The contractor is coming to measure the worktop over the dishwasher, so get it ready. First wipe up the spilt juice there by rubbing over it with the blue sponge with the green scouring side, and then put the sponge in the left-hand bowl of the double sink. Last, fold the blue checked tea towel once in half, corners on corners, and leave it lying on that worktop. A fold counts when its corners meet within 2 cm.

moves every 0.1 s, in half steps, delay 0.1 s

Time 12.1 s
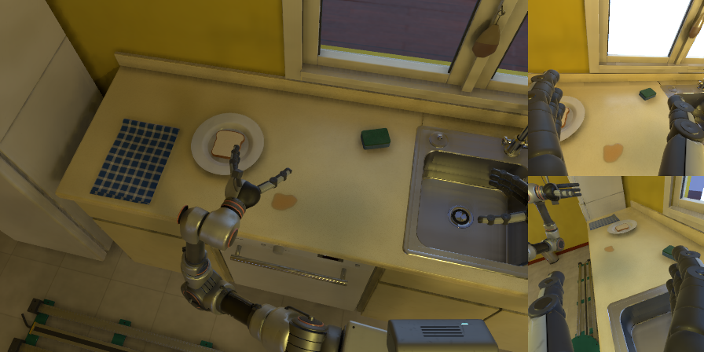C561 R628778385412524541545516588126t500425645i523574647m500574647r477574647e684841323 L479764407539519590592498460126t500576645i523426647m500426647r477426647e432831342

hold
Rr500503499
Rr500511495
Rr500517491
Rr500519489
Rr500516489
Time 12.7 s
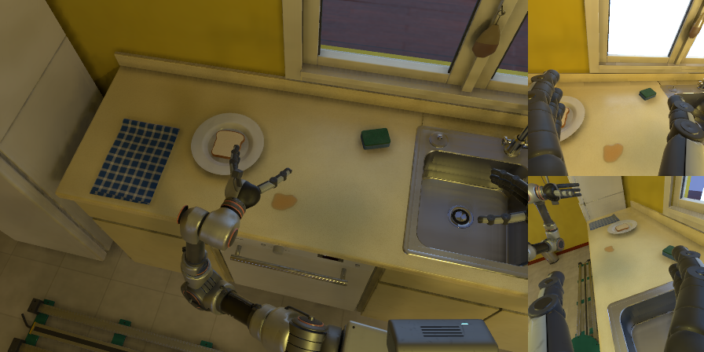C561 R628778385412524541545516588126t500425645i523574647m500574647r477589639e684841323 L479764407539519590592498460126t500576645i523426647m500426647r477426647e432831342

Rr500512491
Rr500508493
Rr500505496
hold
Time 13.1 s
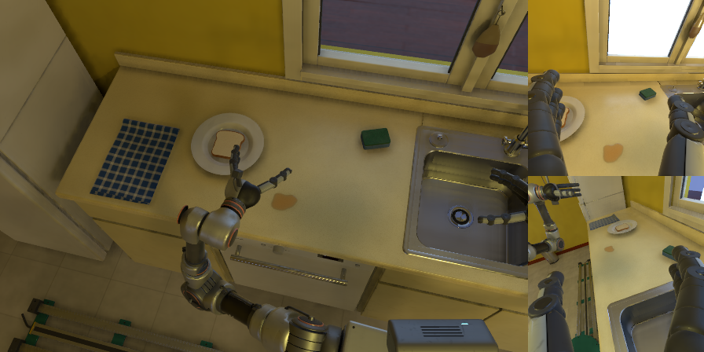C561 R628778385412524541545516588126t500424645i523574647m500574647r477602630e684841323 L479764407539519590592498460126t500576645i523426647m500426647r477426647e432831342

B500503500
B500513500
B499525500
B498537500
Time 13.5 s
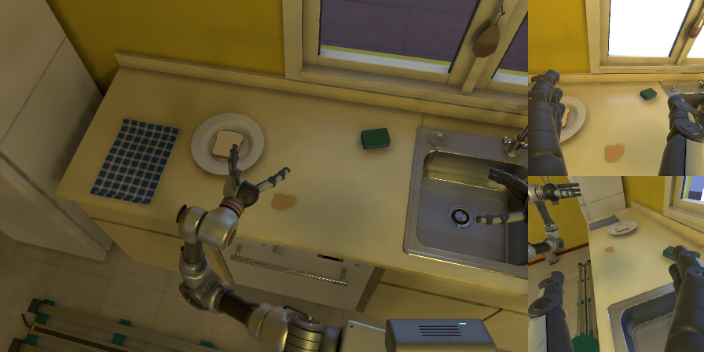C561 R624778386412523541545516588126t500424645i523574647m500574647r477603629e679841324 L475764408539520590592499460126t500576645i523426647m500426647r477426647e427831343

B498547500
B498554500
B498559500
B498562500
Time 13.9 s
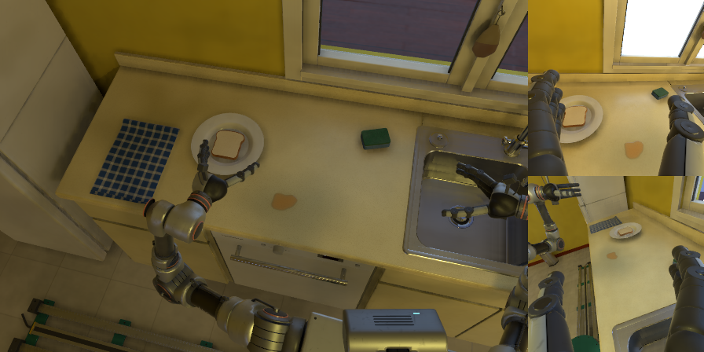C561 R600778391412524541545516588126t500424645i523574647m500574647r477603629e656841330 L451764413539519590592499460126t500576645i523426647m500426647r477426647e404831349

B498562500
B498560500
B498555500
B498547500
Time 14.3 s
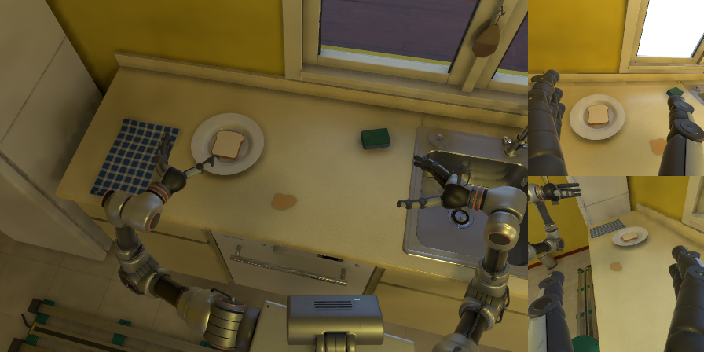C561 R574778398412524541545516588126t500424645i523574647m500574647r477603629e630841336 L424764420540519590592498460126t500576645i523426647m500426647r477426647e378831355

B499538500
B499528500
B499516500
hold
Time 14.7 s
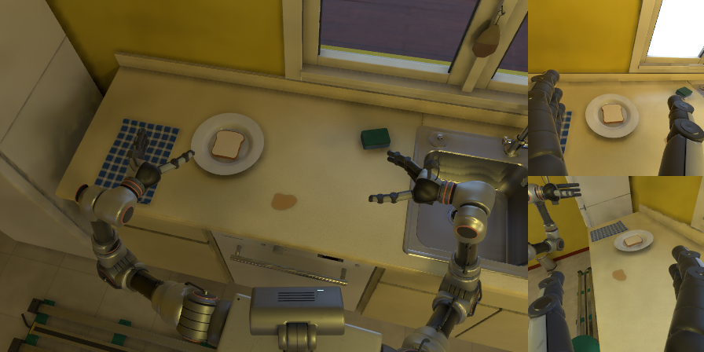C561 R560778401412524541545516588126t500424645i523574647m500574647r477603629e617841339 L411764423540519590592498460126t500576645i523426647m500426647r477426647e365831359

hold
B500500500
R500500502
R496498512504502500500
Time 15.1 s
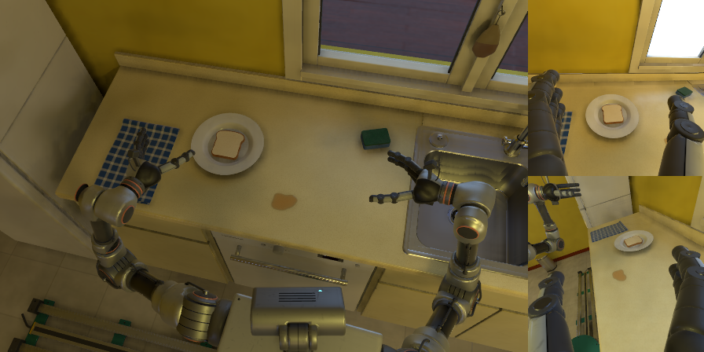C561 R562778401412524541545516588126t500424645i523574647m500574647r477603629e617841339 L413764423539519590592499460126t500576645i523426647m500426647r477426647e365831359

R500494524510506498500e502498500
R508494536516510498500e504496500
R514494550522514498500e502498500
R516490562528518494500e502498500
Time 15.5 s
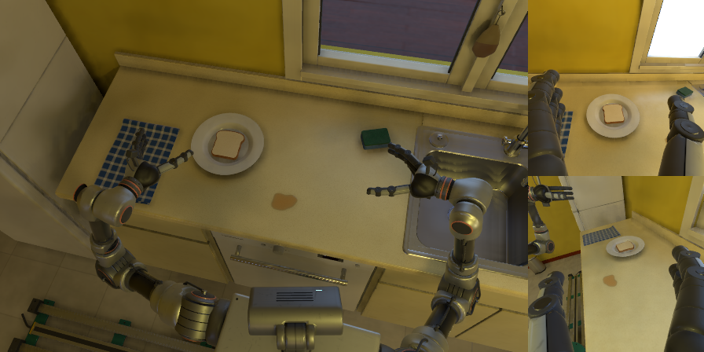C561 R563777409415520549551505586126t500424645i523574647m500574647r477603629e617841340 L412764423539519590592499460126t500576645i523426647m500426647r477426647e365831359

R518488574534522490500e502496500
R524488582542526486500e502496500
R534488586548532478500e504496500
R542488588554536470500e504496500
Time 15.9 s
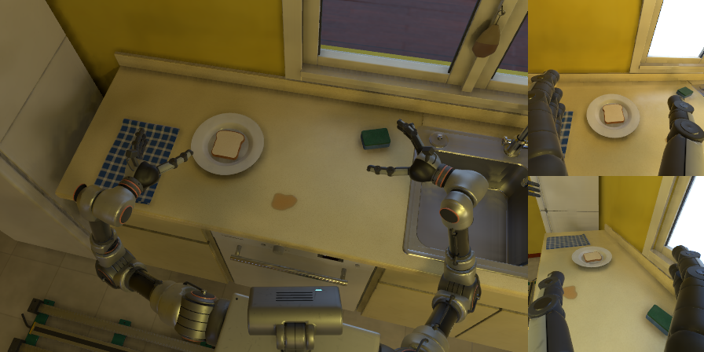C561 R569774428428511569565473571126t500424645i523574647m500574647r477603629e618839340 L412764423539519590592498460126t500576645i523426647m500426647r477426647e365832359

R544486588560538460500e504496500
R544482584564540448500e502496502
R544478576570542436500e502496502
R536476564574542426500e502496500
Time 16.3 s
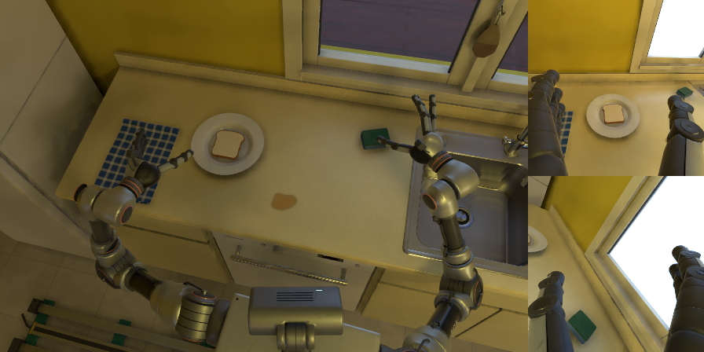C561 R579770447452495588557423527126t500424645i523574647m500574647r477603629e619837341 L412764423539519590592498460126t500576645i523426647m500426647r477426647e365831359

R524472550576542414500e502494502
R504468534576542402500e500494504
R480468518576538394500e500492506
R454468504576534388500e500488508
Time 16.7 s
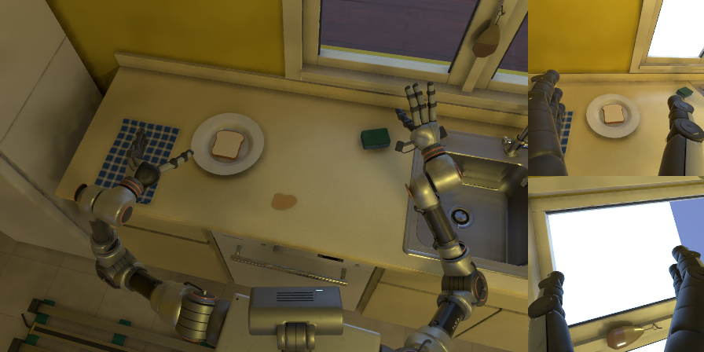C561 R581762455467472590488407466126t500424645i523574647m500574647r477603629e621834341 L412764423539519590592499460126t500576645i523426647m500426647r477426647e365831359

R432474494576530386500e500482510
R412482486576526384500e500478512
R396496480572522384500e500472516
R386512478568518386500e502464518
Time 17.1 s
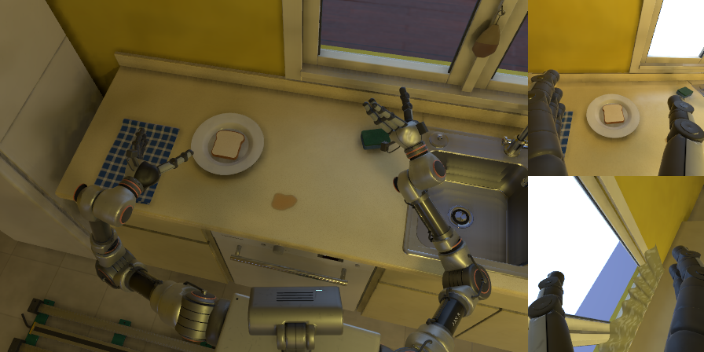C561 R562758452452459578421481441126t500424645i523574647m500574647r477603629e621829344 L412764423539519590592499460126t500576645i523426647m500426647r477426647e365831359

R386530480566514386500
R390554488562510386500
R404574494558506388500e500454518
R422596502554504388500e498454518
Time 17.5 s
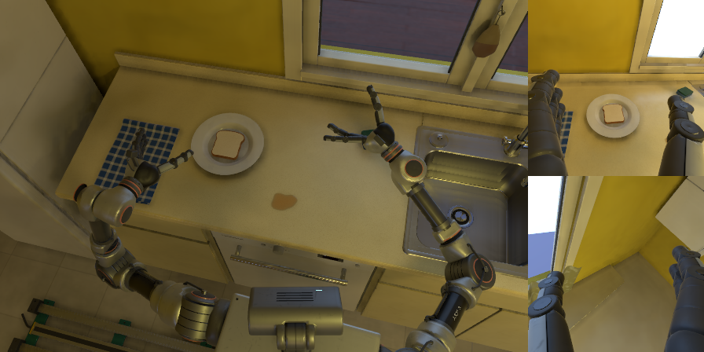C561 R537770449429477567441572463126t500424645i523574647m500574647r477603629e621820348 L412764423539519590592499460126t500576645i523426647m500426647r477426647e365831359

R446612512548502388500e500450516
R472622520542500388500e500450514
R500626526536500390500e500452512
R524624532530498396500e500454510
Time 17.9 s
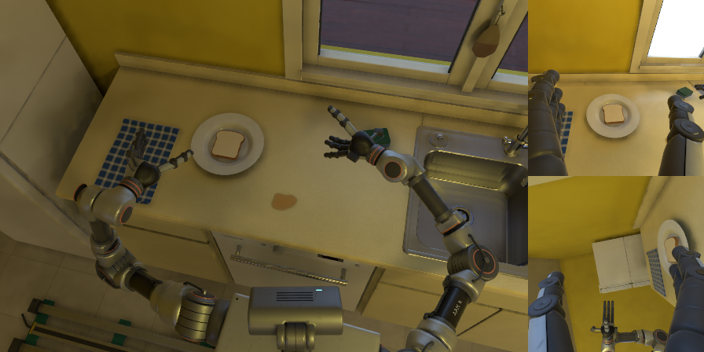C561 R530797453427517567518598495126t500424645i523574647m500574647r477603629e621811351 L412764423539519590592498460126t500576645i523426647m500426647r477426647e365831359

R548614536524498402500e500456508
R566600536520500408500e500454508
R580586534516500414500e502458504
R588570532512502420500e498464506
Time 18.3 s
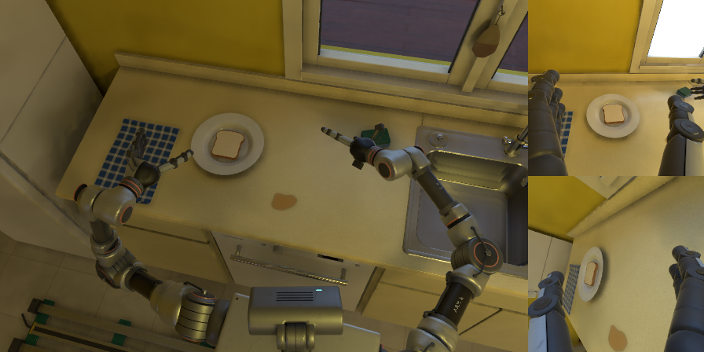C561 R545821461451549572578562511126t500424645i523574647m500574647r477603629e621803352 L412764423539519590592498460126t500576645i523426647m500426647r477426647e365831359

R590554530508502428500e496468506
R586540526506504438500e498470504
R580528520504504446500e498474502
R568518516502504454500e498480502
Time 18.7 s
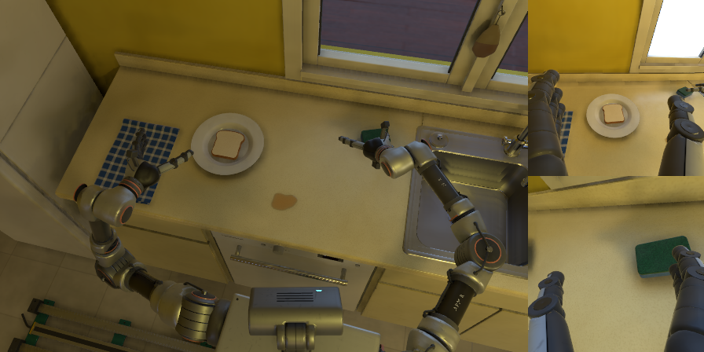C561 R565831467480562576598517512126t500424645i523574647m500574647r477603629e621797352 L412764423539519590592498460126t500576645i523426647m500426647r477426647e365831359

R554510512502504466500e498484502
R540508508500502476500
R524502506500502484500
R510500502
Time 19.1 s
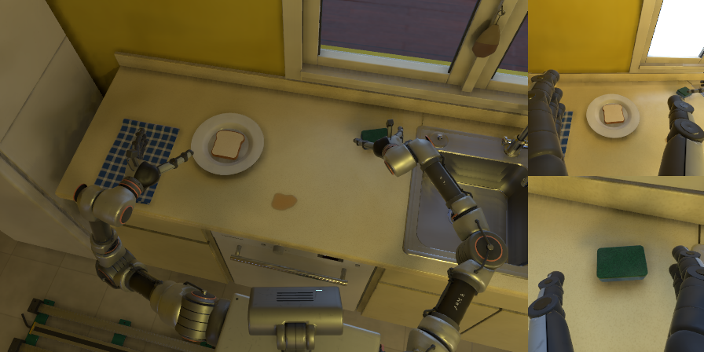C561 R575833469494564577599496510126t500424645i523574647m500574647r477603629e621795353 L412764423539519590592498460126t500576645i523426647m500426647r477426647e365831359

hold
hold
hold
R498512514t500503500i500497500m500497500
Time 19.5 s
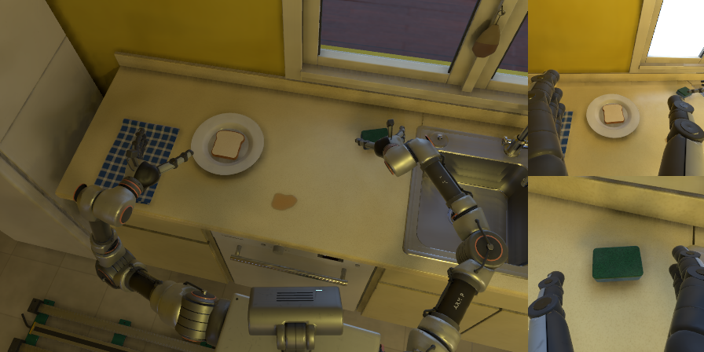C561 R576833469495564577599496510126t500424645i523574647m500574647r477603629e621794353 L412764423539519590592498460126t500576645i523426647m500426647r477426647e365831359

R498524530t500505500i500495500m500495500
R498542542500498500500t500505500
R500556546t500504500i500496500m500496500
R500558536500498500500t500501500i500499500m500499500
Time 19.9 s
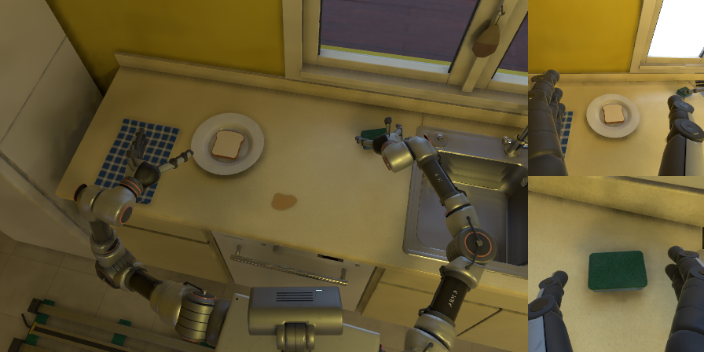C561 R576842477494564576599496511120t500430645i523568647m500568647r477603629e613800358 L412764423539519590592498460126t500576645i523426647m500426647r477426647e365831359

R500552522t500509503i500493502m500493502r500497502
R500538510t500501500i500499500m500499500r500499500
R500524502t500506502i500495501m500495501r500499501
R500512500t500519502i500485502m500485502r500498502
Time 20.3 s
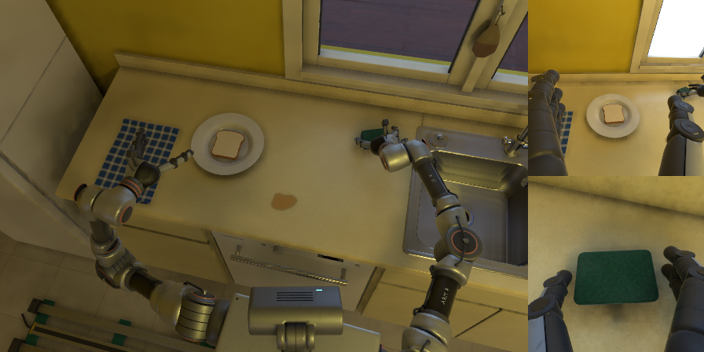C561 R576850480494564576599496512113t500434646i523564648m500564648r477601630e610805359 L412764423539519590592499460126t500576645i523426647m500426647r477426647e365831359

Rt500501500i500500499m500500499r500501499
Rt500511501i500493501m500492501r500497502
Rt500493497i500505498m500505498r500503498
Rt500500497i500497498m500498498
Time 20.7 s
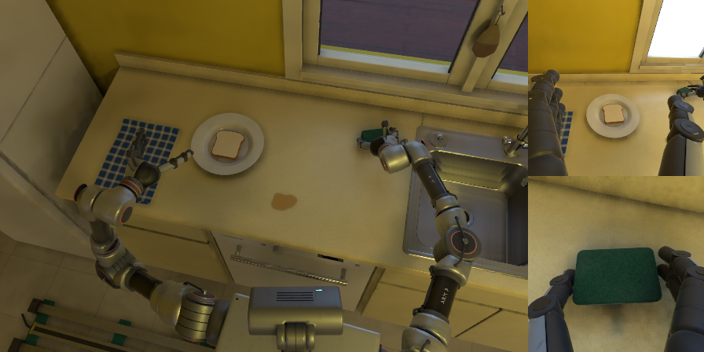C561 R576851481494564576599496512096t500443648i523557648m500557648r477600631e610805359 L412764423539519590592498460126t500576645i523426647m500426647r477426647e365831359

Rt500504497i500494498m500494498
Rt500510498i500491499m500491499
Rt500510499i500489500m500489500
Rt500508500i500488500m500488500
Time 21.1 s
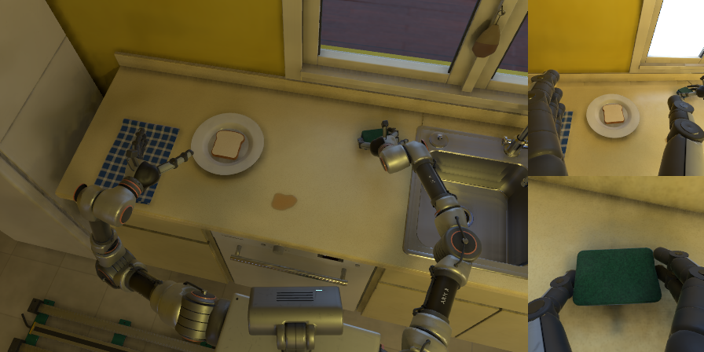C561 R576851481494564576599496512087t500447645i523549647m500552646r477602629e610805359 L412764423539519590592498460126t500576645i523426647m500426647r477426647e365831359

Rt500507500i500488500m500488500
Rt500508500i500489500m500488500
Rt500497500i500495500m500488500
Ri500495500m500501500
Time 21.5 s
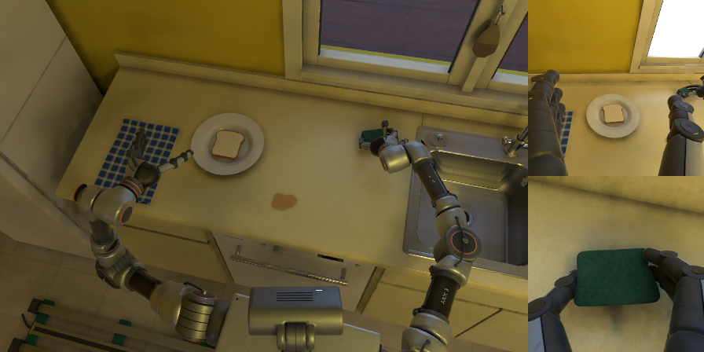C561 R576851480494564576599496512077t500449645i523539647m500544647r477602629e610805359 L412764423539519590592498460126t500576645i523426647m500426647r477426647e365831359

Rt500514499i500490498m500490499r500499501
Rt500533497i500479496m500478497r500496503
Rt500544491i500471492m500468493r500493506
Rt500539489i500474492m500468492r500494505
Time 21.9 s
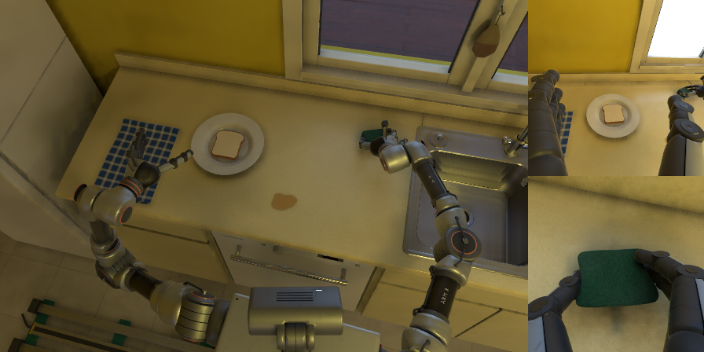C561 R575850481494564576599496512052t500464644i523522644m500535646r477599633e610805359 L412764423539519590592498460126t500576645i523426647m500426647r477426647e365831359

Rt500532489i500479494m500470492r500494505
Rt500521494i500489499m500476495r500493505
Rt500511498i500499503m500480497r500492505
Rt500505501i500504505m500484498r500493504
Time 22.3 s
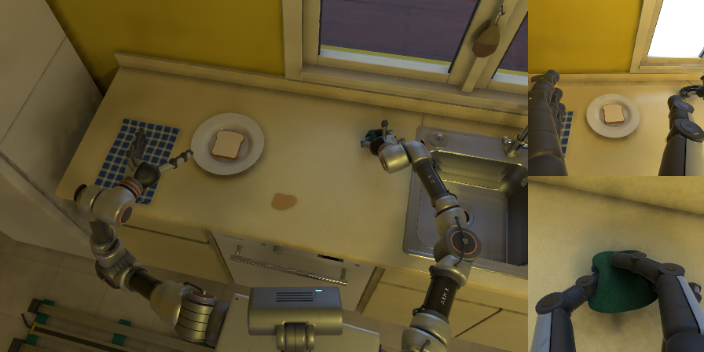C561 R575850480494564576599496512033t500479641i523504640m500529646r477590639e610805359 L412764423539519590592498460126t500576645i523426647m500426647r477426647e365831359

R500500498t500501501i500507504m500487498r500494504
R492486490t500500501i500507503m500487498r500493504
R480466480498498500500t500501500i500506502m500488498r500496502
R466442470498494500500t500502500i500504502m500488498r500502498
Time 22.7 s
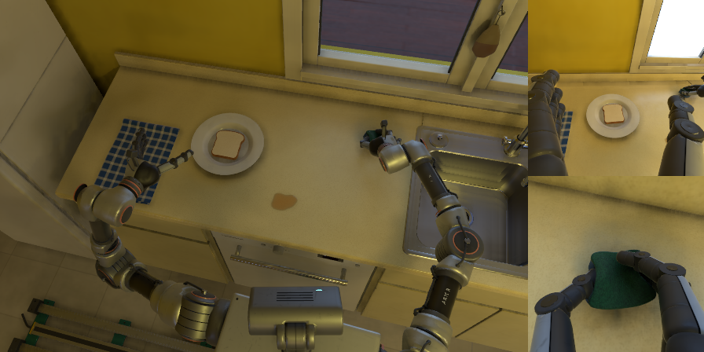C561 R573847478493565576599496512042t500471645i523512644m500531648r477582644e612802358 L412764423539519590592498460126t500576645i523426647m500426647r477426647e365832359

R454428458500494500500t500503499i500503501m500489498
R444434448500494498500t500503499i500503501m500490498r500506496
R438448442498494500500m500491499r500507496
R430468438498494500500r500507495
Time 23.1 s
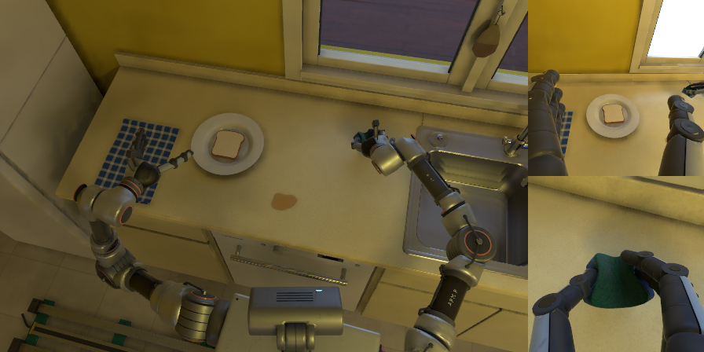C561 R561833467490565576599495516045t500468645i523515646m500531648r477589640e616794356 L412764423540519590592498460126t500576645i523426647m500426647r477426647e365832359

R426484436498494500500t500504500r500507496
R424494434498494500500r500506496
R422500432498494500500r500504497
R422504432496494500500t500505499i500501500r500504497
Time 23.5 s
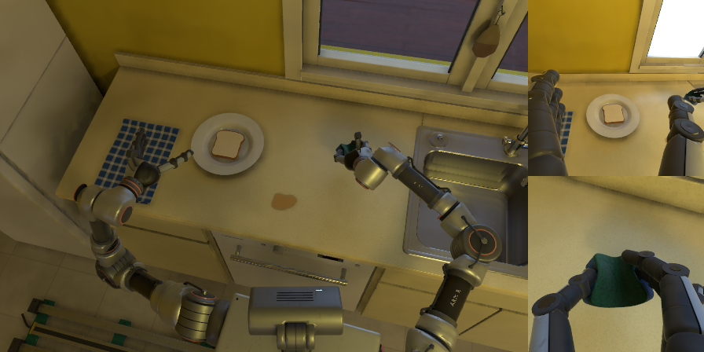C561 R544831452487565575598495521047t500466646i523516646m500531648r477596635e616790356 L412764423539519590592498460126t500576645i523426647m500426647r477426647e365831359

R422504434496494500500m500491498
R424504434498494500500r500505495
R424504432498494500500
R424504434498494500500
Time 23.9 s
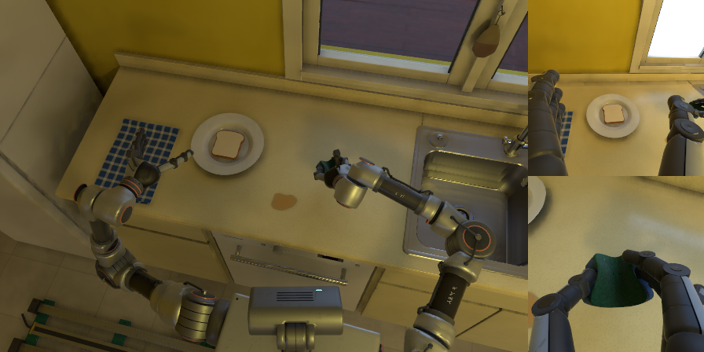C561 R527832437484566574597495525047t500466646i523516646m500531648r477597634e612789359 L412764423539519590592498460126t500576645i523426647m500426647r477426647e365831359

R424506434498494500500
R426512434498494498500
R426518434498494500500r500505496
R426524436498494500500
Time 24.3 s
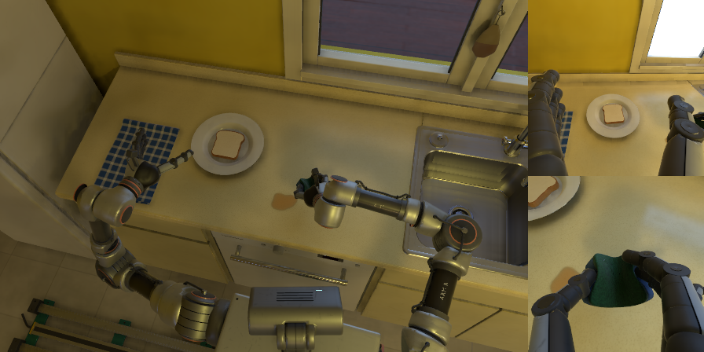C561 R510834422481566572596496529047t500466646i523516646m500531648r477597634e603789363 L412764423539519590592498460126t500576645i523426647m500426647r477426647e365831359

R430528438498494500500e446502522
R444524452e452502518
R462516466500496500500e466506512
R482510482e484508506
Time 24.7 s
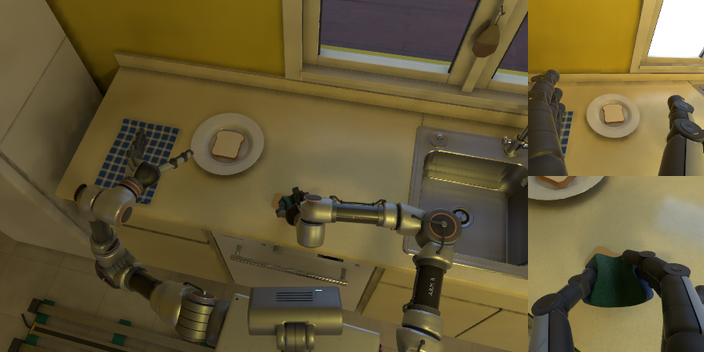C561 R499839412479567571595496532047t500466646i523516646m500531648r477601631e595790367 L412764423539519590592498460126t500576645i523426647m500426647r477426647e365831359

hold
R502500500498500500500
R500500502
hold
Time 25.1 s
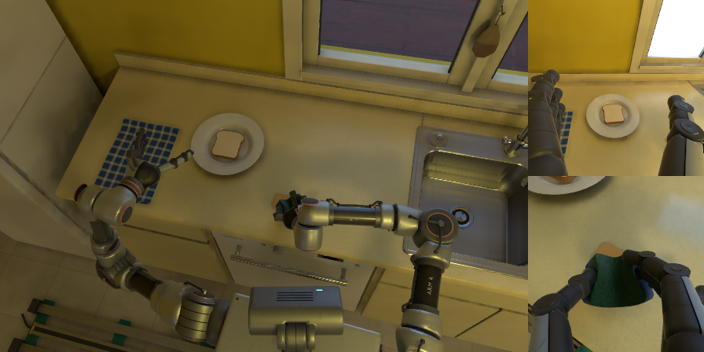C561 R497840411478567571594496533047t500466646i523516646m500531648r477601631e593791367 L412764423539519590592499460126t500576645i523426647m500426647r477426647e365832359

hold
R500512500
R500526498
R500538500502500500500
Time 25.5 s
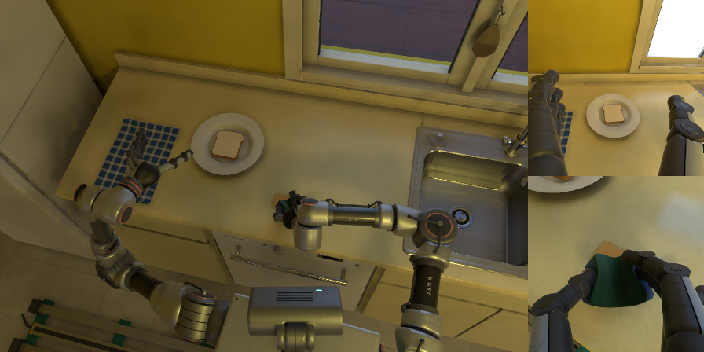C561 R497843411478567571594496533047t500466646i523516646m500531648r477601631e592793367 L412764423539519590592498460126t500576645i523426647m500426647r477426647e365832359

R498546500
R498542500
R500530504
R508518518
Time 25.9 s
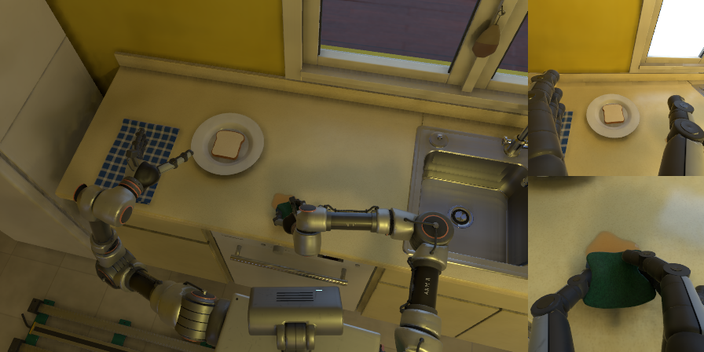C561 R497850411478567571594495533052t500465646i523516646m500534648r477601631e592798368 L412764423539519590592499460126t500576645i523426647m500426647r477426647e365831359

R512510536
R504506560
R492506578
R476504580
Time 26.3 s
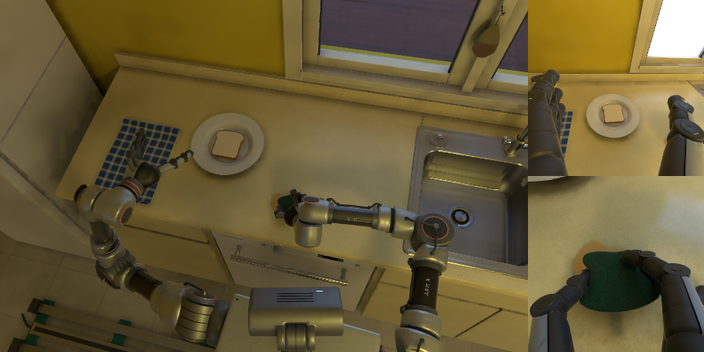C561 R497851422478567571594495533052t500464646i523516646m500534648r477601631e591798368 L412764423539519590592499460126t500576645i523426647m500426647r477426647e365831359

R466504574
R462504554
R464502530
R470502500
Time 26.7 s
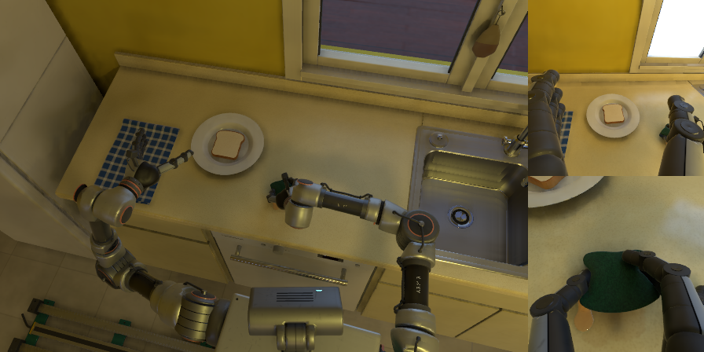C561 R490851433479567571594495533053t500464646i523516646m500535648r477601631e582799370 L412764423539519590592499460126t500576645i523426647m500426647r477426647e365831359

R480504470
R494504444
R508504428
R524504424
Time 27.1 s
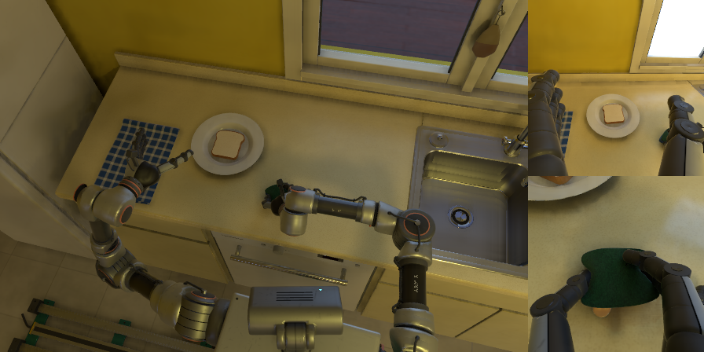C561 R488851423478566572594495533053t500464646i523517646m500535648r477601631e583799370 L412764423539519590592498460126t500576645i523426647m500426647r477426647e365832359

R534504428
R538504448
R538504472
R532504504
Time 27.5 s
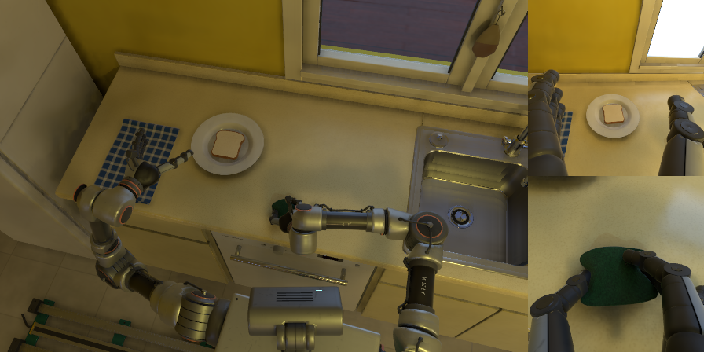C561 R496851412478566572594496533053t500464646i523517646m500535648r477601631e591798368 L412764423540519590592498460126t500576645i523426647m500426647r477426647e365832359

R522504532
R506504558
R492502576
R478504580
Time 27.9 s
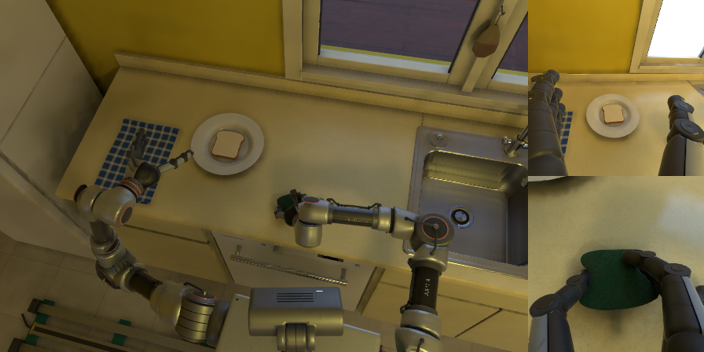C561 R497851422478567571594495533053t500464646i523517646m500534648r477601631e591798368 L412764423539519590592499460126t500576645i523426647m500426647r477426647e365831359

R468504574
R462502552
R462502530
R470504500
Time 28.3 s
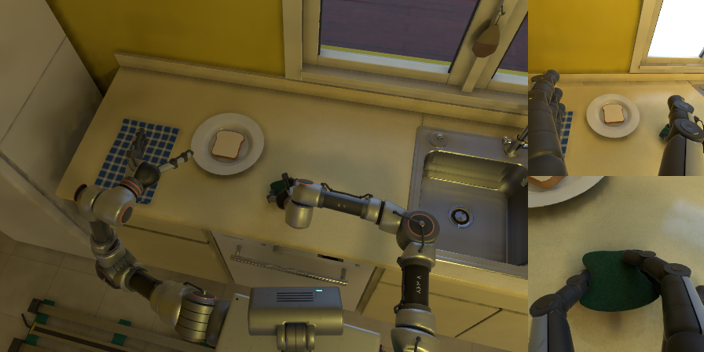C561 R490851434479567571594495533053t500464646i523517646m500535648r477601631e582799370 L412764423539519590592499460126t500576645i523426647m500426647r477426647e365831359

R480504470
R494504444e508490500
R508504426e520492496
R524502424e534494494
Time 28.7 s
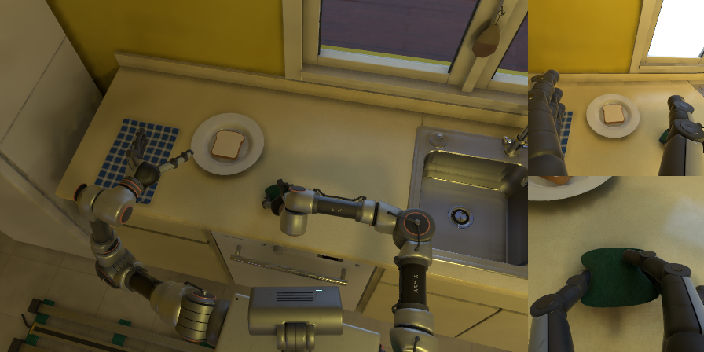C561 R488851423478566572594495533053t500464646i523517646m500535648r477601631e583798370 L412764423539519590592498460126t500576645i523426647m500426647r477426647e365831359

R534504430
R540504448
R536504468
R522504486
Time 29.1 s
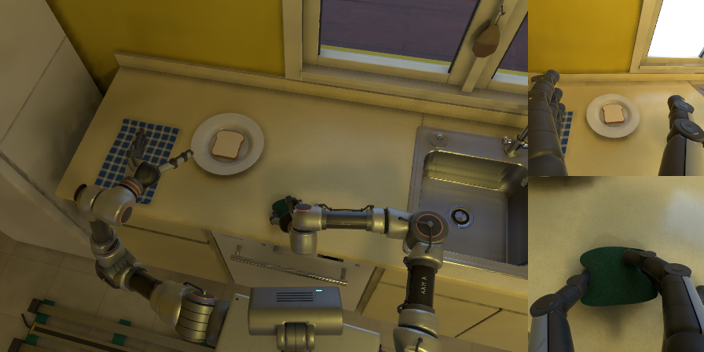C561 R496851411478566572594496533053t500464646i523517646m500535648r477601631e591797368 L412764423540519590592498460126t500576645i523426647m500426647r477426647e365831359

R510504496
hold
hold
R514484498498504500500
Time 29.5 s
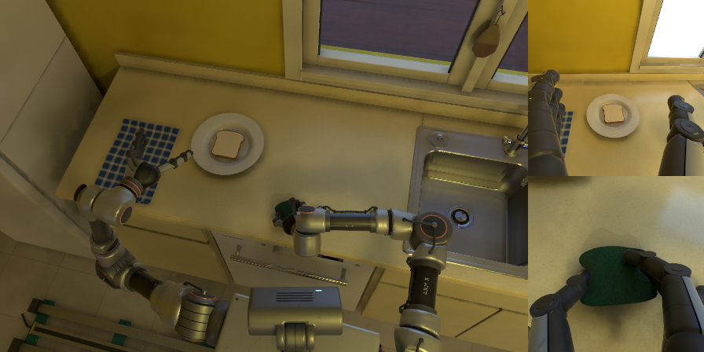C561 R497851411478566572594496533053t500464646i523517646m500535648r477601631e591797368 L412764423539519590592498460126t500576645i523426647m500426647r477426647e365831359

R530464498498506500500
R548442498496510500500
R562430496496512500500
R578438498496512498500
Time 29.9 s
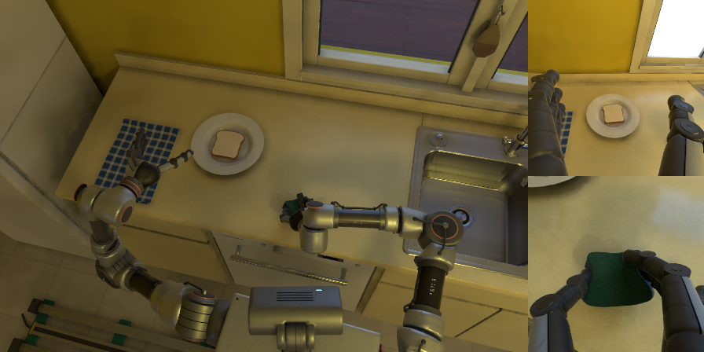C561 R507840410483568571596496526052t500464646i523517646m500534648r477601631e599790365 L412764423540519590592498460126t500576645i523426647m500426647r477426647e365831359

R590454498496512498500
R598472500496514500500
R602488500496514500500
R602498500496512500500
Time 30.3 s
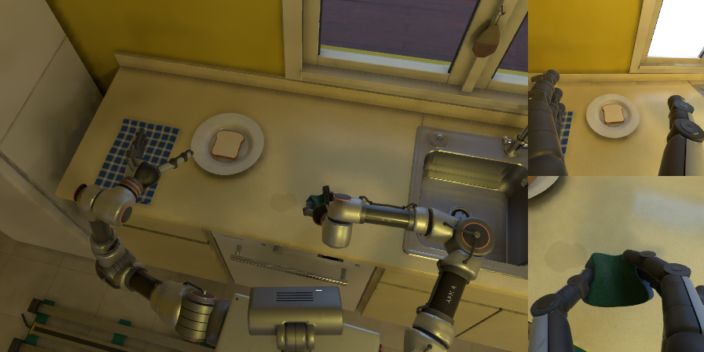C561 R528833410490570571598497517050t500465646i523517646m500533648r477601631e616786356 L412764423540519590592498460126t500576645i523426647m500426647r477426647e365832359

R602500500496512500500
R602500498496514498500
R602500500496514498500e562492440
R602500500496512498500
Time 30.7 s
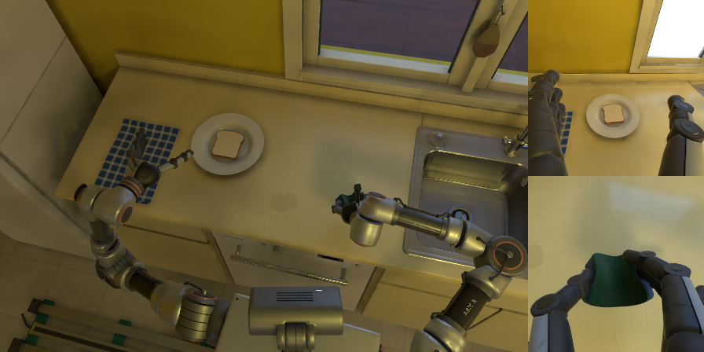C561 R551833410497572569600497507050t500465646i523517646m500532648r477601631e632786342 L412764423540519590592498460126t500576645i523426647m500426647r477426647e365832359

R602500500496514500500
R602500500496514500500
R602500500496512500500
R602500500496514498500
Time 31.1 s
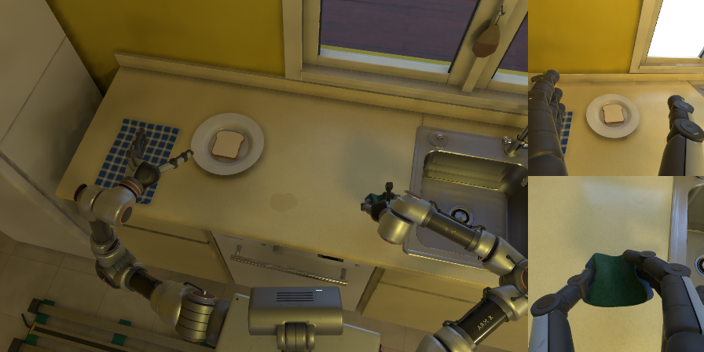C561 R574833409504574567600497498049t500465646i523517646m500532648r477601631e643787327 L412764423540519590592498460126t500576645i523426647m500426647r477426647e365832359

R602500500496514498500
R602502500496512500500e532498436
R602502500496514500500
R602500498496514500500
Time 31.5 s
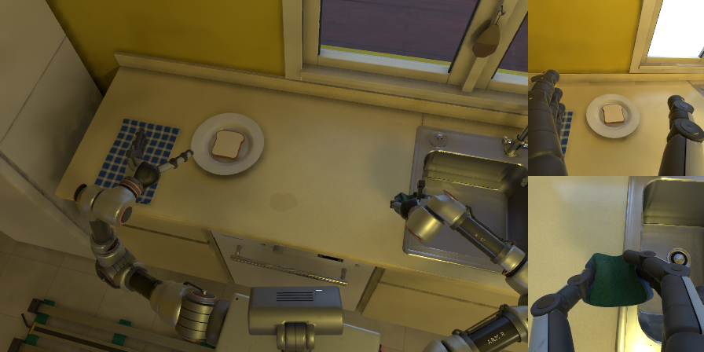C561 R598834409511576564599496488049t500465646i523517646m500532648r477601631e650787313 L412764423540519590592498460126t500576645i523426647m500426647r477426647e365832359

R602500500496512500500
R602500500496512498500
R602504500496514498500
R598516502496514500500
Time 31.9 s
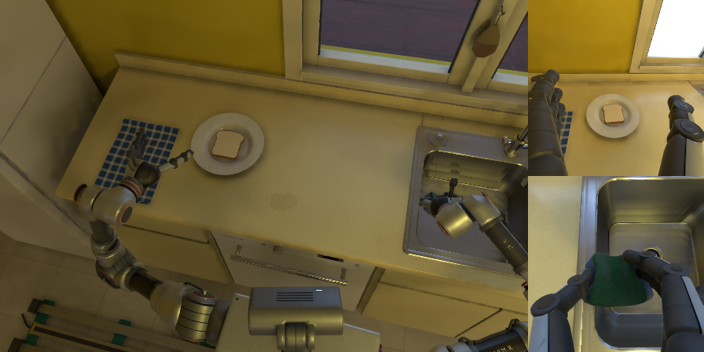C561 R621834409517578560598496478049t500465646i523517646m500532648r477601631e654789303 L412764423540519590592498460126t500576645i523426647m500426647r477426647e365832359

R592534504496512500500
R576558508496510500500
R558578510498506500500e500516496
R536592512498504500500
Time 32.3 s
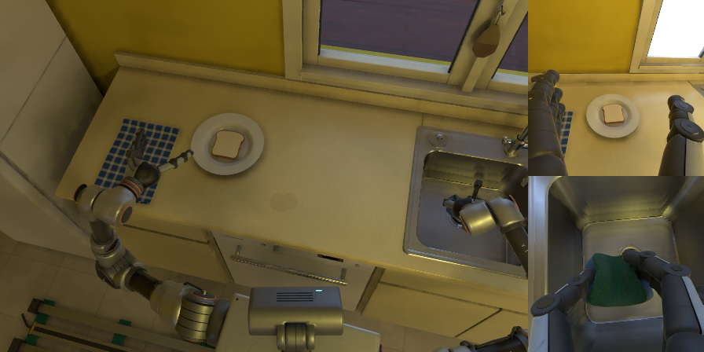C561 R638846410520580556596495472049t500465646i523517646m500532648r477601631e655793300 L412764423539519590592499460126t500576645i523426647m500426647r477426647e365831359

R516598512496504500500
R506602514496504500500
R506602514496502500500
R506602514496502502500
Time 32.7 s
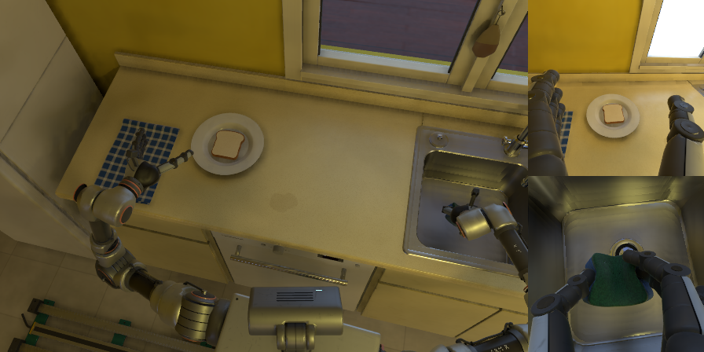C561 R641869413521582553595495470049t500465646i523517646m500532648r477601631e653800306 L412764423539519590592498460126t500576645i523426647m500426647r477426647e365831359

R504600512496504502500
R502588512
R502572510498502500500
R502550506e490514520
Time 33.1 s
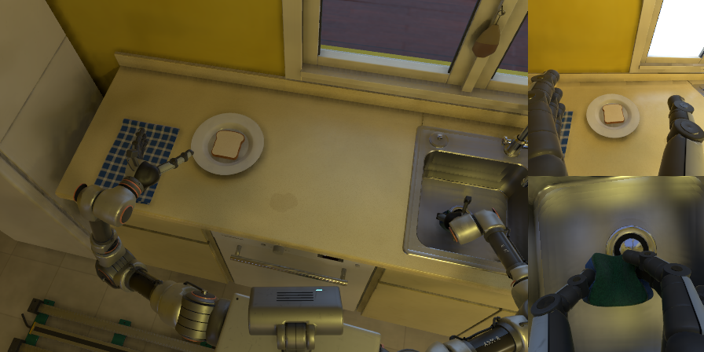C561 R642888416522584550594495468049t500465646i523517646m500532648r477601631e650808312 L412764423539519590592499460126t500576645i523426647m500426647r477426647e365831359

R500528504
R500514502
hold
hold
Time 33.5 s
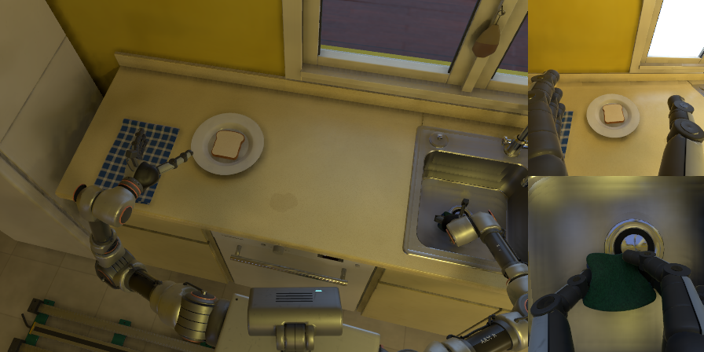C561 R642892416522584550594495467051t500465646i523517646m500534648r477601631e649809314 L412764423539519590592498460126t500576645i523426647m500426647r477426647e365831359

hold
Ri500501501
Rt500500502i500513504m500496501
Rt500486504i500542504m500513503r500501499
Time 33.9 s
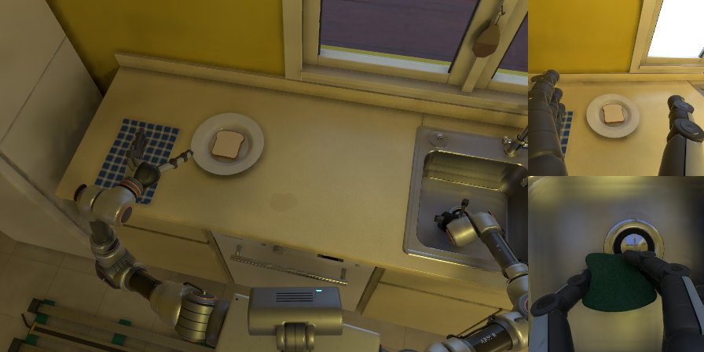C561 R642892416522584550594495467054t500464646i523520647m500535648r477601631e649809314 L412764423539519590592498460126t500576645i523426647m500426647r477426647e365831359

Rt500471502i500567493m500529501
Rt500467498i500568482m500531497r500502498
Rt500474496i500546480
Rt500486497i500522486m500513497
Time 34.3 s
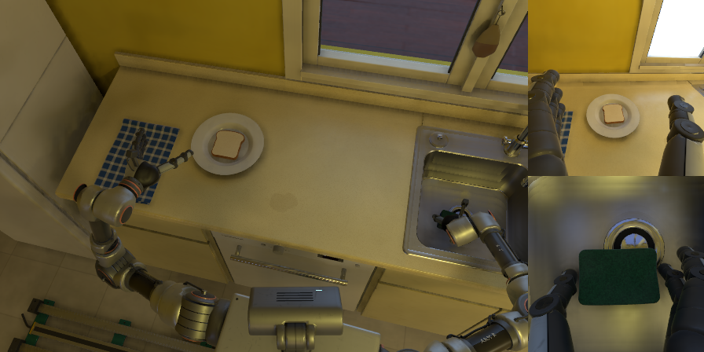C561 R642892416522584550594495467118t500432647i523592637m500568648r477601631e649809314 L412764423539519590592498460126t500576645i523426647m500426647r477426647e365831359

Rt500493498i500511492
Rt500495498
hold
Rt500498499 Li500495498r500495498
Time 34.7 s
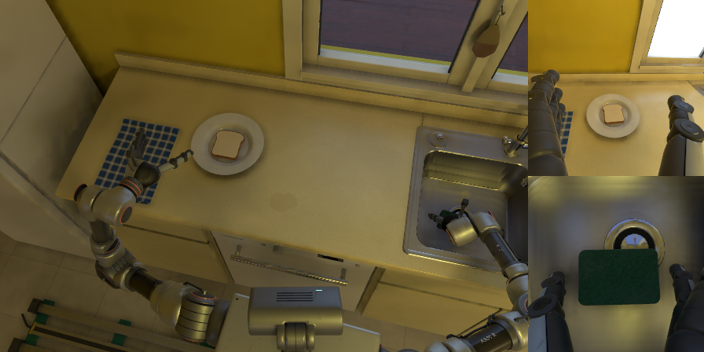C561 R642892416522584550594495467126t500425645i523603629m500574647r477601631e649809314 L412764423539519590592498460126t500576645i523426647m500426647r477426647e365831359

Li500487494r500487494
Li500481490r500481490
Li500485491r500485491
Li500487491r500487491
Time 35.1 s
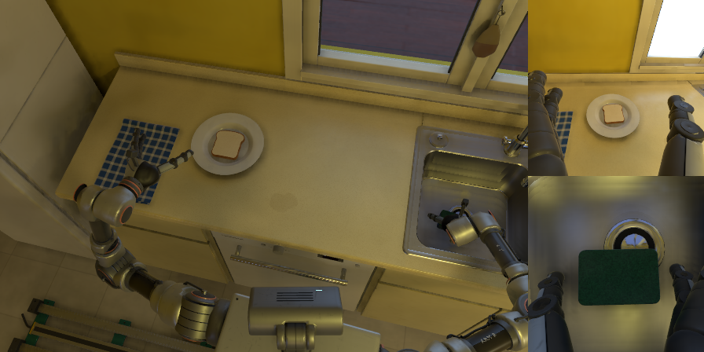C561 R642892416522584550594495467126t500424645i523603629m500574647r477601631e649809314 L412764423539519590592498460126t500576645i523409638m500426647r477409638e365831359

Li500488491r500488491
hold
hold
R500478498500500502500t500503500m500497500r500502498 L510506502498502500500t500497500m500503500
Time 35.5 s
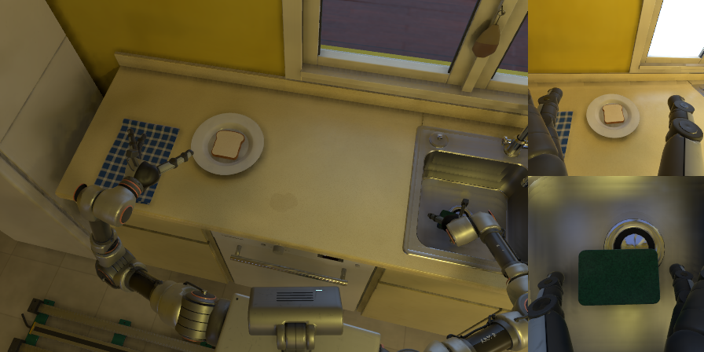C561 R642892416522584550594495467126t500424645i523603629m500574647r477601631e649809314 L412764423539519590592498460126t500576645i523398630m500426647r477398630e365831359

R498454496t500509500m500491500 L520514506496502502500t500491500m500509500
R496430492502498502500t500512500m500489500 L532522508496504504500t500488500m500512500
R496412490t500511500m500490499 L540530512494506504500t500489500m500511500
R496402490502496502500t500509500m500490500 L544532514492506506500t500491500m500511500
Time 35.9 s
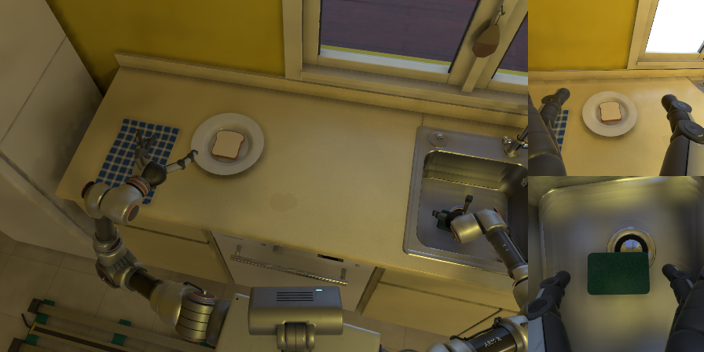C561 R642877415520583551595496468109t500436645i523603629m500562647r477600631e652803309 L419769425542523588590499457108t500564645i523397629m500438647r477397629e365832359

R496402490502496502500t500507500m500489500 L546532514492506506500t500493500m500511500
R496402490502498502500t500506500m500489500 L546532512494506504500t500494500m500511500
R496402490504498502500t500506500m500489500 L544532512494506504500t500494499m500511500
R496402490t500507500m500489500e508466480 L544532514492506504500t500493499m500511500
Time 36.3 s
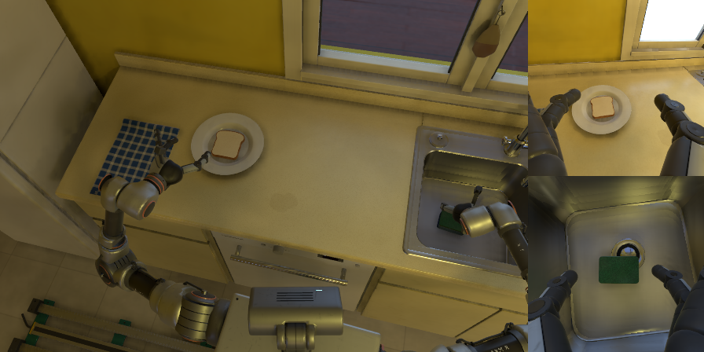C561 R641855412518582554596498470088t500443646i523603629m500549647r477600631e654797302 L429776428544530585589500454087t500557646i523397629m500452647r477397629e365830360

R494404490502498502500t500508500m500489500 L546532514492506506500t500492499m500511500
R482406492502496502500t500508500m500489500 L546532512492506506500t500492500m500512500
R468412494502496502500t500509500m500488500 L544532512494506504500t500491500m500512500e510494518
R444430500504498500500t500509499m500488499 L544532514494506504500t500491500m500512500e512498522
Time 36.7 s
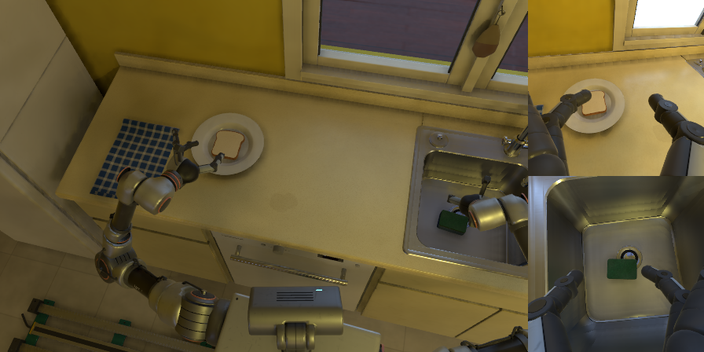C561 R637834410516581556596500473067t500451646i523603629m500536647r477600631e655790300 L439784431546536581587501450065t500548645i523397629m500465647r477397629e366828362

R422452504506500498500t500509499m500489499e492474526 L544532514492506504500t500491500m500505500e512494522
R408472506506502498500t500509500m500495500 L544532514492506504500t500491500m500506500e514494522
R402484508506500498500t500510500m500496500 L544532514494506504500t500489500e520500524
R402490510506500498500t500512500 L544532514494506506500t500488500e524504528
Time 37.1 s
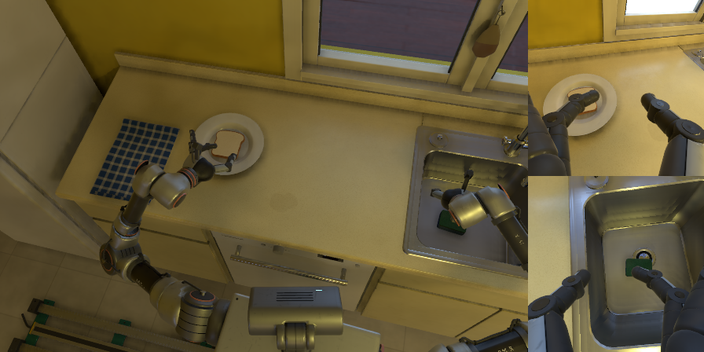C561 R617826412517578560596500472047t500462645i523603629m500527646r477600631e652786307 L449791434548542577584501446047t500538645i523397629m500473647r477397629e369827368

R404492510506500500500t500512500 L546532514492506506500t500492500
R402494508506500500500t500508498i500499501m500486496r500501499 L546532514492506504500t500492498i500501501m500514496r500501501
R402492508506500498500t500502500i500499500m500499500r500502498 L546532512494506504500t500498500i500500499m500501500r500500499
R402490508506500498500t500504499m500497499 L544532512494504504500t500495499i500501500m500505499r500501500
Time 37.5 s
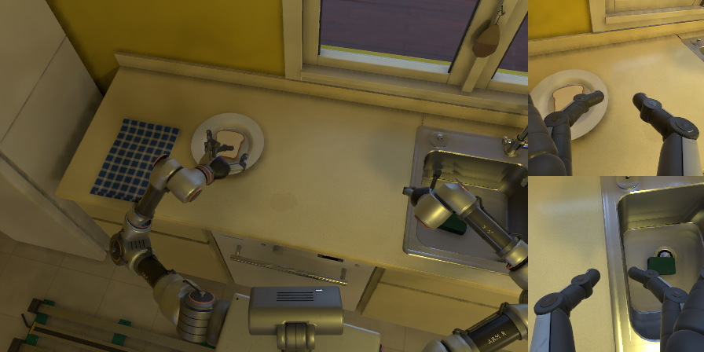C561 R595825414519575564596500472029t500472644i523602630m500519645r477600632e646783321 L460798437550549572582502443030t500529644i523398630m500481645r477398630e376829374

R402490508506500498500t500501501i500501499m500506502r500504496 L544530514492504504500t500498500i500499499m500494501r500499499
R402492508506500498500i500502498e448478572 L544532514492506504500i500498498r500498498
R402492508506500498500m500504501 L546532514494506504500
R402490510506500498500i500504496r500503498 L544530514494506506500i500496496r500496496
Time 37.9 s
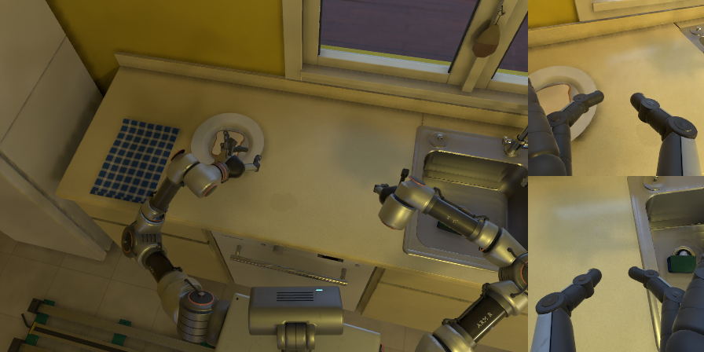C561 R573822416520571567596500471033t500473645i523599633m500524646r477600632e635779337 L470806440550554567580501439033t500527644i523401632m500476646r477401632e383831380

R402490510506500498500i500504496 L544532512492506506500i500496496r500496496
R402492508506500498500 L544532512492506504500r500497498e540516522
R402492508506500498500 L546532514494506504500
R402490508506500498500 L546530514494504504500r500497497
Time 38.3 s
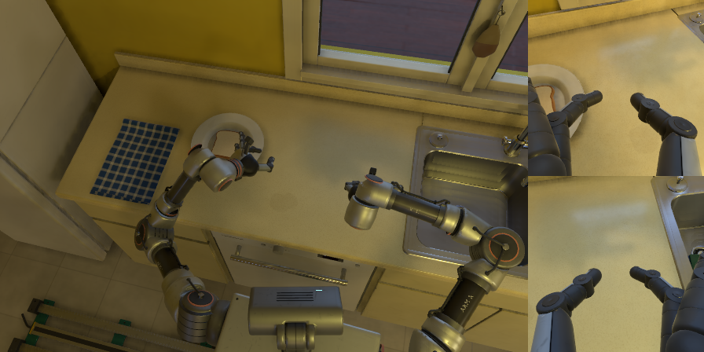C561 R551820418521568570596500471034t500473645i523599633m500525646r477602630e618776352 L480813443551560561577501436034t500527644i523400632m500476646r477399631e392833385

R404490508506500500500 L544530512494504504500r500498498
R422494506506500500500 L534526510494504504500
R446496504504500498500 L524516506496504502500
R474498502 L514508502
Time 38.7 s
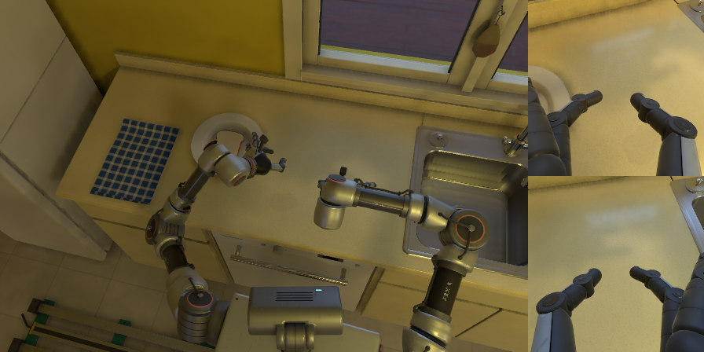C561 R534819419522565572596500471034t500473645i523599633m500525646r477602629e603774361 L488819445551564557575500433034t500527644i523400632m500476646r477397629e399835388

hold
R500500498
hold
R500500500
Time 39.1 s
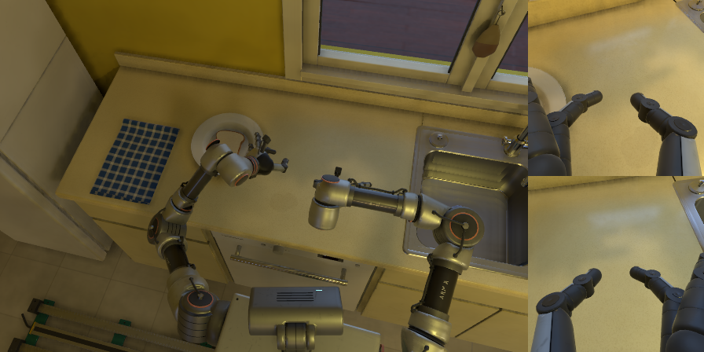C561 R533819419522565573596500471034t500473645i523599633m500525646r477602629e602774362 L489819445551564557574500433034t500527644i523400632m500476646r477397629e399835388

B500505502
B499513505
B499522508
B500530511
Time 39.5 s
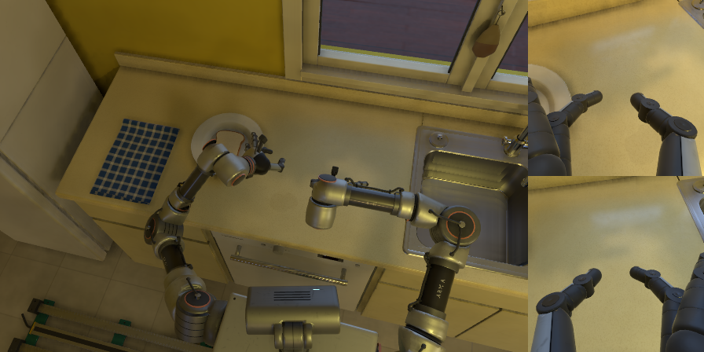C561 R527818421521565573596500472034t500473645i523599633m500525646r477602629e596774364 L482819446550564558575500434034t500527644i523400632m500476646r477397629e392835388

B499538514
B499545517
B500551519
B501556521
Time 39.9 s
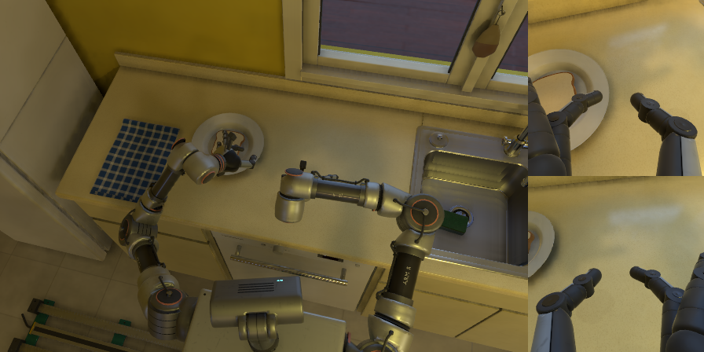C561 R500819427517565574597500477034t500473645i523599633m500525646r477602629e572774374 L454819450547564560579500438034t500527644i523400632m500476646r477397629e368835388

B502561523
B503565524
B504567524
B505567525
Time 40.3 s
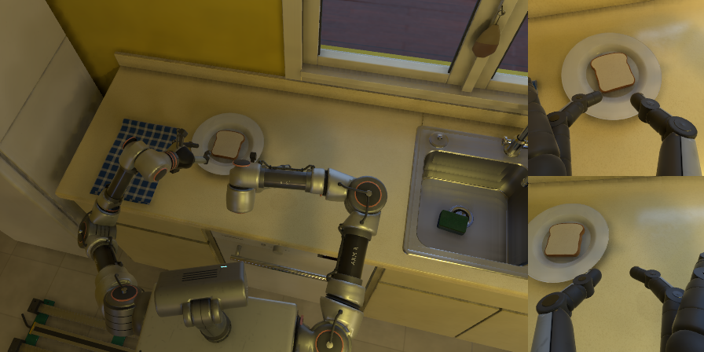C561 R462819436512565575599500484034t500473645i523599633m500525646r477602629e537774388 L414819455543564564583500444034t500527644i523400632m500476646r477397629e333835387

B507566525
B508565524
B509563523
B510559522
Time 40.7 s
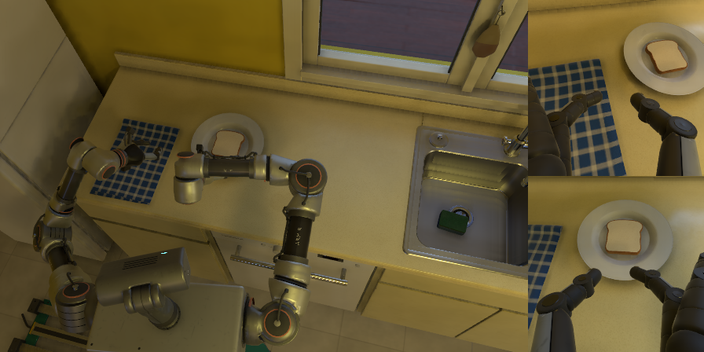C561 R422819444506565576600500492034t500473645i523599633m500525646r477602629e501774402 L373819459538564567587500450034t500527644i523400632m500476646r477397629e297835385

B510553520
B509547518
B508541516
B508533513
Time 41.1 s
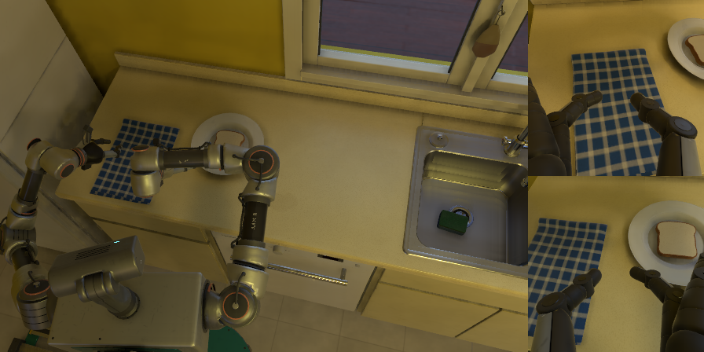C561 R392819449502565576600500497034t500473645i523599633m500525646r477602629e474774412 L342819462534564569590500456034t500527644i523400632m500476646r477397629e271835383

B506525510
B504517506
B503508503
hold
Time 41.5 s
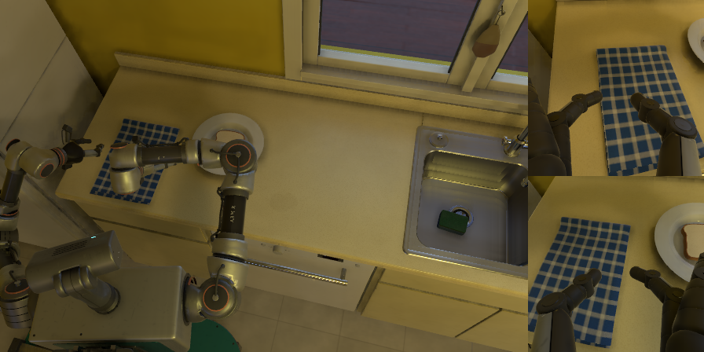C561 R380819451501565576600500500034t500473645i523599633m500525646r477602629e463774416 L330819463533564569591500457034t500527644i523400632m500476646r477397629e261835383

hold
hold
hold
hold
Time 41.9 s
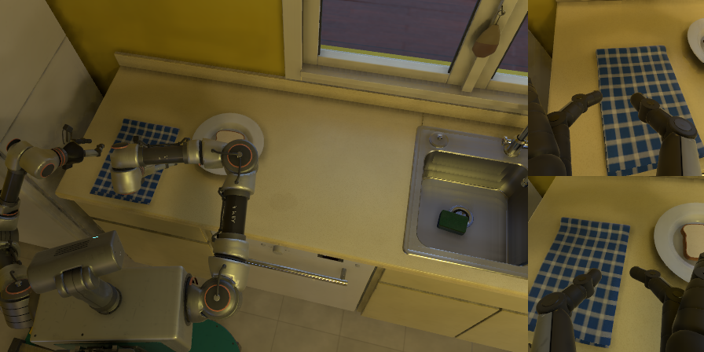C561 R381818451500565576600500500034t500473645i523599633m500525646r477602629e464774416 L331819463533564570591500458034t500527644i523400632m500476646r477397629e262835383

hold
hold
R501500502 L501500502
R498506520498504499500 L507506519498498501500
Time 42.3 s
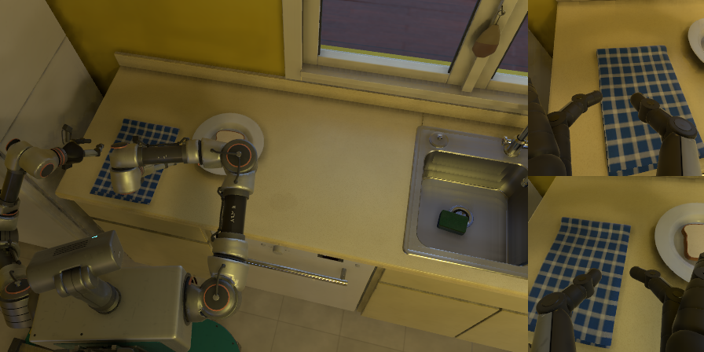C561 R381819451500565576600500500034t500473645i523599633m500525646r477602629e464774416 L331819463533564570591500458034t500527644i523400632m500476646r477397629e262835383

R497514543494510500500 L514514538495498503500
R496522568489514501500 L522520563492498506500
R495526584489516501500 L528526580489496507500
R497530591489518503500 L531530585488494507500
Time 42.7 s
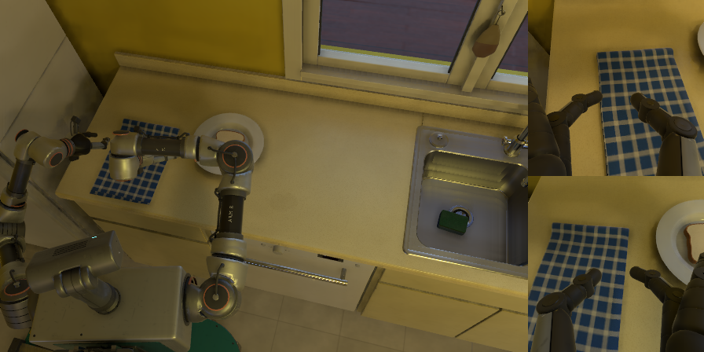C561 R381823465508570571599499489034t500473645i523599633m500525646r477602629e459778417 L336823476529570566591501459034t500527644i523400632m500476646r477397629e270833391

R497532591487520502500 L531530585489494507500e566484551
R500536590487520500500 L529534584489494507500e566486545
R505540587489518501500 L525540581489494507500e562480542
R510546585489518501500 L524546580489494507500e562478538
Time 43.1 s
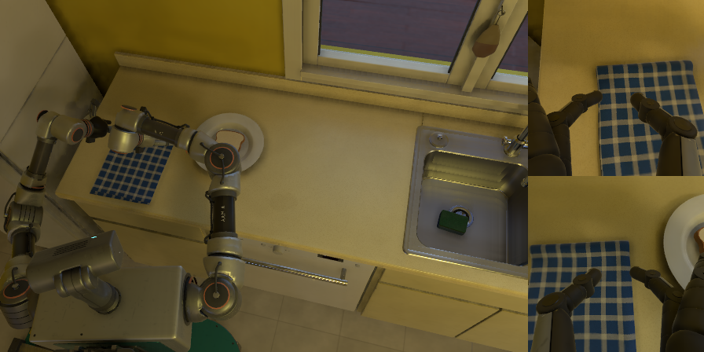C561 R381831485518578561597498474034t500473645i523599633m500525646r477602629e448784418 L342832494522577560593502463034t500527644i523400632m500476646r477397629e285828402

R511546579491518501500 L521546575491494508500e563478534
R510540562493516502500 L515540559492496506500
R508530542495510503500 L511530541495496503500
R504516522498504501500 L506514523
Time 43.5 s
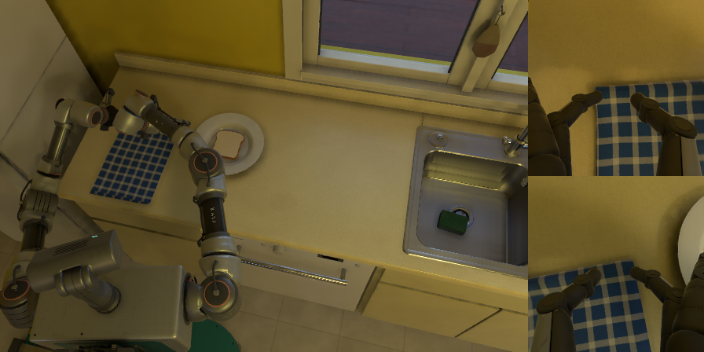C561 R384841499524582552593496463034t500473645i523599633m500525646r477602629e436790417 L345841508517582554594503465034t500527644i523400632m500476646r477397629e296823408

hold
hold
hold
R501510502 L500510500
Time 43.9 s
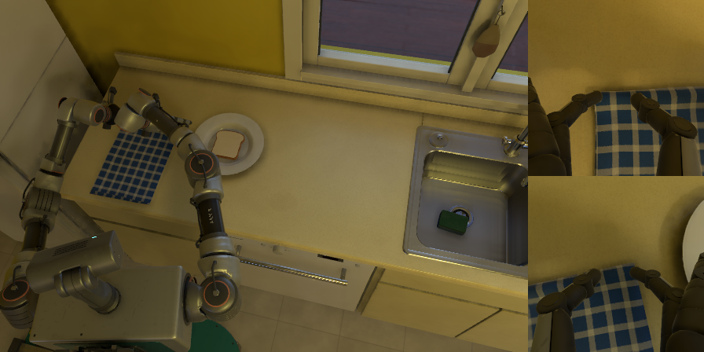C561 R384841499524582552593496463034t500473645i523599633m500525646r477602629e435790417 L346841508517582555594503466034t500527644i523400632m500476646r477397629e297823409

R501522502 L498522499
R500534500502502501500 L498534499
R500542500 L498542499
R502540501 L498540499
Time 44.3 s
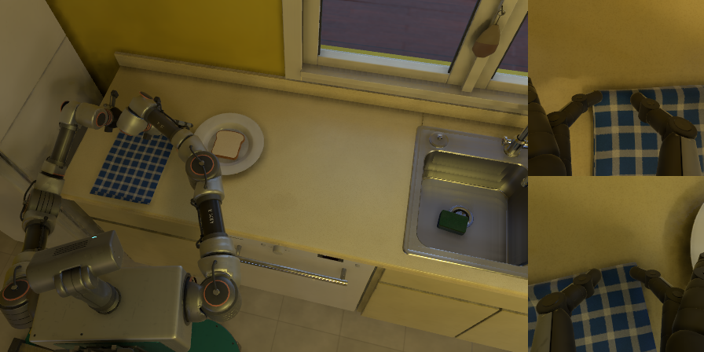C561 R384848500524582552593497462034t500473645i523599633m500525646r477602629e435794417 L345848508517582555594503466034t500527644i523400632m500476646r477397629e297827407

R502534501501500498500 L498534499
R502522499 L498522499
R501512498 L500514500499502502500t500499501m500499501
R501514502 L499516502t500497500i500498498m500505500r500501501
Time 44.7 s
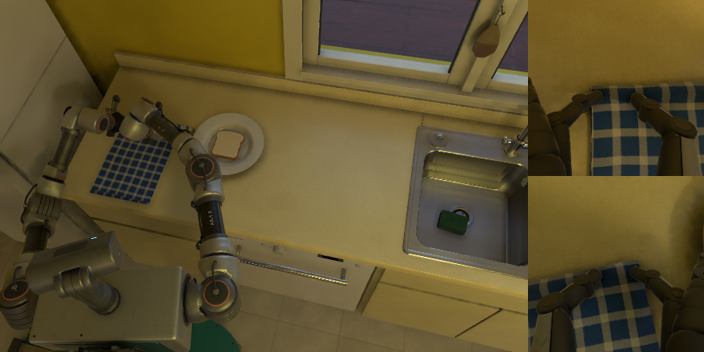C561 R384852499524581553592497462034t500473645i523599633m500524646r477602629e435796417 L345852508517581555594504465033t500527644i523400632m500476646r477397629e296828406

Rt500501500 Lt500492498i500501500m500513497r500506505
Lt500489497i500504503m500517495
Rm500501501 Lt500492498i500505504m500510497r500506505
Lt500495499i500504503m500502500r500506505
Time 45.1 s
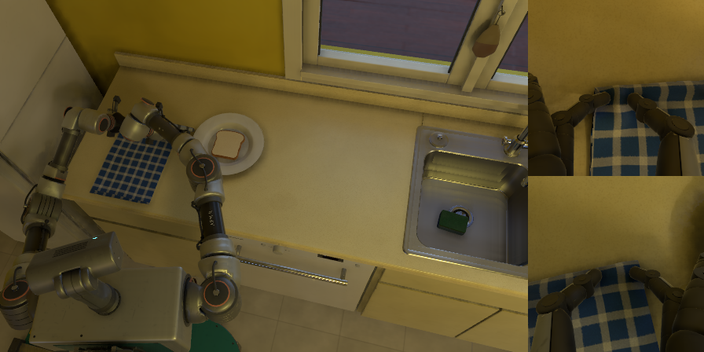C561 R384852499524581554592498462034t500473645i523599633m500524646r477602629e435796417 L346852508518581555594503465015t500522643i523407637m500489643r477403634e296829406

L496512505499498502500t500496500m500498502r500506505
Rt500505500m500496500 Lt500490498i500499499m500507498r500506504
R499512504m500495500 L497512503t500479492i500497498m500524488r500502501
R498512506t500502500m500495500 L499512504t500468484i500497498m500537474r500501501
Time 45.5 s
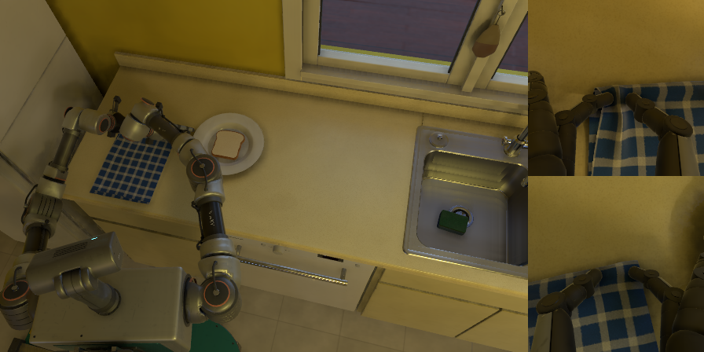C561 R384852499524581554593498462030t500474645i523599633m500522647r477602629e435796417 L346852508517581555594504465003t500517643i523410640m500496640r477410639e296829406

R498512506t500500499m500495500 L499510504t500470484i500499499m500531478r500505503
R499512504t500499500m500495500 L497510503t500471485i500501501
R496512505m500495500 L499510504i500502501r500503502
Rm500495500 L499510502i500503502r500505503
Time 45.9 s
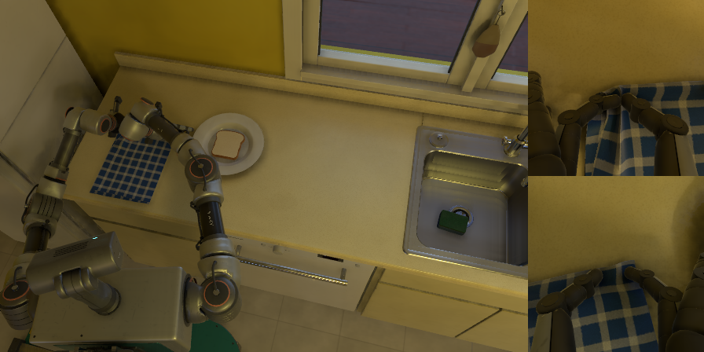C561 R383852500524581553592497462025t500474644i523599633m500517647r477602629e433796417 L347852507517581556594504466000t500514642i523410639m500498639r477411640e296829406

R496512505m500495500 L501510502t500471484i500503502m500530479
R496512505m500494500 L501510502i500504502r500504502
R496512505m500494500 L501510502i500502501m500531478
R497512503m500493499 Li500502501r500504502
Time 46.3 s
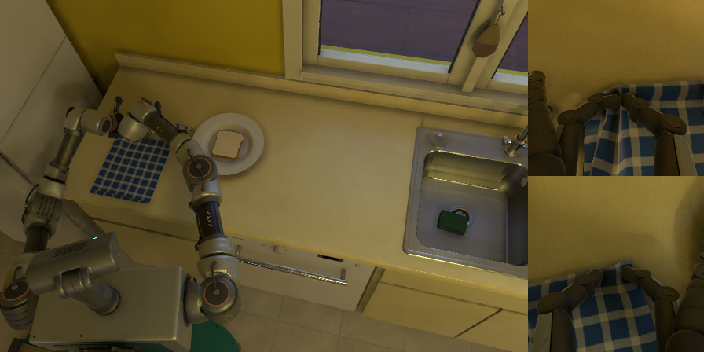C561 R383852500524581553592497462021t500475644i523599633m500514647r477602629e432796417 L347852507516581556594505466000t500514642i523414642m500498640r477413641e297829406

Rm500493499 Li500503502r500505503
Rm500493499 Lr500506503
Rm500494500 Li500502501r500505503
Rm500494500 Li500500499
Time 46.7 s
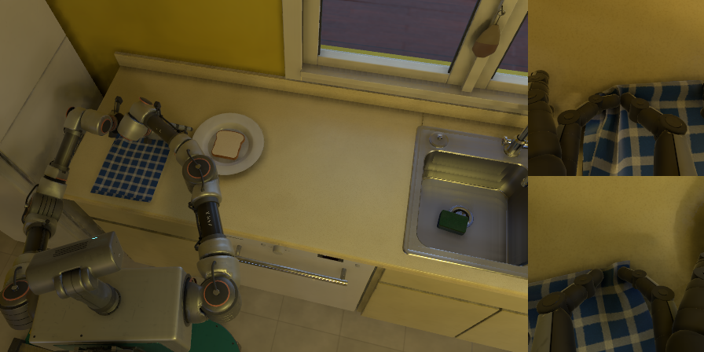C561 R383852500524581553592497462016t500475644i523599633m500509647r477602629e432796417 L347852507516581556594505466000t500514642i523417643m500498640r477414641e297829406

Rm500493499 Li500499499r500505503
Rm500495499 Li500502501r500504502
Rt500511497i500503498m500481490r500498502 Li500504502
Rt500524491i500499500m500465476r500494505
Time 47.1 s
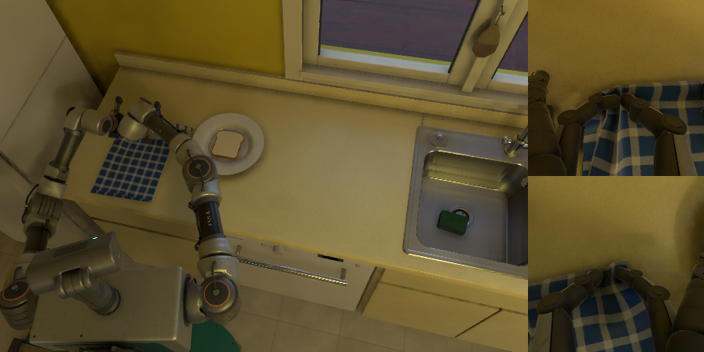C561 R383852500524581553592497462009t500476644i523599632m500502646r477602630e432796417 L347852507516581556594505466000t500514643i523418644m500498640r477414641e297829406

Rt500534483i500496503m500457462 Lr500505502
Ri500494505m500464467r500494505 Li500502501
R503508503i500494505r500494505 L501508502r500506503
R501502502i500493505m500465468r500493505 L504502501r500507504
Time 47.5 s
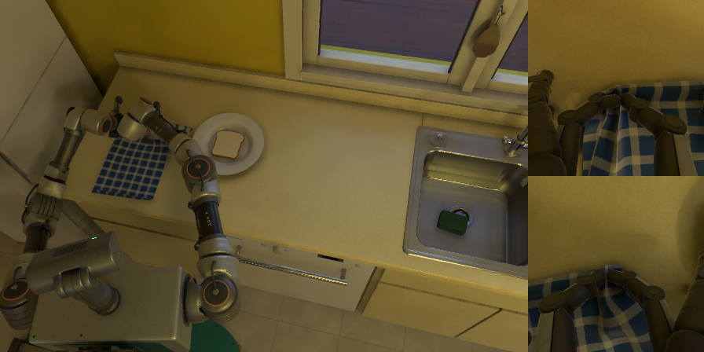C561 R382852500524581553593497462000t500479643i523594636m500496642r477595635e432796417 L347852507516581556594505466000t500514643i523421645m500498640r477415642e297829406

R499492502r500494504 L502492499
R497478495498500499500i500496503r500496503 L501480496499500498500r500506503
R497468489498500499500i500495503r500495503 L499470491t500472484m500530479e498494501
R498466487498500499500i500496502 L496464486499502498500t500477489i500502500m500524486r500503501e496494501
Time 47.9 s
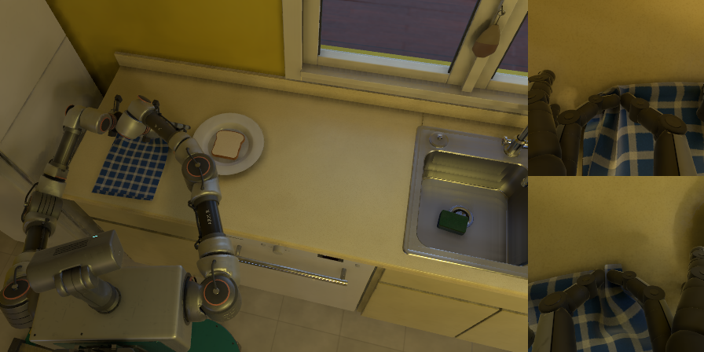C561 R382848499525582552593496462000t500479643i523588640m500496642r477589640e432793417 L347848506517582555594504466000t500514643i523422645m500497640r477422645e296828407

R497470489i500499501r500498501 L496468486t500483493i500504501m500517492r500505502
R496476493498500499500i500498501r500498501 L498476493t500488495m500511496
R497486495r500497501 L499486496t500487495i500501500r500502500
R499494498i500499500 Li500499500m500512495r500499499
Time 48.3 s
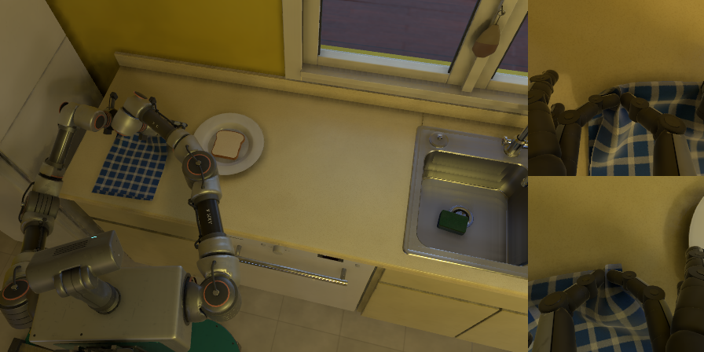C561 R381842497525582552593496462000t500479643i523584643m500496642r477584642e433790417 L347843504518582555594503465000t500514644i523425646m500497641r477426647e295826407

Ri500499500r500497501 Li500498499r500497499
Ri500498501r500496502 L500500500t500486494
Ri500496502r500495502 Lm500513494
Ri500496502 Li500499500
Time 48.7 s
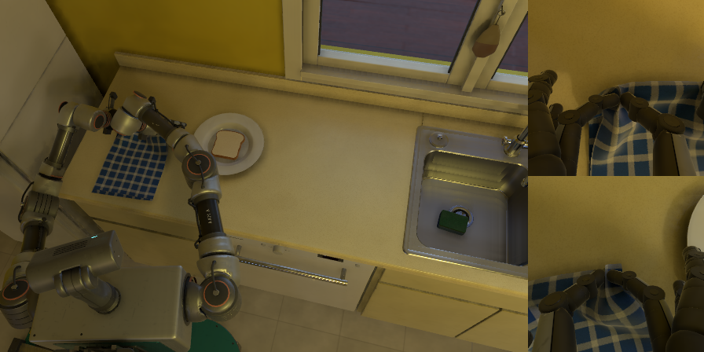C561 R381842497525582551593496462000t500479643i523582643m500496642r477580644e433790417 L346842504518582554594503465000t500514644i523424645m500497642r477423646e295826407

hold
R501502498i500498501
Ri500498501
hold
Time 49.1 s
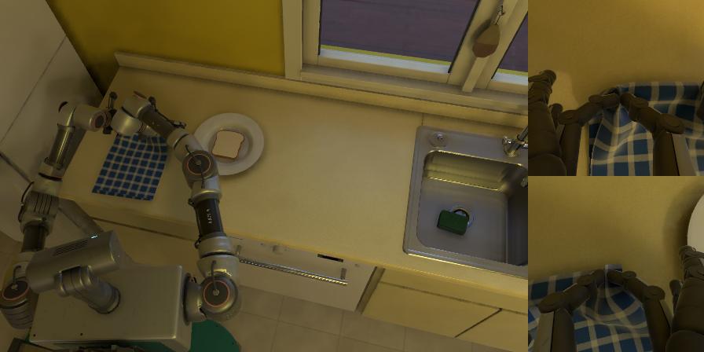C561 R381842497525582551593496462000t500479643i523580645m500496642r477577645e433790417 L346842504518582554594503465000t500514644i523423645m500497642r477423646e295826407

hold
R499486489505496497500 L499486489504500499500
R497470476510492495500 L497468476511502499500
R496452459515488492500 L494454458516502501500
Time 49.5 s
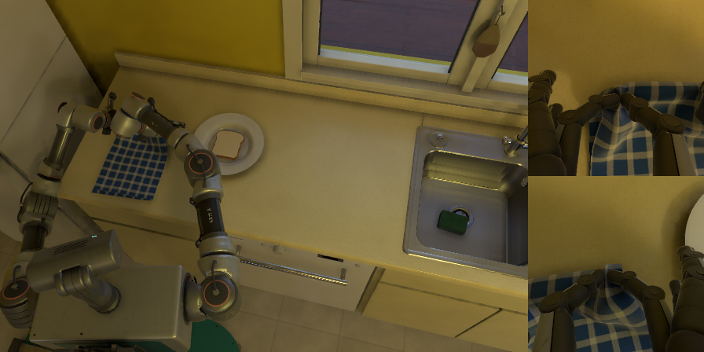C561 R381839495525580555594495465000t500479643i523579645m500496642r477577645e437788417 L346839502519580558593504465000t500514644i523423645m500497642r477423646e292827405

R494442446518486489500 L494444446523502501500t500484493m500516493r500499500
R491444439519484487500 L491444439523504501500t500481491m500520489e451520470
R491450434519484485500 L489450434523506501500t500477488m500524485
R492460429521484486500 L488460429523504499500t500474485m500528481
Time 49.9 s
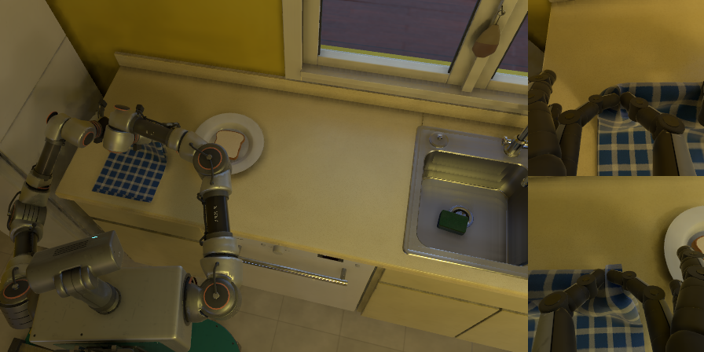C561 R379827482524567570597491476000t500479643i523579645m500496642r477577645e445779417 L344827488520568570592511464000t500514644i523423645m500497642r477422645e280831399

R490470424521484487500 L489470426523504499500t500471483m500532477r500500499
R489486419519484487500 L489486421523504501500t500469480m500535473
R489504419519486485500 L487504419523504501500e447532440
R489524421521486486500e477478493 L489524421523504499500t500469481e449542428
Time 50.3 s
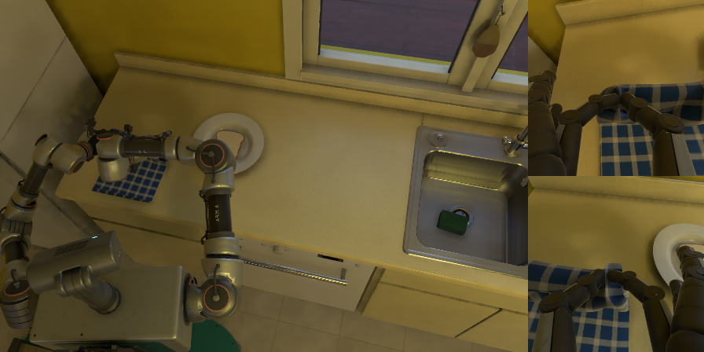C561 R377823464520553583598484486000t500479643i523579645m500496642r477577645e446773416 L342823471522554581592518464000t500513644i523423645m500497641r477422645e268836388

R489536426521484487500e460464488 L487538425523504499500m500535474e447542419
R489546428519484487500e437454479 L489546428525504501500r500500501
R492550431519486485500e425466477 L490550430525504501500t500471483m500533477r500501501
R493554435521486486500e426498484 L489554434523504499500t500476487i500503501m500527484r500504502
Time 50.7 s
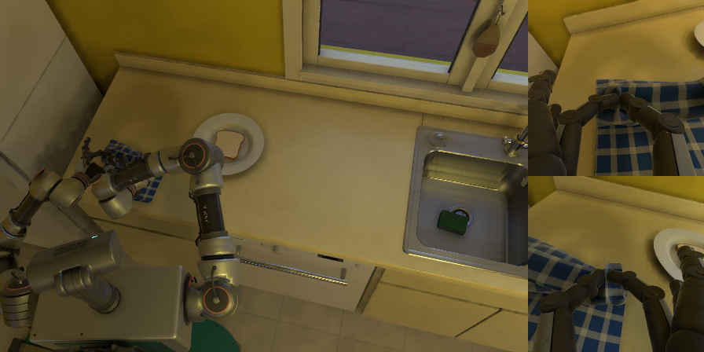C561 R374832448513536592597476496000t500479643i523579645m500496642r477577645e434765412 L339832455524538589590524465000t500513644i523423645m500497641r477422645e257845369

R493556441519486487500e433526492 L493556441523504499500t500482491m500519490e470536399
R496550453514488490500 L499548454519506500500t500486494m500514494e521586389
R497544463513490491500 L498540464515504500500i500499500r500500499e574628374
R497534474511492493500 L494534473512500502500t500484492m500516492r500499499e578604388
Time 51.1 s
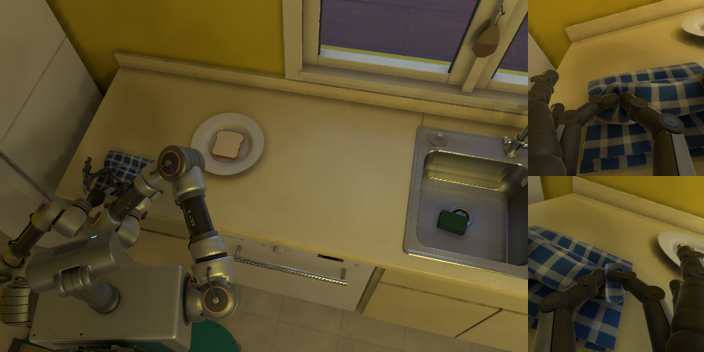C561 R373842438507525597595469501000t500479643i523579645m500496642r477577645e424769411 L339842445528525593589528465000t500514644i523425646m500497642r477425646e256855351

R497522482506496495500 L493526483510498501500t500480490i500498499m500521488r500498499e553558422
R499514491503498497500 L496516493t500477488m500525485r500498499e529530459
Lt500478489m500523486r500499500e513512485
L500500500t500484492i500502501m500516492r500501501
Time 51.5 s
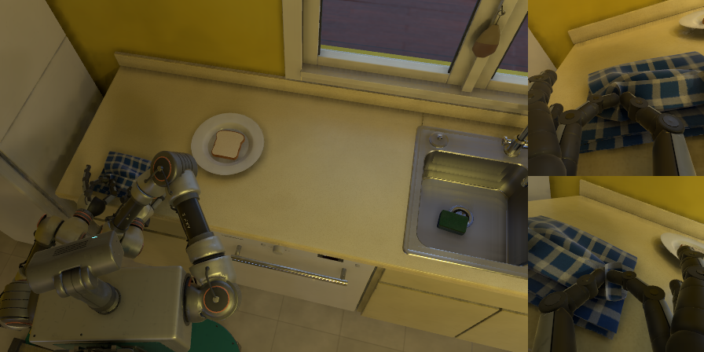C561 R372846435504520598594466503000t500479643i523579645m500496642r477577645e418774410 L337846442527520594589531467000t500514644i523423645m500497642r477423645e268870333

R501500498 Lt500485493i500501500m500514493r500501501
R501500498 Lr500500501
Li500499499r500499499
hold
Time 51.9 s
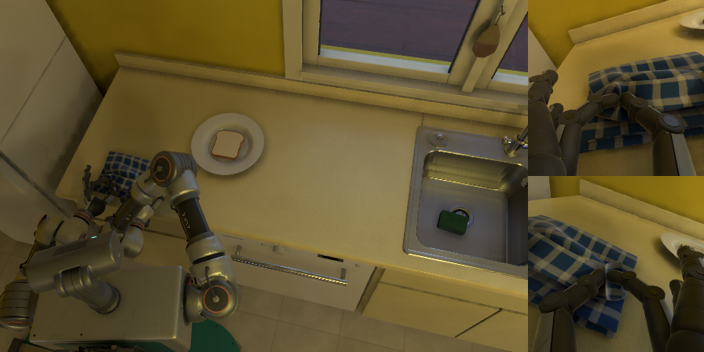C561 R372846435504520598594466503000t500479643i523579645m500496642r477577645e418774410 L337846441527520594589531468000t500514644i523425646m500497642r477423646e268870333

Li500498500
hold
Lr500499500
hold
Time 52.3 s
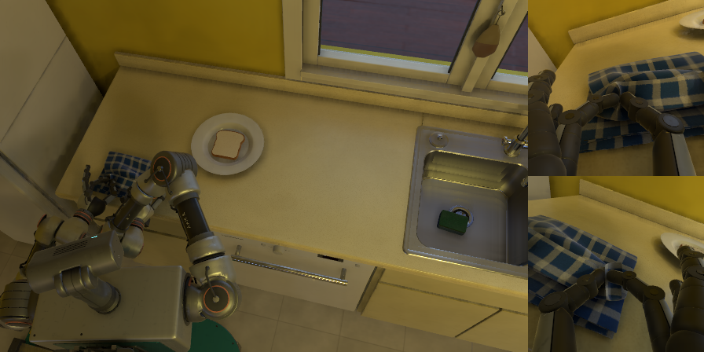C561 R372846435504520598594466503000t500479643i523579645m500496642r477577645e418774410 L337846441527520594589531468000t500514644i523422645m500497642r477423645e268871333

hold
hold
R499498496507500498500 Le506506495
R499496491512500495500 L499500498e513510491
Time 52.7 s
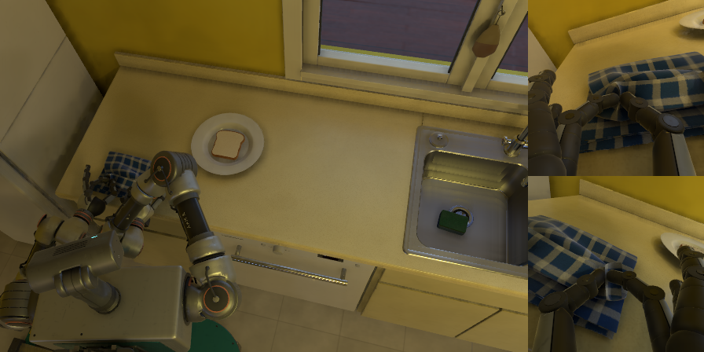C561 R373846435504518598594465502000t500479643i523579645m500496642r477577645e416774409 L337846441527520594589531468000t500514644i523422645m500497642r477422645e268871333

R497496491514500496500 L499500496e514512490
R497494491516500496500t500530485m500466470r500501500 L499498498e513510491
Rt500522491i500506497m500478483r500507497 Le508506494
R502498499t500504499i500517490m500508500r500517491
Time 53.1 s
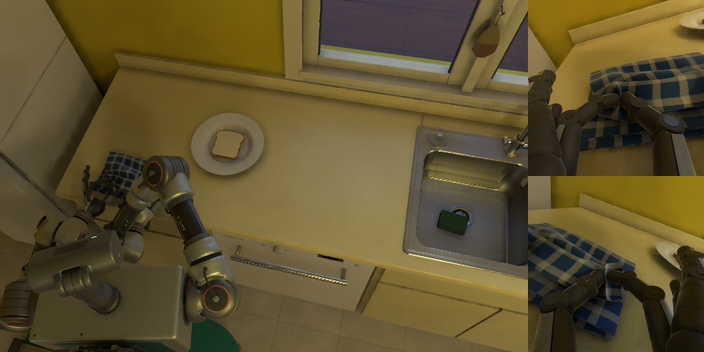C561 R372845433504508600593463499000t500479643i523580645m500496642r477579644e411776408 L337846441527520594589531468000t500514644i523422645m500497642r477422645e271873331

R504498499t500491501i500517490m500532504r500515491
R507498498t500488502i500513491m500535504r500513491
R507496498t500487502i500509493m500529503r500510492 L501500498
R505496497t500493501i500504496m500512501r500509493e495488494
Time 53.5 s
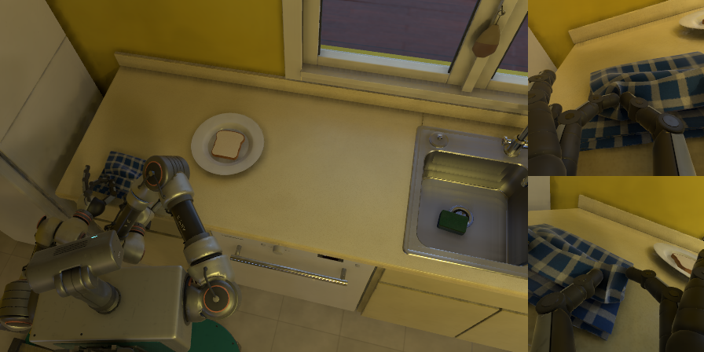C561 R373844433505508600593463499040t500470645i523597634m500528646r477597634e412775408 L337846441527520594589531468000t500514644i523422645m500497642r477422645e271873331

R505498497m500503500 L500500500
R506498495t500497500i500504496m500502500
R504496489495502503500t500492500m500507500
R498494479488504505500t500493500
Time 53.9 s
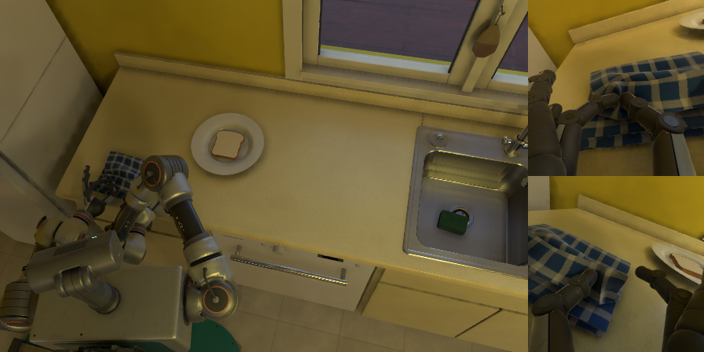C561 R374844431505510599593464499050t500466645i523601630m500533646r477603629e412773407 L337846441527520594589531468000t500514644i523422645m500497642r477422645e271873331

R496490465480506504500
R494486456475506507500m500502500
R495478461474508511500e520472502
R497466470475508513500e519450493
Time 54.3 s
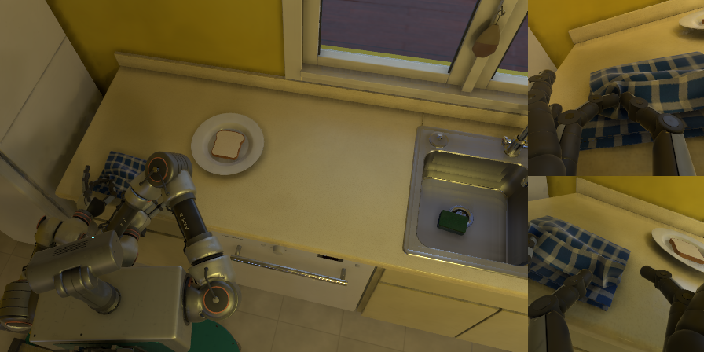C561 R373841423508528596595469500059t500461645i523602629m500538647r477603629e416770408 L337846441527520594589531468000t500514644i523422645m500497642r477422645e271873331

R499458483476506518500e533440493
R501454496477506520500e549440496
R507454511477506520500e562438496
R511456520477506520500e571442494
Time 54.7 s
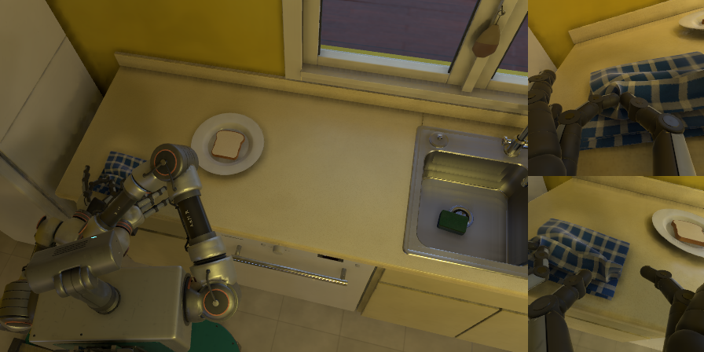C561 R374831421507545589599484500060t500461645i523602629m500538647r477603629e426756407 L337846441527520594589531467000t500514644i523422645m500497642r477422645e271873331

R516464530477506520500e583464502
R519474535480504519500
R517484532483504516500
R514492523486504510500
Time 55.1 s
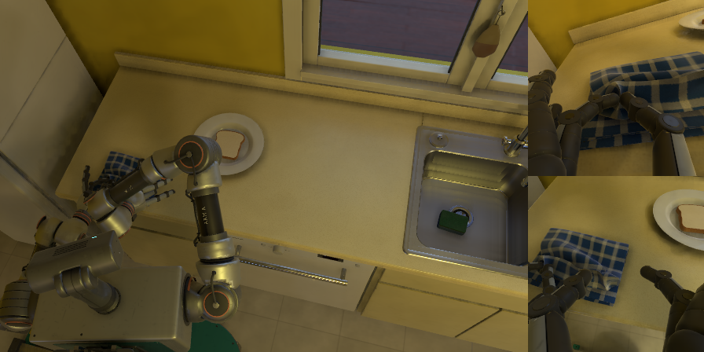C561 R377826428503559580600498497060t500461645i523602629m500538647r477603629e443752408 L337846441527520594589531467000t500514644i523422645m500497642r477422645e271873331

R507496512494500506500
hold
R500500500500500500500
hold
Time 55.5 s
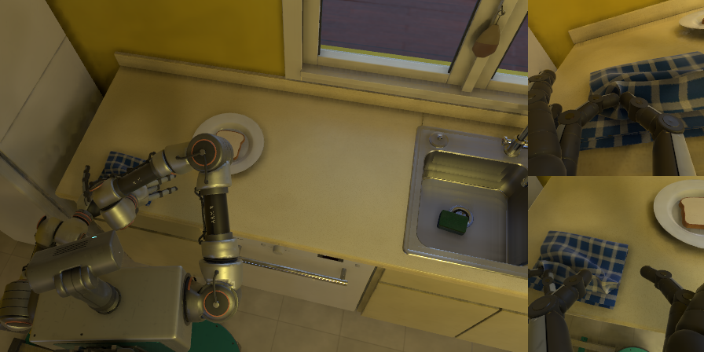C561 R378825429502562579600500497060t500461645i523602629m500538647r477603629e447752408 L337846441527520594589531468000t500514644i523422645m500496642r477422645e271873331

hold
L496500499507500498500e505504483
L490500497511500497500e511508466
L485500495518500495500e515512450
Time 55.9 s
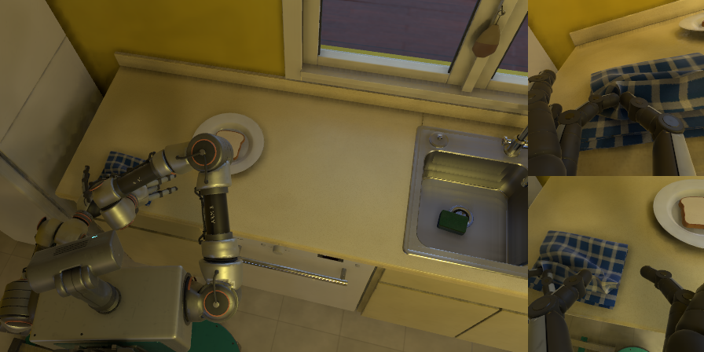C561 R378825429502562579600500497060t500461645i523602629m500538647r477603629e447752408 L336846441527516595590531469000t500514644i523422645m500496642r477422645e272874327

L483500495523500492500e520512441
L485500495521500494500t500482491m500519490e517508451
L489500496516500496500t500480490m500521488e514506467
L492500498509500499500t500489494i500493496m500511494r500493497e510506480
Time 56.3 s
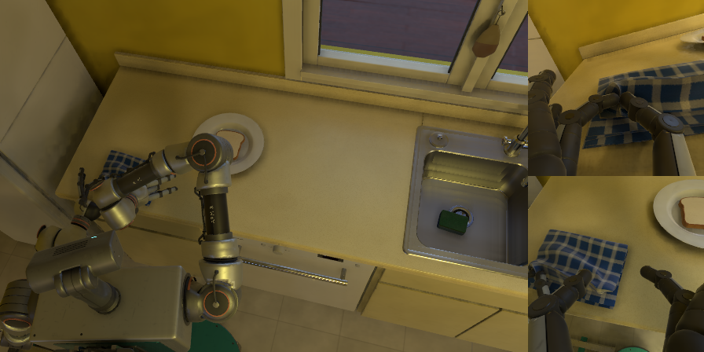C561 R378825429502562579600500497060t500461645i523602629m500538647r477603629e447752408 L333845440528501596591531473000t500514644i523422645m500497642r477422645e275876317

L494500500t500505499i500483490m500490502r500486492e509504490
L491498501t500517500i500483490m500475504r500481488e506502495
L489498501t500520501i500487491m500472505r500483489e503502497
L491496501t500515502i500489491m500480503r500489492e501502496
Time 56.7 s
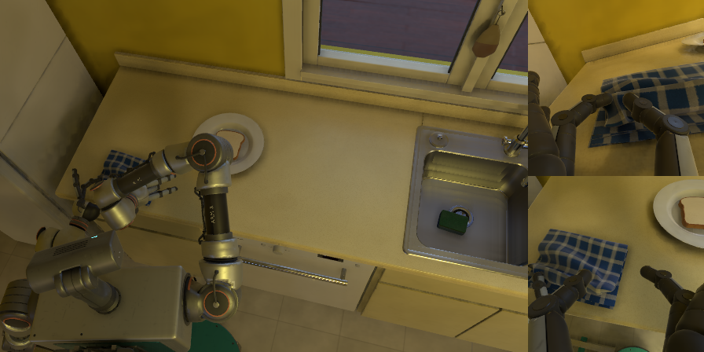C561 R378825429502562579600500497060t500461645i523602629m500538647r477603629e447752408 L331845440528500596591532473030t500525644i523405636m500477646r477404635e277876316

L489496501t500508501m500492501r500493495e501500498
L489496501t500503500m500498500e501500496
L489496501t500502500m500498500e501500496
L489496495494500500500t500507500m500493500e499500498
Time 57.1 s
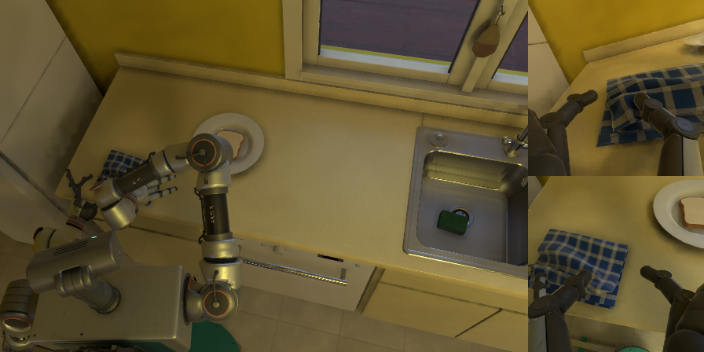C561 R378825429502562579600500497060t500461645i523602629m500538647r477603629e447752408 L329844440528500596591532473045t500532645i523398629m500469647r477399630e277876315

L490496486485500502500t500507500m500493500r500498498e498498499
L488494478476502503500t500506500e495498503
L483492472470504503500e483492514
L482490471467504505500
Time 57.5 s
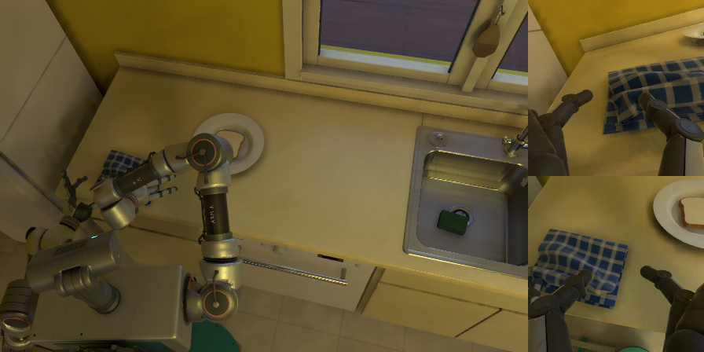C561 R378825429502562579600500497060t500461645i523602629m500538647r477603629e447752409 L326843435530516594590528467058t500539645i523398629m500463647r477399631e275875316

L483484474467504505500
L487464479468504503500
L491444489467504498500e445456605
L492436512468504496500e448442630
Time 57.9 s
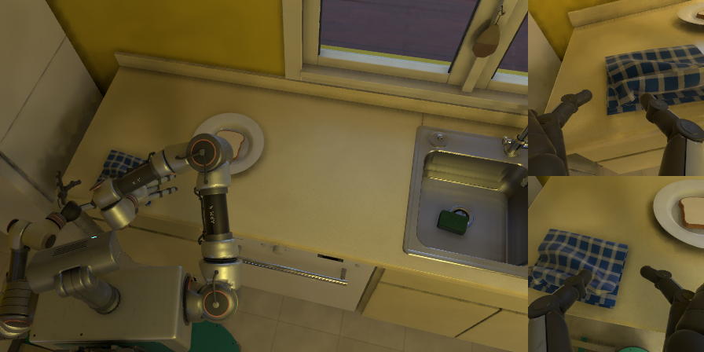C561 R378825429502562579600500497060t500461645i523602629m500538647r477603629e447752408 L323836430532539586589520458059t500539645i523398629m500463647r477399631e265869331

L491440535468506494500e466438640
L489454555468506494500e486444629
L490470566470504495500
L493482556476504495500
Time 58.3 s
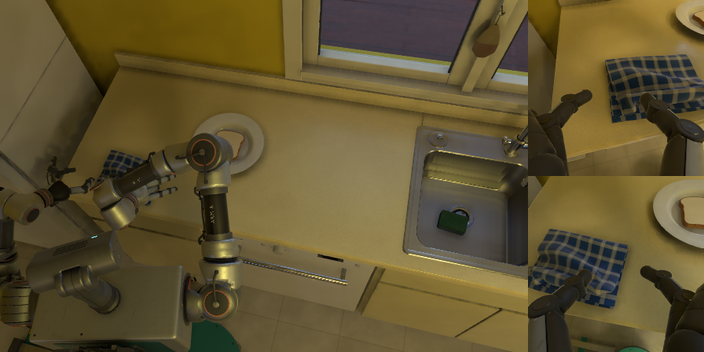C561 R378825429502562579600500497060t500461645i523602629m500538647r477603629e447752408 L321826441537557574587505452059t500539645i523398629m500463647r477399631e261856359

L494490540484504497500
L495494522492502500500
hold
hold
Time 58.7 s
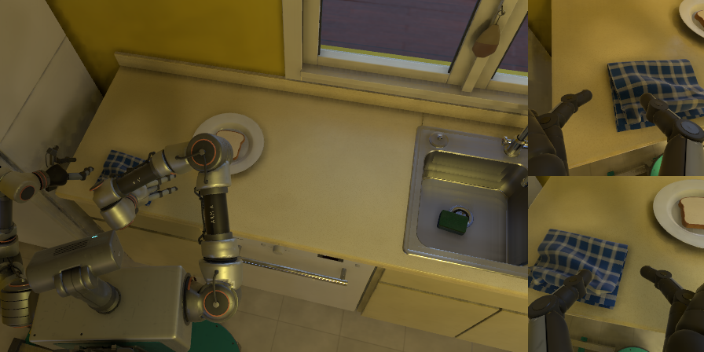C561 R378825429502562579600500497060t500461645i523602629m500538647r477603629e447752409 L320825446539562568586500450059t500539645i523398629m500463647r477399631e262852366

hold
R500502500499494496500t500505500m500495500 L500504500501506502500t500497499m500505499r500499499
R498506501497486491500 L502508501500514506500t500488498i500502502m500518496r500501501
R496508501495478488500t500505500m500495500 L504510499496520511500t500495499i500500501m500506499r500499499
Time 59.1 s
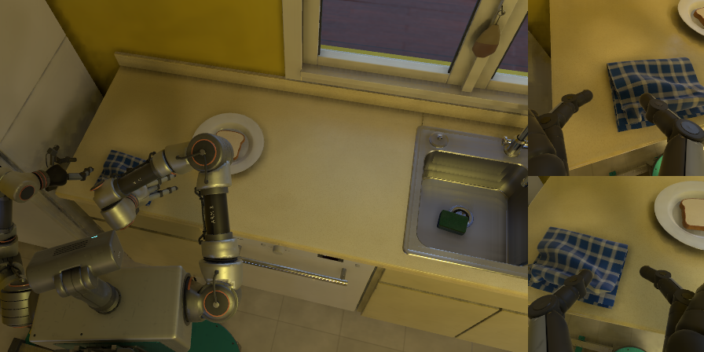C561 R378826429500563578600497502054t500463645i523602629m500535647r477603629e448752408 L320826446541563566584502445049t500536644i523398629m500469646r477400631e261852366

R496510501494472486500t500505500m500495500 L509512499497526516500t500501501i500499500m500496501r500497498
R496510501493470483500t500509498i500498502m500487497r500499501 L509512499497530516500t500504501e498488514
R498510501493470483500t500502500i500501500m500498500r500500499 L507512498497532516500r500498498e500488515
R495512503493470483500t500509498i500499501m500488497r500499501 L507512498497532516500e499486516
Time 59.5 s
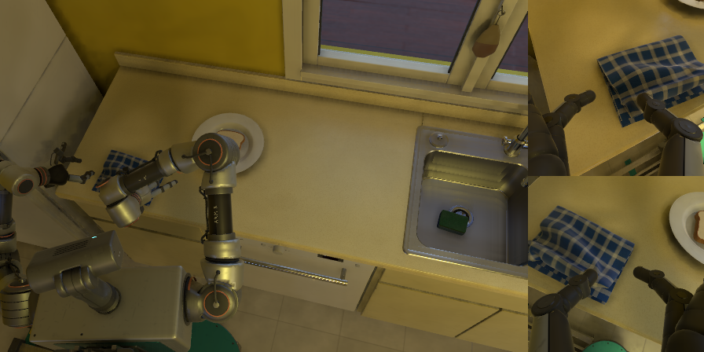C561 R377828429491567574596485525039t500470644i523602630m500526645r477602630e453752408 L322829446547569555569511428052t500536645i523398630m500466647r477398629e260849368

R495512503493470481500t500499500i500501499m500504501r500501499 L507514498497530516500
R495512503495470484500r500503497 L507514498497530516500
R496510501495470484500t500496501r500502498 L509512499497530516500
R498510501493470483500m500503501r500502498 L509512499497530518500
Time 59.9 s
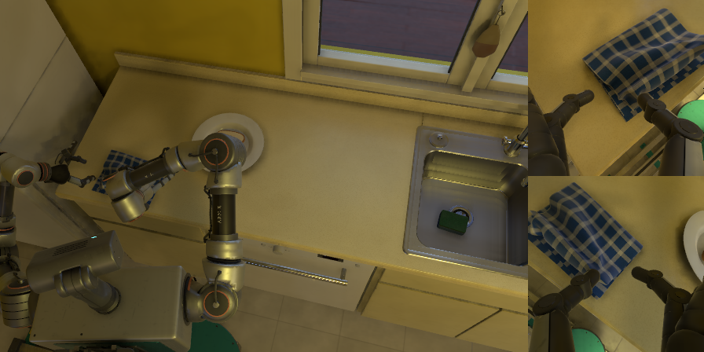C561 R375831429485572568584474547041t500470644i523603629m500529646r477601631e457752408 L324832445549576542548517414053t500536645i523398630m500465647r477397629e260845372

R497510503493470483500 L509512499497530518500
R495512503493470483500r500503497 L508512500497530516500e500476521
R495512503493470483500 L508514500495530515500e490466518
R495510503493470483500 L507514498497530516500e487460517
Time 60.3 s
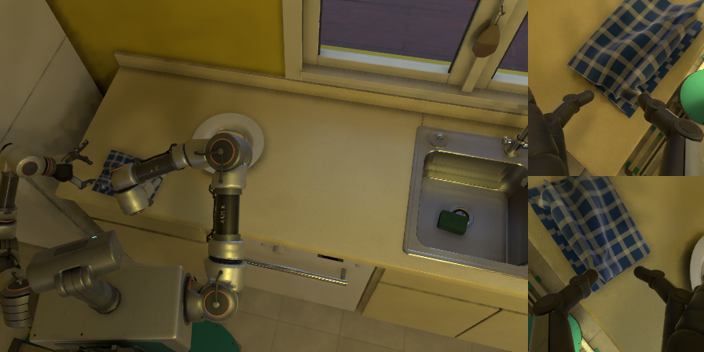C561 R374834430480578559567466566044t500468645i523603629m500530647r477601631e460753409 L326835444547584529524519405053t500536645i523398630m500465647r477397629e259839377

R496510501493468483500 L507512498497530516500e488462517
R498512501493468483500 L507512498497530516500e492462519
R497514503495472484500 L506516500497528516500e497466518
R495520503494476486500 L506524500498524512500e502484513
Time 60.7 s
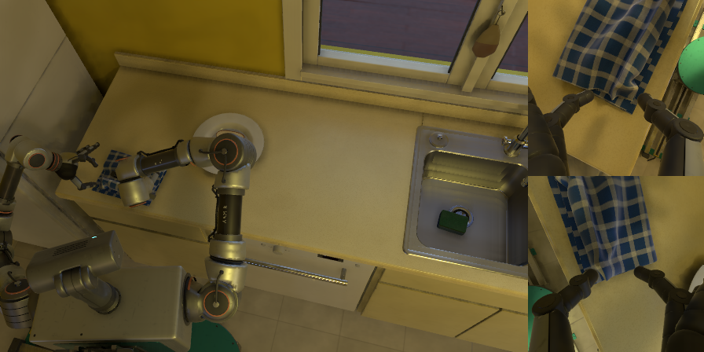C561 R373836430478584550545463581044t500468645i523603629m500530647r477601631e462755409 L328838444541590517499519402053t500536645i523398630m500465647r477397629e258831381

R493528502495482490500 L507532498498516508500
R496538501497490495500 L504538499499508504500
R500542500e489516509 L502540501
R500534500 L501532498
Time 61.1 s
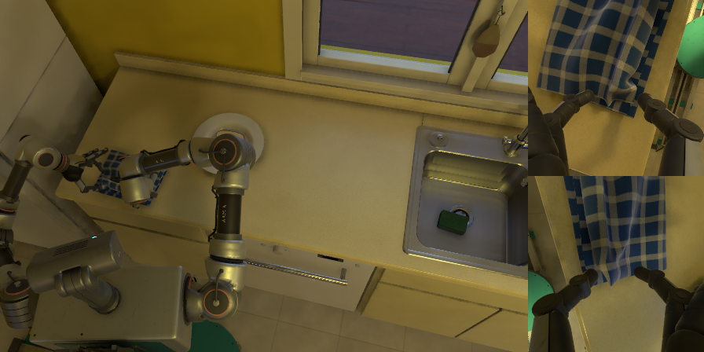C561 R373844430478586546535463586044t500468645i523603629m500530647r477601631e460759411 L329847444539591513491518402053t500536645i523398630m500465647r477397629e258833381

R498520499 L501518498500500500500
R501510498 L500510500
hold
hold
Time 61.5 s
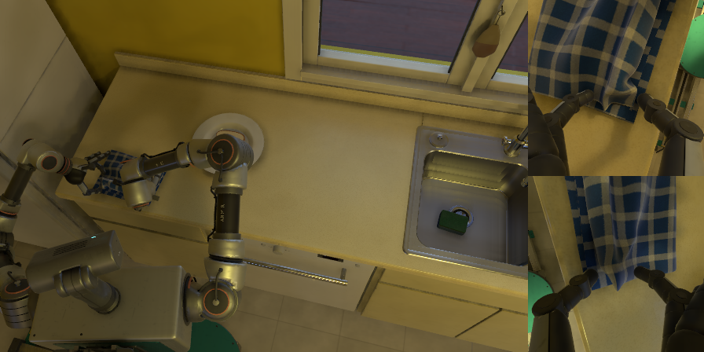C561 R372847430478586546535463586044t500468645i523603629m500530647r477601631e459760412 L329849443539591513491517402053t500536645i523398630m500465647r477397629e258834380

hold
hold
hold
hold
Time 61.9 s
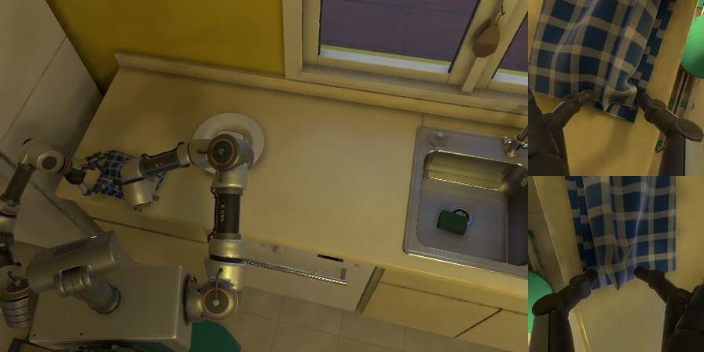C561 R372847430478586546535463586044t500468645i523603629m500530647r477601631e459760412 L329849443539591513491518402053t500536645i523398630m500465647r477397629e258834380

R499498502
hold
hold
hold
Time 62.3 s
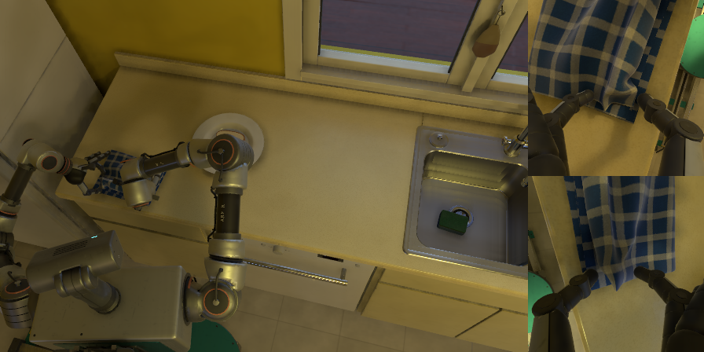C561 R372847430478586546536463586044t500468645i523603629m500530647r477601631e459760412 L329849443539591513491518402053t500536645i523398630m500465647r477397629e258834380

Rt500505500m500495500r500502498 Lt500495500m500505500
R501502498500498500500 L499498498499502502500
Rt500505500m500495500 Lt500495500m500505500
Rt500505500m500495500 Lt500495500m500505500
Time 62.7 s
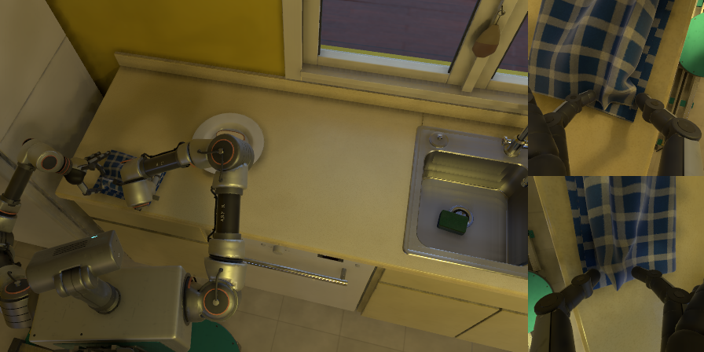C561 R372847430478586546535463586035t500473645i523603629m500526647r477600632e459760412 L328849443538592512490517402045t500532645i523398630m500469647r477397629e258833380

Rt500505500m500495500 Lt500495500m500505500
Rt500505500m500495500 Lt500495500m500505500
Rt500505500m500495500 L500498500t500495500m500505500
Rt500505500m500495500 L500496500502500499500t500495500m500505500
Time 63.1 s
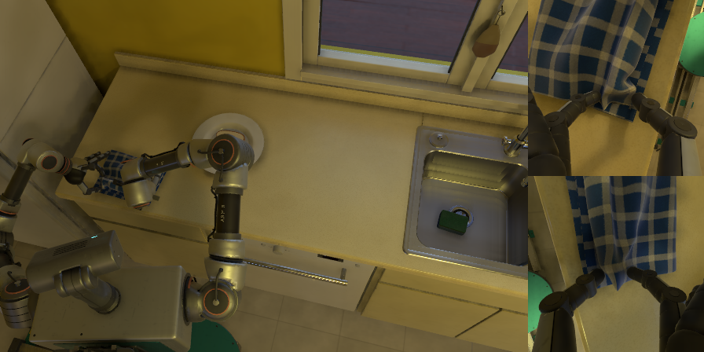C561 R372847430478586546535463586024t500478645i523603629m500520647r477600632e459760412 L328849443538592512490517402034t500527645i523398630m500475647r477397629e258833380

Rt500505500m500495500 Lt500495500m500505500
Rt500505500m500495500 L500498500t500495500m500505500
Rt500505500m500495500 L500498500502500501500t500495500m500505500
Rt500505500m500495500 L500498500t500495500m500505500
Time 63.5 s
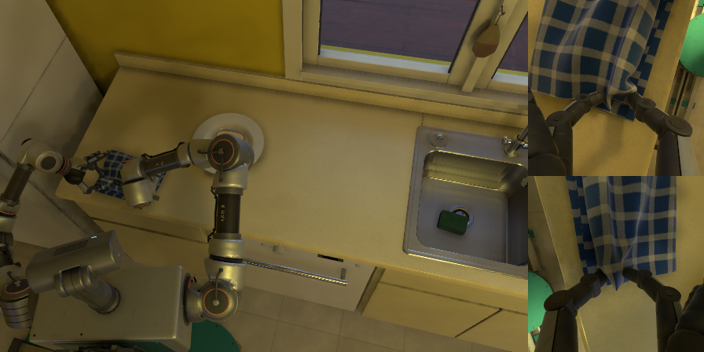C561 R372847430478586546535463586013t500483645i523603629m500514647r477600632e459760412 L328848443538591514490519402023t500522645i523398630m500481647r477397629e258833380

R500498500t500505500m500495500 L501498498502500499500t500495500m500505500
Rt500505500m500495500 L501496498t500495500m500505500
Rt500505500m500494500 Lt500495500m500505500
Rt500505500m500494500 Lt500495500m500505500
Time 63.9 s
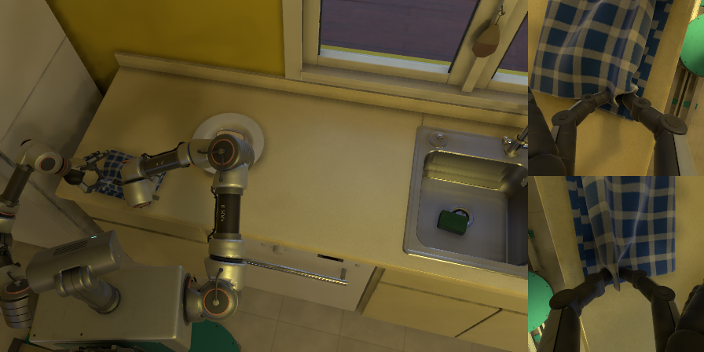C561 R372847430478586546535463586003t500488645i523603629m500509647r477600632e460760412 L328848443539591515490520403012t500516645i523398630m500487647r477397629e257833379

Rt500505500m500493499 Lt500495500m500505500
Rt500506500m500492499 Lt500495500m500505500
R499500498t500503499m500494498 Lt500495500m500506500
Rt500509496i500497502m500486493r500501499 L500498500502500499500t500495500m500506500
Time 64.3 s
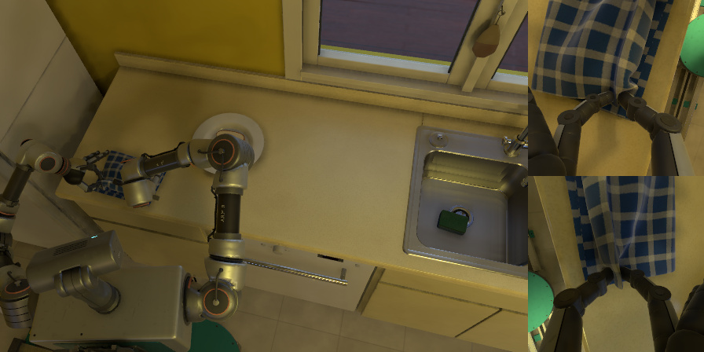C561 R372847430478586546535463586002t500489647i523603629m500509649r477600632e459760412 L328848443539591515490520403001t500511645i523398630m500492647r477397629e257833379

R500496500504500499500t500514494i500494505m500478489r500498501 L499494502507500498500t500495500m500506500
R501490502509500499500t500517492i500494505m500474486r500495504 L499490504513500498500t500494500m500508499
R501484502514500496500i500494505m500475487r500494504 L499482504520500496500t500497499m500505498
R502480501518500495500i500494505r500496503 L499478504525500493500t500491496i500501500m500514494r500502502
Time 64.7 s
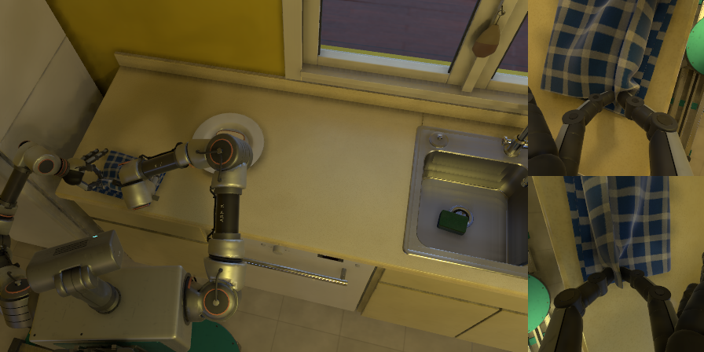C561 R373845431479583552534457583000t500490646i523596634m500508648r477592638e458758411 L328845444541588524491530405000t500510647i523398630m500492649r477397629e255833376

R502478501520500496500i500493505r500498502 L498478506528500492500t500486493i500504503m500521489r500506505
R501478502519502493500i500493504 L498476506528500490500t500483491i500506505m500526486r500506505
R501478502519502493500i500493504r500499500 L498476506528500490500t500483492i500506504r500506505
R501478502518500495500i500493504 L498478506528500492500i500504503r500506505
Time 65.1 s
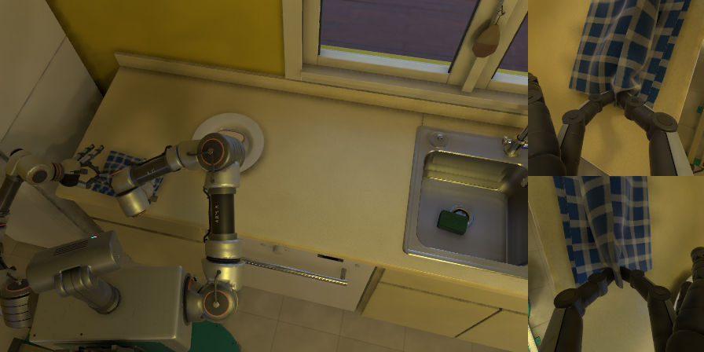C561 R373840431483575563532443576000t500490646i523588639m500508648r477589640e453752409 L328840446547578542493550414000t500510646i523407637m500493649r477403634e250834369

R501482502516500495500i500493504r500497502 L500482506523500494500i500503502r500506505
R501488502512500495500i500493504r500495503 L501488504516500496500r500507505e493512481
Ri500494503 L499494502
R500498500502500501500r500498501 L499498502502500499500i500499499
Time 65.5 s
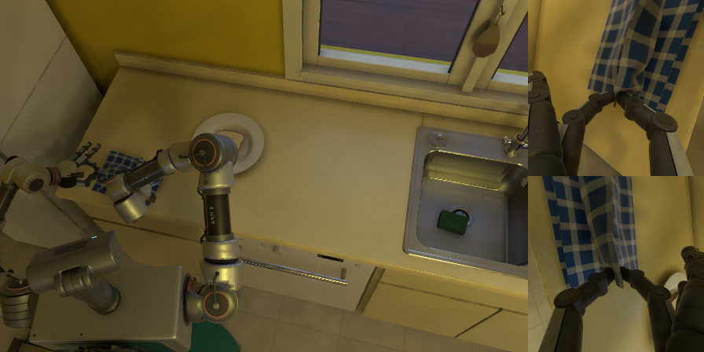C561 R373837432485570570531436570000t500491646i523580644m500508648r477584643e449750407 L328836447549571551495560420000t500510646i523413641m500493649r477410640e249836366

Ri500497501r500498501 Lr500503502
Rt500515493
hold
Rr500498501
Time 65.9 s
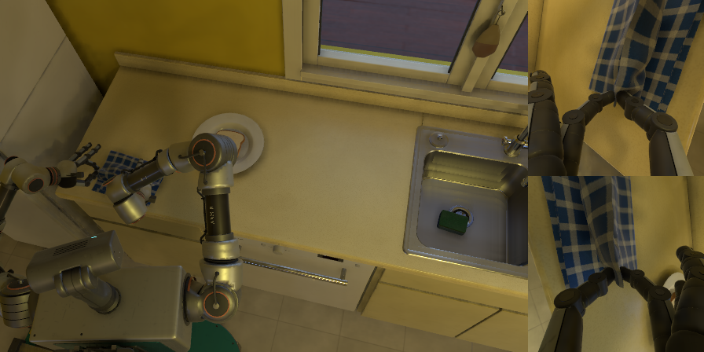C561 R373837432484569570531436570000t500491646i523577645m500508648r477583643e450749407 L328836447549571551495561421000t500510646i523416643m500493649r477413641e249836365

R501502498502500499500 L499502498502500499500
R499506491505500497500 L495506490507500498500
R493510481509500497500 L491510483512500495500
R490516472516500496500r500499500e440498492 L487514475516500495500r500499499
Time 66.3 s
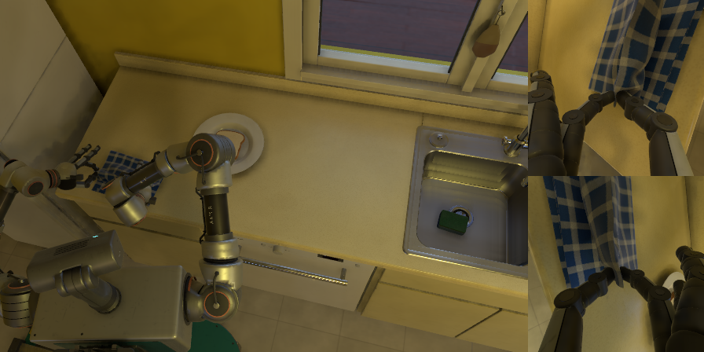C561 R373838430485567573530433568000t500491646i523577645m500508648r477582644e446750407 L327838445550567554496565424000t500510646i523416643m500493649r477413642e246837360

R488520469518502495500 L483518472519500493500
R492524472518502495500r500499500 L485524473519500493500r500501500
R494526479518500495500r500498501 L490526478518500495500r500503501
R496528484516500495500r500497501 L492526485516500496500r500504502
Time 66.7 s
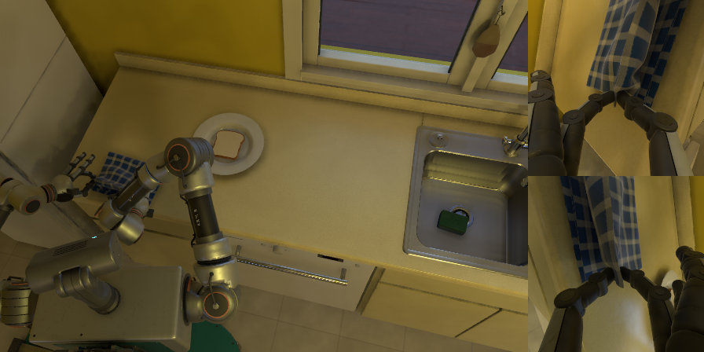C561 R371843424487556582527423558000t500491646i523577645m500508648r477580644e431752406 L324842439553556563500575434000t500510646i523416643m500493649r477415642e241837345

R497528489514500496500 L493528488512500495500r500505502
R497526491512500495500e458534502 L495526490511500497500r500505502
R496522493509500497500e472538508 L495522494511500497500r500505502
R499516496509500499500e484534510 L499518496507500498500
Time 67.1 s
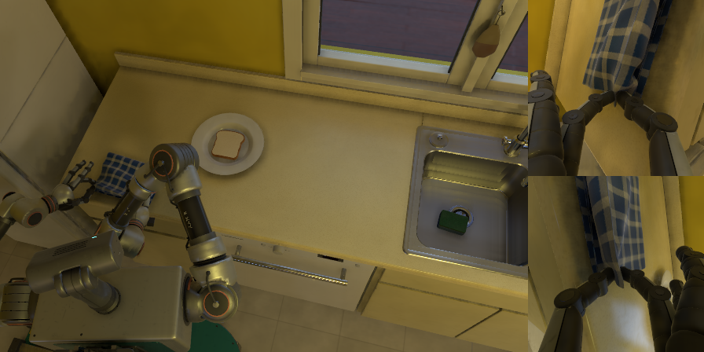C561 R370848422489549586525417550000t500491646i523577645m500508648r477577645e422758406 L323848437554549568501581441000t500510646i523416643m500493649r477421644e239838336

R501510498e494524506 L499510498
Re498510501
hold
hold
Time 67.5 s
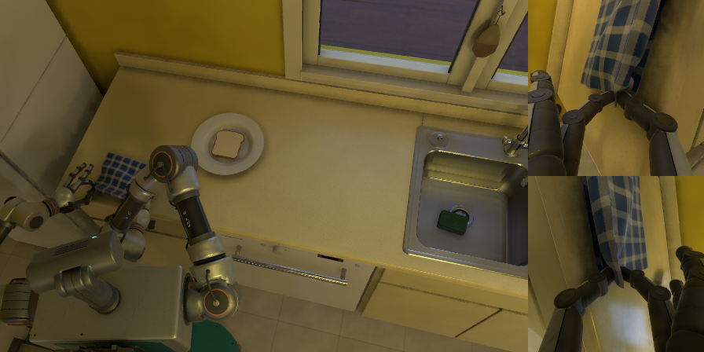C561 R370849422489547588525416548000t500491646i523577645m500508648r477577645e421761407 L323849437554548569502581442000t500509646i523416643m500493649r477422645e239838334

hold
R500500500 L499502498
R501500498i500501500r500501500 L495500494m500525487
R501498498t500504497i500507497m500487493r500507497 Lt500495496i500492495m500513492r500494497
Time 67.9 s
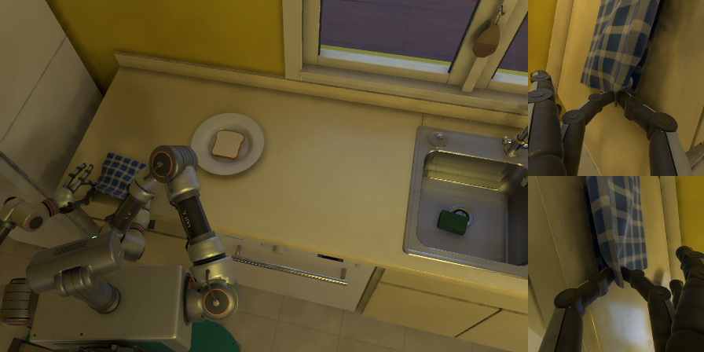C561 R370849422489547588525416548000t500491646i523578645m500508648r477578645e421761407 L322849436554548569502581442000t500510646i523416643m500493649r477422645e238837334

R500496500t500485499i500514492m500511498r500514492 L500498500t500515499i500485490m500488498r500486492
R501496502t500472499i500520488m500528498r500517490 L499496502t500528499i500488491m500472498r500481489
R501496502t500470499i500514491m500532499r500516489 L499496504t500530499i500487490m500467499r500485490
R500494500t500480500i500511491m500522500r500513490 L499494502t500520500m500478500r500489491
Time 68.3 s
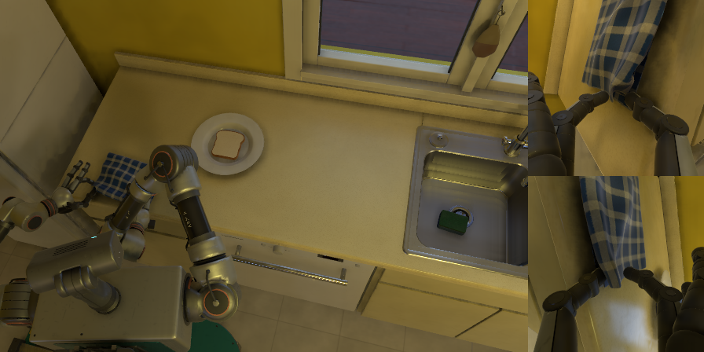C561 R370848422489547588525416548037t500475644i523597634m500529647r477595635e421760407 L322848437554548569502581442039t500528645i523405636m500471647r477404635e238837334

R499496496t500482500m500509500 L499496498t500514500i500491492r500493494
R497496489493502502500t500482501i500503498 L495494488494498498500t500513500i500496496m500498500
R495490482488504507500t500482500 L492490479488496498500t500513500i500497497
R492480470481506513500t500482501i500504496 L490478472480494496500t500511500i500496497
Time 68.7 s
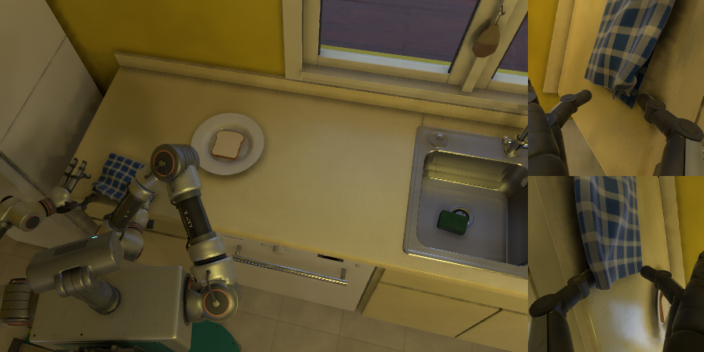C561 R370846420489550586528419551056t500464644i523599633m500538647r477602629e423759407 L321846434554550568503579439059t500539644i523401632m500462647r477397629e237834333

R492472466478510516500t500485500i500504496 L491468468477490493500t500508500i500496496e486466498
R495470475485516521500t500493500 L492468477480486490500t500500501i500497497
R495474488493520523500t500504501 L497472489482482484500t500496500i500499499
R497476495497522524500t500508501 L499474498485480481500t500495500
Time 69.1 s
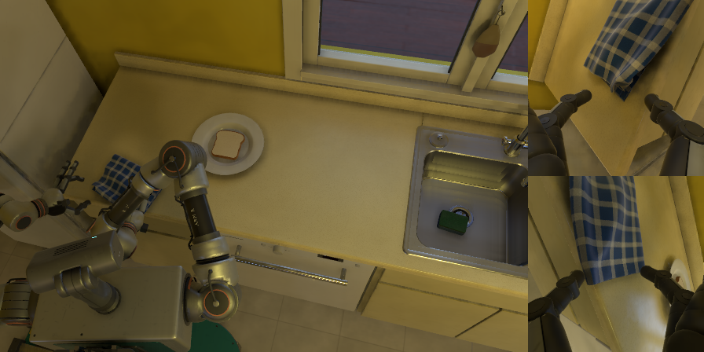C561 R368840414490558581546430556068t500452644i523602629m500538647r477602629e428758408 L319839429551556565517567428064t500544645i523397629m500462647r477397629e234828333

R498474499499522525500 L500474500487480481500
R499474502499522525500t500505500 L500472500486480483500
R501474502497522524500 L501472502486478483500
R503474503497522524500 L503474505487478481500
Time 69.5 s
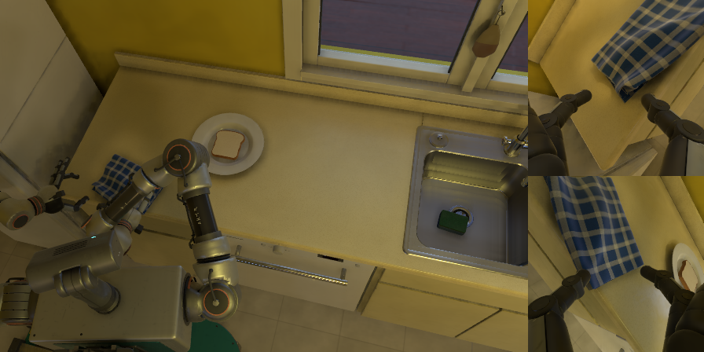C561 R368834414493558581567442547061t500459645i523603629m500538647r477602629e431758409 L319833429548556567538555426061t500541645i523397629m500462647r477397629e235828336

R504476507499524525500 L501478509485480481500
R505478510499524525500 L500480515484480483500
R509480513499522523500e518492501 L500482519486480483500
R512484516499522523500e516478495 L502484521487480481500
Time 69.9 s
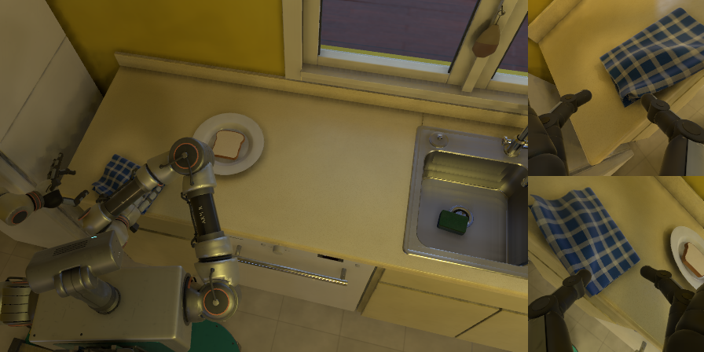C561 R370829416496558581584457534061t500460645i523603629m500538647r477602629e435758410 L319828432546557568556540428061t500541645i523397629m500462647r477397629e237831342

R513488519497522524500e520486498 L501488523487480481500
R513490521497522524500 L501492525486480483500
R514494521499522525500 L503496526486480483500
R516494524499522525500 L503496526486478483500
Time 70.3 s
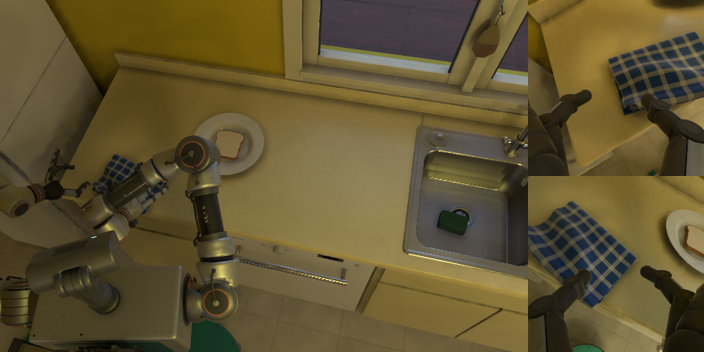C561 R373827421499559581595475519061t500460645i523603629m500538647r477602629e440758410 L320826438543559568572523434061t500541645i523397629m500462647r477397629e241834350

R514494521497522522500 L503496526486478483500
R514496521497524522500 L501496525486480483500
R513496521499522525500 L501496525486480483500
R511496518498516520500 L500496521490484486500
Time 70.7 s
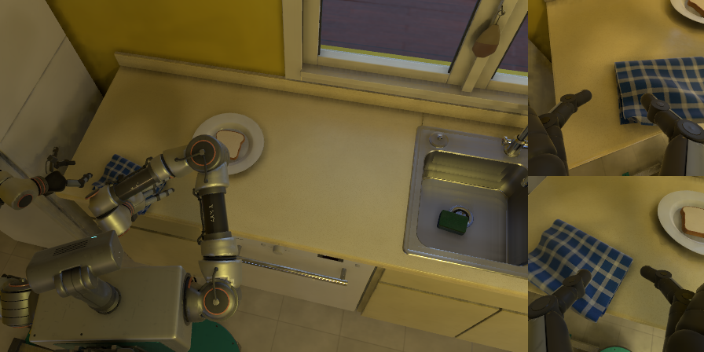C561 R376826425502561579600493502061t500460645i523603629m500538647r477602629e446761412 L320826443540561569584506445061t500541645i523397629m500462647r477397629e245836357

R509498511498512512500 L502498515493488489500
R505498506500508506500
hold
L498498499500500500500
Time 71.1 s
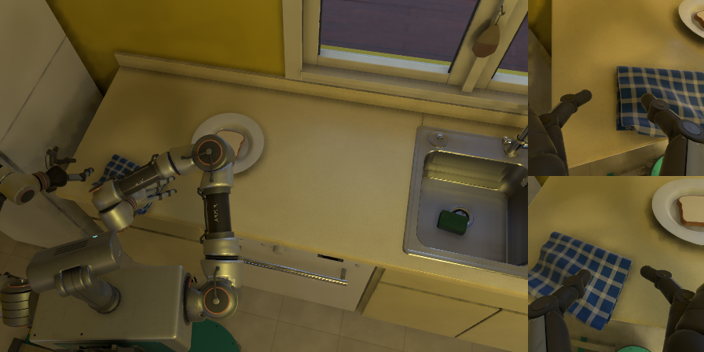C561 R377825427503562579600500496061t500460645i523603629m500538647r477602629e448762413 L320825445540561569587500450061t500541645i523397629m500462647r477397629e246837359

hold
R500502500t500503500m500497500
R496512507498506499500t500508500m500492500e485492495
R492522514496514501500t500512500m500488500e471488493
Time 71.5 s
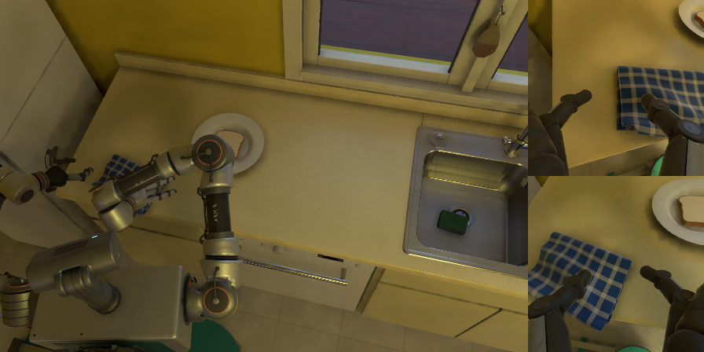C561 R377826428505562578600500494056t500462645i523603629m500535647r477602629e446762412 L320825445540561569587500450061t500541645i523397629m500462647r477397629e246837360

R485532523492524500500t500508500m500493500e462510501
R482544530489532501500t500504499i500499501m500494499r500499501e456536507
R484550533487534500500t500502500i500500501m500498500r500501500
R484552531489530501500t500502500m500497500e456530501
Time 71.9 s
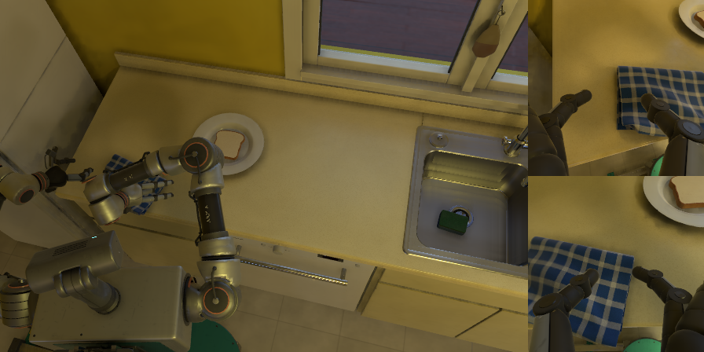C561 R374836434522568570596498472040t500470645i523603629m500527646r477603629e437767413 L320825446539561569587500450061t500541645i523397629m500462647r477397629e246837360

R487552523492522500500t500507499i500497503m500490498r500497503e457520497
R491552516496514501500t500501500i500499500m500499500r500499501e469522499 L501500498
R496548507498508501500t500505499i500500499m500493498r500499500e482526503
R499540502t500500501i500503497m500504501r500502498e491524503
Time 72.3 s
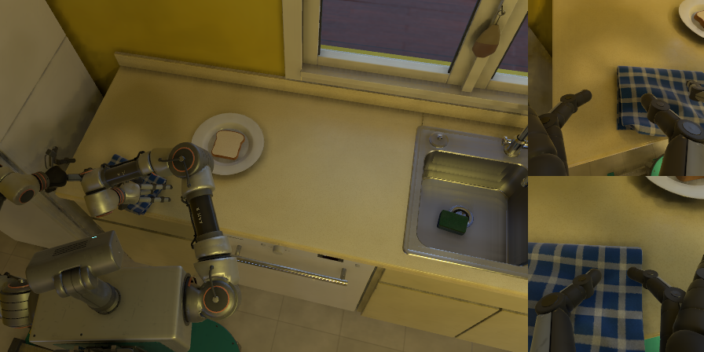C561 R372847437531571564591497460031t500473644i523599632m500522646r477601631e429773413 L320825445540561569587500450061t500541645i523397629m500462647r477397629e246837360

R502526501i500502498m500503501e497516503
R500516500
hold
R499502502500498500500
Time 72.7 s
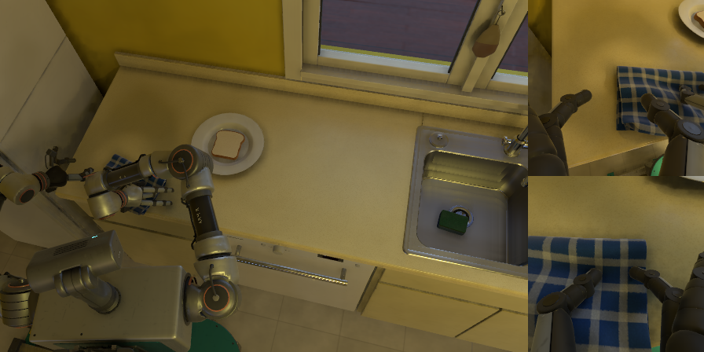C561 R372851437530571564591497460033t500473645i523598634m500524647r477603629e429775414 L320825445540561569586500450061t500541645i523397629m500462647r477397629e246837360

R500500508500496500500i500505495
R501500511500494500500
R500500513500492500500t500500499
R500500515500492500500
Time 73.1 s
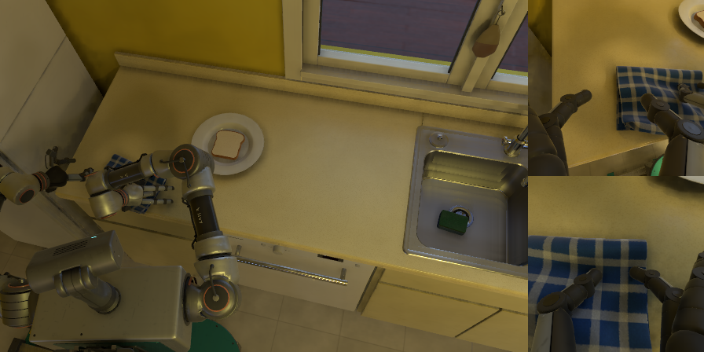C561 R372851440528571565593497464033t500474645i523598633m500524647r477603629e430775414 L320825445540561569586500450061t500541645i523397629m500462647r477397629e246837360

R500502513500494500500
R500502508500496500500t500499500
R501500504
R501500502500498500500
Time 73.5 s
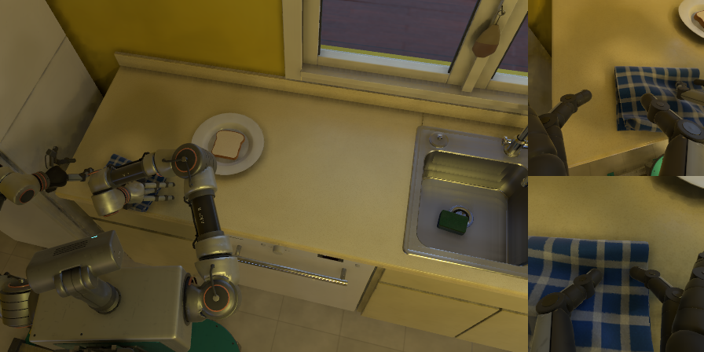C561 R372851442525571566594497467033t500474644i523598633m500525647r477603629e432774414 L320825445540561569586500450061t500541645i523397629m500462647r477397629e246837360

hold
Rt500498501
hold
R499500504500498500500
R500500506500496500500
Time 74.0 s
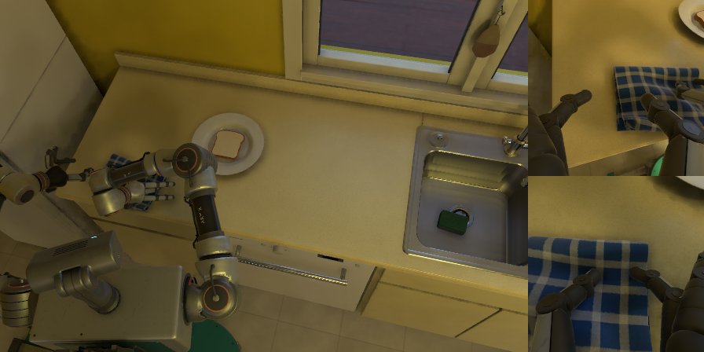C561 R372851442524571566595497468034t500473645i523598633m500525647r477603629e432774414 L320825445540561569586500450061t500541645i523397629m500462647r477397629e246837360

R501500511500494500500i500502498
R500502515500494500500
R497502516500492500500i500505496
R498500514500492500500
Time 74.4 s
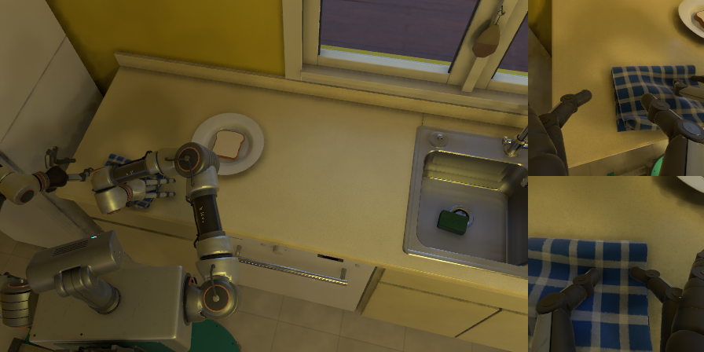C561 R372851445521571568596497473034t500473645i523597634m500525647r477603629e434774415 L320825445540561569586500450061t500541645i523397629m500462647r477397629e246837360

R498500512500494500500t500500501
R500498508500496500500t500501500
R501486504i500502498
R499472502500498500500t500498500m500503500
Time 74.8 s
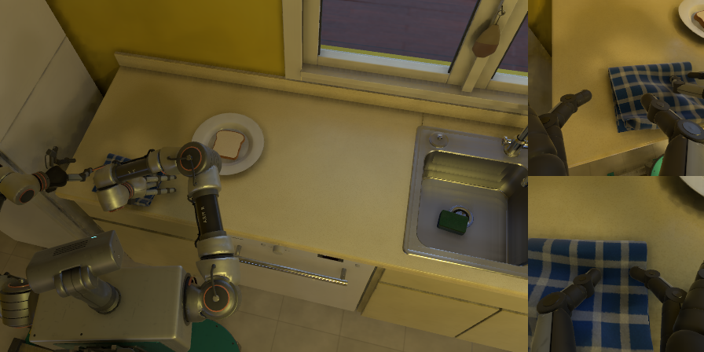C561 R372850447519571568597497476034t500473645i523601630m500525647r477603629e436773415 L320825445540561569586500450061t500541645i523397629m500462647r477397629e246837360

R501454498t500492500m500508500
R502442492t500487500i500502498m500513500
R507444477504496501500
R512452462506490500500i500503497
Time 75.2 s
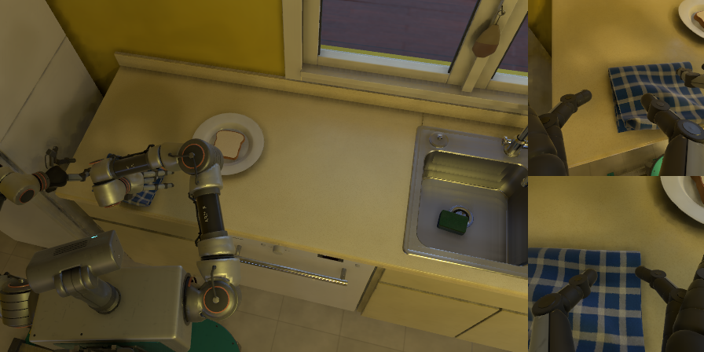C561 R372839444517570569598498478054t500464645i523601631m500535647r477603629e439766413 L320825445540561569586500450061t500541645i523397629m500462647r477397629e246837360

R515458452508488500500
R514464448510488501500
R516466446511488499500
R516468448509488499500
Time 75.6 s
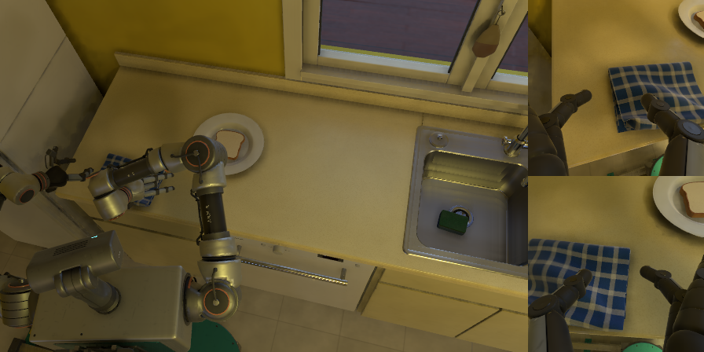C561 R376830433509564576599500488060t500460645i523601631m500538647r477603629e442757411 L320825445540561569586500450061t500541645i523397629m500462647r477397629e246837360

R513474458506490500500
R509480471504494499500
R505490485502496499500
hold
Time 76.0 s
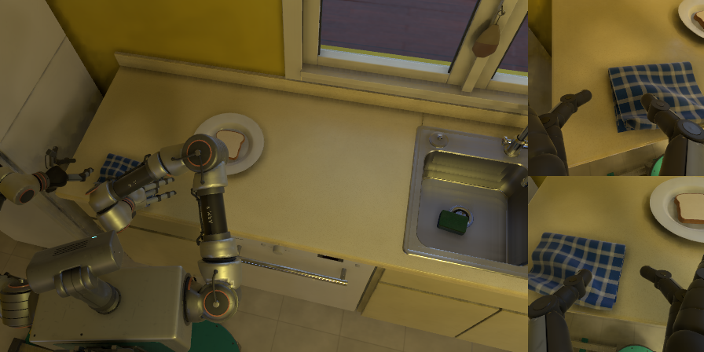C561 R378825426505561579600500494060t500460645i523601631m500538647r477603629e444753409 L320825445540561569586500450061t500541645i523397629m500462647r477397629e246837360

hold
hold
L501502498499506504500t500497500m500503500
L502506499500514508500t500492500m500508500
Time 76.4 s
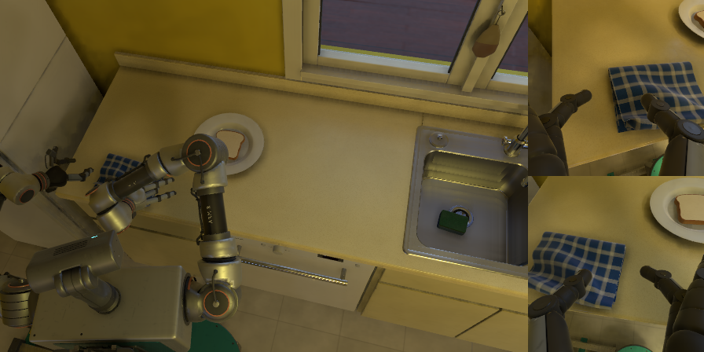C561 R378825426505561579600500494060t500460645i523601631m500538647r477603629e444753409 L320825445540562568586501448060t500540645i523397629m500463647r477397629e246837360

L503510497500522513500t500488500m500511500
L504514495499528516500t500498500i500501501m500503500r500501501
L506516495499530518500t500494499i500503503m500509498r500504503
L506514495499530516500t500496500i500501500m500504500r500501500
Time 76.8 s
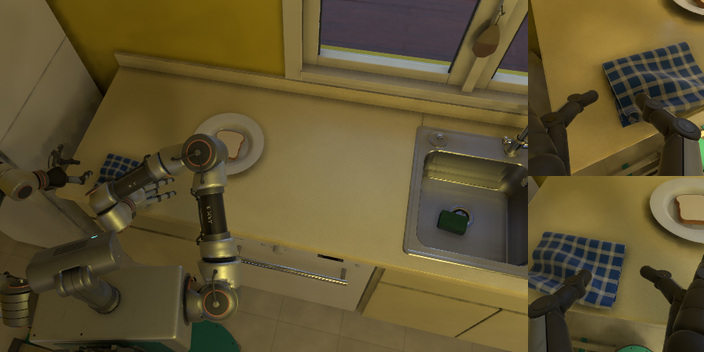C561 R377825426505561579600500494060t500460645i523601631m500538647r477603629e444753409 L321828444545567559573511432044t500533645i523398630m500471646r477398630e246835361

L506514494499530516500r500499499e507502512
L506514494499530518500t500499500i500499499m500501500
L506514495499530518500t500494499i500499499m500510498r500501501
L506514495499530518500t500499500i500496497m500502500r500500501
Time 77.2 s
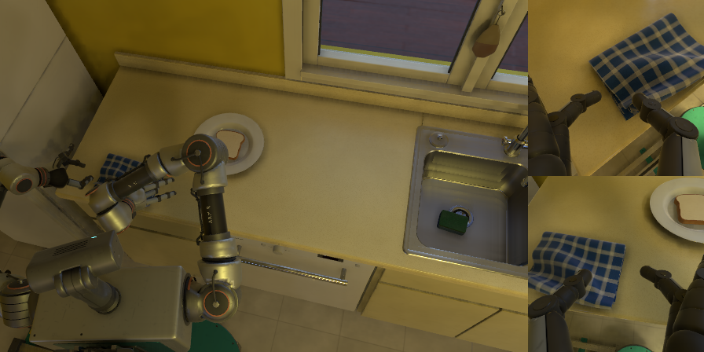C561 R377825426505561579600500494060t500460645i523601631m500538647r477603629e444753409 L323832443548574548553519417034t500529644i523401632m500477646r477398629e247834364

L508514494499530518500t500494499i500498498m500507498r500503502
L506514495497530518500t500501501i500497497m500495501r500499499
L506514495497530518500t500501501
L507514496499530518500
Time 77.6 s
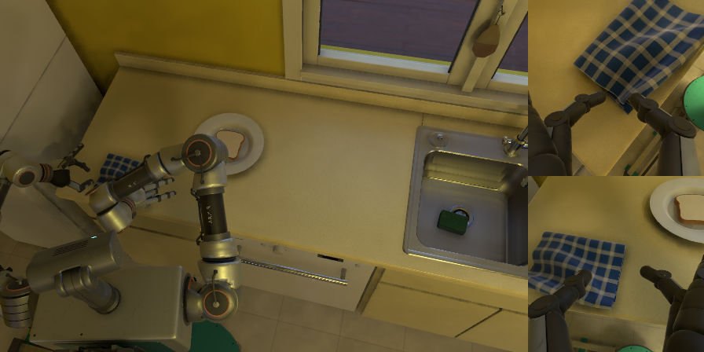C561 R377825426505561579600499494060t500460645i523601631m500538647r477603629e444753409 L324835441547581535529523407032t500527645i523398630m500477646r477398630e249832369

L507516496499530518500
L506516495499530516500
L506520495500526515500
L506526495500522515500
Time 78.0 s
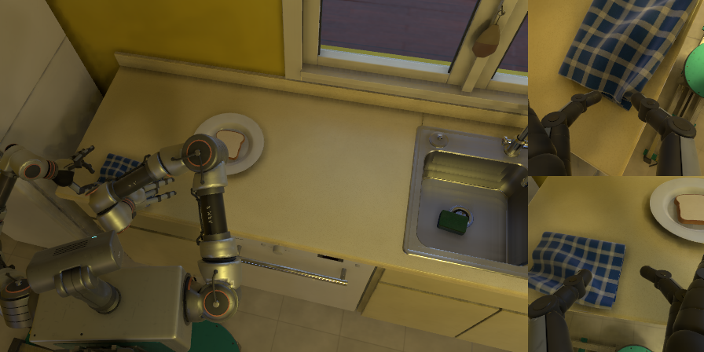C561 R378825426505561579600500494060t500460645i523601631m500538647r477603629e444753409 L325839440543587525505525403035t500528645i523398629m500475646r477398629e252831374

L503534497500514508500
L501540498
L501532498
L500520500
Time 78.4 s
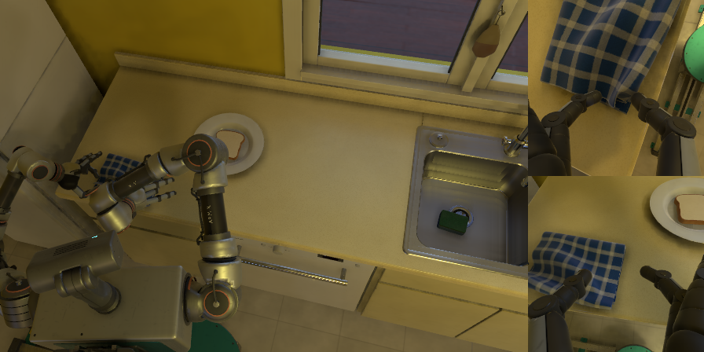C561 R378825426505561579600500494060t500460645i523601631m500538647r477603629e444753409 L326846439541589522498525403035t500528645i523398629m500475646r477398629e252833373

L500510500
hold
hold
L501500498t500497500m500502500
Lt500494500m500504500
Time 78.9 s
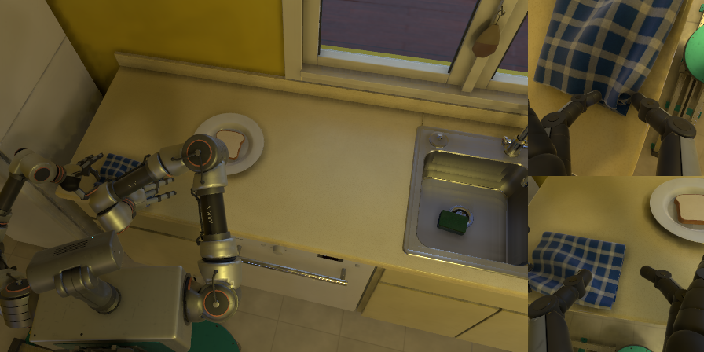C561 R378825426505561579600500494060t500460645i523601631m500538647r477603629e444753409 L326848439541588522498525403035t500528645i523398629m500475646r477398629e252834372

L501500498502500501500m500504500
L503502497t500494500m500504500
Lt500494500m500504500
L501500498t500495500m500504500
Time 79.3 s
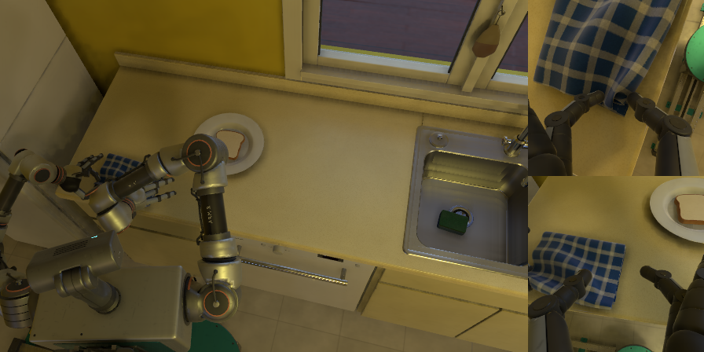C561 R377825426505561579600500494060t500460645i523601631m500538647r477603629e444753409 L326848439541588523498526403024t500521645i523398629m500479646r477398629e252834371

L501500498t500495500m500504500
L501502498502500499500t500495500m500504500
Lt500495500m500504500
L500500500500500500500t500495500m500504500
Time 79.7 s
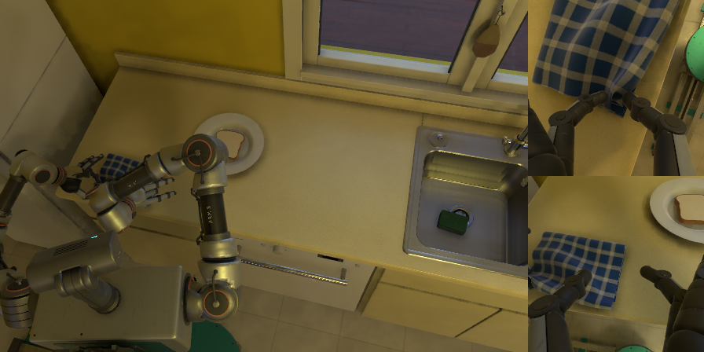C561 R377825426505561579600500494060t500460645i523601631m500538647r477603629e444753409 L327849438541588524498527404014t500516645i523398629m500484646r477398629e251834371

Lt500495500m500505500
Lt500495500m500505500
Lt500494500m500505500
Lt500494500m500505500
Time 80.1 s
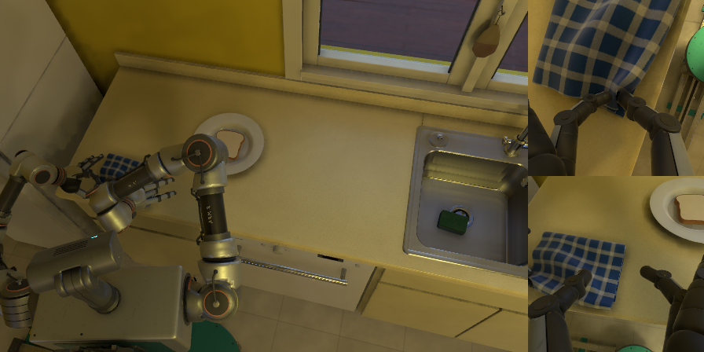C561 R378825426505561579600500494060t500460645i523601631m500538647r477603629e444753409 L327848438541588524498527404004t500510645i523398629m500489647r477398629e251834371

Lt500494500m500505500
Lt500494499m500506499
L497498497507500498500t500494499m500507499
L493496496516500496500t500494497m500507497r500500501
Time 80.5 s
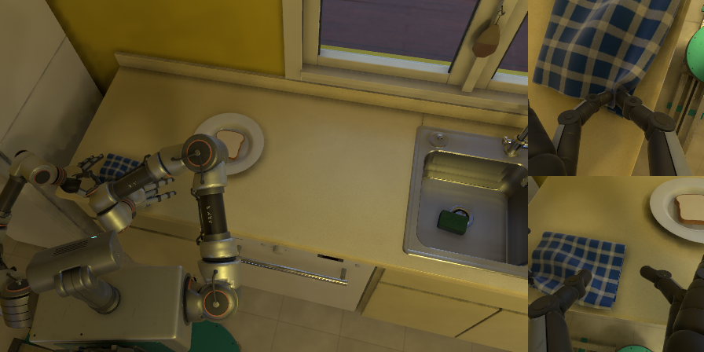C561 R378825426505561579600500494060t500460645i523601631m500538647r477603629e444753409 L327848438541588524498527404000t500508646i523398629m500490648r477398629e250834370

L490494493523502494500t500490495i500504503m500514494r500503503
L488494490530502492500t500486493i500506505m500520490r500506505e472506441
L487500488531502493500t500485493i500506505m500521490r500506505e469506430
L485504489531502493500t500486493i500506505r500506505e468500427
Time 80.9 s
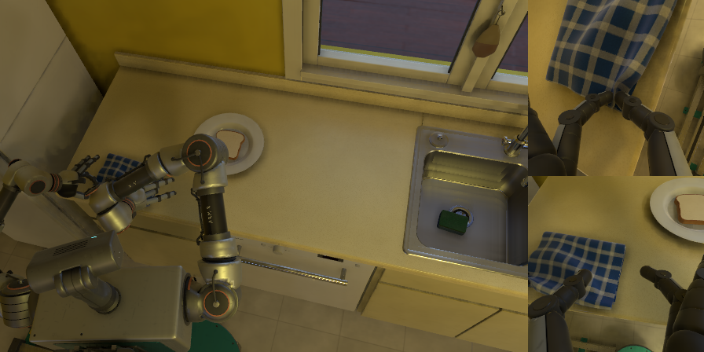C561 R377825426505561579600500494060t500460645i523601631m500538647r477603629e444753409 L324847437546580540499545411000t500507646i523402633m500490648r477401632e244835357

L488504492525502493500i500506505r500506505
L494504494518502495500i500507505r500507505
L497504497i500507504r500507505
Li500507504r500506504
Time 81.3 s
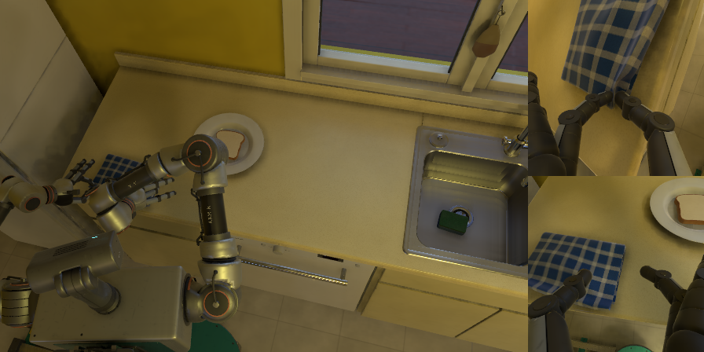C561 R377825426505561579600500494060t500460645i523601631m500538647r477603629e444753409 L322848435549570552499560420000t500507646i523409638m500490648r477409638e240834348

Li500507504r500506503
Li500507504r500503502
Li500506503r500503502
Li500504502r500504502
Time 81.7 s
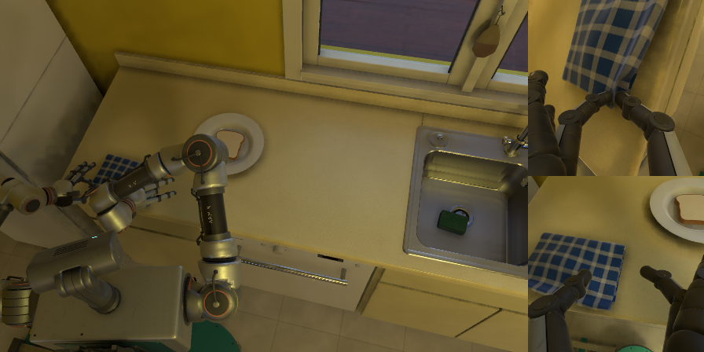C561 R378825426505561579600500494060t500460645i523601631m500538647r477603629e444753409 L322848436549570552500560420000t500507646i523418643m500490648r477414642e240834348

Li500503501r500502501
Lt500491495i500498499m500515492r500497498
Lt500506498i500487493m500500497r500489493
Lt500520499i500483490m500486499r500484489
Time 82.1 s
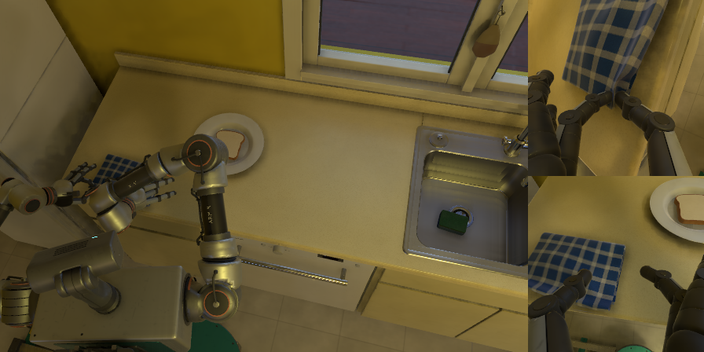C561 R377825426505561579600500494060t500460645i523601631m500538647r477603629e444753409 L322848436549570552500560420000t500508645i523416643m500490647r477413641e240834348

Lt500523500i500486491m500482500r500485489
Li500489492r500490492
Lt500510500i500492493
Lr500498498
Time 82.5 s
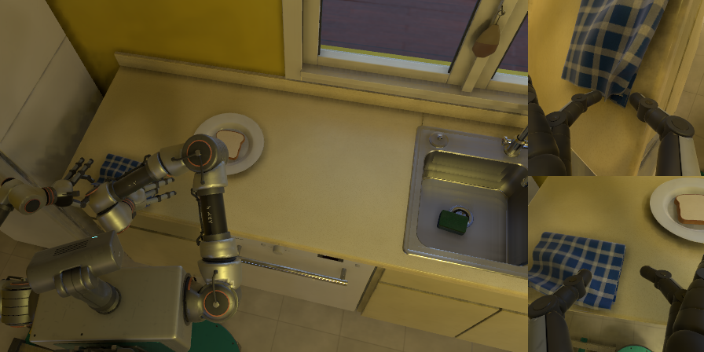C561 R377825426505561579600500494060t500460645i523601631m500538647r477603629e444753409 L322848436549570552500560420038t500528645i523400632m500473647r477399630e240834348

Li500497497
Li500497498r500498498
hold
L498492493i500497497
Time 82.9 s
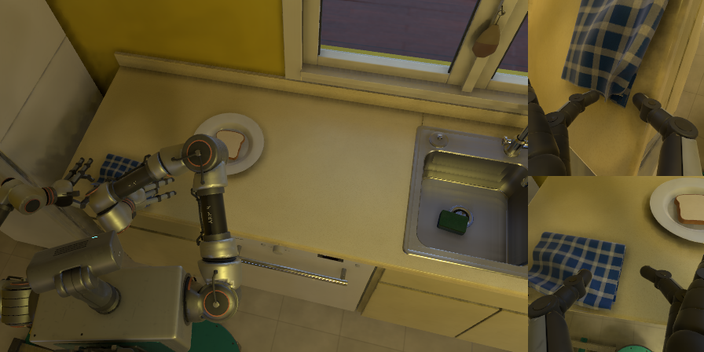C561 R377825426505561579600500494060t500460645i523601631m500538647r477603629e444753409 L322848436549570552500560420040t500530645i523399631m500472647r477399631e240834348

L492480485
L490470478501498498500
L489460474499496496500
L491462481495488490500t500506500m500494500
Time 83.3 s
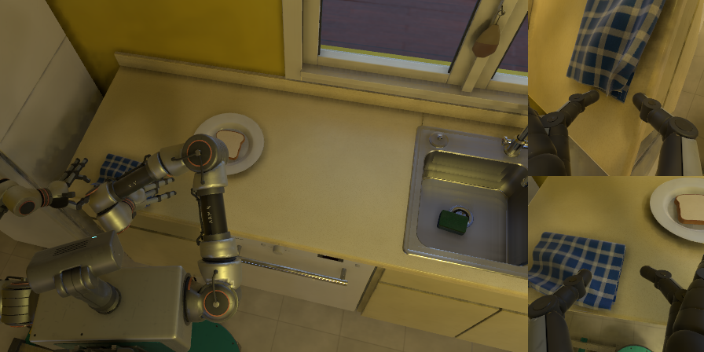C561 R377825426505561579600500494060t500460645i523601631m500538647r477603629e444753409 L320842431549569553502560420041t500530645i523397629m500472647r477399631e237829344

L497468491490480484500t500510500m500490500
L499474498489476480500
L500476500489474480500
L499476504489474480500
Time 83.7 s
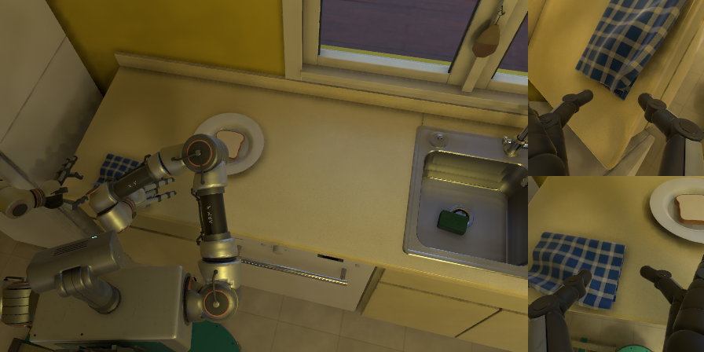C561 R377825426505561579600500494060t500460645i523601631m500538647r477603629e444753409 L319835430549567556524551418058t500538645i523397629m500463647r477399631e236827343

L500476508489474480500
L502480513489474480500
L503484518489474480500
L500486519489474480500
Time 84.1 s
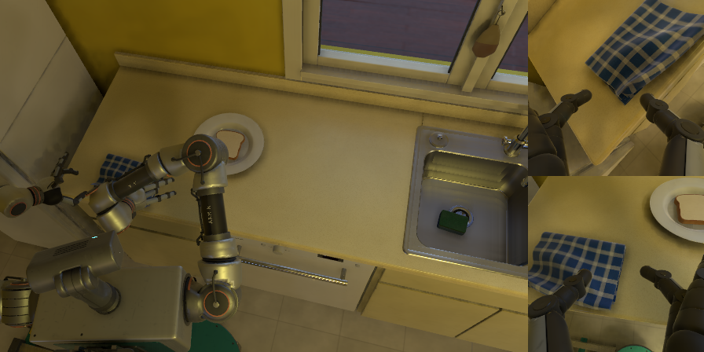C561 R377825426505561579600500494060t500460645i523601631m500538647r477603629e444753409 L320831432548565560545540420060t500539645i523397629m500462647r477399631e236827345

L500488521489476482500
L501488523489476482500
L501492523489474480500
L502492521491474481500
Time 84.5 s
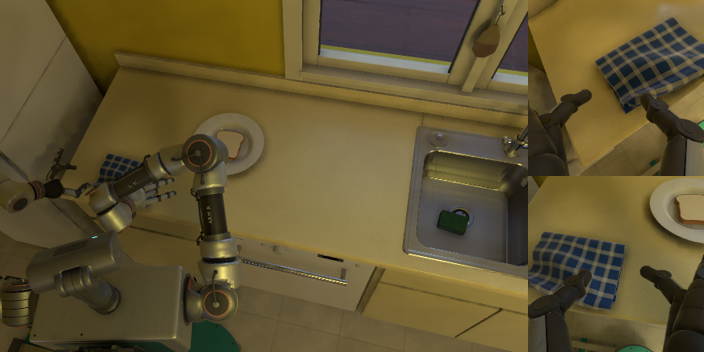C561 R377825426505561579600500494060t500460645i523601631m500538647r477603629e444753409 L320828438545563564567523430060t500540645i523397629m500462647r477399631e240831351

L501490523491474481500
L501490523489474482500e520518529
L501492523489474482500
L502494520492478485500
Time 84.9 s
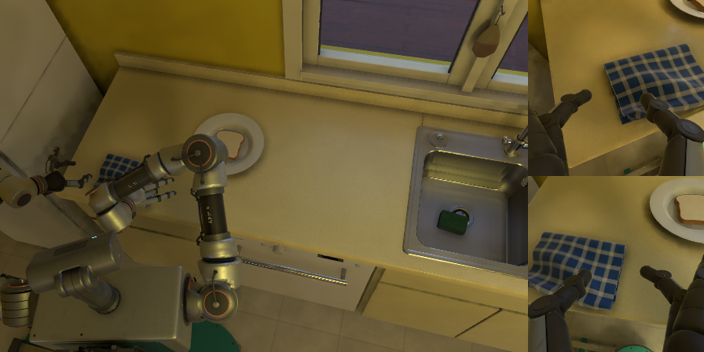C561 R377825426505561579600500494060t500460645i523601631m500538647r477603629e444753409 L320826443541562567582507444060t500540645i523397629m500462647r477399631e244834357

L502494513493484488500
L500496506496490493500
hold
L500500500
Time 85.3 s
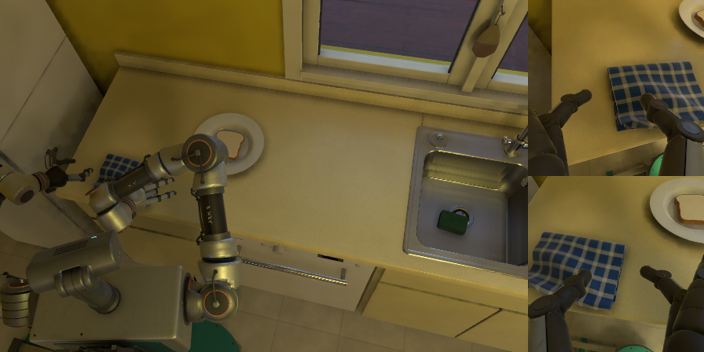C561 R377825426505561579600500494060t500460645i523601631m500538647r477603629e444753409 L320825445539562568587500451060t500540645i523397629m500462647r477399631e245835359

hold
Rt500501500i500502498m500499500
R498502499499496498500t500507500m500493500
R497506497498490493500t500512500m500488500
R497510495497482489500t500504499i500502498m500495499r500499501
R495512494496476484500t500501500m500499500r500499500
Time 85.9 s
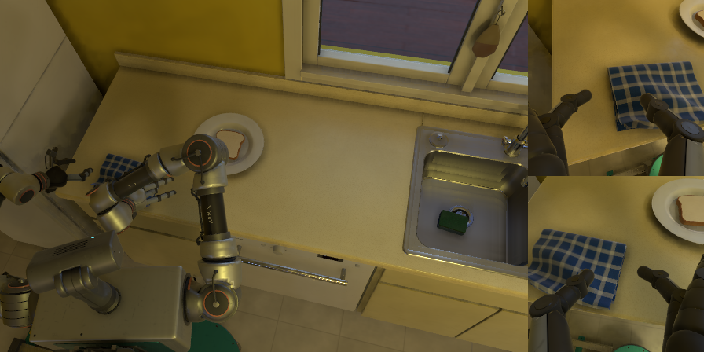C561 R377826425503562578600496500045t500467645i523600632m500530647r477603629e444753409 L320825445539562568587500451060t500540645i523397629m500462647r477399631e245835359

R494514494495474482500t500504500i500503497m500497500r500499500
R494514494496472480500t500505499i500503497m500494499r500500501
R494514494496472480500t500501500m500499500r500501499
R494514494495472482500t500501500m500499500
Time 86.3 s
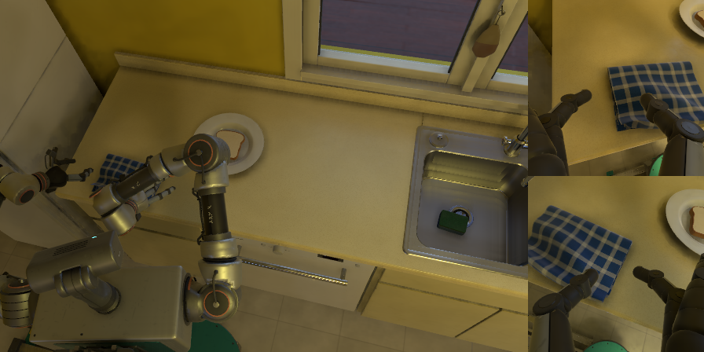C561 R376829424497564577597483518040t500470645i523599632m500527646r477602629e445753409 L320825445539562568587500450060t500540645i523397629m500462647r477399631e245835359

R494514494495472482500t500506499i500502498m500492499r500499502
R494514494497472482500t500502500i500504497m500499500r500501500
R494512494497472482500t500505499i500503497m500494499r500499501
R494512494495472482500t500499501i500504496m500503501r500500499e504492495
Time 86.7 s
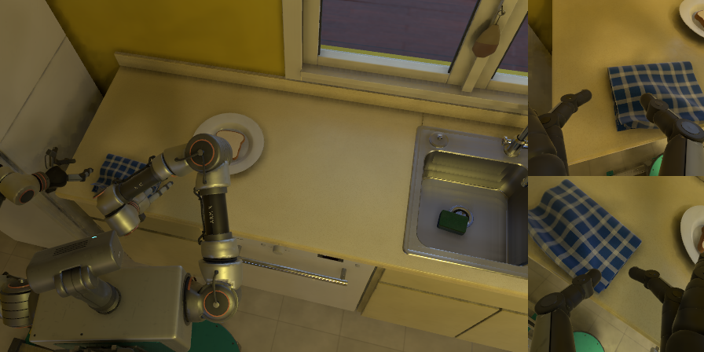C561 R374833423490568573586469541033t500473644i523600632m500523646r477603629e447752408 L320825445539562568587500450060t500540645i523397629m500462647r477399631e245835359

R494514494495474482500i500502498r500500499
R494514494495474482500r500501499
R494514494496472480500
R494514494496472480500r500500501
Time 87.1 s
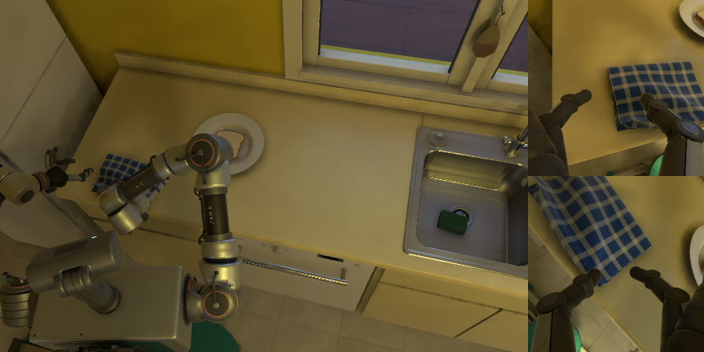C561 R372836421485572568570459559035t500472645i523602629m500525647r477602629e447751408 L320825445539562568587500451060t500540645i523397629m500462647r477399631e245835359

R494514494495472482500r500500501
R494514494495472482500
R495520496495476484500
R495526496496480486500r500500499
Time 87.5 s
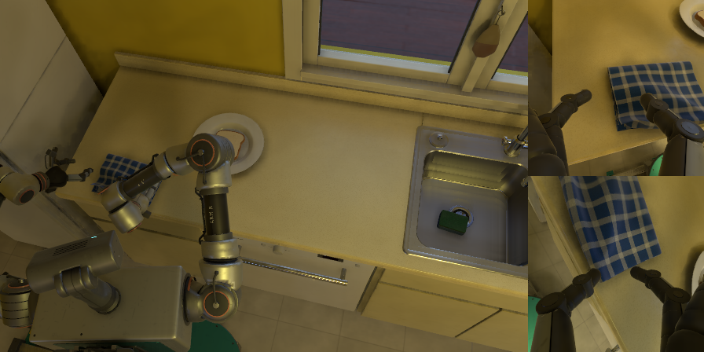C561 R371839420482577562549452573036t500472645i523602629m500526647r477602630e448751408 L320825445539562568587500450060t500540645i523397629m500462647r477399631e245835359

R496532499499486491500 L499500502
R499538502r500503498
R499534502r500502498 L500500500
R499522502r500503497
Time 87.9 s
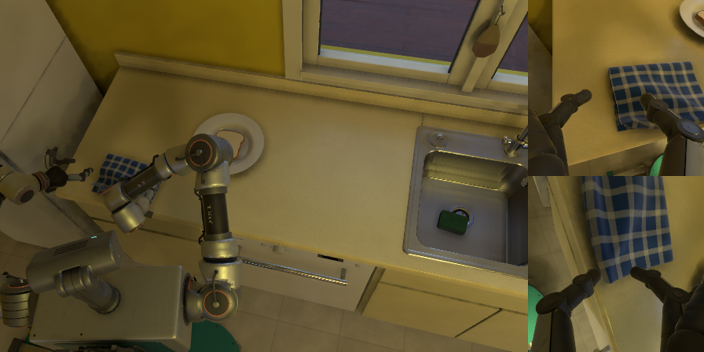C561 R370847420482578559540451577036t500472645i523602629m500526647r477601631e445756410 L320825445539562568587500451060t500540645i523397629m500462647r477399631e245835360

R502512501
Rr500501499
R500500500
hold
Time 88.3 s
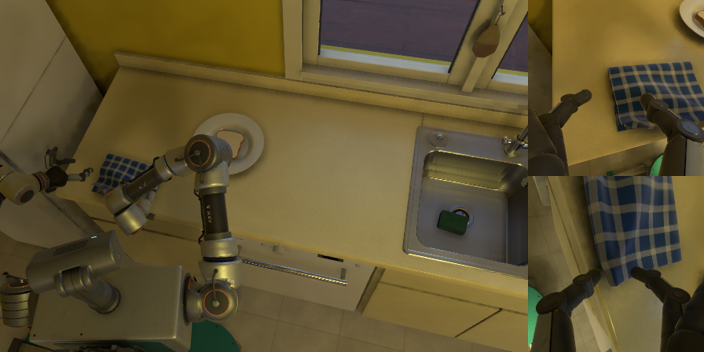C561 R370849420482578560540451577035t500472645i523602629m500526647r477602629e445757410 L320825445539562568587500450060t500540645i523397629m500462647r477399631e245835360

Rt500502500m500499500
Rt500506500m500495500
hold
R500500500502500499500t500506500m500495500
Rt500506500m500495500
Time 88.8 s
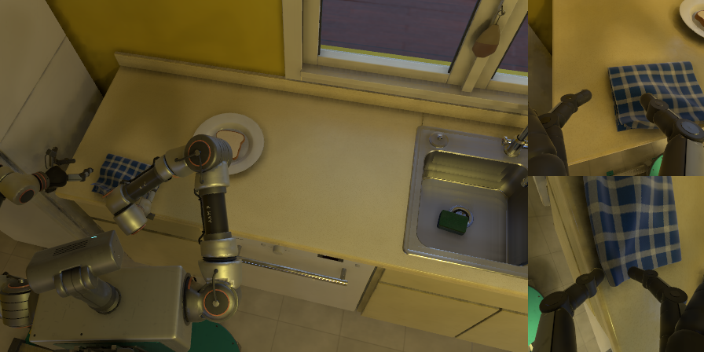C561 R370849420482578560540450577026t500478645i523602629m500521647r477602629e445757410 L320825445539562568587500450060t500540645i523397629m500462647r477399631e245835360

R500502500502500499500t500506500m500495500
Rt500506500m500495500
R500500500502500499500t500506500m500495500
Rt500506500m500495500
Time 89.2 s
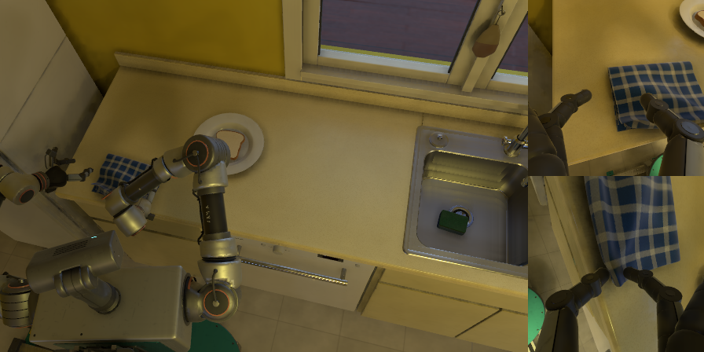C561 R370849420482577561540448576013t500484645i523602629m500515647r477602629e443757410 L320825445539562568587500450060t500540645i523397629m500462647r477399631e245835360

Rt500506500m500495500
Rt500506500m500495500
Rt500506500m500494500
Rt500506499m500494499
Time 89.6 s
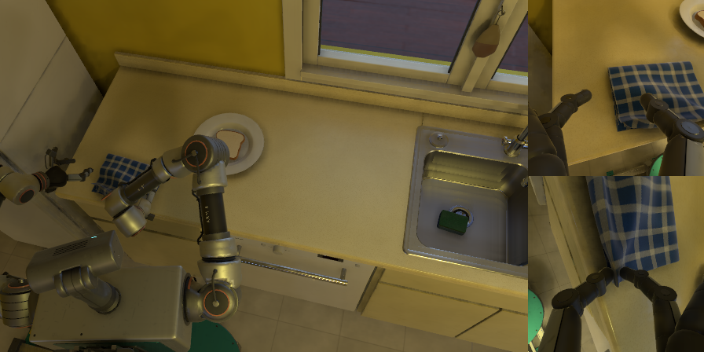C561 R370849420483577562539448576005t500489646i523602629m500512648r477602629e443756410 L320825445539562568587500450060t500540645i523397629m500462647r477399631e245835360

Rt500507499m500492499
Rt500504498m500494498
Rt500509496i500498502m500487494r500498502
Rt500513494i500494505m500481491r500494505
R501500502502500501500t500515493i500494505m500479490r500494505
R503498505i500494505r500494505
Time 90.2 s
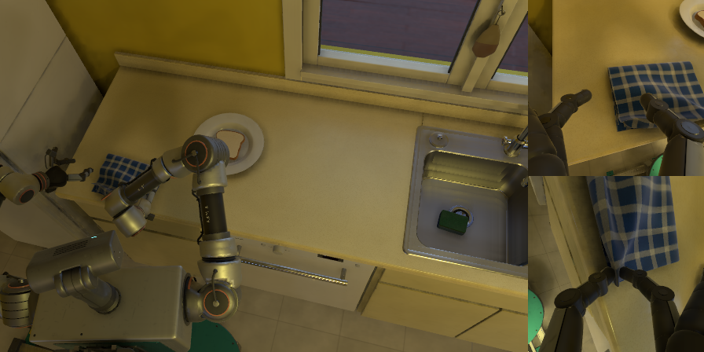C561 R370849420483577562540448576002t500491646i523599632m500510648r477599632e443756410 L320825445539562568587500450060t500540645i523397629m500462647r477399631e245835360

R505496506502498499500i500494505r500494505
R506496508505498497500i500493505r500493505
R505498510506498495500i500493505r500493505
R505500512506498495500i500495504r500493504
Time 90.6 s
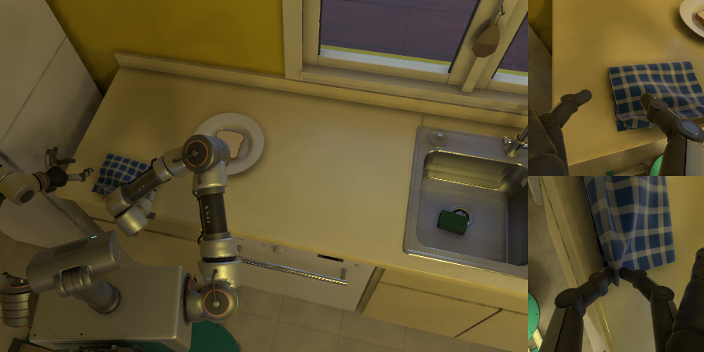C561 R371848422483575564538445575002t500491646i523592638m500510648r477592638e443756410 L320825445539562568587500450060t500540645i523397629m500462647r477399631e245835360

R503504509505498497500i500495503r500493504
R504504507i500498501
R503502503502500499500i500501499r500494503
hold
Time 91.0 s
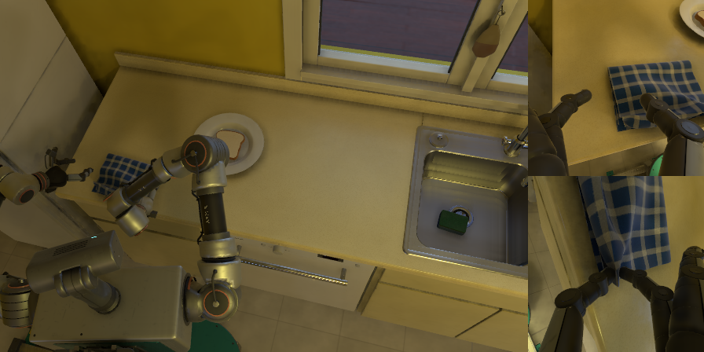C561 R372849424484574566536443573002t500491646i523584643m500510648r477584642e443756410 L320825445539562568587500450060t500540645i523397629m500462647r477399631e245835360

R498500499i500505497r500496502
Rr500496502
hold
hold
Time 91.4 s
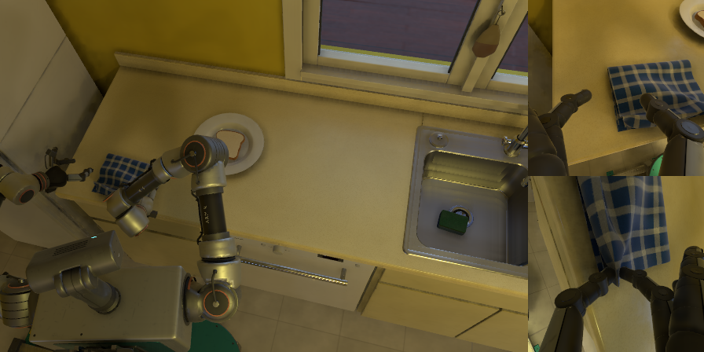C561 R372849424484573566536442573002t500491646i523587641m500510648r477579645e443756410 L320825445539562568587500451060t500540645i523397629m500462647r477399631e245835360

L501504498501506504500t500495500m500505500r500498498
R499500498 L502506499500514508500
R497500495 L503510497498522512500t500495500m500505500
R498502493 L504514495500528515500t500498499m500503499
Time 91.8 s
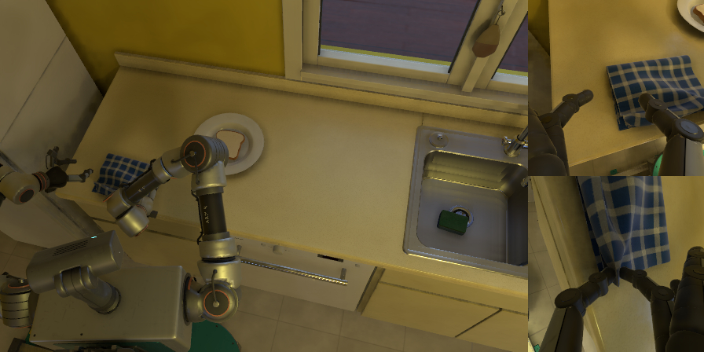C561 R372849423484573566536442573002t500491646i523588641m500510648r477578645e442756410 L320826445540563566584503446054t500537645i523397629m500465647r477399631e245835360

R498500493e493494496 L506514495499530516500t500494499i500502502m500508498r500499499
R497500495 L506514495499532518500t500499500i500500501m500502500r500498498
L506514495499532518500t500495499i500502502m500507499r500499499
L505514497499530516500t500500501i500500499m500498501r500496496
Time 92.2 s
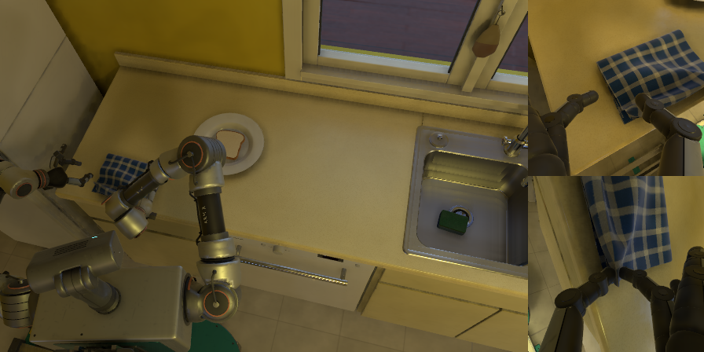C561 R371849422484573566536442573002t500491646i523588641m500510648r477578645e441755409 L322830443546570554566514426044t500533645i523398629m500471646r477400632e245833362

L505516497499530516500r500496496
L506514495499530518500i500497497
L506514495499530518500i500498498
L506514495499530518500
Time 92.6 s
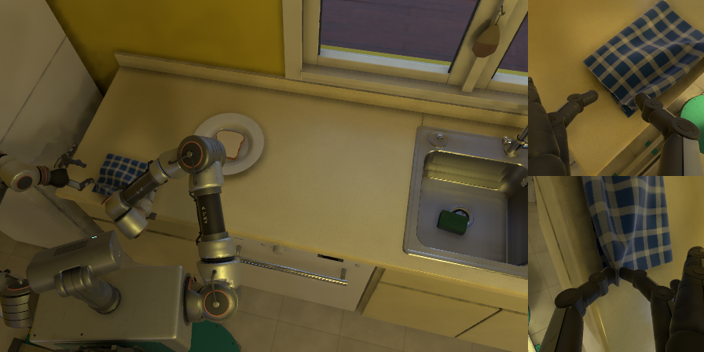C561 R371849422484573566536442573002t500491646i523588641m500510648r477578645e441755409 L323833442548577543545521413045t500533645i523401632m500470647r477400632e247832366

L507514496499530518500
L507516496499530518500
L506516495499532516500i500498498
L505516497499530516500
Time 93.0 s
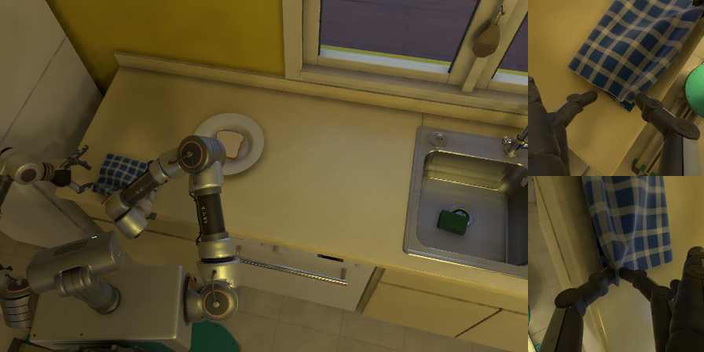C561 R371849422484573566536442573002t500491646i523588641m500510648r477578645e441755409 L324837441545583531520525405046t500533645i523402633m500469647r477400632e249830371

L505520497499526516500
L505524497500522515500i500497498
L503534497500514508500
L502540499i500496497
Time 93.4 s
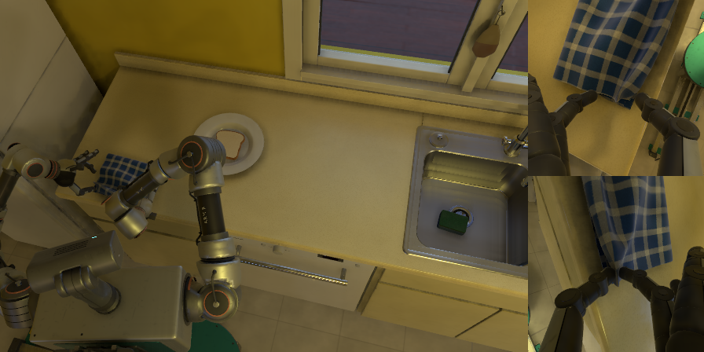C561 R371849422484573566536442573002t500491646i523588641m500510648r477578645e441755409 L325842440541588523498525403046t500533645i523403634m500469647r477400632e251831374

L501532498i500495496
L500520500
L500510500
hold
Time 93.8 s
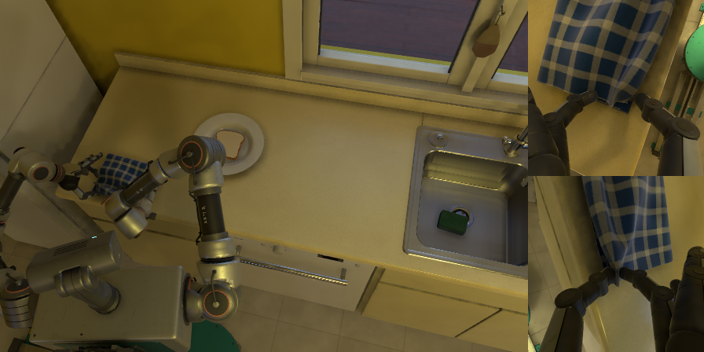C561 R371849422484573566536442573002t500491646i523588641m500510648r477578645e441755409 L326848440541588522497525403046t500533645i523398630m500469647r477400632e251832372

hold
hold
Lt500496500m500503500r500497497
L502500501t500494500m500505500
L502500499502500501500t500494500m500506500
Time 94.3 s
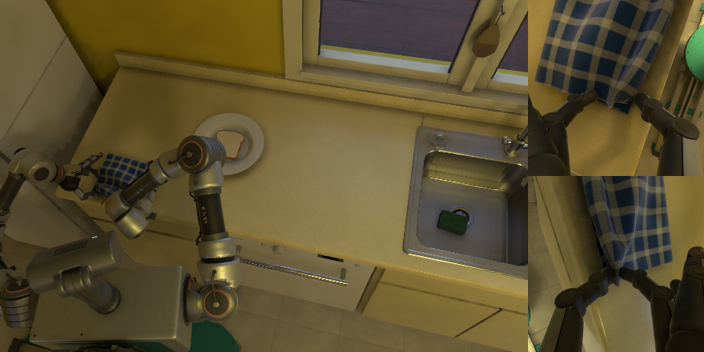C561 R371849422484573566536442573002t500491646i523588641m500510648r477578645e441755409 L326848440541588522498525403041t500530645i523397629m500472647r477401632e251832372

L502500499t500494500m500506500
Lt500494500m500506500
L502500501501500498500t500494500m500506500
Lt500494500m500506500
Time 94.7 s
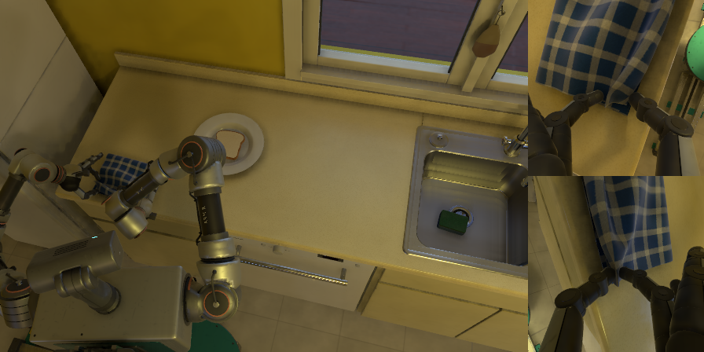C561 R371849422484573566536442573002t500491646i523588641m500510648r477578645e441755409 L326848440541588523498526404027t500524645i523397629m500479647r477401632e251833372

Lt500494500m500506500
L501500498502500501500t500494500m500506500
Lt500494500m500506500
Lt500494500m500506500
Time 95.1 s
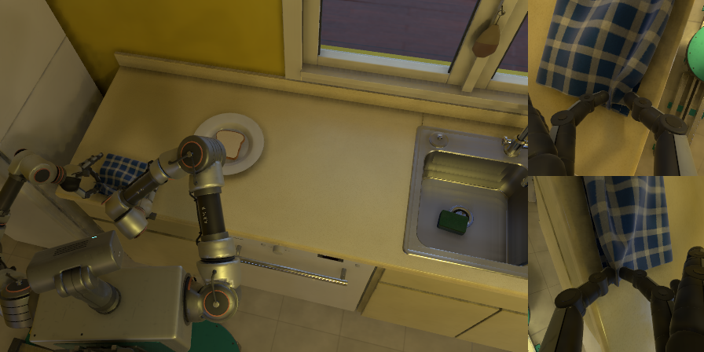C561 R371849422484573566536442573002t500491646i523588641m500510648r477578645e441755409 L326848439541588524498527404014t500517645i523397629m500486647r477401632e251833371

Lt500494500m500506500
Lt500494500m500506500
Lt500494499m500506499
Lt500494499m500506499
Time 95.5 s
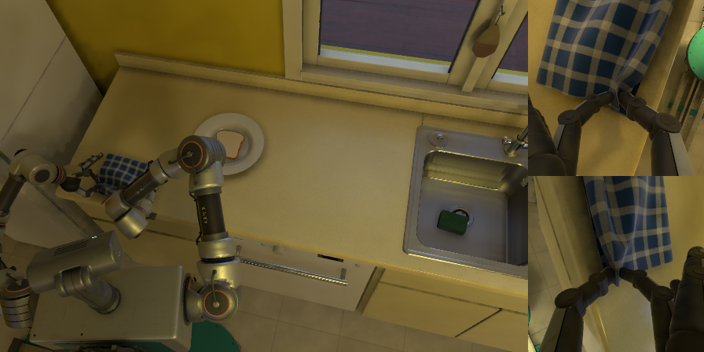C561 R371849422484573566536442573002t500491646i523588641m500510648r477578645e441755409 L326848439541588524498527404001t500511645i523397629m500492647r477401632e251833371

Lt500494499m500506499
Lt500494499
Lt500496498m500506497
Lt500491496i500503502m500513494r500498499
Lt500487494i500506505m500519491r500502502
R499500502 L499498498505500497500i500506505m500520490r500505504
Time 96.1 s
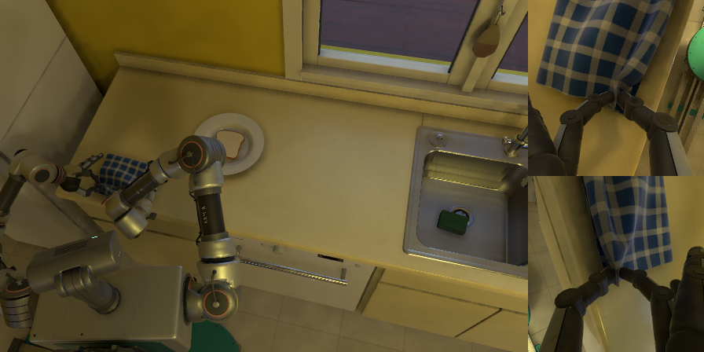C561 R371849422484573566536442573002t500491646i523588641m500510648r477578645e441755409 L326848439541588524498527404000t500509646i523400631m500492648r477401632e251833371

R501500502 L495498494514500496500i500506505r500506505
R501500502 L493496488520502496500i500506505r500507505e479508458
R501500502 L492494485525502495500i500507505r500506504
R501500504 L490500484527502494500i500507504
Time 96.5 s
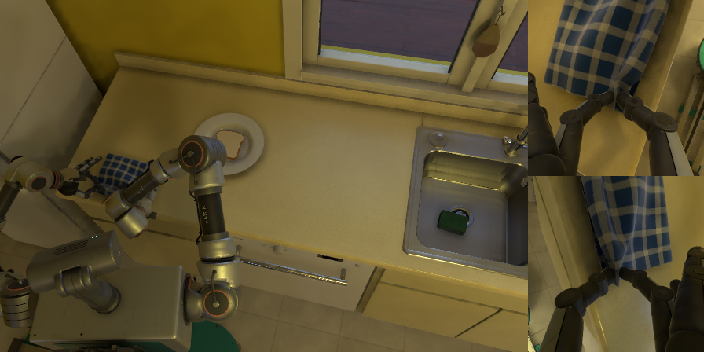C561 R372849423484573566536442573002t500491646i523588641m500510648r477578645e441755409 L325847438544582536498541409000t500509645i523407637m500492648r477409639e246834363

R501500504 L491504483530502492500i500506504r500505503
R501500504 L491506483530502492500i500506504r500506503
R501500504 L492506485528502492500i500507504
R501500502 L493506489523502494500i500503502r500505503
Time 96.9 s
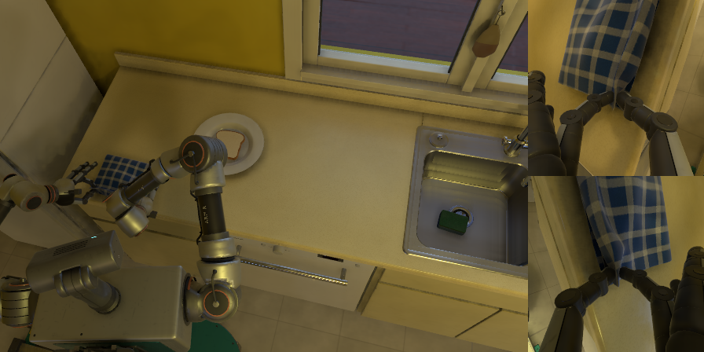C561 R372849424484573566536442573002t500491646i523588641m500510648r477578645e442755409 L323848434549570552500560420000t500509645i523415642m500492648r477416642e239832347

R501500502 L496506493516502496500i500501500r500505503
Li500501500
L498502499502500499500i500501500r500502501
Li500503501
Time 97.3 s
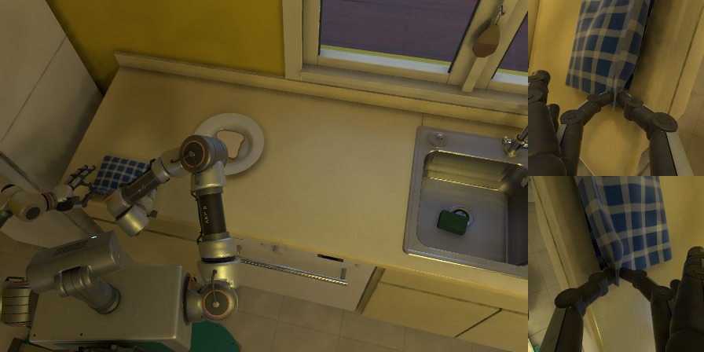C561 R372849424484573566536442573002t500491646i523588641m500510648r477578645e442755409 L323849434551565556500566425000t500509645i523418643m500492648r477420645e237831342

Li500504501
Rt500513494m500480491 Li500504502
Rt500506496i500504497m500489494r500506497
Rt500491499m500505498r500517490
Rt500481499i500510492m500516499r500518489
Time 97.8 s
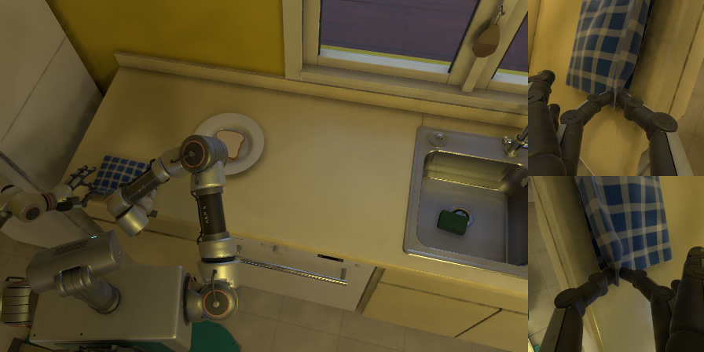C561 R372849424484573566536442573003t500490646i523589640m500511647r477581644e442755409 L322849433551565557500566425000t500509645i523422645m500492648r477420645e237831342

Rt500480499i500511492m500518500r500513491 Lr500501500
Rr500511491
Rt500493500i500506495m500506500
R502500501t500495501i500504497 Lr500502500
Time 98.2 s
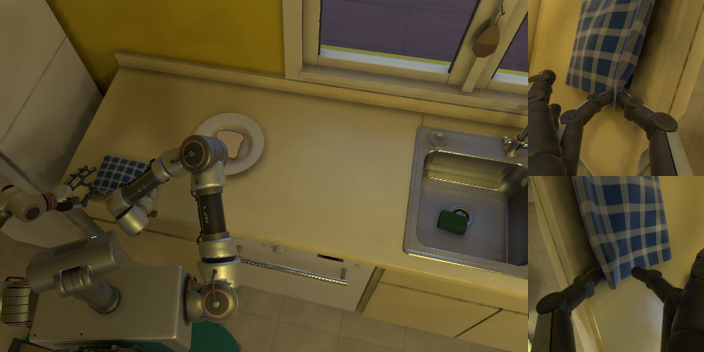C561 R372849424484573566536442573037t500473644i523597634m500528647r477600631e442755409 L322849433551565556500566425000t500509645i523422645m500492648r477421645e237831342

Rt500495501i500504497
hold
Rt500495501i500504496
R499500502t500494501i500503497
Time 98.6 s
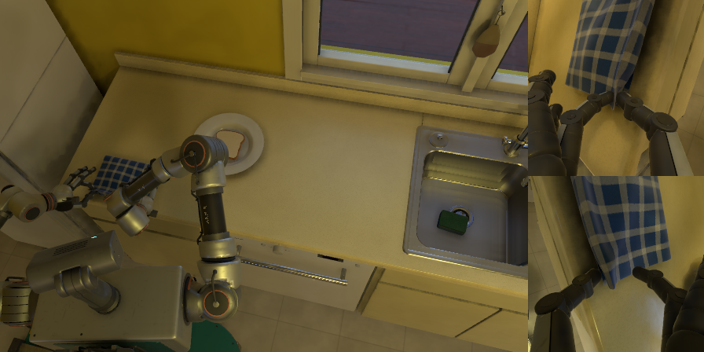C561 R372849424484573566536442573038t500473644i523600631m500528647r477602629e443755409 L322849433551565556500566425000t500509645i523422645m500492648r477423645e237831342

hold
Rt500494501
R502502501 L500500500r500499500
R501500502 Lt500496497i500494497m500511494r500493497
Lt500510499i500483490m500494498r500482490
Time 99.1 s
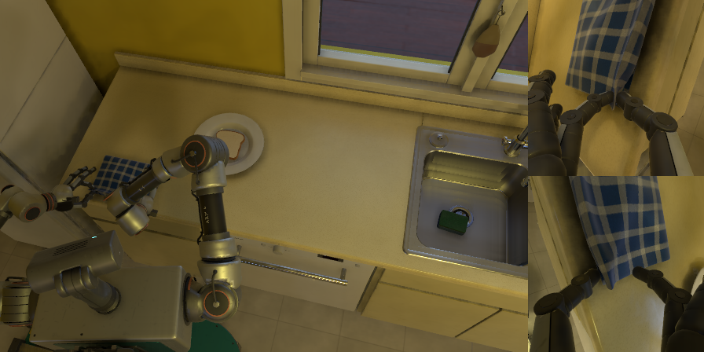C561 R372848424484573566536442573040t500471645i523602629m500528647r477602629e443755409 L322849433551565556500566425000t500509645i523422645m500492648r477422645e237831342

Rt500495501 Lt500520500i500482489m500482499r500482489
Lt500521500i500487491m500479500r500483488
Lt500515500i500489491m500485500r500489492
Lt500507500r500494496
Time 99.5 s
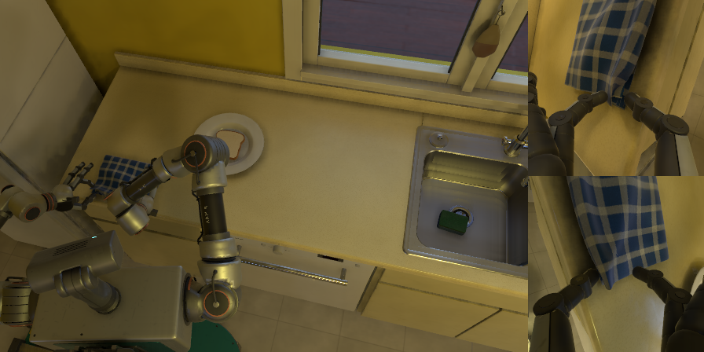C561 R372848425484573566536442573041t500470645i523602629m500528647r477602629e443754409 L323849433551565557500566425032t500526645i523404635m500475647r477402632e237831342

Rt500496501 Lm500498500r500498498
Lt500503500
Lt500504500
L499500502
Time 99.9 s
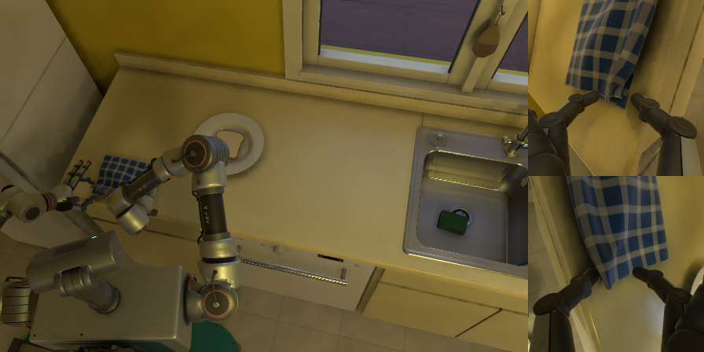C561 R372848425484573566536442573041t500470645i523602629m500528647r477602629e443754409 L323848433551565557500566425038t500527644i523398629m500472646r477398630e237831342

R499502502 Lt500504501i500499500
R500500500 L499500502t500504501
R499492491t500497501 Lt500504501
R495482482 L501500502
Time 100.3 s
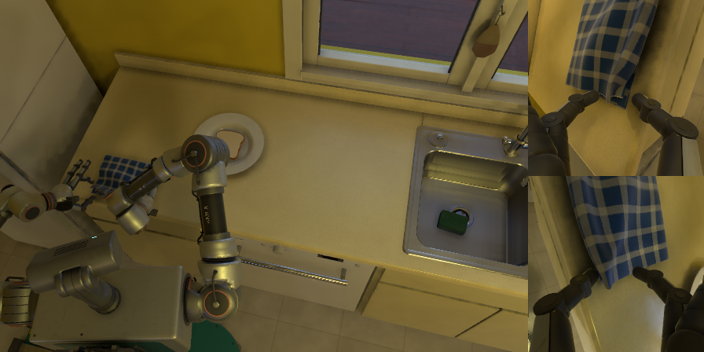C561 R372847424484573566536442573043t500468646i523602629m500528647r477602629e443754409 L323848434551565556500566424040t500529644i523397629m500472647r477398629e237831342

R492468472t500501500 Lt500504501
R490460470501504504500t500499499m500503500 L499500502
R494466479501512511500t500494499m500509500
R497476491501520517500t500493499m500509500 L499500502
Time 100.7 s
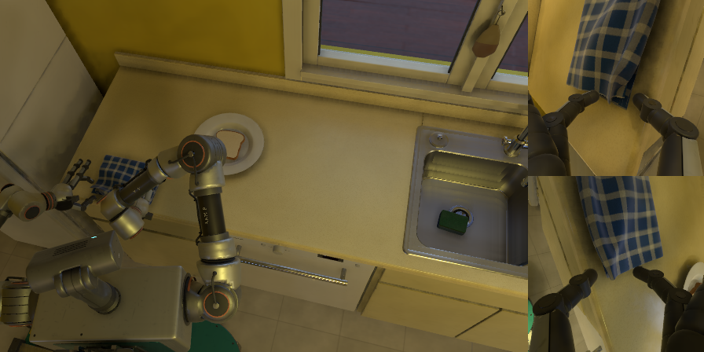C561 R371840418484572567541443571047t500466645i523602629m500531647r477602629e442750407 L323848434551565556500566425041t500530645i523397629m500472647r477398629e237831343

R499480498500526521500m500507500
R498480499502526521500 L500498500
R500480500502526520500 L499490491t500502501
R501480502502524520500t500499500 L496480480
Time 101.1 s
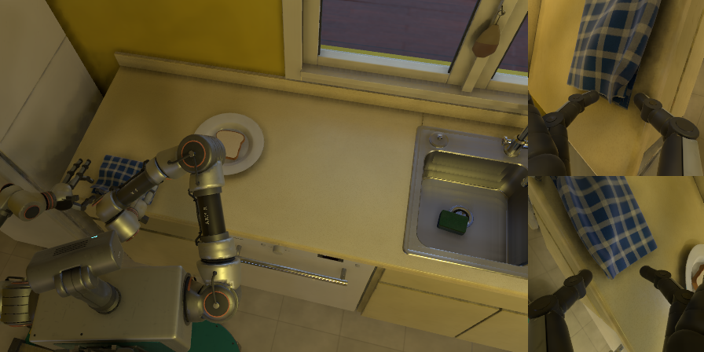C561 R371835418486569571563451560059t500461645i523602629m500538647r477602629e442750407 L322847433551565556500565424043t500532645i523397629m500472647r477398629e237830343

R503480505502524521500 L492466472499498498500t500498500
R506482508502526521500e502496499 L490456470497494495500t500501499m500497500
R507484511502526520500 L494462477493486489500t500507499m500491500
R507486511502524520500 L497472489489478482500m500491500
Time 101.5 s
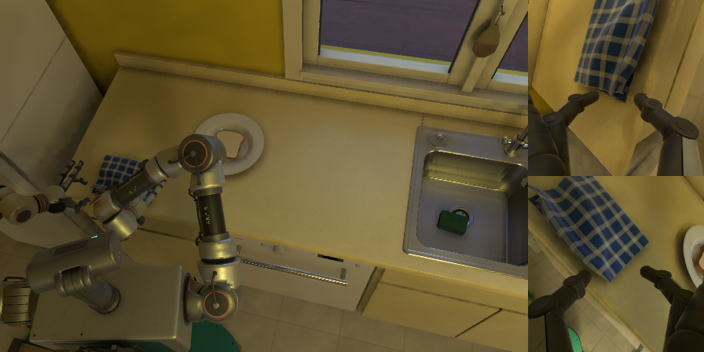C561 R372831419489566574581462545059t500461645i523602629m500538647r477602629e442750407 L321839427550564558508563423047t500534645i523397629m500469647r477398629e233822338

R507488512500524521500 L498474499487474479500
R510490516500526519500 L499474502487474479500
R510490516502526520500 L502476507487476479500
R510490516502526521500 L500478513487476479500t500501500
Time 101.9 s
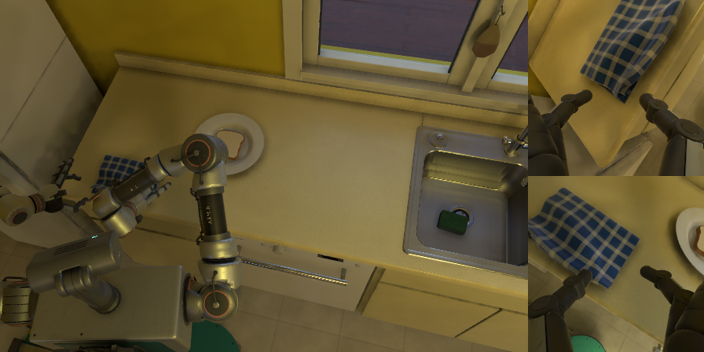C561 R374828422494564576593476528059t500461645i523602629m500538647r477602629e444751408 L321833428549562561533552421058t500539645i523397629m500463647r477398629e233822339

R510492516502524521500 L499482518487474479500
R510492516502524520500 L500484521487474479500
R510492516502526520500 L499486523487476481500
R508492515502524520500 L499490523487474481500
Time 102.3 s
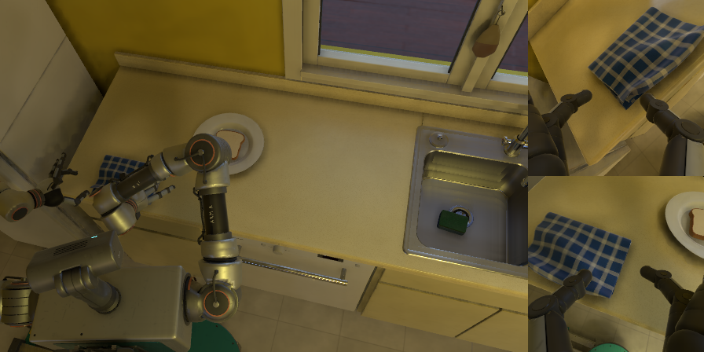C561 R376826426499562578599491509059t500461645i523602629m500538647r477602629e446753409 L320829432546561564555537425059t500539645i523397629m500463647r477398629e236826345

R507492512502520515500 L499492523487474479500
R506494508501514511500 L499490525487474479500
R503498503500506506500 L499490525487474479500
L499492525489474482500
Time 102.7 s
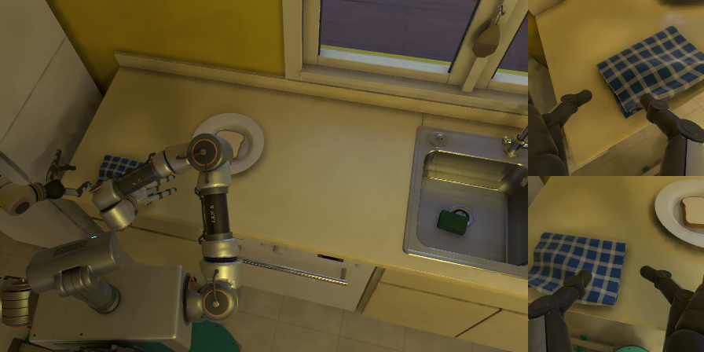C561 R378825428501562578600500498059t500461645i523602629m500538647r477602629e447754410 L320827438543561567574519435059t500539645i523397629m500463647r477398629e239829351

L499492525487476481500
L499492523487476481500
L500494519490480484500e518516524
L500496515495486490500
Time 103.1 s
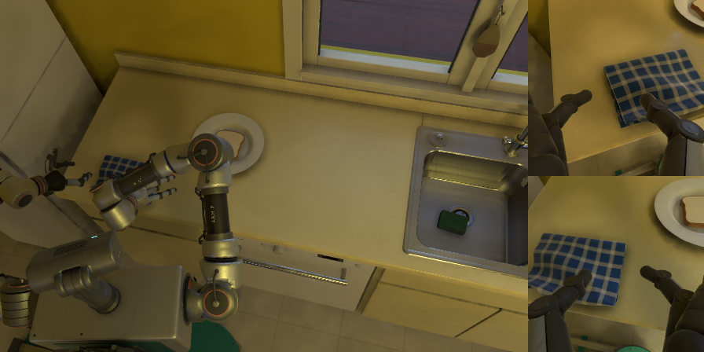C561 R378825428501562578600500498059t500461645i523602629m500538647r477602629e447754410 L320826443539562568586503448059t500539645i523397629m500463647r477398629e243833357

R500500500 L500496508497492495500
hold
hold
hold
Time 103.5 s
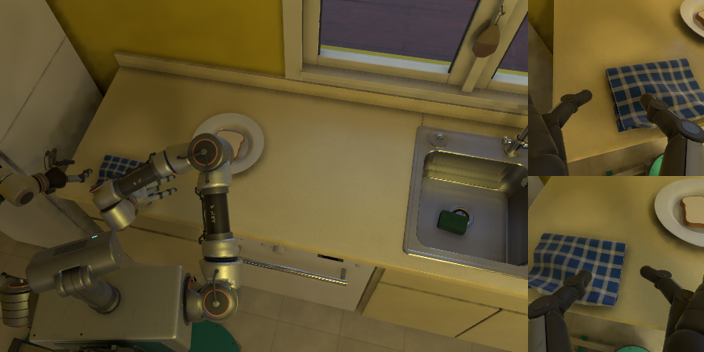C561 R378825428501562578600500498059t500461645i523602629m500538647r477602629e447754410 L320825444538562569587500451059t500539645i523397629m500463647r477398629e244833358

hold
hold
hold
hold
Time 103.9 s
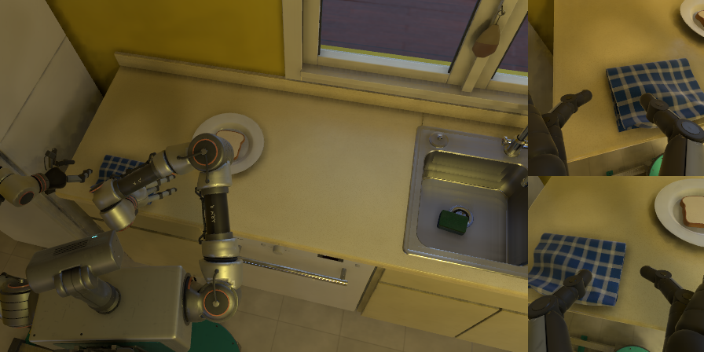C561 R378825428501562578600500498059t500461645i523602629m500538647r477602629e447754410 L320825444538562569587500451059t500539645i523397629m500463647r477398629e244833358

hold
hold
hold
hold
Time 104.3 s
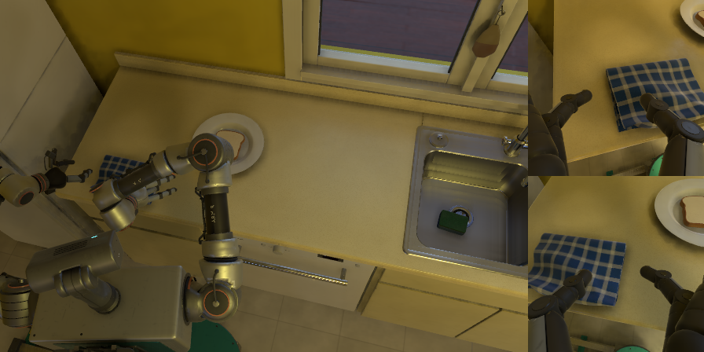C561 R378825428501562578600500498059t500461645i523602629m500538647r477602629e447754410 L320825444538562569587500451059t500539645i523397629m500463647r477398629e244833358

done
